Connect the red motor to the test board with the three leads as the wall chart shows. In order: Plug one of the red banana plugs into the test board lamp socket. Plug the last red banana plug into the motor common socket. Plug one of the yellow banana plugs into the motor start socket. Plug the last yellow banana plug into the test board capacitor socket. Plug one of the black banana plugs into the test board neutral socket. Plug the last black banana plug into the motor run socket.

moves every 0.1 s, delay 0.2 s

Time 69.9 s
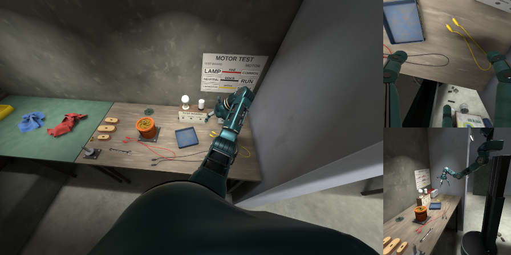C552 R543649371500600500594500466148t500416653i573542653m427542653e530610309 E486553

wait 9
R499500500500499500500
R492503503501496499500t500506500i495497500m505497500
R482506506503491498500t500512500i490494500m510494500
R470510510504486497500t500511500i490494500m510494500
R460512512506481496500t500508500i491495500m509495500
R450515513508476495500t500506500i491495500m509495500
R445516513509473494500t500505500i491495500m509495500
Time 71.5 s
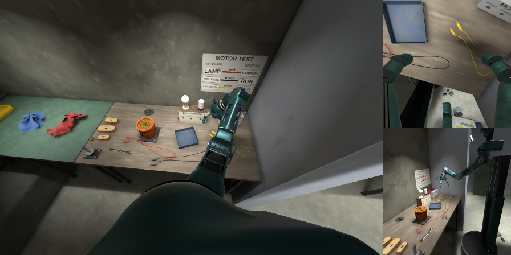C552 R536651374502600504597499477130t500427653i563537653m437537653e526612310 E486553

R442516512510471494500t500506500i491495500m509495500
R441515511511470494500t500507500i491495500m509495500
R441514508512469495500t500508500i490494500m510494500
R441512506512469495500t500508500i490494500m510494500
R442510504512469495500t500508500i490494498m510494498
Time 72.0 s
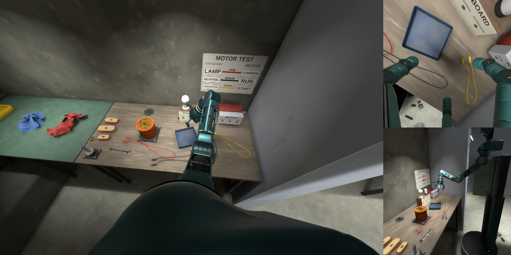C552 R512658380506598520598490519105t500435653i551530653m449530653e510618309 E486553

R441509502513468495500t500508499i490494492m510494492
R442508499513467495500t500508500i490494488m510494488
R442506496513466495500t500510498i490494487m510494487
R443504494514466495500t500512492i490494491m510494491
R443503491514466495500t500512489i491495496m509495496
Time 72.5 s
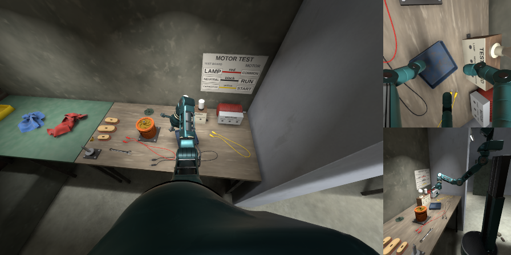C552 R478664383496589545567469568068t500450652i533519645m467519645e495624305 E486553

R444502489514466495500t500512487i493496499m507496499
R445501487514465495500t500511491
R445499486515465494500t500508495
R446497484515465494500t500506499
R447496481515465494500t500505500
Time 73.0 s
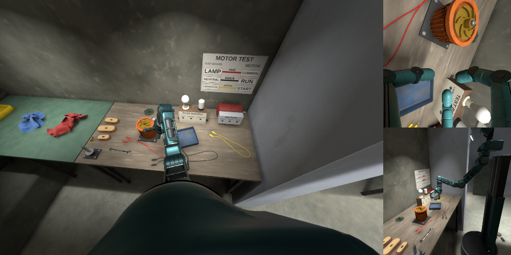C552 R448665379472578556514446583035t500470638i521512637m479512637e484627299 E486553

R449495479516465495500t500493502i498499499m502499499
R450494478517465495500t500502500i499500500m501500500
R451493476517465494500
R452491475517465493500
R453491473518465493500
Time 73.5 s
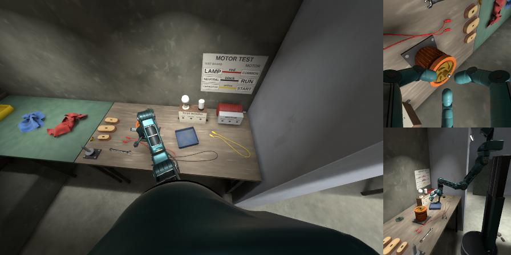C552 R420663369445566550462426556031t500472638i519511637m481511637e474629293 E486553

R454489472519465493500
R455489471520465493500
R456487470521466493500
R458487469521466493500
R459486467522466492500
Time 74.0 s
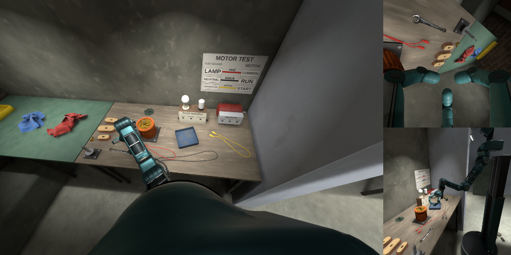C552 R395658354427561530435424496028t500477637i519511637m481511637e465629287 E486553

R460486466523466492500
R461485465524467492500
R463484465525467492500
R464483464526468492500
R465482463527469492500
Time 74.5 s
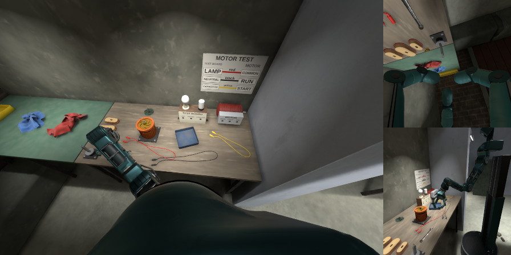C552 R374651336424565509448449432028t500477637i519511637m481511637e456628280 E486553

R466481462528470492500
R466481461529470492500
R467480460530471492500
R469480460531472493500
R471480459532473493500
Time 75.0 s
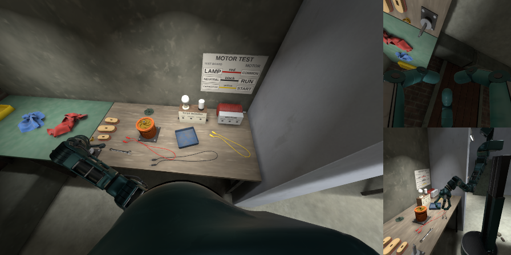C552 R356641317433574502493497400028t500477637i519511637m481511637e447626271 E486553

R472480459532475494500
R476481463529479495500
R480483468525482496500
R486487476519487497500
R490491483513491499500
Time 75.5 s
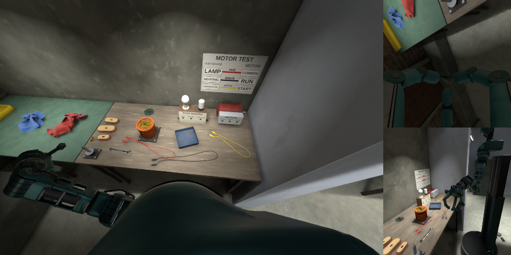C552 R341631297439578515539547421028t500477637i519511637m481511637e441624260 E486553

R495495491507495500500
hold
hold
hold
B502500496
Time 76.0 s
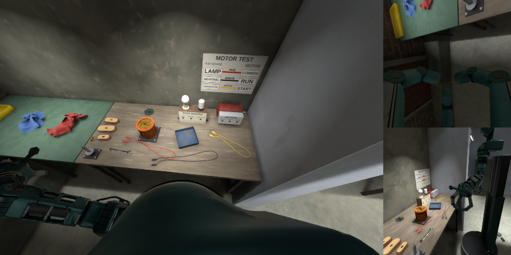C552 R336627289438575523551561439028t500477637i519511637m481511637e439623256 E486553

B509500484
B520499467
R500501505 B530499450
R500502509499501500500 B537498439
B541498432
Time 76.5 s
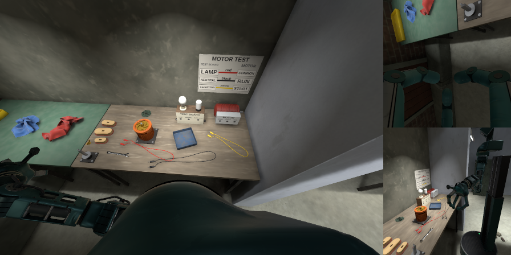C552 R336627290438575523551561439028t500477637i519511637m481511637e439624260 E486553

R501500503 B542497429
B540497432
B536498440
B528499455
B518499470
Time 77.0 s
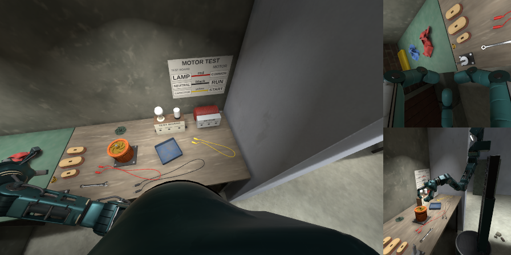C552 R337627290438575523550560438028t500477637i519511637m481511637e440623255 E486553

R500500496 B508500486
R500499493
hold
hold
hold
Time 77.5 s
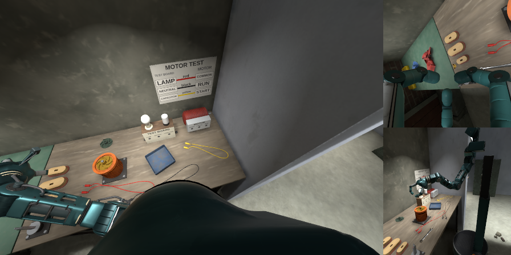C552 R336627289438575523551560438028t500477637i519511637m481511637e440623254 E486553

hold
R500501502
R500504500e500504500
R500509498e500510500
R500517499e500517500
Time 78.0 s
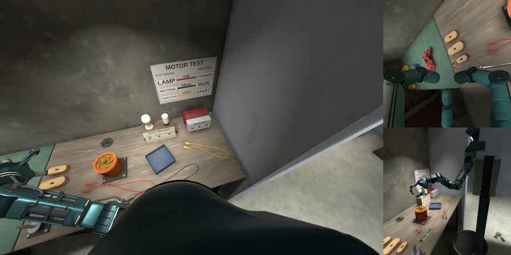C552 R336627289438575523550561438028t500477637i519511637m481511637e439623255 E486553

R500523500e501522500
R500529501e502525500
R500526501e501524500
R500524500e501523500
R500520499e500522500
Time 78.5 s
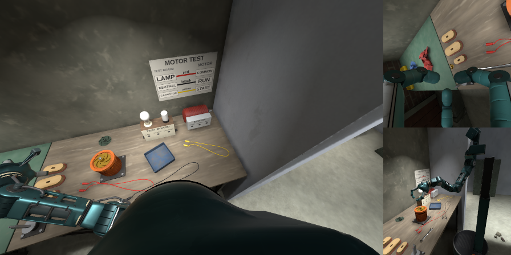C552 R336628289438575523550561438028t500477637i519511637m481511637e440624255 E486553

R501521499e500522500
R501521500e500522500
R500521501e500522500
R500522501e500522500
R500522500e500522500
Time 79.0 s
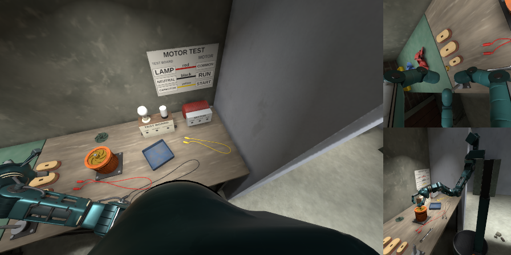C552 R336629289438575523550561439028t500477637i519511637m481511637e440624255 E486553

R500521500e500522500
R500516500e498520500
R500509500e498513500
hold
hold
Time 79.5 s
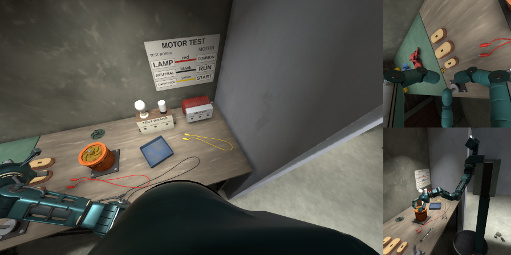C552 R336628289438575523550561439028t500477637i519511637m481511637e440624255 E486553

hold
hold
hold
E509500
E533500
E565500
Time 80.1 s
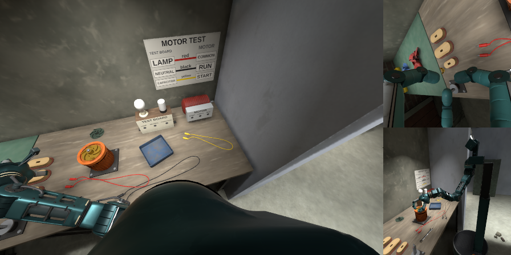C552 R336627289438575523550561438028t500477637i519511637m481511637e439624255 E486553

E592500
E602500
E590500
E560500
hold
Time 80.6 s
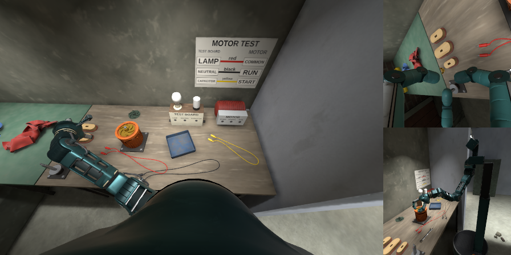C552 R367627345451575544525561424028t500477637i519511637m481511637e451624276 E507553

hold
hold
hold
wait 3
R500505500e500505500
R500513500e500514500
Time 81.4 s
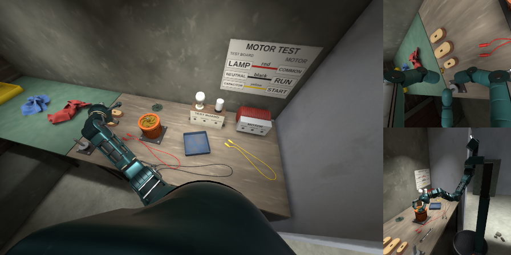C552 R386627364458575551513561421028t500477637i519511637m481511637e459624283 E516553

R501521500e500521500
R500524500e501523500
R500523500e501522500
R500518500e499520501
R500509500e499512501
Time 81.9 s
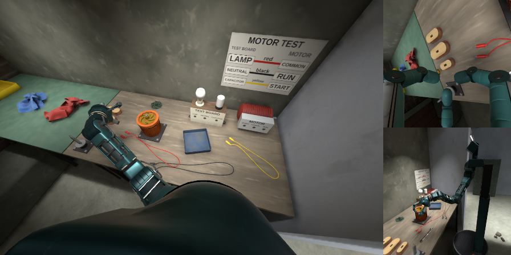C552 R386628364458575551513561421028t500477637i519511637m481511637e459624283 E516553

hold
hold
hold
hold
R503507498500498497500
R505515495500495494500
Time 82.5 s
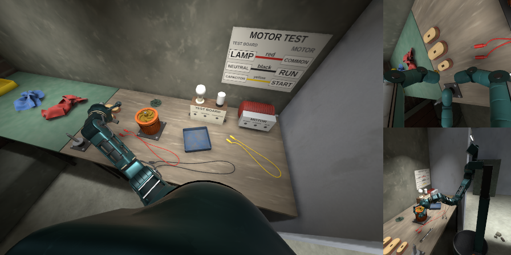C552 R386627364458575551513561422028t500477637i519511637m481511637e458623284 E516553

R508524492500492491500
R510529490501490488500
R513536487502488486500
R514540487502486485500
R510538492502488488500
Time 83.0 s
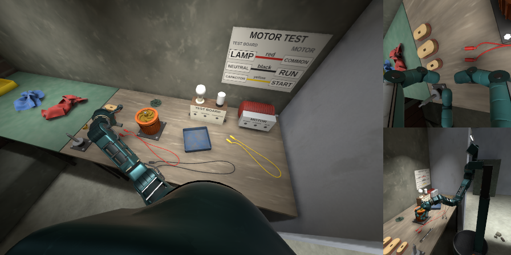C552 R389636361463580548528559424028t500477637i519511637m481511637e462627282 E516553

R503532499502492493500
R498524504
R496516506
R497507504499500501500
hold
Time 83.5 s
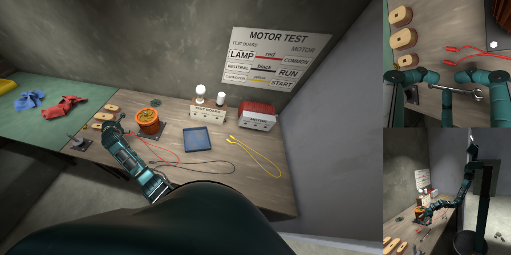C552 R393653358469584545550554432028t500477637i519511637m481511637e467632279 E516553

hold
R500499500
hold
hold
R499500500
R499500501
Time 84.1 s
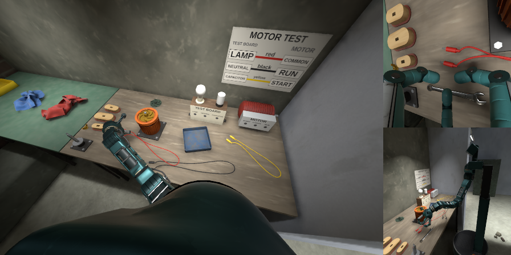C552 R392655359469584544549554432028t500477637i519511637m481511637e467631279 E516553

hold
hold
hold
R498508505
R495516510
R494522514
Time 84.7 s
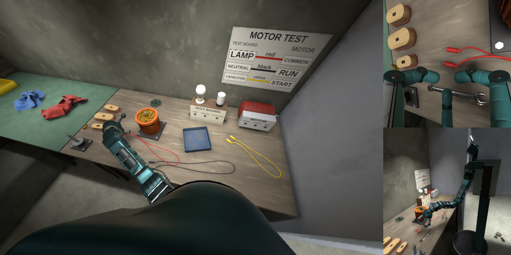C552 R392655360469584544549554432028t500477637i519511637m481511637e467631279 E516553

R493523515
R492521515
R491517513
R494514509
R496512505
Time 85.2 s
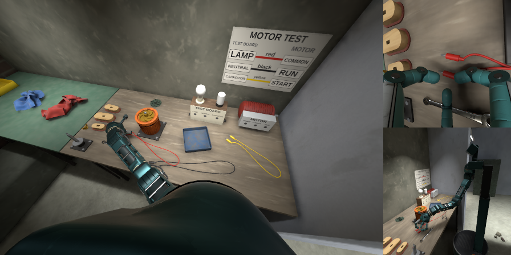C552 R388665366469584544550554432028t500477637i519511637m481511637e464627284 E516553

R498508502
R500505500t500502500i497498500m503498500
R500503499t500505500i495497500m505497500
R500503499
Rt500504500i495497500m505497500
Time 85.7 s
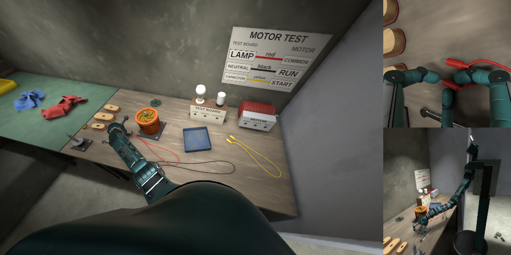C552 R386671369469584544549554432027t500478637i519511637m481511637e461623287 E516553

Rt500504500i495497500m505497500
R500501500t500504500i495497500m502499500
R500502500t500504500i500500499m500500499
Rt500505500
Rt500505500
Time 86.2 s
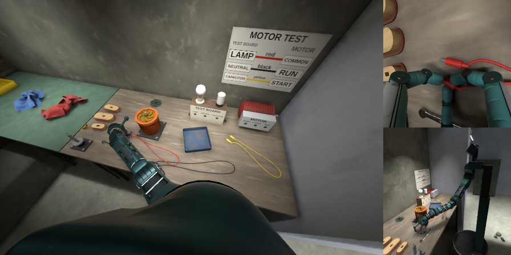C552 R386671369469584544549554432013t500485637i512507638m487508638e461623287 E516553

Rt500502498i494497497m506496496
R501502499i493496497m507496496
R501499499
R501494499i493496496m508496495
R500490500t500501499i493496495
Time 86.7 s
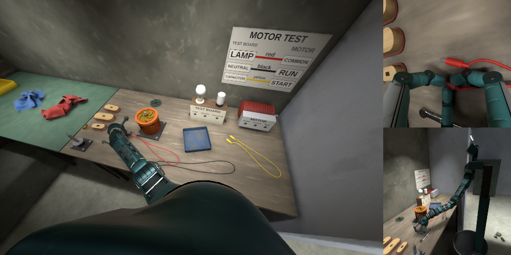C552 R386671369468584544549554432011t500489636i513507637m486508637e461623287 E516553

R500488500t500502499i492496495m509495494
R500484500t500502499i492495494
R500482500t500502499i491495494m510494493
R500487500t500502499i490494493m511494492
Rt500502499i490494492m512493491
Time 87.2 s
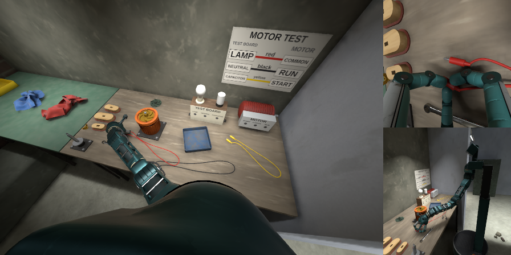C552 R386667369469584544549554432009t500490634i512507637m486508638e461624286 E516553

Ri489494491
Ri488493491m513493490
R500498500t500501499i487493490m514492489
R500490501t500502499m515492488
R500482500
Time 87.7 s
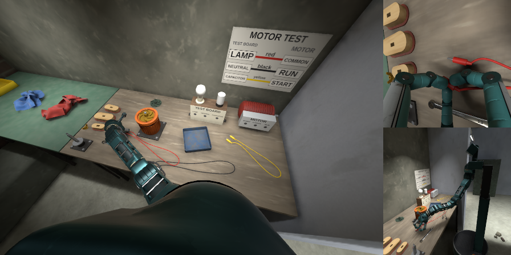C552 R386663369469584544549554432008t500492633i512507637m486508638e461624286 E516553

R506475495502501499500t500501501i487493490m515492489
R513474487504503497500t500500501i486493489m515492489
R526478478506507495500i486493489m515493489
R537482471508511494500i486493489m515493488
R545486468507513495500i486494489m515493488
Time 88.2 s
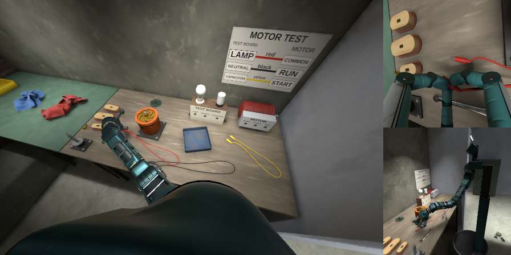C552 R389654366471583547549555433007t500494632i512507637m486508638e463626284 E516553

R549488469506515496500t500499501i486494489m515493488
R553491472505516497500i486494489m515493488
R556493475504517498500t500499502i486494489m515493488
R560495481504518499500i486494489m515493488
R562496488505518500500i486494489m515493488
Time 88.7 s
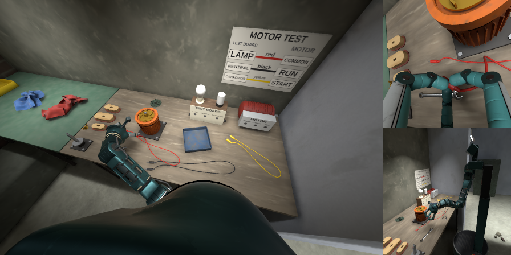C552 R412647352489579561538560430007t500493632i511507637m486508638e474638269 E516553

R563497498505519501500i486494489m516493488
R563498507506520501500i486494489m516493488
R562500516507520501500i486494489m516493488
R560501522508519501500i486495489m516493487
R558501527509517500500t500499502i486495489m516494487
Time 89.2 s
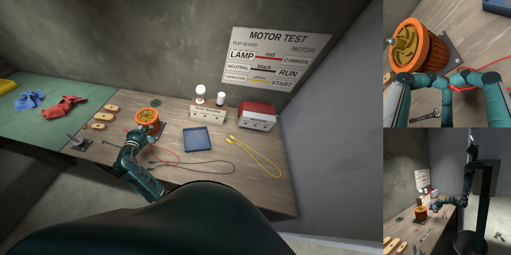C552 R443644348508573568514567427007t500493632i512507637m486508638e487644260 E516553

R556503531509515499500i485495488m516494487
R554506533508513498500i485495488m516494487
R552509535508511498500i485495488m516494487
R551513535507508497500i485495489m516494487
R551516535505505496500t500499503i485495489m516494487
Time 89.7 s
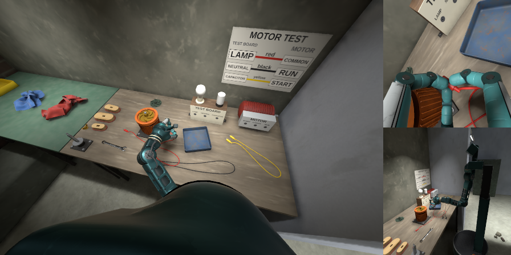C552 R474645362528563572493576436007t500493632i512507637m486508638e494646260 E516553

R550519532503502496500i485495489m517494487
R548521530502500496500i485495488m517494486
R538522529501499497500i485495488m517494487
R526519529500499498500i485495488m517494486
R513514524500499499500i485495488m517494486
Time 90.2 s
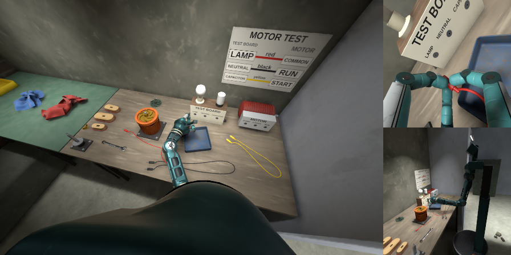C552 R500653379537556574493581442008t500492633i511507637m486508638e498645264 E516553

R506508518i485495488m517494486
R502504510t500499501i485495488m517494486
Ri485495488m517494486
Rt500499502i485495488m517494487
Ri485495488m517494487
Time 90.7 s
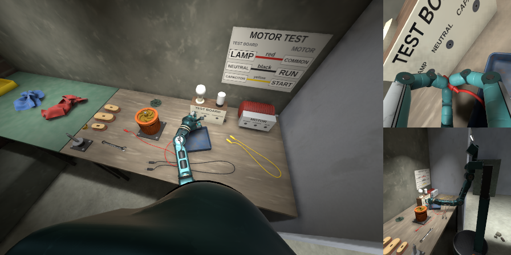C552 R508660389538555575495582442008t500492634i512507637m486508638e499643272 E516553

R499499500i485495488m517494486
R497497501501502500500i485495488m517494487
R495495503501504501500i485495488m517494487
R495496503i485495488m517494487
R497497503i485495488m517494487
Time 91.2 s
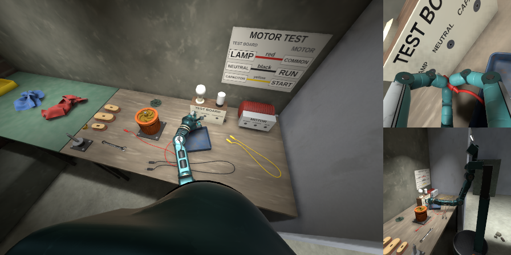C552 R507659390538554575495582443008t500491634i512507637m487508637e499643272 E516553

R500498504i485495488m517494487
R501499505i485495488m517494487
R501501505i485496488m517494487
R500503505i485496488m517494487
R499504505i485496488m517494487
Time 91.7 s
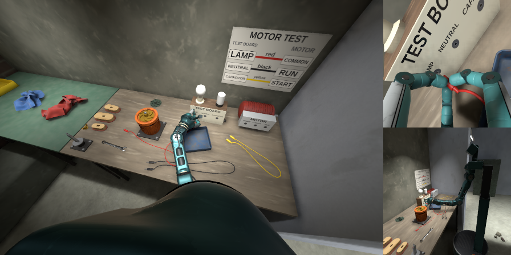C552 R506658392540554574492582444008t500491634i512507637m487508638e497642275 E516553

R499503504i485496488m517494487
R500500503502500499500i484496488m517494487
R500497502504500498500i484496488m517494486
R501496502505499498500i484496488m517494486
R500494501506499497500i485496489m517494487
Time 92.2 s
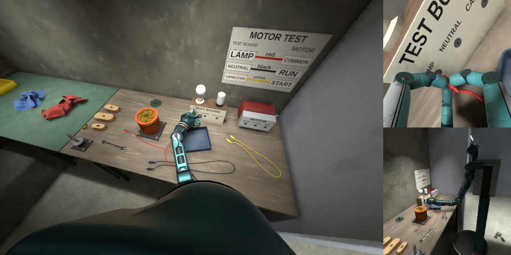C552 R506659394540553574493583444008t500491634i512507637m487508638e497641277 E516553

R500494501506499497500i485496488m517494487
R500495502505500498500t500500499i485496488m517495487
R501496503t500504495i488493491m513492490
R502497505502500500500
Rt500503497
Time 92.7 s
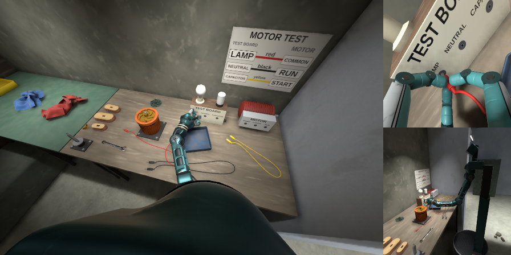C552 R506657394541545579497587452008t500491635i511507636m487508637e497642276 E516553

Rt500502499
hold
hold
R501500501t500501500i487493491
R501502500
R501502501i487493490m514492490
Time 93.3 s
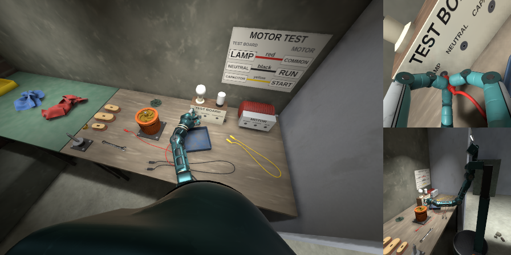C552 R506657395541544580497588453007t500493632i511507636m487508637e497641277 E516553

R501501503
R502500505
R502500506i487493490
Ri487493490
Rt500501501i487493490
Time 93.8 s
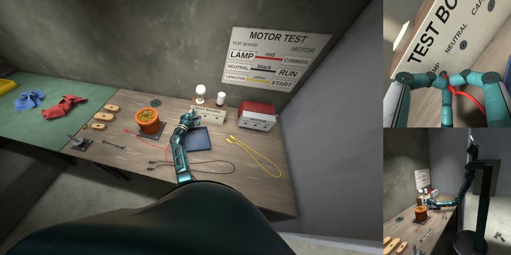C552 R506657396541544580497588453007t500492632i511507636m487508637e497641278 E516553

Ri487493490
hold
Rt500502500i484492487m517491487
R501500502t500507496i478488480m523488479
Rt500508495i477488478m524487477
Rm524487477
R501500503t500506497i482490484m519489484
Rt500502499i493496495m507496495
Rt500499500i500500501m500500501
R501500502t500498500i501501500m499501500
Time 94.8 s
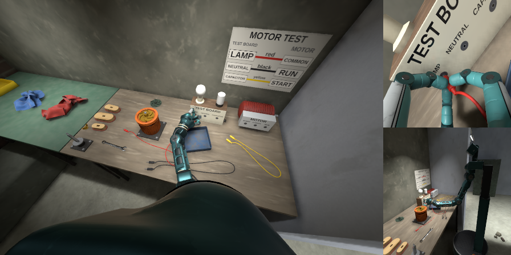C552 R506657396541544580497588453007t500492632i511507636m487508637e497641278 E516553

R501501500t500497500i502501500m498501500
R500501496499496500500t500497501i502501500m498501500
R499501491499492500500t500499504i499500500m501500500
R498500487499490500500t500500502i494497496m506496496
R497500486499491500500t500506496i486492490m514492490
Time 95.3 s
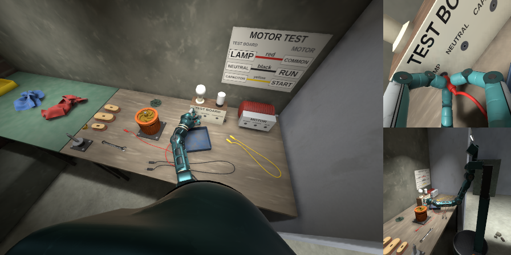C552 R506658395539544580498588453012t500490633i514508637m485509637e497641276 E516553

R498500491499494500500t500513490i481489483m520488483
Rt500511493i484491487m516491488
Rt500507496i488493491m512493492
Rt500505498i491495493m509495493
R500499502i492495494m509495494
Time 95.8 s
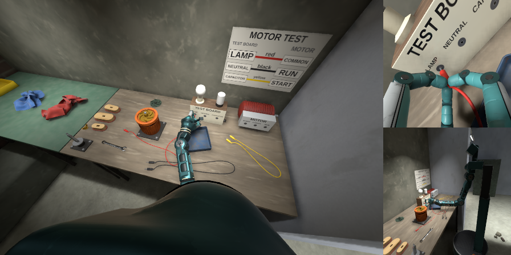C552 R504658391529546584504587451005t500491633i509505635m489506635e500644269 E516553

R501498504t500502500i493496495m507496495
R501498506
R501499508
R502500509m508495495
R502500509
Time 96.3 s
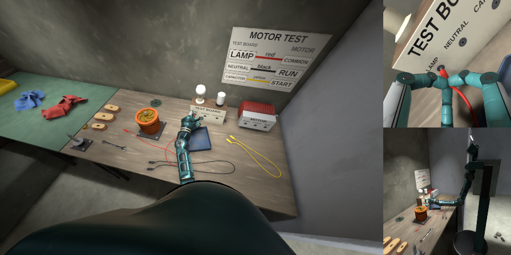C552 R504657392529546584504587451003t500493633i509505635m490506635e500644270 E516553

R502499509t500500501i495497497m505497497
R502500510t500499502i496498498m504498498
R502500510
hold
hold
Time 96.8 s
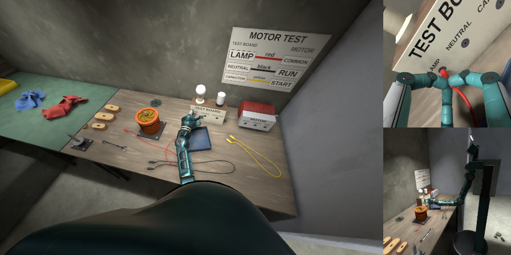C552 R505657394529546584504587451003t500494633i510506635m490506635e500643273 E516553

R502499509
R503499510
R504499510
R504499510
hold
R502499507
hold
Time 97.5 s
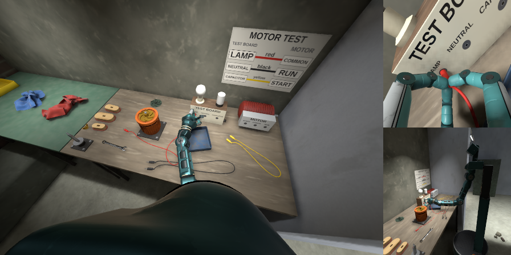C552 R505657395529546584504587451003t500494633i510506635m489506635e500643273 E516553

hold
R502499505
R501499503
R500500501
R499500499
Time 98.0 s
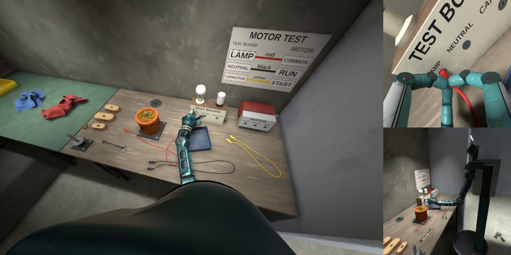C552 R505657395529546584504587451003t500494633i510506635m489506635e500643273 E516553

R499500498
hold
R499500498t500496501i499500498m501500498
Rt500489503i505503500m495503500
R498499497t500486502i509505500m492505500
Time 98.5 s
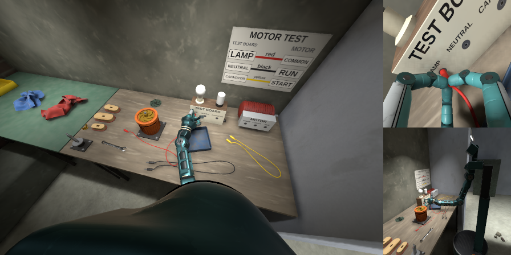C552 R505657393529546584504587451003t500493634i510506636m490506636e500643271 E516553

R498498495t500489501i509505499m492505501
R498496494i507504499
R499494495
R499491495
R497487494i499500500
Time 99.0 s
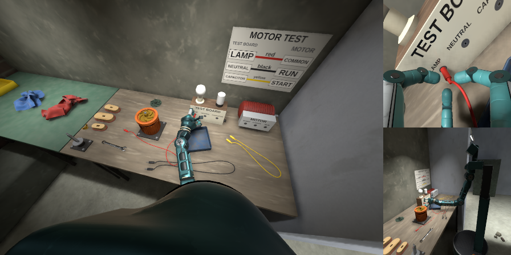C552 R504656392529546584504587451027t500478636i519511636m481511636e500644270 E516553

R489478492501498500500
R479470489504495501500i498499500
R467465488508490504500
R458464487511486506500
R453464486512484506500
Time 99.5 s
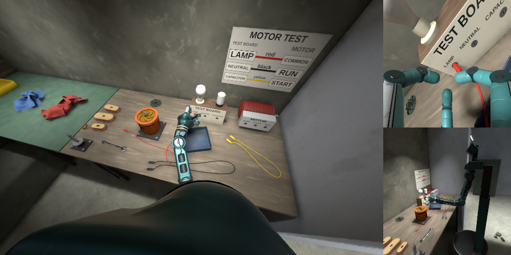C552 R498646388525543587505589454029t500477636i520511636m481511636e500645266 E516553

R451466484511482505500
R450467482509481504500
R450469480508481504500
R448473479507480503500
R447478478505479501500
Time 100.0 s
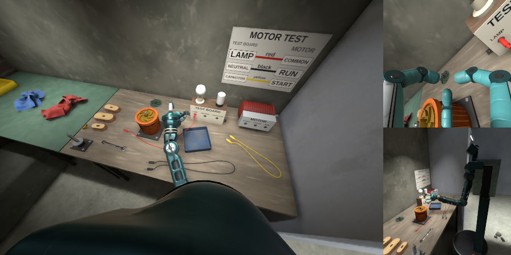C552 R475629381497529596507596472028t500477636i519511636m481511636e499646260 E516553

R445483477503479498500
R445487476502479497500
R447492477501479496500
R449496478500480494500
R448502478498480492500
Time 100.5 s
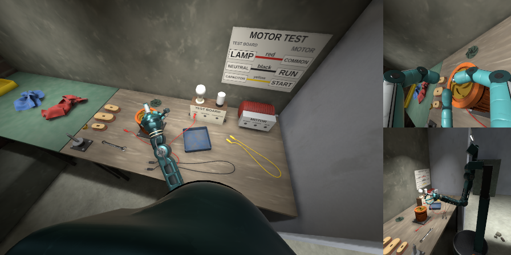C552 R443618368459521589516597484028t500477636i519511636m481511636e498646258 E516553

R446507477496480490500
R446514478494480488500
R446519480492481487500
R450528485487483485500
R455536491482486482500
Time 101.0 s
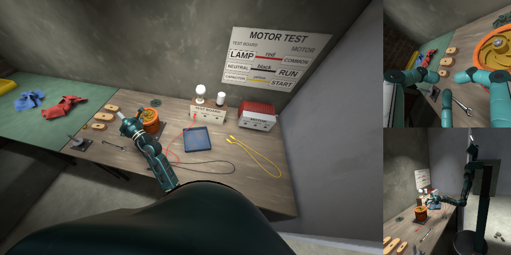C552 R415622356436535569537592488028t500477636i519511636m481511636e493645263 E516553

R468543500477491480500
R481546510473498479500
R494542518475505482500
R501533524481509488500
R503523524490509494500
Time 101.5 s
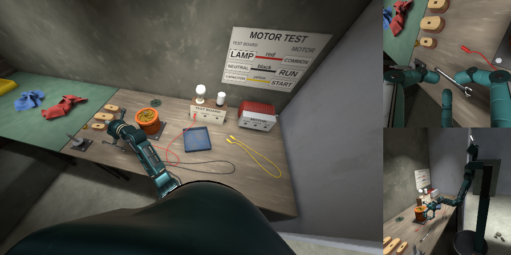C552 R398644354446575538567566465028t500477636i519511636m481511636e481638276 E516553

R502515520498508498500
R501508512501505500500
hold
R500499501
hold
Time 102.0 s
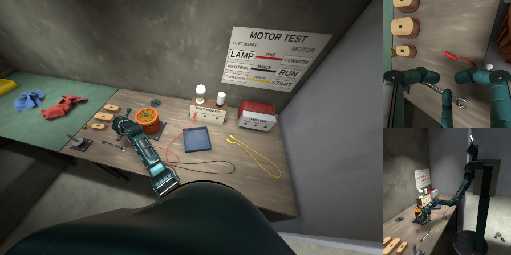C552 R399654364456583534566555449028t500477636i519511636m481511636e475632284 E516553

R500500500
R497507507500502499500
R492516516499504499500
R488523522499505498500
R487526524499505498500
R488524521
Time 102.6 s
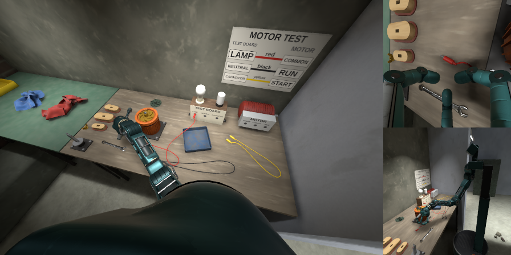C552 R397658368458584535565554446028t500477636i519511636m481511636e473631286 E516553

R489519515500502500500
R491515509
R494513505
R498510503
R500506501t500501500m501500500
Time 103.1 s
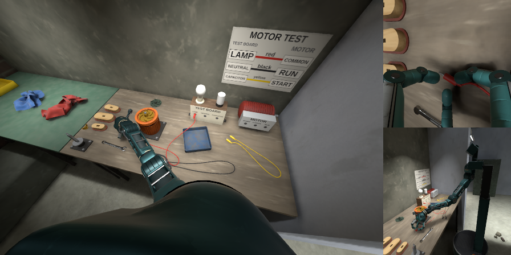C552 R391669376461585536563553443028t500477636i519511636m481511636e466622294 E516553

R500503500t500505500i496498500m504498500
R500502500
R500502500t500504500i496498500m504498500
R500502499t500504500i496498500m504498500
Ri496498500m504498500
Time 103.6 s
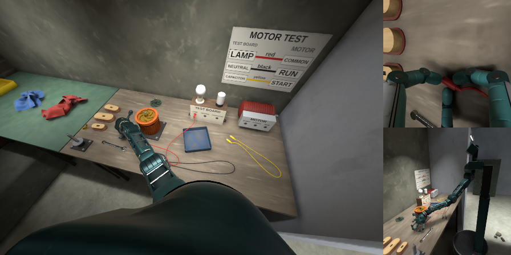C552 R391671377461585536563553443021t500482636i516509636m484509636e465620295 E516553

R500502499t500504500i496498500m504498500
Rt500504500i500500501m501500500
R500502500t500499500i499500500m501499499
Rt500501498i495497496m505497496
hold
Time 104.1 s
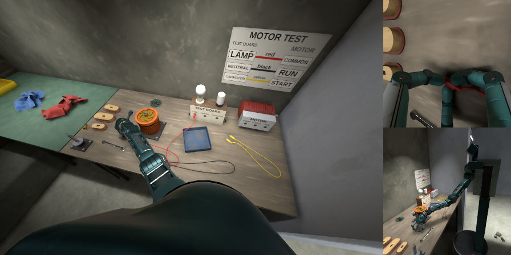C552 R391672377461585536563553443013t500487636i513508637m487508637e465620295 E516553

R501499500t500503499m506497497
R501495500i494497497m507496496
R500491500t500502499i493496496m507496495
R499488500i492496495m508495494
R500485500t500502499i492495494m509495493
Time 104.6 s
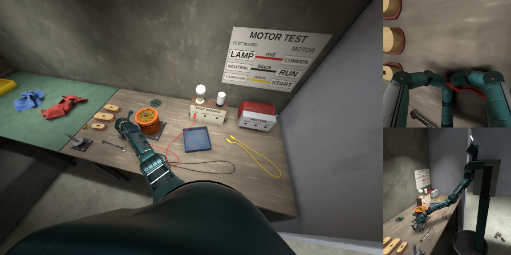C552 R391671376461585536563553443011t500489635i513507636m487507637e466620295 E516553

R500482500i491495494m510495493
R500485500i490495493m511494492
R500493500i489494492m512494491
Rt500501500i488494492m512494491
Rt500502500i488494491m513493490
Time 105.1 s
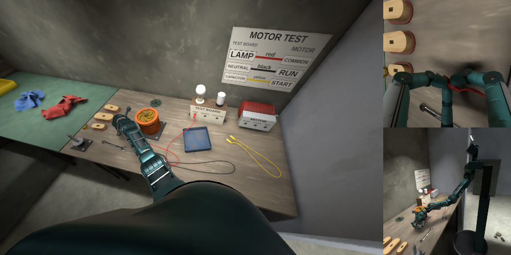C552 R391663376461585536563553443010t500490633i513507636m487507637e466621294 E516553

Rt500502499i487494490m514493489
R499495496500498500500i487494490m514493489
R497489491500497500500t500501500i486494490m515493488
R497482483500495501500i486494490m515493489
R499478476500494502500i486494490m515493489
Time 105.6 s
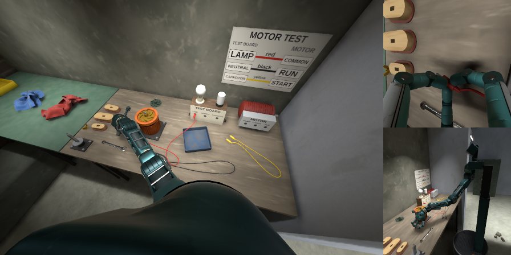C552 R391663376461585536564553444009t500491633i513507636m487507637e466621294 E516553

R505475468500494506500t500500501i487494490m514494489
R513475462499495510500i486494490m515494488
R524477461498497513500i486494489m515494487
R533477464497499514500i486495489m515494488
R542479469496501514500i487495490m515494488
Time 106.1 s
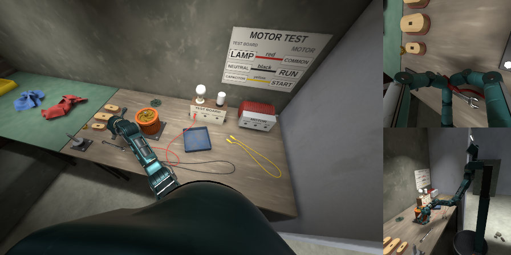C552 R392652362451581532564558450008t500491633i512507636m487507637e472631285 E516553

R549481473494503513500i486495490m515494488
R556484478494505512500t500500502i486495490m515494488
R560487482494507512500i486495490m515494488
R562490485494510511500i486496490m515495488
R563492488493512510500i486496489m515495487
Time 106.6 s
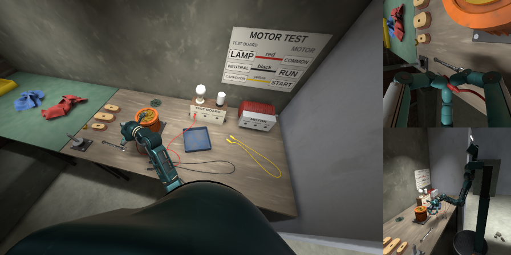C552 R417640346433569529545568443008t500491633i512507636m487507637e490643270 E516553

R564494491494513509500i486496489m516495487
R564496493494515509500t500499502i486496489m516495487
R564498494494516508500i486496489m516495487
R563499496495517507500i486496489m516495487
R563500497496519507500i485496489m516495487
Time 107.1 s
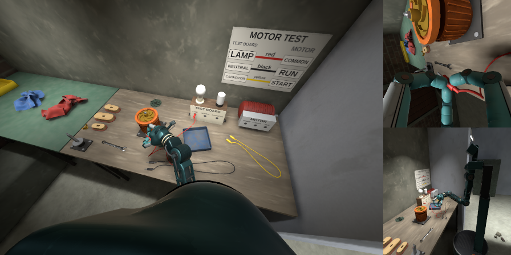C552 R449636340430560538518567428008t500491633i512507636m487507637e503647252 E516553

R563501499496520506500i485496489m516495487
R563501500497520505500i485496489m516495487
R563501501499520503500t500498503i485496489m516495487
R564503500500520501500i485496489m516495487
R564503499500519500500i485496488m516495486
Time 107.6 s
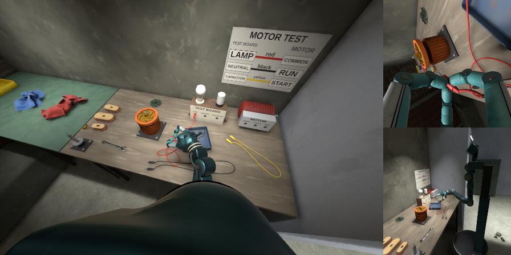C552 R482636339439555556486563423009t500491633i512507636m487507637e503647238 E516553

R564503498501519498500i485496488m516495486
R564503497501519496500t500500501i485496489m516495487
R564504494501518493500i485496489m516495487
R564505492501517491500i485496489m516495487
R564506491501517490500i485496489m516495487
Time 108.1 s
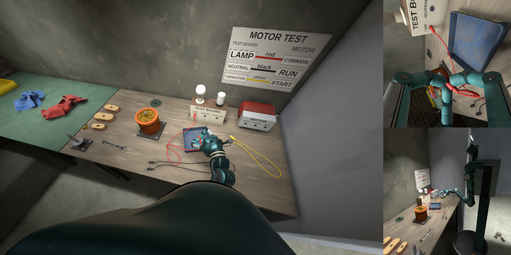C552 R514637338461555574464565433010t500489635i512507636m487507637e498646235 E516553

R564506490501517488500i485496489m516495487
R564507491500516486500i485496489m516495487
R565508492500514485500i485496489m516495487
R565510495500513485500i485496489m516495487
R565512498500512485500i485496489m516495487
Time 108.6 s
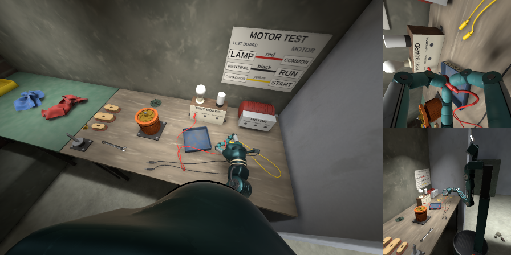C552 R544639334491558581461573443010t500489635i512507636m487507637e496647239 E516553

R563513505499510486500i485496489m516495487
R561515512499507487500i485496489m516495487
R555517522499504488500i485497489m516495487
R548519531499502490500i485497489m516495487
R538521540498500493500i485497489m516495487
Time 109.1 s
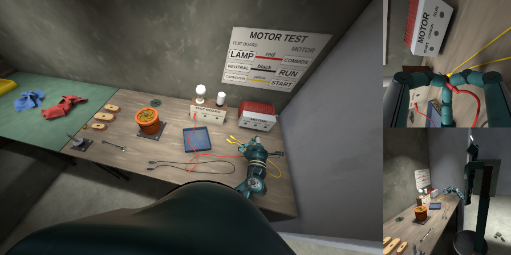C552 R580646336521557580472582449010t500489635i512507636m487507637e507647248 E516553

R530523545497498495500i485497489m516495487
R521521544497497496500i485497489m516495487
R514516541t500500501i485497489m516495487
R508510533499499499500i485497489m516495487
R505505525i485497489m516495487
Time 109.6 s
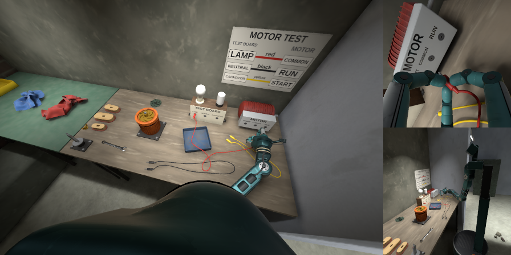C552 R597657356526557578482582446010t500489635i512507636m487507637e525643261 E516553

R503502514i485497489m516495487
Ri485497489m516496487
Ri485497489m516496487
R499500500i485497489m516496487
Ri485497489m516496487
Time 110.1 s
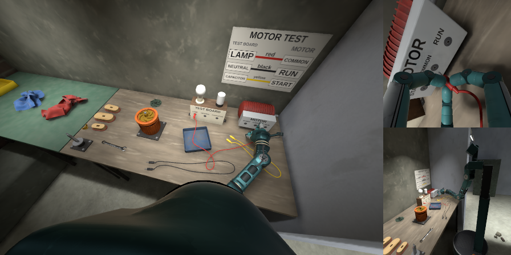C552 R599659365526557578483582445010t500489635i512507636m487507637e531640268 E516553

R500500503i485497489m516496487
R502499507500499501500i485497489m516496487
R503498509i485497489m516496487
R503499508i485497489m516496487
R501501506i485497489m516496487
R499502505i485497489m516496487
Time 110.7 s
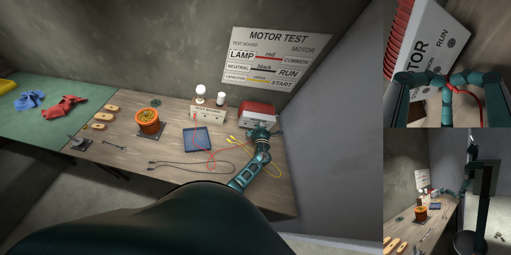C552 R600658368524557578483582445010t500489635i512507636m487507637e532639270 E516553

R498503505i485497489m516496487
R498502504i485497489m516496487
R499501504502500500500i485497489m516496487
R500499504504500499500i485497489m516496487
R501497503505500498500t500500501i485497489m516496487
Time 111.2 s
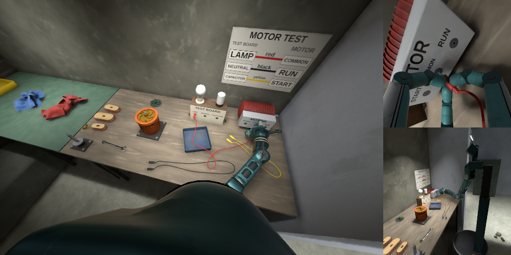C552 R600659370525557578483582445010t500489635i512507636m487507637e533638272 E516553

R501495502506500498500i485497489m516496487
R501494502506500498500i485497490m516496488
R501495501506500498500i485497490m516496488
R501496502t500506494i489493492m512493492
R502497504
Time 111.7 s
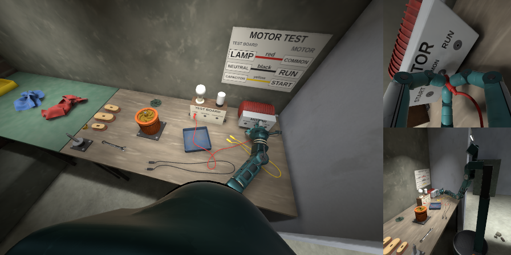C552 R600658371526549583485587453010t500489636i512507635m488507636e533638271 E516553

R501497505t500504496
Rt500502499
Rt500501500
Ri488493491
Rm513493490
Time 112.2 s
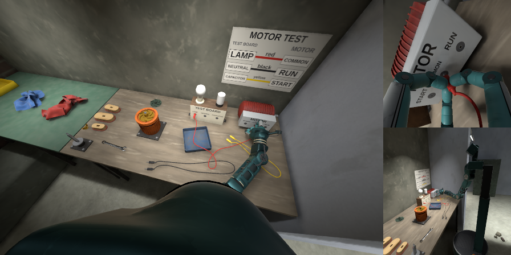C552 R600657372526547584485588455008t500492632i512507636m488507636e533638272 E516553

R500500500
Rt500500501m513493490
Ri488494491m513493490
Ri488494491m513493490
Ri487494491m513493490
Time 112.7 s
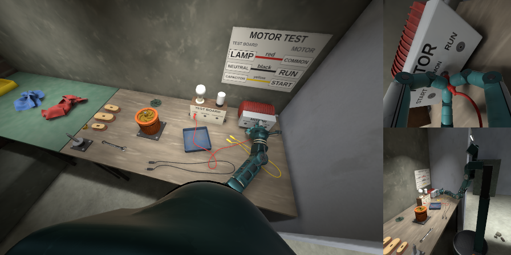C552 R600657372526547584486588455008t500492633i512507636m488507636e533638272 E516553

Ri493496495m508496495
R501499500i499500500m501500500
Rt500499500i501500500m499500500
Rt500498500i501501500m499501500
R500500498500499500500t500497500i502501500m498501500
R499501494500498500500t500497500
R498502489500496500500t500498503i498499499m502499499
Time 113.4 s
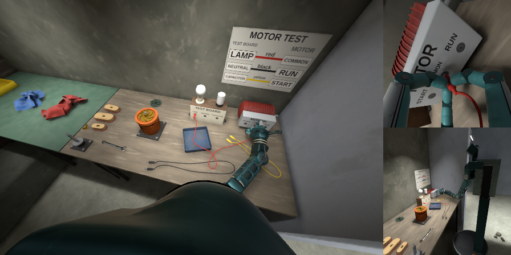C552 R600657372526547584486588455011t500491633i514508636m486508637e534638272 E516553

R497501487500495500500t500504500i491495495m509495494
R498500488500496500500t500510495i484491488m517490487
R498501494t500501501i499499501m499501501
Rt500499501i497498499m503499499
Rt500503498i492495494m508495495
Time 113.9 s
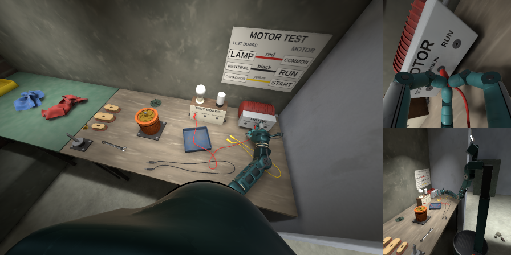C552 R599657368521547586489588455003t500493633i509505634m490506634e533639269 E516553

R500499500t500506496i489494492m511494493
R501499502i491495493
R501499504t500502500i494496496m506496497
R501499506i494497496
R502499507
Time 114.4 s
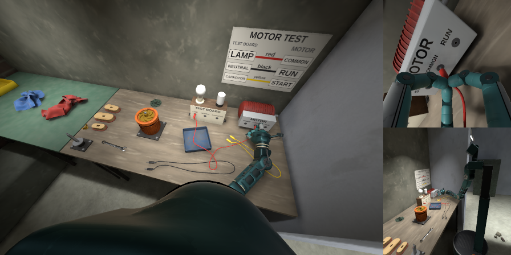C552 R599657367521547586489588454002t500493633i509505635m490506635e534639269 E516553

R502499508
R502499509t500501500
R502499510i495497497m505497497
R502499510
hold
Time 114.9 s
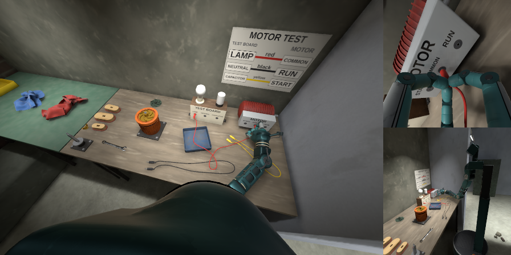C552 R600657370521547586489588454003t500494633i510506635m490506636e535638271 E516553

Rm506496497
Rt500500501i496498498m505497498
hold
R501500509
R501500510
R501500511t500499502
R501500511
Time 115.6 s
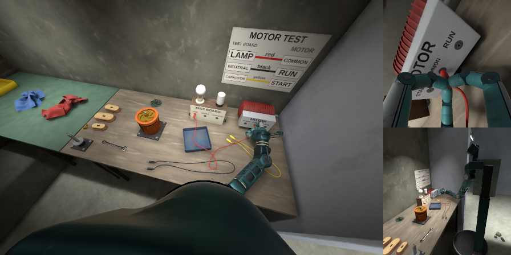C552 R600657370521547586488588454003t500494633i510506635m489506635e535638272 E516553

hold
hold
R500499506
R500499504
R500500501
R500500499
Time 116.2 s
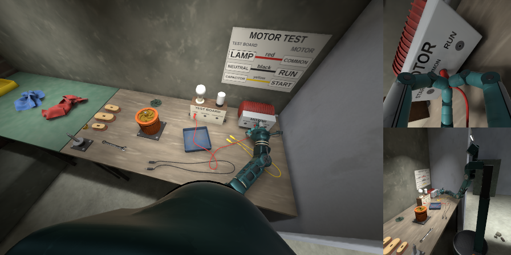C552 R600657371521547586488588454003t500494633i510506635m489506635e535637272 E516553

R500500499t500500501i495497498
R500500499i495497497
R499500498t500496501i499499498m501499498
Rt500489502i505503499m496503499
R499499498t500486502i509505500m491505500
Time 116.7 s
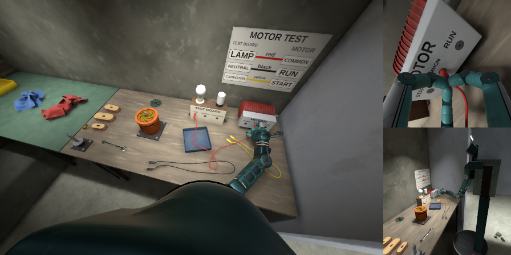C552 R600657370521547586489588455003t500494634i510506636m490506636e535638271 E516553

R499498496t500489501i509505501m491505501
R499496495
R499493495m498501501
R499488494499499500500
R499482492500500500500
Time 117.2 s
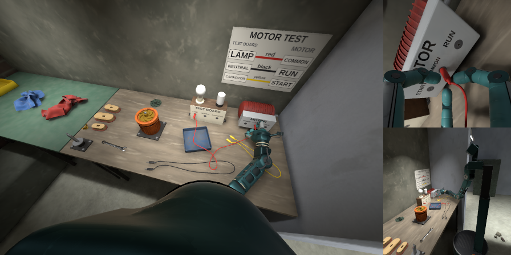C552 R599656368521547586489588455027t500479636i519511636m481511636e534639270 E516553

R503472492505505506500
R510466494512512514500
R520467498519519524500
R527474502524523533500
R529478502526524540500
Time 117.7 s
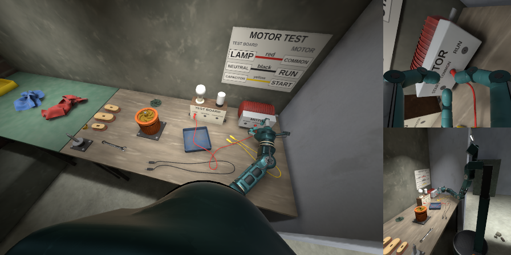C552 R601645365523543587478590462028t500478636i520511637m481511637e532640267 E516553

R526480500526522543500
R520479499527520544500
R515479499528518545500
R510486499528516547500
R506492500527514548500
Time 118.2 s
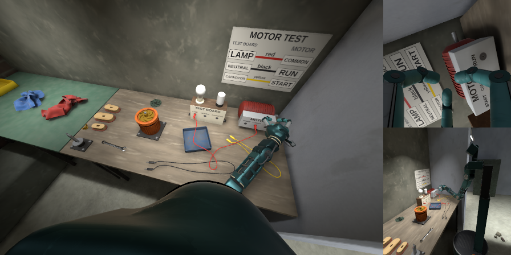C552 R614632365536523591419556518028t500478636i520511637m481511637e532639271 E516553

R502497500528512548500
R498498500528512548500
R495500498529513549500
R491502498529513549500
R489505497528514549500
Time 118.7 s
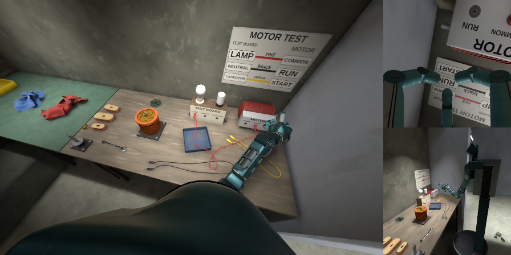C552 R617628365543511590415471544028t500478636i520511637m481511637e534636276 E516553

R487506497527514550500
R484508496525515550500
R482509494523516549500
R479510493521517549500
R477511492519518549500
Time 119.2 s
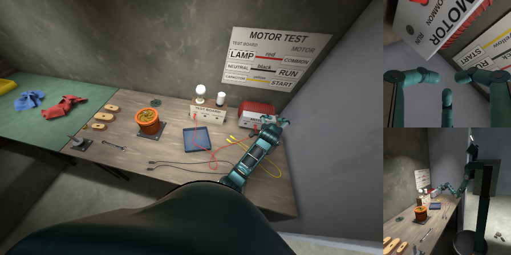C552 R611630363558512581495402519028t500478636i520511637m481511637e535635278 E516553

R475512491516518549500
R474512490513519549500
R473511488511519549500
R471512487508519549500
R468512487505519549500
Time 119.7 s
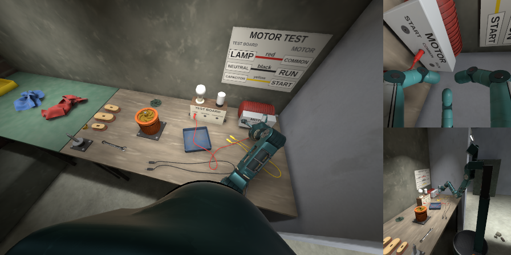C552 R599636359560542568572434478028t500478636i520511637m481511637e536635277 E516553

R467512487503519549500
R467510485501520549500
R468508483499520550500
R469504481497520550500
R471503481495518548500
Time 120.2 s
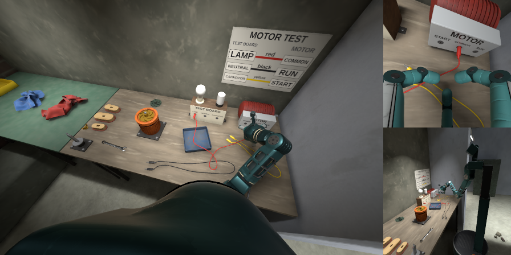C552 R581643352528577557583510445028t500478636i520511637m481511637e537636273 E516553

R474508489495514540500
R478517498496510530500
R485522506498506516500
R492520508
R497512506500500499500
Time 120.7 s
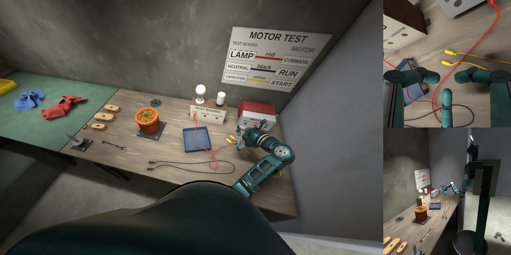C552 R565647345480584550538553425028t500478636i520511637m481511637e536638269 E516553

hold
hold
hold
hold
hold
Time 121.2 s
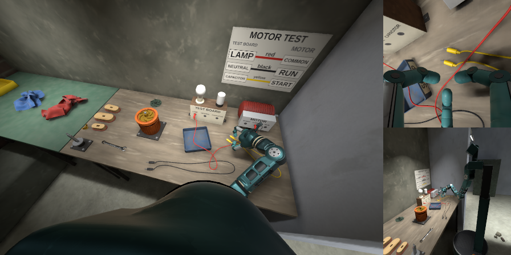C552 R563653347477584549535554424028t500478636i520511637m481511637e534639268 E516553

R501500500
hold
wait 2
R497510506500503500500
R494521513500505500500
R491528517500506500500
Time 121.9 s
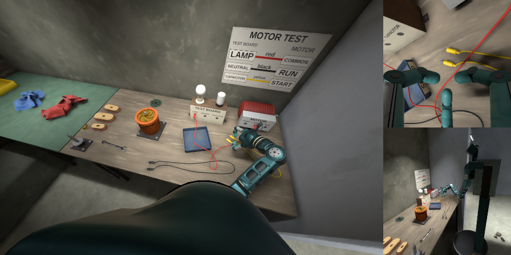C552 R564653347478584550535554423028t500478636i520511637m481511637e534639268 E516553

R492528518500506500500
R492524517500504500500
R495519514
R497514510
R498512506
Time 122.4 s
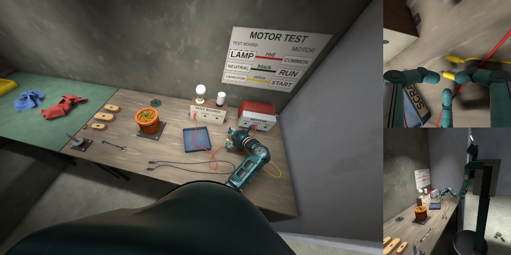C552 R560665355482584551528554420028t500478636i520511637m481511637e528641268 E516553

R499508503
R499505501t500503500i497498500m503498500
R499503500t500506500i495497500m505497500
R500503499
R500502499t500504500i495497500m505497500
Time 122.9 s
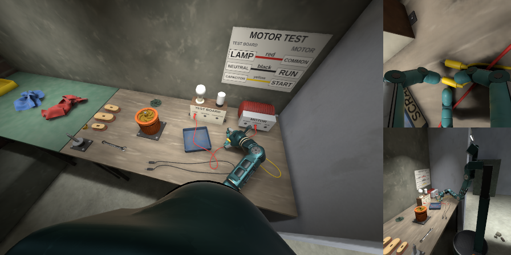C552 R559671358482584551528554421025t500480636i518511637m482510637e528641269 E516553

R499502499t500503501i495497500m505497500
Rt500503500i500500499m501500499
R499503500t500504500i501501499m500500499
Rt500505500
Rt500499500m501500499
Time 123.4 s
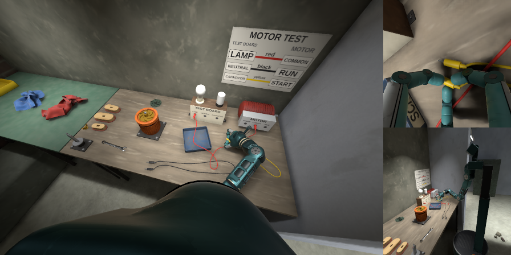C552 R559671358482584551528554421014t500486637i514508637m486508637e527641269 E516553

Rt500502498i495497498m506497497
R500502500
R500498500t500503498
R499494500i494497497m506496496
R499490500t500502499i494496496m507496495
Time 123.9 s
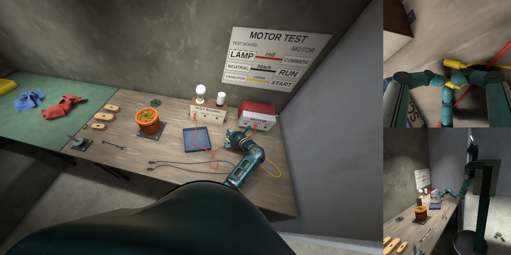C552 R559672358482584551528554421012t500489635i514508636m487508637e527641269 E516553

R500488500t500502499i493496496m508496495
R501484500t500503499i492496495m508495494
R501482500t500503499i492495495m509495494
R500487500i491495494m510494493
Rt500502499
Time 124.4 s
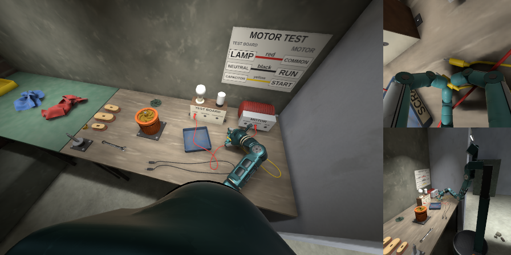C552 R559666358482584551528554421009t500492633i514508636m487507637e528641269 E516553

hold
hold
R500489501499499500500t500501500
R501479500499500500500
R506474496509509502500t500501500i490494493m511494492
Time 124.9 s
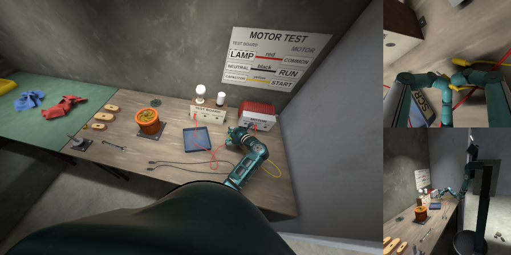C552 R559663358482584551528554421008t500494632i514508636m487507637e528641269 E516553

R513477491519520504500i490495494
R524482489523526502500
R534489492520528498500t500502499i489493492m512493490
R539502502514526496500t500503499i487493491m513492490
R539513513510523496500i487492490m514492489
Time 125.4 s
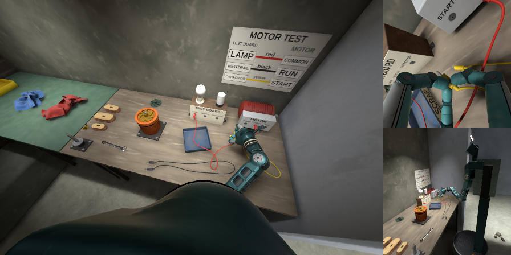C552 R567651356497569572506572431007t500494632i514508637m488507638e523644262 E516553

R532522522507520500500
R523524525506517504500t500501500
R514516524
R507507520
R503502513t500501501
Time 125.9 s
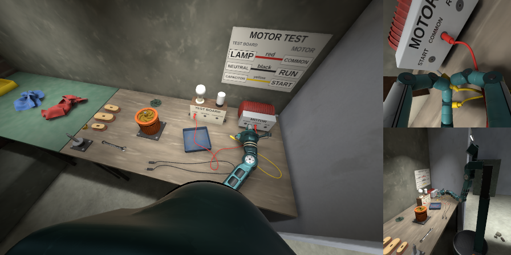C552 R583659364523558578483581445006t500496631i513508637m488507638e520644261 E516553

hold
hold
Rt500502500
R499500501t500500501i490494493m511494491
R501500505500497500500m511494492
R502499509501495500500
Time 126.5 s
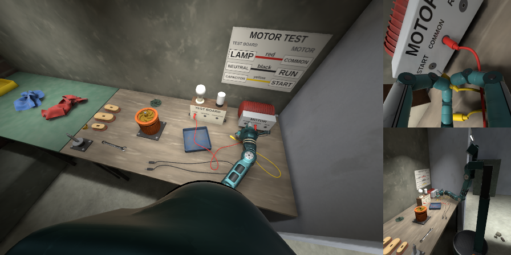C552 R584660368524558578483582445006t500496631i513508637m488507638e522643265 E516553

R503499509
R502500508
R500501506
R498502505
R498503505
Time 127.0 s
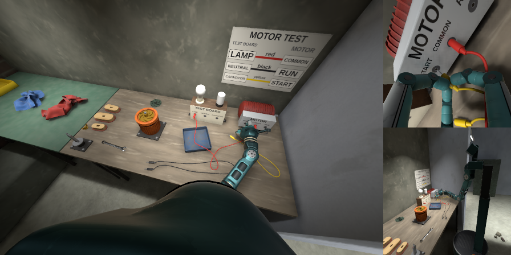C552 R585660372521557579485582445006t500495631i513508637m488507638e525642268 E516553

R499502504
R501499503501500499500
R501497502503500499500
R501495500504500499500t500500502
R501493500505500499500i489494492m511494491
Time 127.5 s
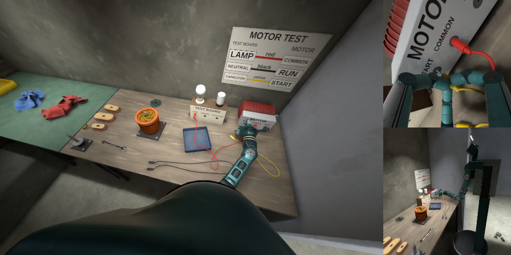C552 R585660374521557580485582445006t500496631i513508637m488507638e526641270 E516553

R501493500505500498500t500501501i488493491m512493490
R501494501505500498500t500502500i487492490m513492489
R501495502505500499500t500503498m514492488
R501496502t500503498
R501497503
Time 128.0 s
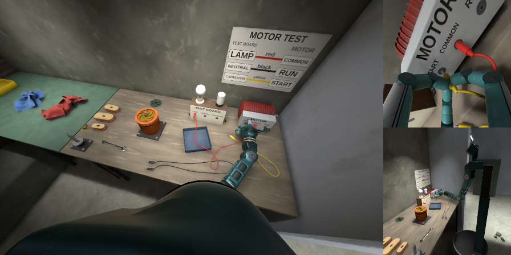C552 R585658374522550584487586451006t500495632i513508637m488507638e525642269 E516553

R501498504501500499500
hold
R501499503
hold
hold
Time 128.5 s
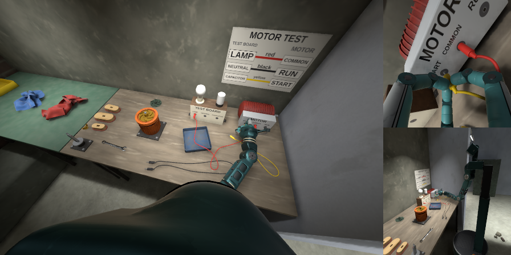C552 R585657375523547585488588455006t500495632i513508637m488507638e525642269 E516553

Rt500505497i484491487m516490486
R500499502t500510493i478487479m523487478
R500499503t500510492i477486478m524486477
R500499504t500508494i481489484m519489483
R500499502t500503498i493496495m507496495
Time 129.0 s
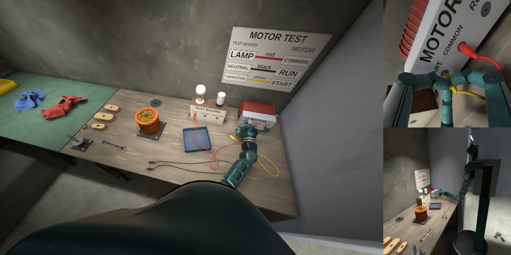C552 R585657375523547585488588455006t500496632i514508637m488507638e526641269 E516553

Rt500499500i501500500m499500500
R500499501t500498500m499501500
R500500500t500497501i502501500m498501500
R499501495t500497501i502501500m497501500
R498501491500499501500t500496504i499499499m504498498
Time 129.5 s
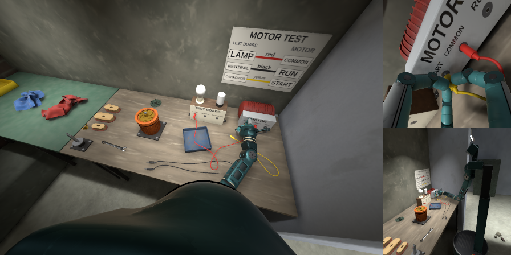C552 R585657376523547586488588455008t500494632i515508637m487507638e526641270 E516553

R498502488t500498503i495497497m506497496
R498502488499499500500t500503499i490494493m511494492
R499502492t500509494i485492489m514492488
Rt500509494m513492490
Rt500505497i492495494m509495494
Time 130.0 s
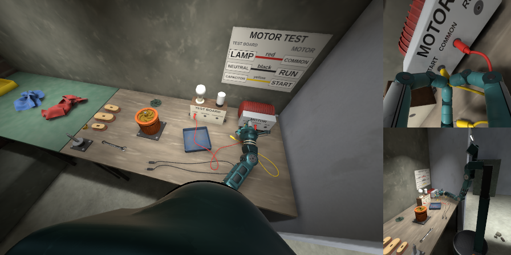C552 R584657371521547586489588454005t500492635i511506635m490506635e524642267 E516553

Rt500503498i495497496m506497496
R501500502
R501499504t500503499i495497497m506497497
R502499506
R502499507i494497496m506496496
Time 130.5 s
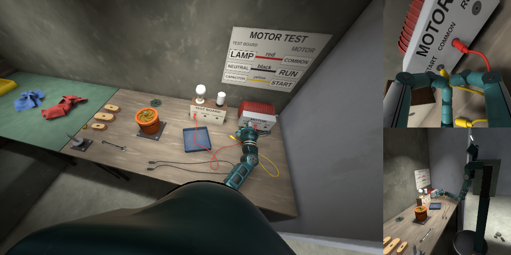C552 R584657371521547585489588454005t500492634i511507636m490506636e524643266 E516553

R502499509m507496495
R502500510t500504498i493496495
R503500510t500503499i494496496
R503500511
Rt500503499i493496496
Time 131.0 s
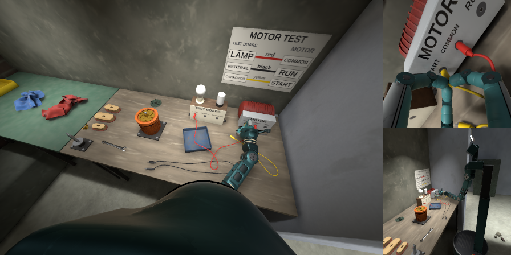C552 R585657374521548585488588454005t500493634i511507636m490506635e526642269 E516553

Ri493496495m509495495
Rt500504498
Rt500501501i496498498m506497498
Rm505497498
R501500505
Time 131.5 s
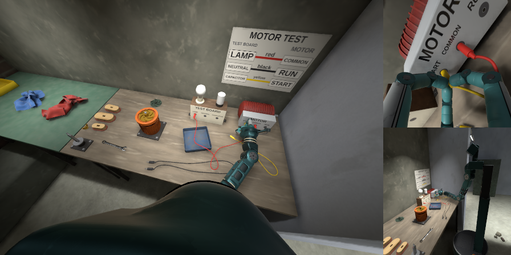C552 R586657375521548585488588454005t500493634i511507636m489506635e526641270 E516553

R500500503
R500500501
R500500499t500501500
R500500499i495497497m506496497
R500500498t500502499m506496496
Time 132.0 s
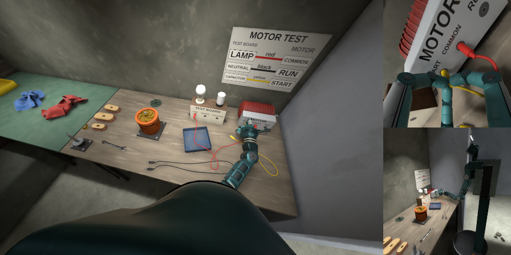C552 R585657374521547585489588454005t500493635i511507636m489506636e526642269 E516553

Rt500498500i498499498m503498498
R500500498t500490501i504502499m496502499
R499500497t500485503i508504500m491505500
R499499496t500488501i508505500m491505500
R499496495i507504501
R498493495
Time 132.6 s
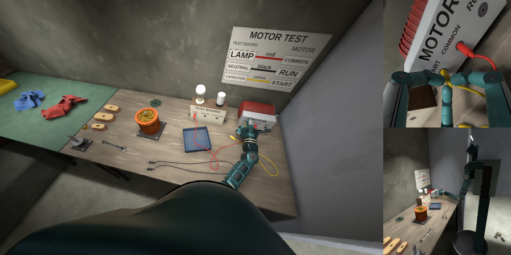C552 R585657373521548585489588454016t500484636i514508636m487508636e525642268 E516553

R498489494501501500500i501500500
R498486494i499499500
R499485494498495499500
R499486493495488498500
R497488492491479497500
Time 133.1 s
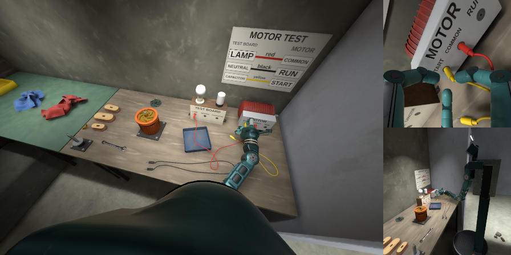C552 R584653370522547586488588455029t500478636i520512637m481511636e523643266 E516553

R495491489487473496500
R491493483484471497500
R487494478481470498500
R483495473478471498500
R483496471478472497500
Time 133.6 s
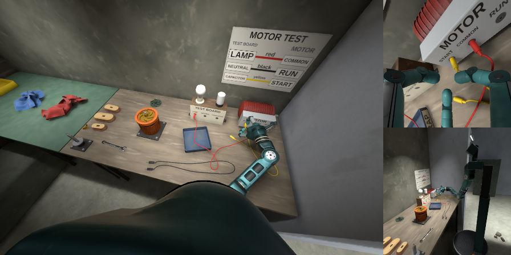C552 R581647365495561579512579440028t500478636i519511637m481511636e535638269 E516553

R485503478481478497500
R488510489486484497500
R490515500
R494515505498498500500
R497510505
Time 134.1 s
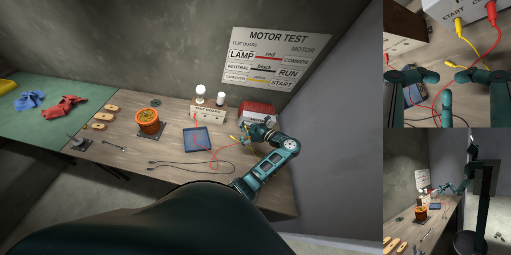C552 R573649353472583547543555429028t500478636i519511637m481511636e546630276 E516553

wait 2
R500500500
hold
R499500501
R498500501 B500500499
B500500497
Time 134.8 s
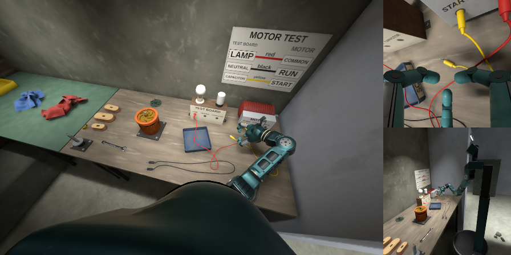C552 R571653354471584545545554429028t500478636i519511637m481511636e545631277 E516553

B500500496
R499500501 B500500495
R497500502500499500500 B500500494
R496500502 B500500493
R495499503500499500500 B500500493
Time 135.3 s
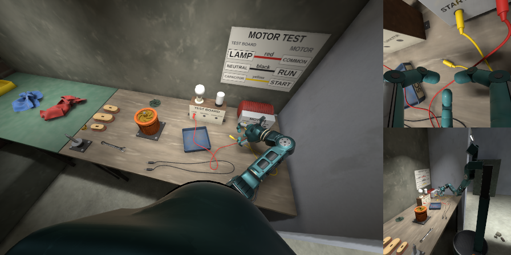C552 R571653354471584546545554429028t500478636i519511637m481511636e545631277 E516553

R494500503500499500500 B500500492
R493500504501498500500 B500500491
R493500504 B500500489
R493500504500498500500 B500500488
R492500504 B500500488
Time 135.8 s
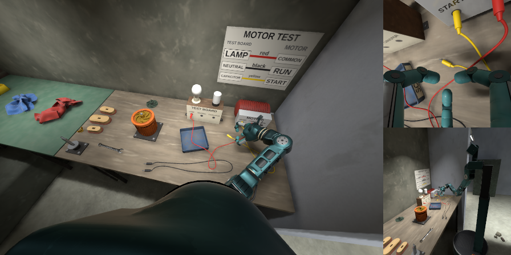C552 R568653356470584545546554430028t500478636i519511637m481511636e544631278 E516553

R490500505500498500500 B500500487
R488500506500497500500 B500500486
R488499506500497500500 B500500485
R488499506500497500500 B500500485
R487500506500497500500 B500500484
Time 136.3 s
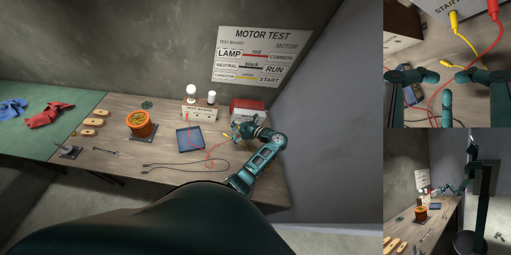C552 R563653358468584544549554432028t500478636i519511637m481511636e542631279 E516553

R486500507500497500500 B500500483
R485500507500497500500 B500500482
R484500507500497500500 B500500481
R484500506500496500500 B500500480
R483500507500496500500 B500500480
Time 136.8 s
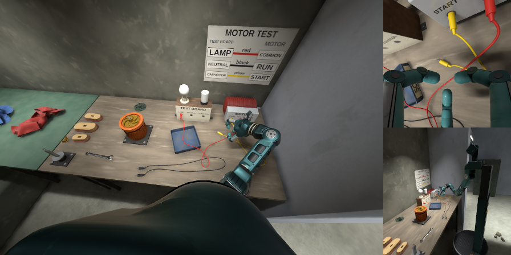C552 R556653362466584542553554434028t500478636i519511637m481511636e540631281 E516553

R482500507500496500500 B500500479
R480500507500496500500 B500500479
R480500507500496501500 B500500478
R479500507500496501500 B500500477
R479500507500496500500 B500500476
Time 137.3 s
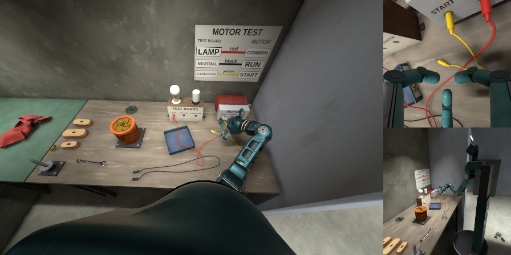C552 R548653365464584540557554438028t500478636i519511637m481511636e537632283 E516553

R478500506500495500500 B500500476
R478500506500495500500 B500500477
R477500506500495500500 B500500476
R476500506500495500500 B500500475
R476500506501496500500 B500500474
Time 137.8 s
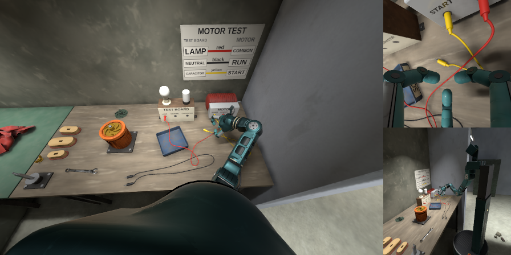C552 R536653368460584536562554443028t500478636i519511637m481511636e533632286 E516553

R476500505501496500500 B500500475
R475500504500495500500 B500500475
R475500504500494501500 B500500474
R474500504500495501500 B500500473
R474500504500495500500 B500500473
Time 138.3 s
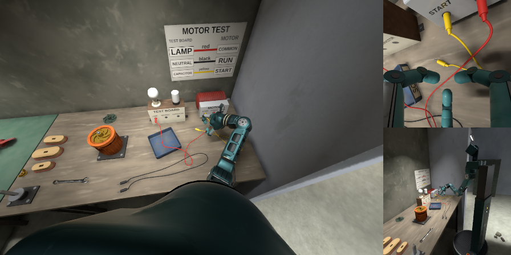C552 R523653371457584533566554448028t500478636i519511637m481511636e528633288 E516553

R474499503500495500500 B500500474
R474499503500494500500 B500500474
R473500502500494500500 B500500473
R473500502500495500500 B500500473
R473500501500495500500 B501500473
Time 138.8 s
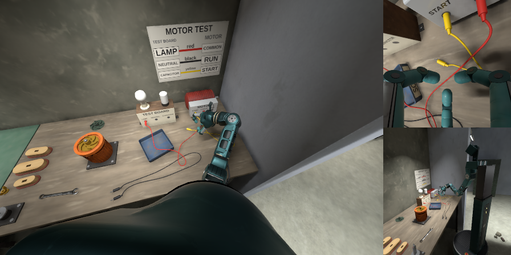C552 R509653373454584529571554455028t500478636i519511637m481511636e523633290 E516553

R473500500500495500500 B501500474
R473500500500495501500 B500500474
R473500500500495501500 B499500474
R473499499500494500500 B500500474
R473499498500494500500 B500500474
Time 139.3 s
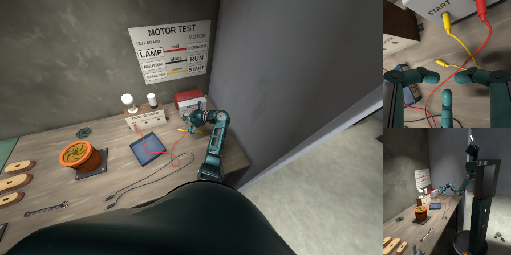C552 R495653373452584524575554462028t500478636i519511637m481511636e518633292 E516553

R474500498500495500500 B500500474
R475501498500495500500 B500500475
R474500497500495500500 B500500475
R474499496500495500500 B500500475
R475500496500495500500 B500500476
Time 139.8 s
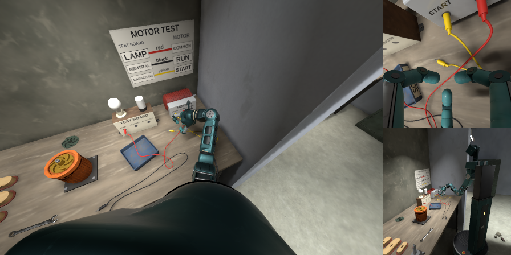C552 R483653372450584520578554468028t500478636i519511637m481511636e514633293 E516553

R476500496500495501500 B500500477
R476500496500495501500 B500500477
R477500495500495500500 B500500477
R477500495500495500500 B500500478
R477500495500496500500 B500500478
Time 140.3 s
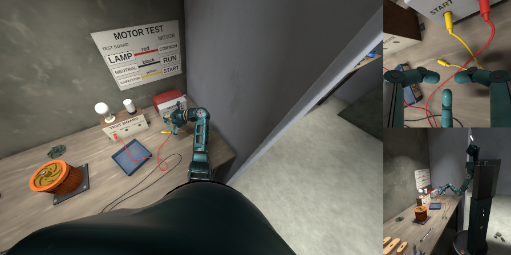C552 R469653370448584515581554476028t500478636i519511637m481511636e508632294 E516553

R478500494500496500500 B500500479
R479500494500496500500 B500500479
R479500494500495500500 B500500480
R480499494500496500500 B500500481
R481499493500496501500 B500500482
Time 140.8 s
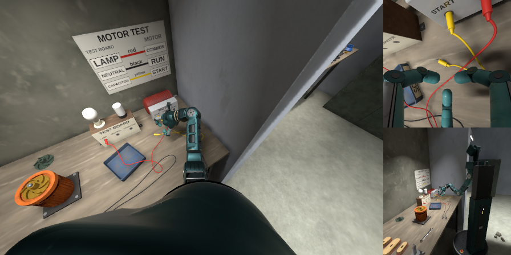C552 R457653367447584510582554483028t500478636i519511637m481511636e503632295 E516553

R482500493500496501500 B500500483
R482500493500496500500 B500500484
R483500494500497500500 B500500484
R484500494500497500500 B500500485
R486500494500497500500 B500500486
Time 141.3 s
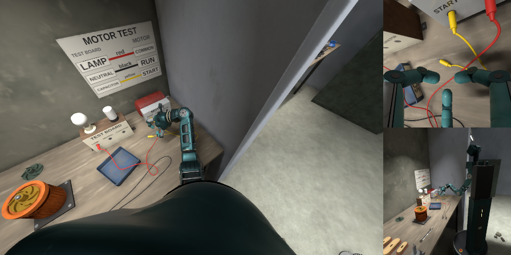C552 R448653364446584507583554488028t500478636i519511637m481511636e500632295 E516553

R486500494500497500500 B500500487
R487500495500497500500 B500500487
R487500495500497500500 B500500488
R488499495500497500500 B500500489
R489499495 B500500490
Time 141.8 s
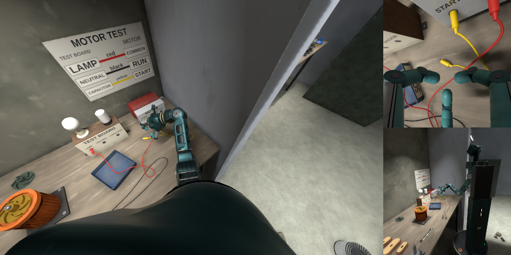C552 R439653360446584504584554493028t500478636i519511637m481511636e496632295 E516553

R490500495500498501500 B500500491
R491500495500498501500 B500500493
R492500496500498500500 B500500494
R492500496500498500500 B500500494
R494500497500498500500 B500500495
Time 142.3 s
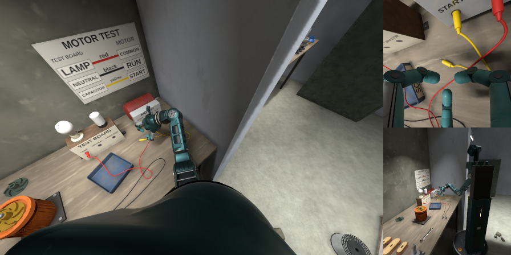C552 R434653358445584501584555497028t500478636i519511637m481511636e494632294 E516553

R495500497 B500500496
R496499498500499500500
R496500498 B500500498
R497500499
R498500499
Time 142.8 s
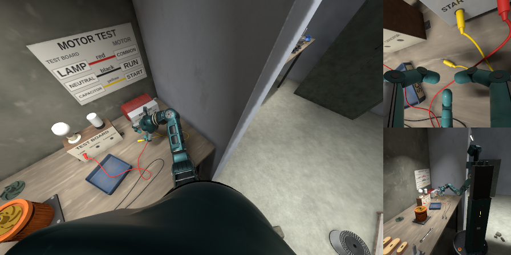C552 R431653356446584500584554499028t500478636i519511637m481511636e492631294 E516553

R498500498500499500500
hold
hold
hold
E502500
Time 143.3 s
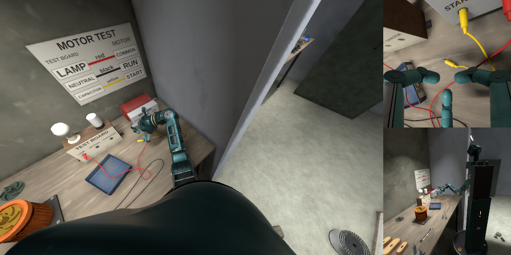C552 R429653355446584499584554500028t500478636i519511637m481511636e492631294 E516553

E518497
E547492
E582486
E611481
E623479
E618480
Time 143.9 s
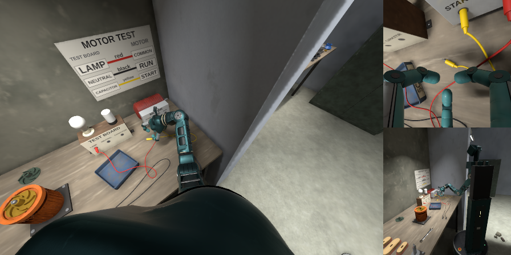C551 R448653364446584507583554488028t500478636i519511637m481511636e501632295 E524552

E593484
E558490
hold
hold
hold
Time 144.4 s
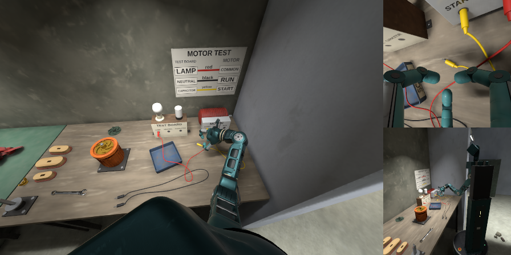C545 R524655371458584534564554446028t500478636i519511637m481511636e533633284 E556546

hold
hold
hold
R496510504
R492521508
R489528511500499500500
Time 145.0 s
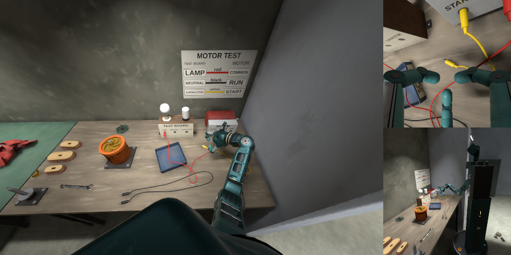C545 R529655371459584536562554444028t500478636i519511637m481511636e534633283 E558546

R489528512
R488523512
R489518510
R492514507
R495513504
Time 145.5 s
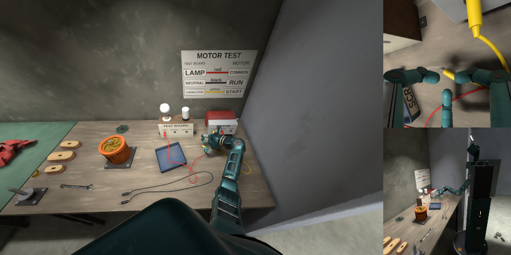C545 R523668376458584535563554444028t500478636i519511637m481511636e532633285 E558546

R498509502
R499505501t500503500i497498500m502499500
R500502500t500505500i495497500m504498500
R500502500
R500502499t500504500i495497500m504498500
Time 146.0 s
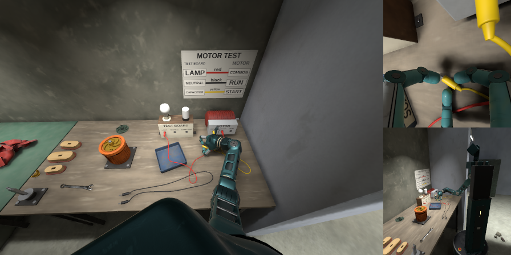C545 R521673378459584535563554445025t500479636i518510637m481511636e531632287 E558546

Rt500503500i495497500m504498500
R500501499t500503500i495497500m504498500
R500502500t500504500i495497499m502499500
Rt500504500i500500499m500500499
Rt500504500m500500499
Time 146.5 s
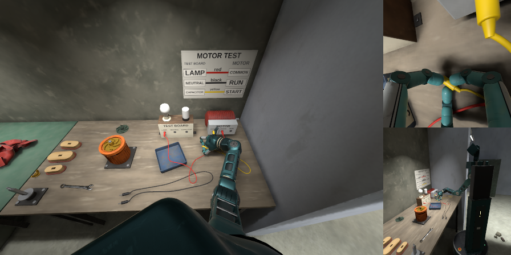C545 R521674378459584536563554445013t500485636i512507637m486508637e531632286 E558546

Rt500501499i496498497m504498497
Rt500501498i493496496m506496496
R500498499
R500494499t500501499m507496496
R500490500t500502499i493496495
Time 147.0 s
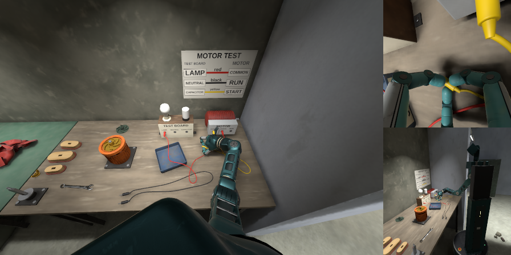C545 R521674378459584536563555445011t500488635i511506637m485508637e531632287 E558546

R500488500i492496495m508495495
R500484500t500502499i492495494m509495494
R500482500t500502499i491495493m510494493
R500488500i490495493m511494493
R500495500i490494492m512493492
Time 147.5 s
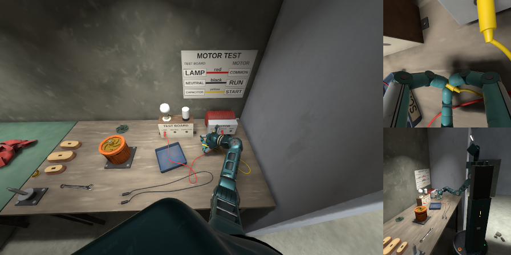C545 R521668378459584536563554445009t500490634i511506637m485509637e531632286 E558546

Rt500501499i489494491
Rt500502500i488493491m513493491
Rt500502499i487493490m514492490
R500499500i487493489m515492489
R500492500t500501500i486493489m515492489
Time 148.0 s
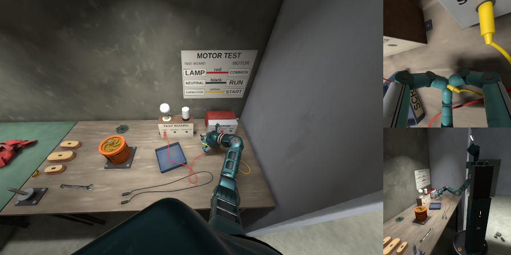C545 R521665378459584535563554444008t500492633i511506637m485509637e531632286 E558546

R500484500i486493489m515492489
R494482501506504505500t500500501i486493489m515493489
R487484501512510511500i486494489m515493489
R480487499516516517500i486494489m515493489
R475487498518520521500i486494488m515493488
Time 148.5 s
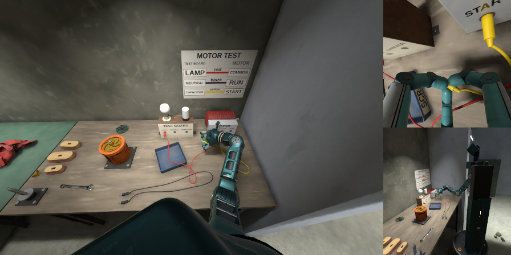C545 R520660378457580541558560445007t500493632i510506637m485509637e531633285 E558546

R472490498517522521500i486494488m515493488
R472492499514524519500i486494488m515493488
R473496502509524516500i486494488m515493488
R474500504505524514500t500499502i485494488m516493488
R475505506500523509500i485494488m516493488
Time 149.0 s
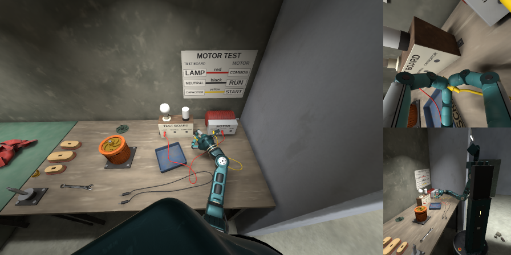C545 R507653379457549576514587452007t500493632i510506637m485508637e519645265 E558546

R476509507496523505500i486495488m516493488
R478508507493522501500i486495488m516493488
R481509505489520498500i485495488m516493488
R486513507489515497500t500499502i485495488m516494488
R490516511491509497500i485495488m516494488
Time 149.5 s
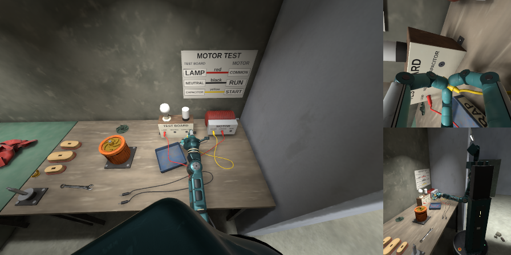C545 R496655383482547586486586450007t500493632i510506637m485508637e510647258 E558546

R496515512i485495488m516494488
R499510510t500499502i485495488m516494488
R501506505i485495488m516494488
Ri485495488m516494488
R500500500i485495488m516494488
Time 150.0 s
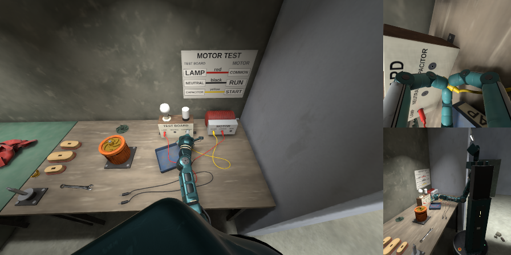C545 R492663387496558581481579442007t500492633i510506637m486508637e506645265 E558546

Rt500498503i485495488m516494488
Ri485495487m516494488
Ri484495487m516494488
Ri484495487m516494488
Rt500500501i484495487m516494488
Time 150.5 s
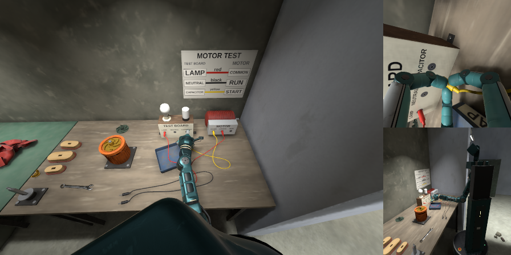C545 R492663387496558581481580442008t500491634i510506637m486508637e505645266 E558546

Ri484495487m516494488
Ri484495487m516494488
R502498501499503499500i484495487m516494488
R505496503499507499500i484495487m516494488
R505496505499506500500i484495487m516494488
R503498505i484495487m516494488
R502499505500501500500i484495487m516494488
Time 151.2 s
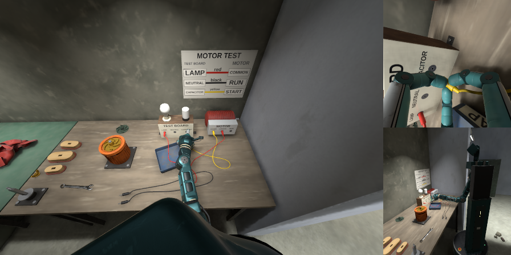C545 R493662388500559581479579443008t500491634i510506637m486508637e505644267 E558546

R501499506i484495487m516494488
R499500506i484495487m516494488
R497502505i484495487m516494488
R496503504i484495487m516494488
R497502504i484495487m517494488
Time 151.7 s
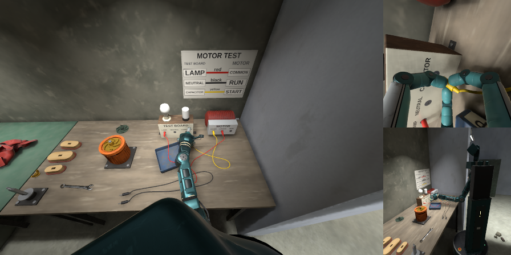C545 R494662391502559581478579443009t500491634i510506637m486508637e504643270 E558546

R499500503501500500500i484495487m517494488
R500498503502500500500t500499502i484495486m517494487
R501497502503501499500i484495486m517494487
R501494501505501499500i484495486m517494487
R502493501506501499500i484495486m517494487
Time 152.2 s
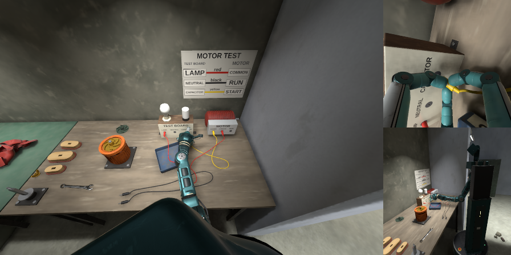C545 R493662393502558581478580444009t500491634i510506637m485508637e503643272 E558546

R502494501506501499500i484495487m517494488
R501495501505502499500t500505495i488493490m513492491
R501495502
R502495503502501500500
R502497504t500501499
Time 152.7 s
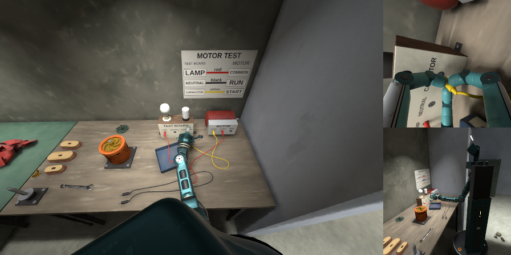C545 R493660392505551586478585451008t500491634i510506636m485508637e503643270 E558546

Rt500500501
Rm514492490
R500500500500500500500
Ri487493490
hold
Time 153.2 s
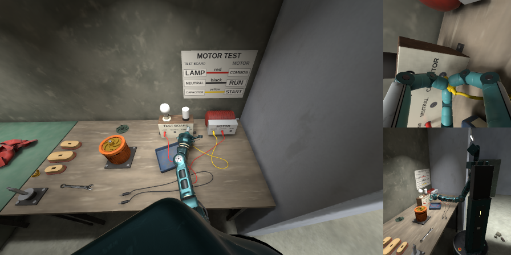C545 R493659393505550587478585453007t500493632i510506636m485508637e503643271 E558546

Ri487493490
Ri487493490
R501500501i487493490
hold
R501500502
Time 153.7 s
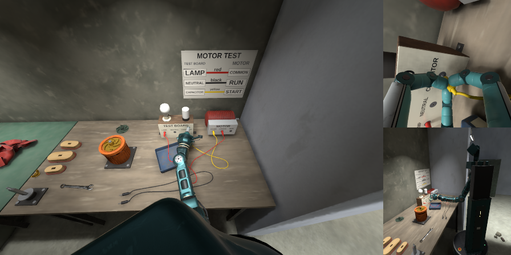C545 R493659393505550587478585452007t500493632i510506637m485508637e503643271 E558546

R501500503
R501500505i487493489
R500500506i487493489
R500499507i487493489
Ri487493489
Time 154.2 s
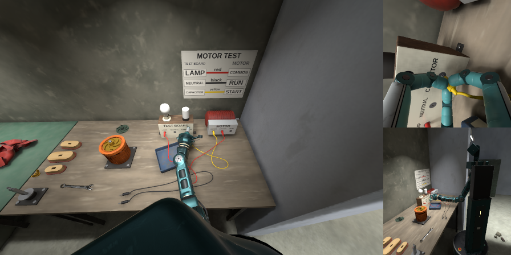C545 R493660394505550587478585452007t500493632i510506637m485508637e503643271 E558546

Rt500500501m515493490
Rm515493490
Rm515493490
Rt500502499i484492486m517491487
R501500503t500507495i478488479m523488480
Rt500508494i477488477m524487478
R501500504i477488477m524487478
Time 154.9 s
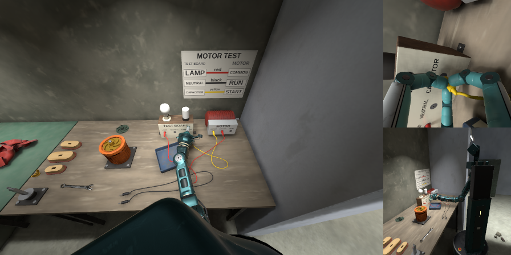C545 R493660394505550587478585452007t500493633i510506636m486508637e503642272 E558546

R500500505t500506496i481490483m520490484
R500499504t500502499i493496495m508496496
Rt500499500i500500501m500500501
R501500503t500498500i501501500m499501500
R501500501500499500500t500497501i502501500m498501500
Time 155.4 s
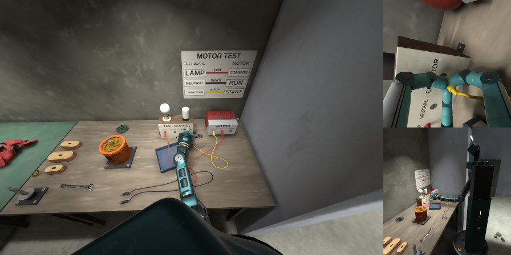C545 R493660395505550587478585452007t500493632i510506636m485508637e503642273 E558546

R501501495501495500500t500497501i502501500m498501500
R501501490502491500500t500499504i499500500m501500500
R500501486503488501500t500500501i494497496m506497496
R499500486503488501500t500506497i487492490m514492491
R499501490t500511491i482490484m518490485
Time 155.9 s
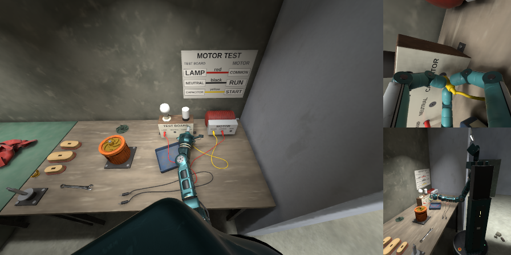C545 R493660393501549587480586452013t500490633i513507637m483510637e505643269 E558546

R499501496500497500500t500510493i486492488m514492489
R499500499500499500500t500506497i489493492m511494493
hold
R500498502
R500499504t500505497i489494492m510494493
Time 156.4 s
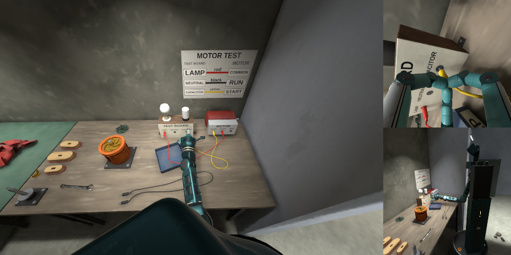C545 R493660389489547588486587452003t500493633i508505635m489506634e507645265 E558546

R500499507t500504498i491495493m508495494
R499499509t500503499i492495495m507496496
R498499510t500502500i493496496m506497497
R498499512i494496496m505497497
R498499514t500501500
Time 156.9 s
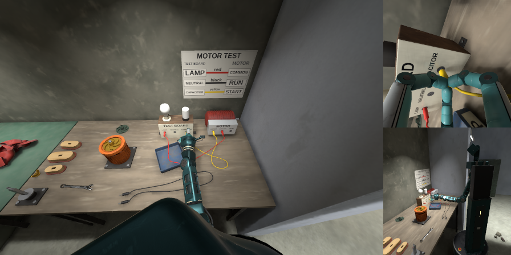C545 R493660391489546588486587452003t500494633i508505635m489506635e507645267 E558546

R498499515i494497497m504497497
R497500512
Rt500499502i495497499m503498499
hold
hold
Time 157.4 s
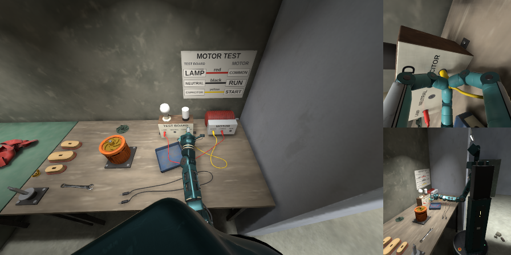C545 R492660394489546588486587452003t500494632i509505634m488507635e506644270 E558546

R498500508
R499500506
R500500503
R501500500
R500500499t500500501i495497498
R500500499m504498498
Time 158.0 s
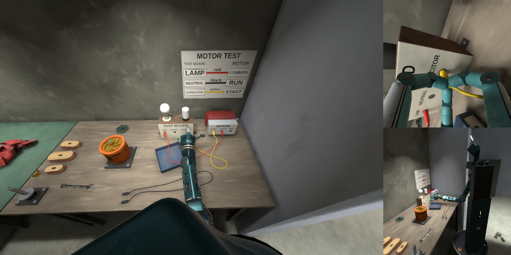C545 R493660393489546588486587453003t500494633i509505635m489507635e507644269 E558546

Rt500497501i499499498m501499498
R500500499t500490503i506503500m496502500
R500499498t500485503i510506501m492504501
R500499497t500487502i510506501
R501496496t500494500m495503501
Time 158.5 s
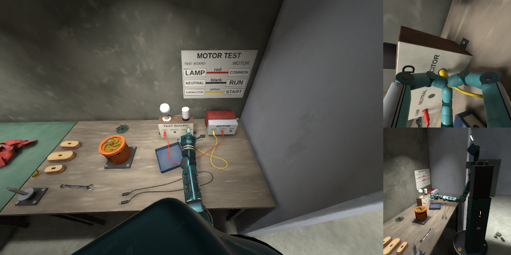C545 R493660392489546588486587453007t500490635i510506636m488507635e507644267 E558546

R501494496
R503493496500501500500
R505493496500503501500
R507493495500504501500
R504490494500501501500
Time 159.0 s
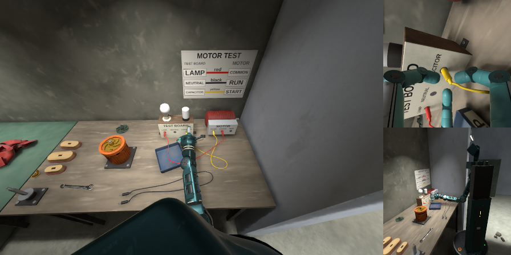C545 R493658390490546588486587453028t500478637i520511637m481511637e507645265 E558546

R491481493502491497500
R476471492505481492500
R464470488506474489500
R458474484506470488500
R455479479504468488500
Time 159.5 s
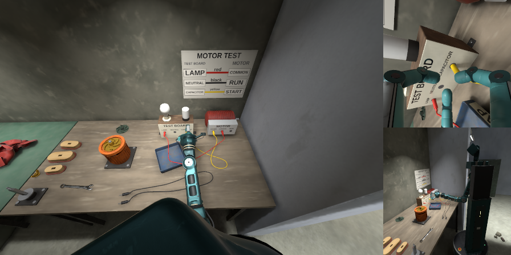C545 R490649387483544588494589454028t500478637i520511637m480511637e508646263 E558546

R454483475503468489500
R454490469500468490500
R456495464499469491500
R458499461497469491500
R459501459496469490500
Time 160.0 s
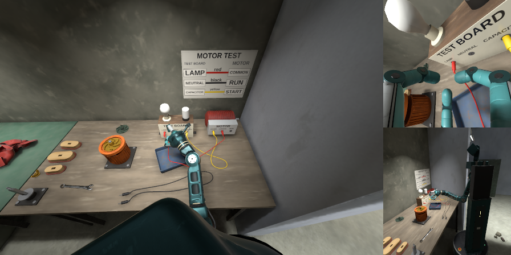C545 R467640375448546572534589468028t500478637i520511637m480511637e509646264 E558546

R461503456496468490500
R463505454495468489500
R466506452494468489500
R469507451494468488500
R473508449495468487500
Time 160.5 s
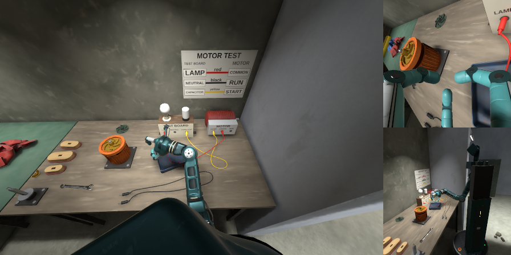C545 R445641352428560534561579491028t500478637i520511637m480511637e507644269 E558546

R475509448495467487500
R478509447495466486500
R481509449496466486500
R484512456498471487500
R486517466498479490500
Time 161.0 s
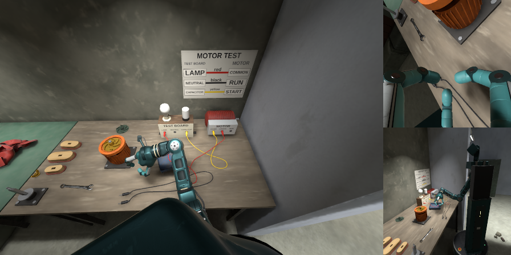C545 R432645324437577489573564525028t500478637i520511637m480511637e499639277 E558546

R488520479499489495500
R491519491
R496512497
R499505499
hold
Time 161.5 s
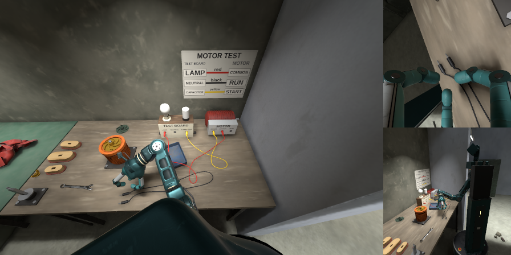C545 R426654309455584470570554547028t500478637i520511637m480511637e492637278 E558546

hold
R500500497500505500500
R500502494500511500500
R500504490500514500500
R500505489500515500500
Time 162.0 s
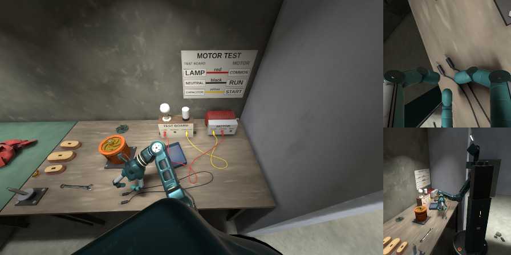C545 R426655308454584471571554545028t500478637i520511637m480511637e493638277 E558546

R499506489500516500500
R498507489500517500500
R498507489500518500500
R498508488500518501500
R497508488500518501500
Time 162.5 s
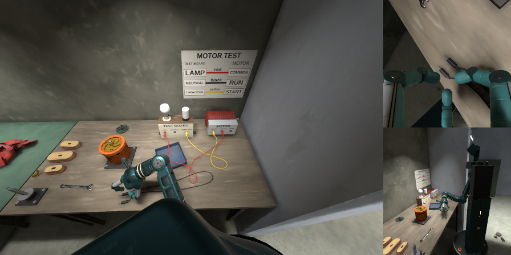C545 R425658303448584485581554523028t500478637i520511637m480511637e498645263 E558546

R497509488500517500500
R496510489500516500500
R496510490501516500500
R495510492501514500500
R494511493500512501500
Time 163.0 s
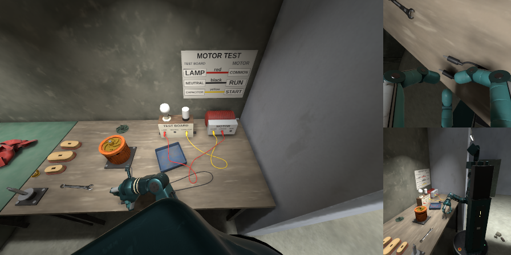C545 R423662298446584501584554497028t500478637i520511637m480511637e505649248 E558546

R491513497500507501500
R488515501500503500500
R489515502
R493513501
R497508501
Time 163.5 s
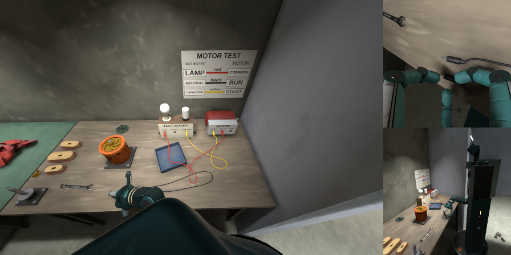C545 R419669296447584511582555483028t500478637i520511637m480511637e509649242 E558546

R499505500t500504500i497498500m503498500
R500503500t500506500i495497500m505497500
hold
R500501500t500504500i495497500m505497500
R501502499t500503500i495497500m505497500
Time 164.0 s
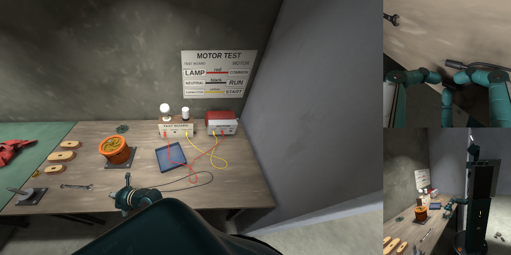C545 R417673296447584511582554483022t500481637i517510637m483510637e508649242 E558546

Rt500504500i495497500m505497500
R500501499t500504500i500500499m500500499
Rt500504500
R500502500t500500499i498499499m503498498
Rt500502498i493496497m508496496
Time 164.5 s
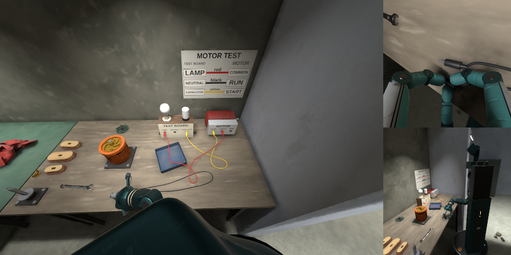C545 R417674296447584511582555483012t500487637i513507637m487508638e509649242 E558546

R500501500
R500498500i493496496
R500494500i492496495m508495494
R500490500t500501499i492496494m509495493
R500487500t500502499i491495494m510495493
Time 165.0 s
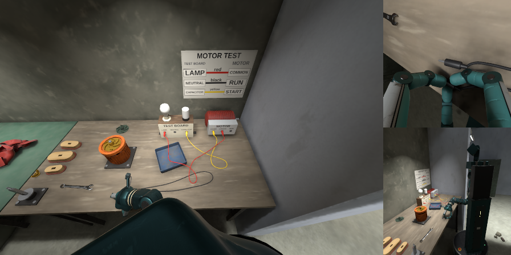C545 R417673296447584511582554483010t500490635i512507637m487508638e509649242 E558546

R500484500i490495493m511494492
R500482500i489495493
R500488500t500502500i488494492m512494491
R500495500i488494491m513493490
Rt500502500i487494490m514493490
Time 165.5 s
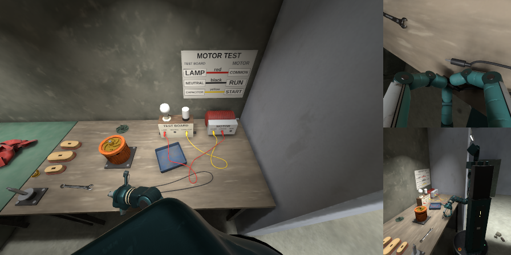C545 R417666296447584511582555483009t500491634i512507637m487507638e507649243 E558546

Ri486493489m515493489
R500499500i485493488m515493488
R500491502i485493488m516493487
R501481506i485493488m515493487
R508476516505504505500i485494488m515493487
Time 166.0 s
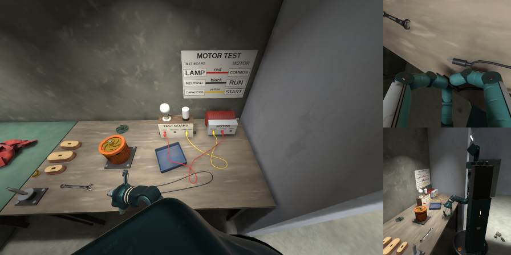C545 R417665296447584511582554483008t500492633i512507637m487507638e507649243 E558546

R518477527510509511500i485494488m515493488
R529479535514514514500i485494488m516493487
R536478541516518515500t500500501i485494488m516494487
R539480543517521515500i485494488m516494487
R539483545516523514500i485494487m516494487
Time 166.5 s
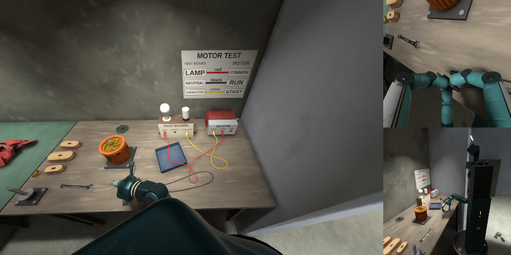C545 R424654306439575526573566482008t500492633i512507637m487507638e510649241 E558546

R538487547513524512500i484494488m516494487
R538490548511525511500t500500502i484494488m516494487
R537494550509526510500i484495487m516494487
R536498552507526509500i484495487m517494487
R533501554504526508500i484495487m517494487
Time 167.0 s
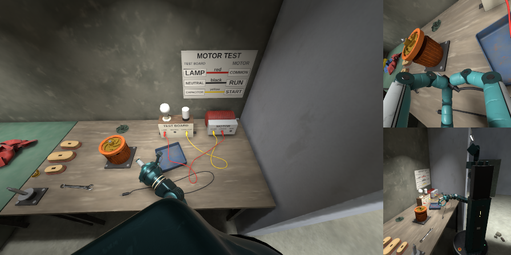C545 R444645331443548566546586477008t500492633i512507637m487507638e515649233 E558546

R530504554501526507500t500499502i484495487m517494486
R524506548499523505500i484495487m517494486
R519509542497520503500i484495487m517494486
R517510538495518501500i484495487m517494486
R518512543492520500500i484495487m517494486
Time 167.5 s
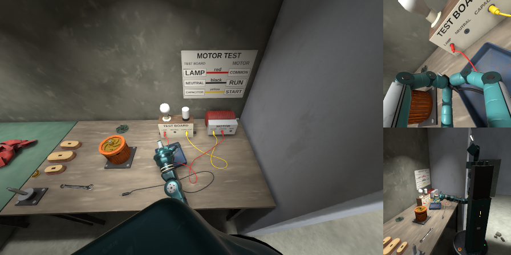C545 R460645356469538587523592468008t500492634i512507637m487507638e510649243 E558546

R519515549488523498500t500499503i483495487m517495486
R516519545487520497500i483495487m517495486
R511522535489514496500i483495486m517495485
R505520522494507497500i483495486m517495485
R501515511t500500501i483495486m517495486
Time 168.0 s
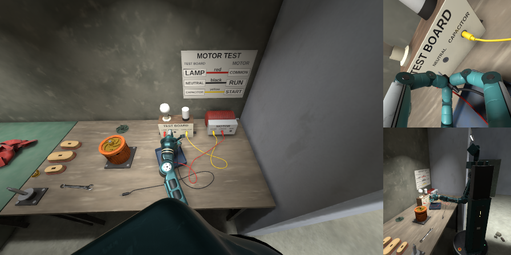C545 R472653381504552585507585448008t500491635i512507637m487507638e500645263 E558546

R499509504t500506495i486492489m515491488
hold
hold
hold
Rt500502500
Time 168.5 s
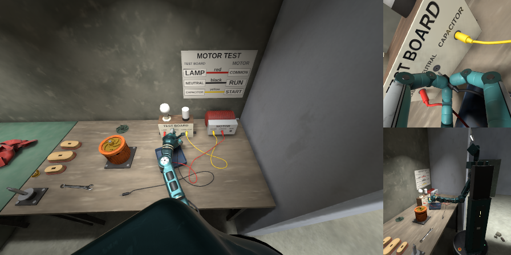C545 R473659387510556582506582443007t500493633i512507637m488507638e497642270 E558546

hold
R500500500
R500503503500500501500
R500505507499499501500
R501504509
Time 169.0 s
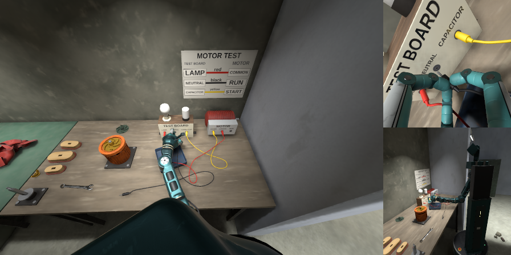C545 R473659387510556582506582443005t500496630i512507638m488507638e497642270 E558546

R501501508500500500500
R499501506
R498503505i485491489
R497503504
R498502504t500501501
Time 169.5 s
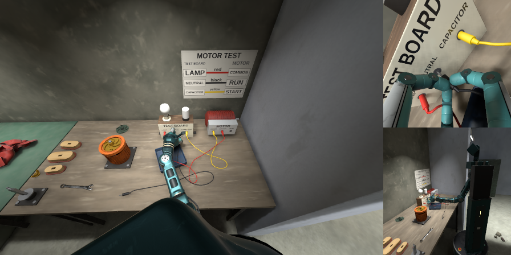C545 R473661390509557582506582443005t500496630i512507638m488507638e496641273 E558546

R499499503502500500500
R500497502504500500500m515491488
R500494501506499500500
R500493502507499500500
R500492502507500500500
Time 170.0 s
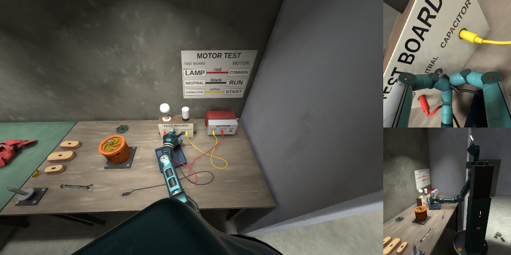C545 R472662392509554584506584445004t500496630i512507638m488507638e495640274 E558546

R500493503506500500500
R500495505t500502500
R500497506
hold
R501497505501500500500
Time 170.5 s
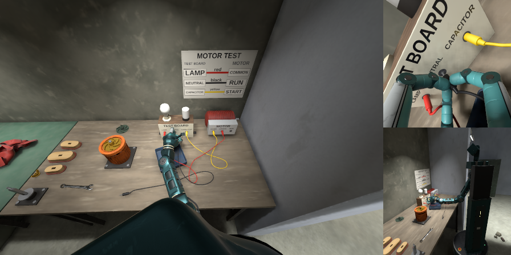C545 R472660392509547588507588452005t500496631i512507638m488507638e496641273 E558546

R501497505
hold
hold
R500497503
R500497501
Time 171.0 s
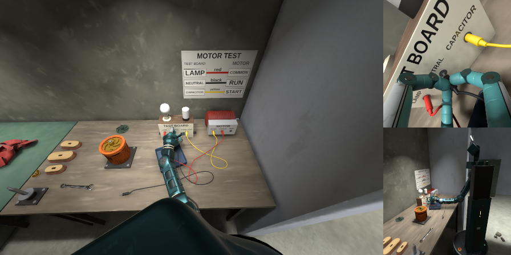C545 R472660393508547588507588453005t500497631i512507638m488507638e496640274 E558546

hold
R500498503
R500498505
R500498506
hold
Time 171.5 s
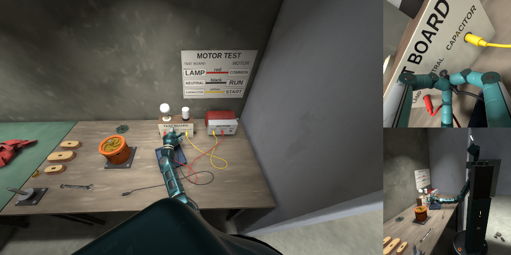C545 R472659392508547588507588453005t500496631i512507638m488507639e496641274 E558546

hold
R501497505
R501496503t500505497i479488481m522488481
R501496504t500509494i475486475m525485475
R501497505
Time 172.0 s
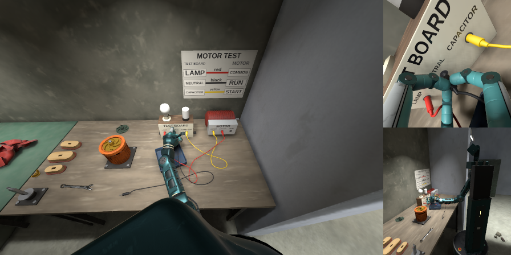C545 R472659393508547588507588453005t500496631i512507639m487507639e496640274 E558546

Rt500504498i480489482m520488482
R501496503t500494503i492496492m508495492
Rt500487505i501501497m499501497
R501498500t500486506i503502498m497501498
R501499495501498500500i503502499
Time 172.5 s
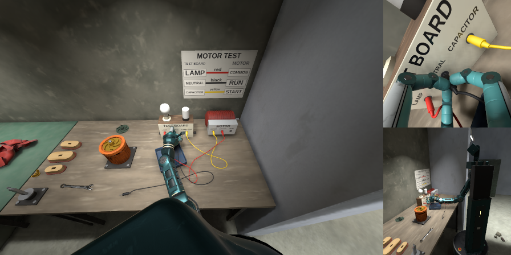C545 R472659393508547588507588453007t500494632i512507638m487507638e496640275 E558546

R501501490500496500500t500503501i501500500m500500499
R501502487500495500500t500506500m501500500
R501503487500495500500i500500501m500500501
R501503491t500501498i497498498m503498498
Rt500506495i489494493m511494493
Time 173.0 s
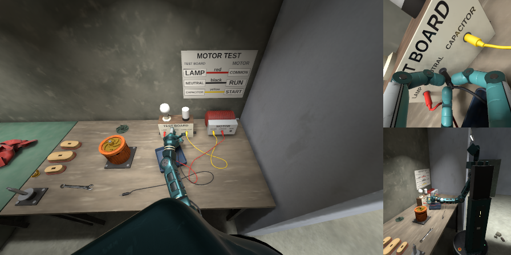C545 R472659390504546589509588454014t500488637i515508636m486508636e498642271 E558546

Rt500501500i496498500m504498500
Rt500500502i497498501m498501502
R500499502t500502500i495497497m505497498
R500499505t500505497i492495494m509495495
R500499507t500502498i496498497m505497497
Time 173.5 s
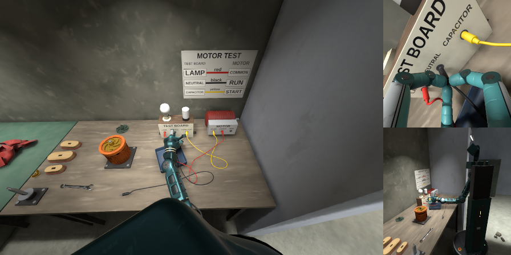C545 R473660388502546589510588454007t500490636i511506636m488507636e499643268 E558546

R500499509t500501500m504498499
R499499512
R499499514t500501500i496498498m505497498
R499500513t500501500i495497498m506496497
R499499514500500500500t500499502i497498499m504497498
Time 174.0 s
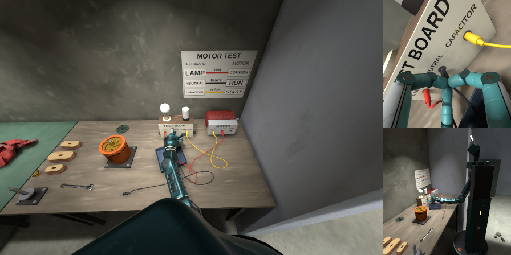C545 R472660391502546589510588454003t500494633i510506634m489506635e498642271 E558546

Rm504497499
hold
Rt500498503
R500500513
hold
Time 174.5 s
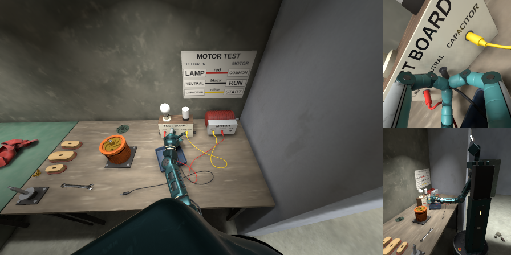C544 R472659392502546589511588454004t500494632i510506633m489507634e498642273 E558546

hold
R501500513
R502500512
hold
R503500511
hold
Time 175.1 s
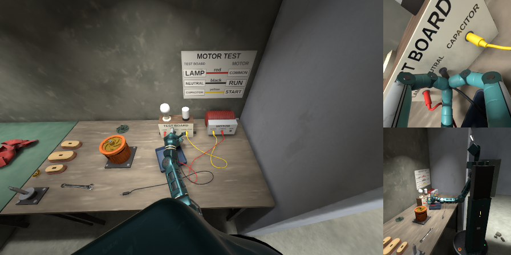C545 R472659393502546589511588454004t500494632i510506634m489507634e498642273 E558546

hold
hold
R501500505
R501500503
R500500501
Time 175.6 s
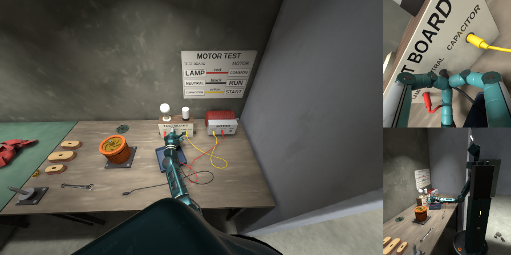C545 R473660393502546589511588454004t500494632i511506634m489506634e498642273 E558546

R500500499
R500500499
R500500498t500499501
Rt500496502i499500499m501499499
R501500498t500490502i505503500m495503500
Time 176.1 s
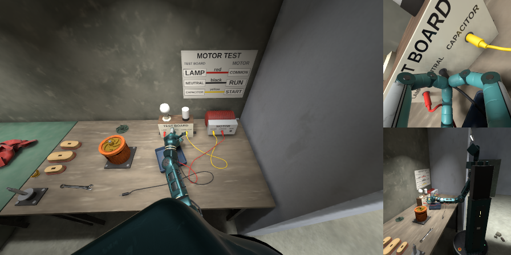C545 R472659391502546589510588454004t500493634i510506635m490506636e498642271 E558546

R500499497t500486503i509505501m492505501
R500499496t500489502i509505501m492505501
R499496496i507504501
R500494496t500498500i502501500
R500490495500501500500
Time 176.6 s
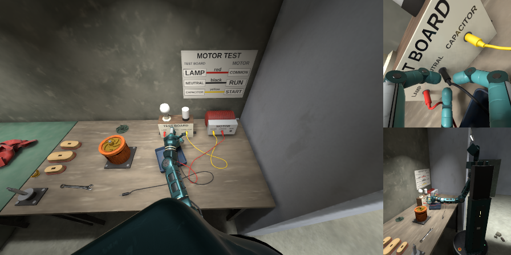C545 R472659390502546589510588454023t500480637i517510636m483510637e499642270 E558546

R500488494
R495481493501497500500
R488476491502491500500
R476473490504482500500
R467473488505473501500
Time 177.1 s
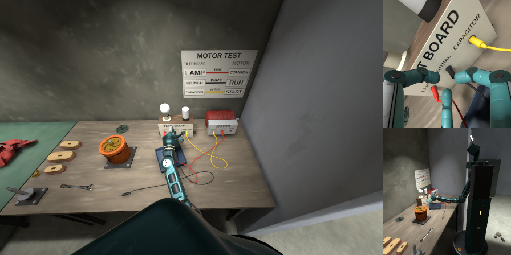C545 R471652387500546589512588455028t500478637i520511636m481511637e499644267 E558546

R463476482504469500500
R463478475502468498500
R464485467499468496500
R466491462497469495500
R469496457495469494500
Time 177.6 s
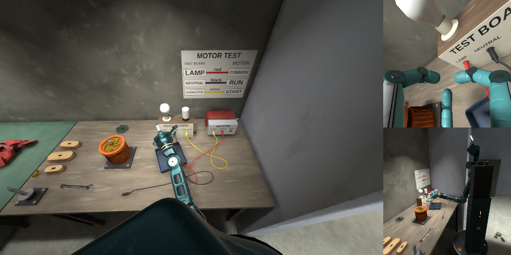C545 R453640377459541581531590470028t500478637i520511636m481511637e503645264 E558546

R473500454494470493500
R476503451493471492500
R479505449492472491500
R482507448492473490500
R485508447492473488500
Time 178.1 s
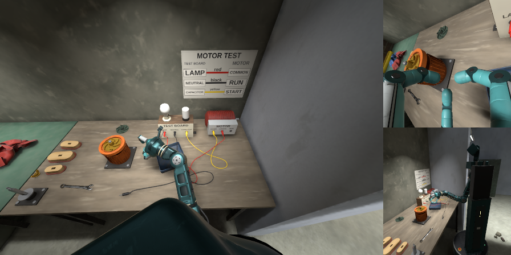C545 R437639353430554547554583485028t500478637i520511636m481511637e504645264 E558546

R488510445492474487500
R491511445492474486500
R494511445492474484500
R496510448493474483500
R496515458495479486500
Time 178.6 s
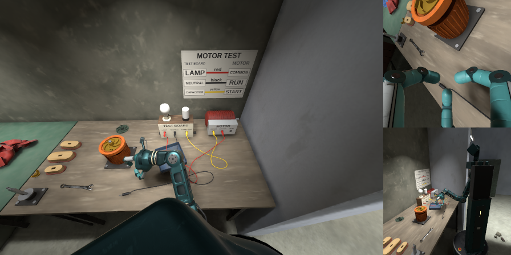C545 R431644324432573506573568506028t500478637i520511636m481511637e503645265 E558546

R494520470496485490500
R492521483497492494500
R492518494
R495511499500500500500
hold
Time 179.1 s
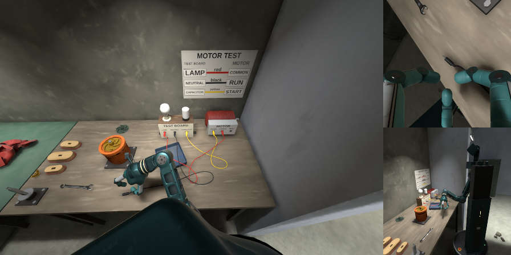C545 R429652307448584485581555523028t500478637i520511636m481511637e498644267 E558546

hold
R500500500
R499502500
R494510498500502500500
R488520496500503500500
R484527494500503500500
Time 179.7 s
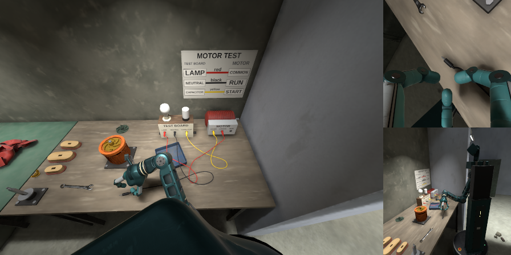C545 R427655307448584485581555523028t500478637i520511636m481511637e498644266 E558546

R483527495500503500500
R483523495
R485519496
R489514497
R494512499
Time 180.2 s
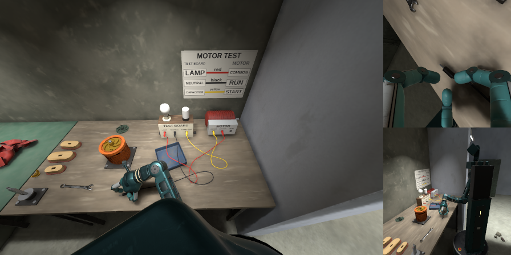C545 R419667304447584487582554519028t500478637i520511636m481511637e498645261 E558546

R497508500
R499505500t500504500i498499500m503498500
R500503500t500506500i496498500m505497500
Ri496498500
R500501500t500504499i496498500m505497499
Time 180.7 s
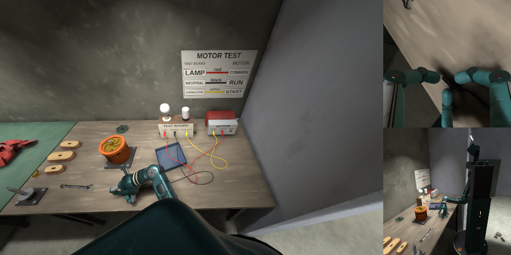C545 R416673304447584487582554519028t500478637i520511636m481511637e497645260 E558546

R500501500t500504500i496498500m505497500
R500502499t500504500i496498500m505497500
Rt500504500i496497500m504497500
R500502500t500500499i499499499m502499498
R500502500t500503497i494497495m506497494
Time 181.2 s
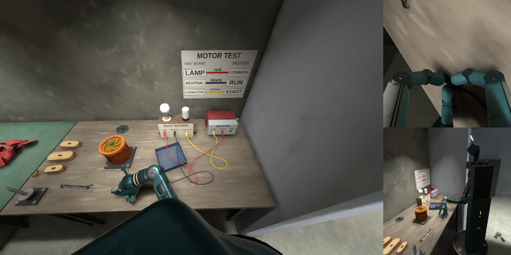C545 R416674304447584487582555519012t500487637i514508637m488507637e497645260 E558546

Rt500505495i490494491m510494491
R500501500t500507496i487493490m513493490
R500498500t500504498
R500494500t500502501m513493490
R500490500t500500502i486493490m514493489
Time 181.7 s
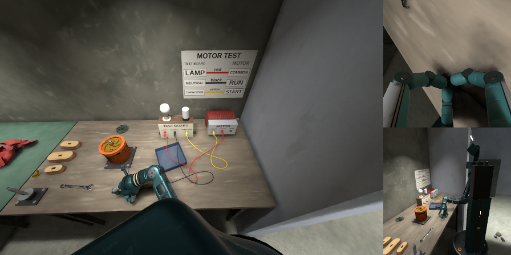C545 R416674304447584488582555519008t500492632i514508636m488507637e497646260 E558546

R500487500
R500484500i486493489m514493488
R500482500i487494490m514493489
R500488500i487494490m514494489
Rt500499502i486494489m514494489
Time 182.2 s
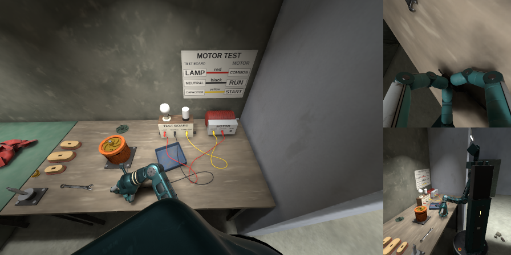C545 R416669304447584488582554519007t500493632i513508637m488507637e497645261 E558546

Ri486494488m514494488
Ri486494488m514494488
R500498500i486494489m514494488
R500490501t500499503i486494489m515494488
R502481504t500498503i485495489m515494488
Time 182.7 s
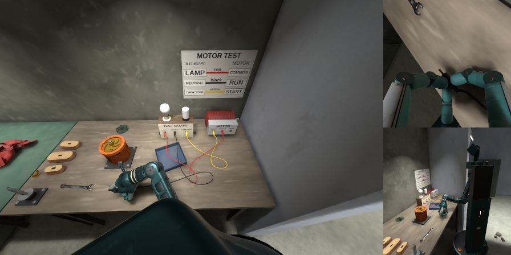C545 R416666304447584487582554519008t500493633i513508637m488507637e496645262 E558546

R513475511497502502500i485495489m515495488
R526475517493505503500i485495488m515495487
R541479521490508505500i485495488m515495487
R549483523489510507500t500500501i485495488m515495487
R553484523490511507500i485495488m515495487
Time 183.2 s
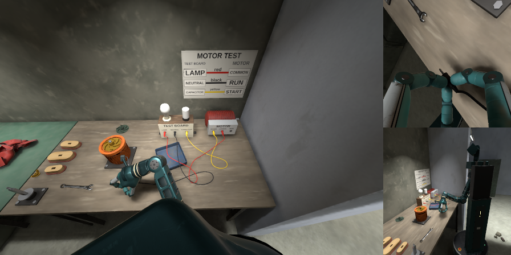C545 R421656308445582486581557514009t500491634i513508637m489507637e497644265 E558546

R552484523493511506500i485495488m515495487
R553485523495512505500t500500501i485495488m515495487
R554488522496513505500i485495488m516495487
R555491522497514505500i485495488m516495487
R555493522498515505500t500500502i485495488m516495487
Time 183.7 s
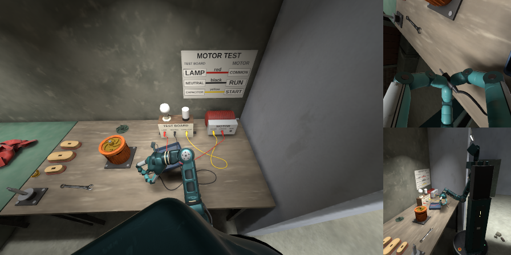C545 R447647320433573486574567490009t500491634i513508637m489507637e508645266 E558546

R555494522499516504500i484495488m516495487
R556496522500517504500i484495488m516495487
R556498521501518504500i484495487m516495486
R556499521502519504500i484495487m516495487
R556500521503519503500i484495487m516495487
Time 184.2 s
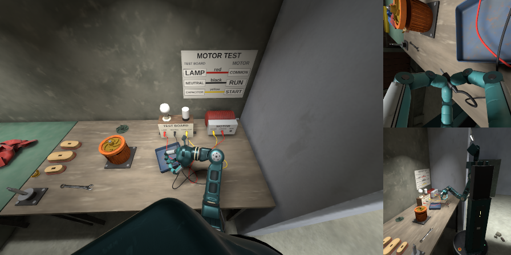C545 R472643330425567501563572471009t500491635i513508637m489507637e517645265 E558546

R556501522503520503500i484495487m516495486
R556502523504520503500i484495487m516495486
R555503522504521502500t500499501i484495487m516495486
R555504522504521501500i484496487m516495486
R554505523504522501500i484496487m516496486
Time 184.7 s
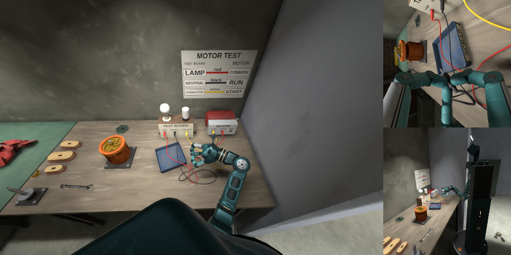C545 R505643343427559533543578455009t500491635i513508637m489507637e525645262 E558546

R554507525505522501500i484496488m516496487
R553509527505522500500i484496488m516496487
R551512528504522499500i484496488m516496487
R549514530504522498500i484496488m516496487
R546516532503522496500i484496488m516496487
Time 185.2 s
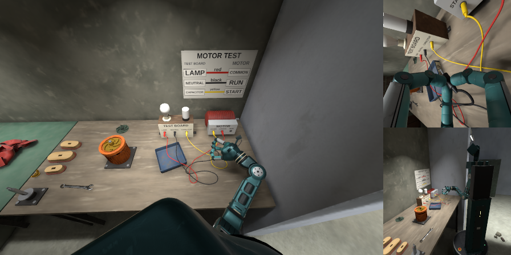C545 R533646357443554562522583448010t500489635i513508636m489507636e530644262 E558546

R544518535502522495500i484496488m516496487
R542521535500523493500i484496488m516496487
R540523533498523491500i484496488m516496487
R530521533497519491500i484496488m516496487
R520516532497513493500i484496488m516496487
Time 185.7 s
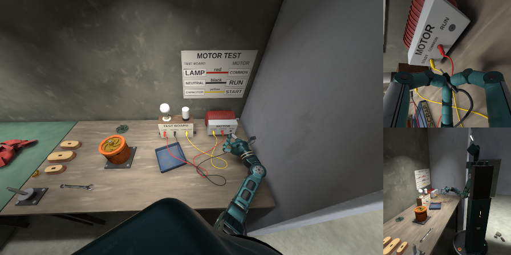C545 R558654374474553581507584446010t500489635i513508636m489507636e533642266 E558546

R508510528499507496500i484496488m516496487
R501505521i484496488m516496487
R498502511500500500500i484496488m516496487
Ri484496488m516496487
R499500500500500500500i484496488m516496487
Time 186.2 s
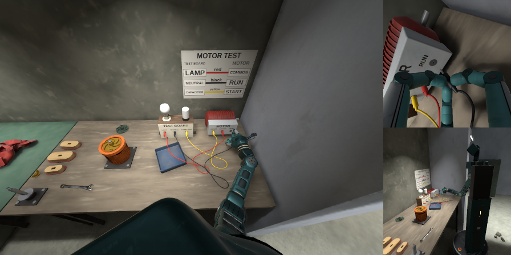C545 R568662388496557582503582443010t500489635i513508636m489507636e535637275 E558546

Ri484496488m516496487
Ri484496488m516496487
Ri484496488m516496487
Ri484496488m516496487
R500497502500499500500i484496488m516496487
R501494505500496500500i484496488m516496487
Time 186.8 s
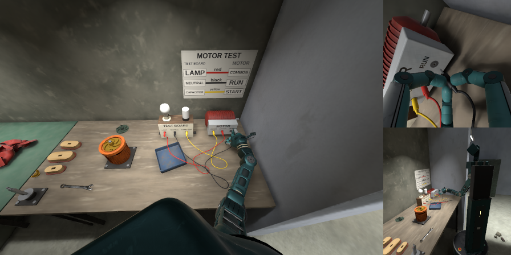C545 R568662389495557582503582443010t500489635i513508636m489507636e536637276 E558546

R502493507500495500500i484496488m516496487
R502496508i484496488m516496487
R500499507i484496488m516496487
R498501505i484496488m516496487
R497503504i484496488m516496487
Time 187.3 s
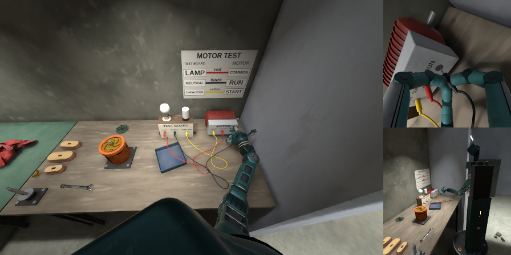C545 R568660392491557582506582443010t500489635i513508636m489507636e538634279 E558546

R497503504i484496488m516496487
R498501504501500500500i484496488m516496487
R500499503503500500500i484496488m516496487
R500497502505500500500i484496488m516496487
R501495501507500501500i484496488m516496487
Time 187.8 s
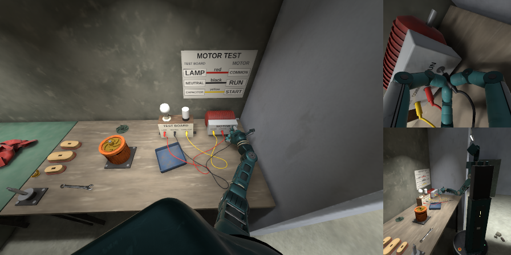C545 R567661394491556582506583444010t500489635i513508636m489507636e538633282 E558546

R501495501507500501500i484496489m516496488
R501496502506500500500i484496488m516496488
R500496503504500500500t500506494i488493492m512493492
R500496504
R500498505
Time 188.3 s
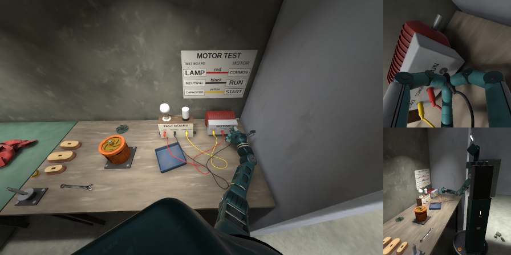C545 R568660394491549587505587451009t500489636i513508635m489506636e539633281 E558546

Rt500502499m512493491
hold
hold
R500500503t500506497i482490485m518490484
Rt500509494i478488480m522488479
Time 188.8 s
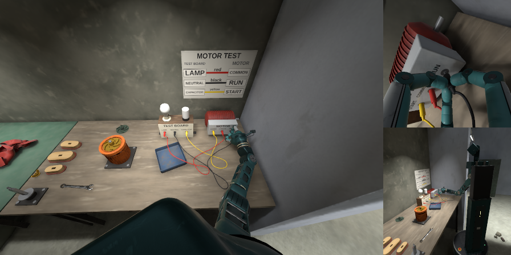C545 R568659395491547588505588453008t500492633i513508636m489507636e539632282 E558546

R500500505i478488480m523487478
R500500506t500507496i482490486m518490485
Rt500502499i493496496m507496496
Rt500499500i500500501m499500500
R500499501t500498500i501501500
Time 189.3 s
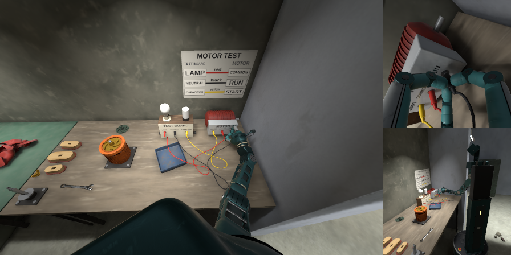C545 R568659396491547588505588453008t500492632i513508636m489507636e539632283 E558546

R500500500t500497500i502501500m498501500
R500501496500502500500t500497501i502501500m498501500
R501501491500504500500t500499504i500500501m501500500
R500501487500505500500t500499503i497498499m504498498
R500501487501505500500t500504498i490494493m511494493
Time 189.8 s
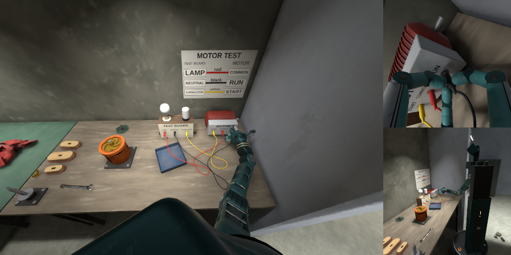C545 R568659395493547588504588453013t500489633i515509636m486508637e539633282 E558546

R500501492t500511492i482490486m518490486
Rt500500502i498499501m498501502
Rt500499502i499499500m501499501
Rt500503499i493496495m507496496
R500499502t500508495i488493491m512493492
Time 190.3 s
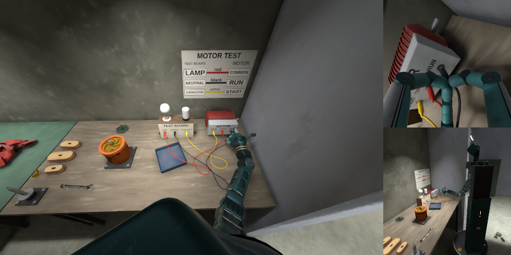C545 R568660391497546588502589454004t500492634i511506636m491505635e535637277 E558546

R500499504t500505497i491495493m509495494
R500499506t500503498i494496495m507496496
R500500508t500503499i494497496
R499499510m506496496
R499499513t500502500m506496496
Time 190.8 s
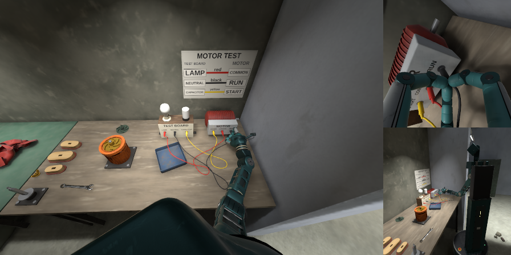C545 R568659392497546588502589454003t500493634i510506636m491505635e536636278 E558546

R498500514m506496496
R498500514t500500501i495497497m506496497
R498500512
Rt500499502i496498499m505497499
hold
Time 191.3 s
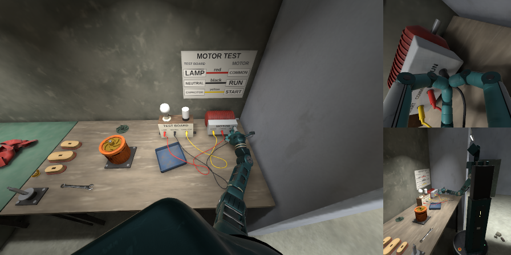C545 R568660395497547588501588453003t500494633i511506635m490506635e537635281 E558546

hold
R498499507
R499499505
R500500502500500500500m505497498
R500500500
R500500499i496497498
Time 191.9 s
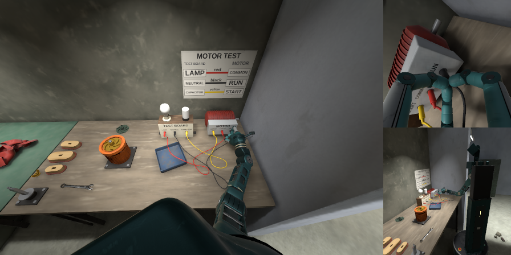C545 R568660395497547588501588453003t500494633i511506635m490506635e536635281 E558546

R500500499i495497497m505497497
R500500498t500496501i499499498m502499498
Rt500490502i504503499m495503499
R500499497t500486502i508505500m491505500
R500498496t500489501i509505501m490506501
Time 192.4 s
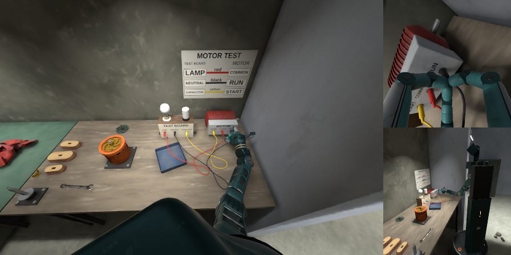C545 R568659393497547588501588453004t500492635i510506636m491505636e536635279 E558546

R500496496m494504501
R500494496i502501500
R501489495
R500485493
R499478487499498499500
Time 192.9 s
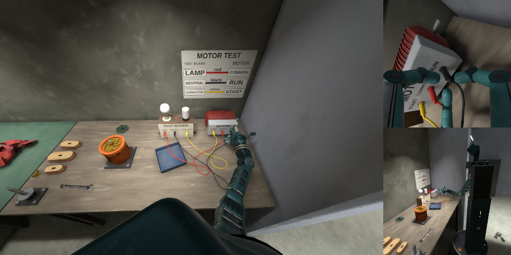C545 R568658392497547588501588453028t500478636i519511636m481511636e535637277 E558546

R497472481498495497500
R495467474495493495500
R493465468492493495500
R492465464490496497500
R493466463489500499500
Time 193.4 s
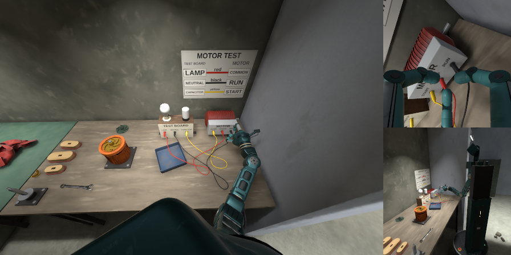C545 R567646384494550587508587451028t500478636i519511636m481511636e534640271 E558546

R494471466489504502500
R496475470491506504500
R497482477494506504500
R498487484496505503500
R498493492498503502500
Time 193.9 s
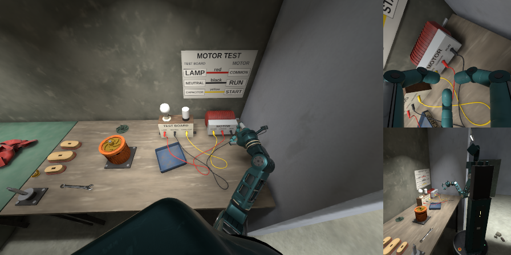C545 R564630366496564577507577436028t500478636i519511636m481511636e533642266 E558546

R499497498499501501500
hold
hold
hold
hold
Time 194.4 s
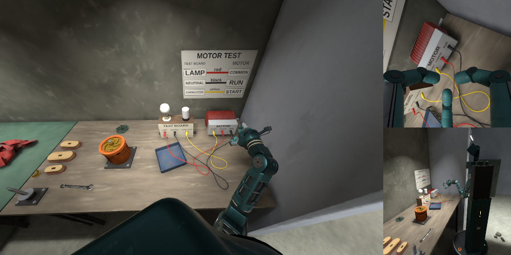C545 R563627361498567574502574433028t500478636i519511636m481511636e533642266 E558546

hold
hold
hold
hold
hold
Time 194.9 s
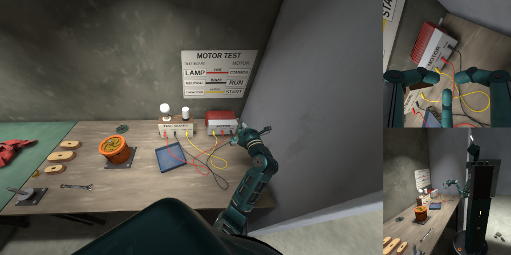C545 R563627361498567574502574433028t500478636i519511636m481511636e533642266 E558546

hold
hold
hold
hold
hold
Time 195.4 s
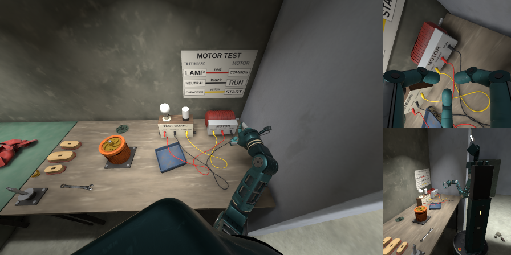C545 R563627361498567574502574433028t500478636i519511636m481511636e533642266 E558546

done
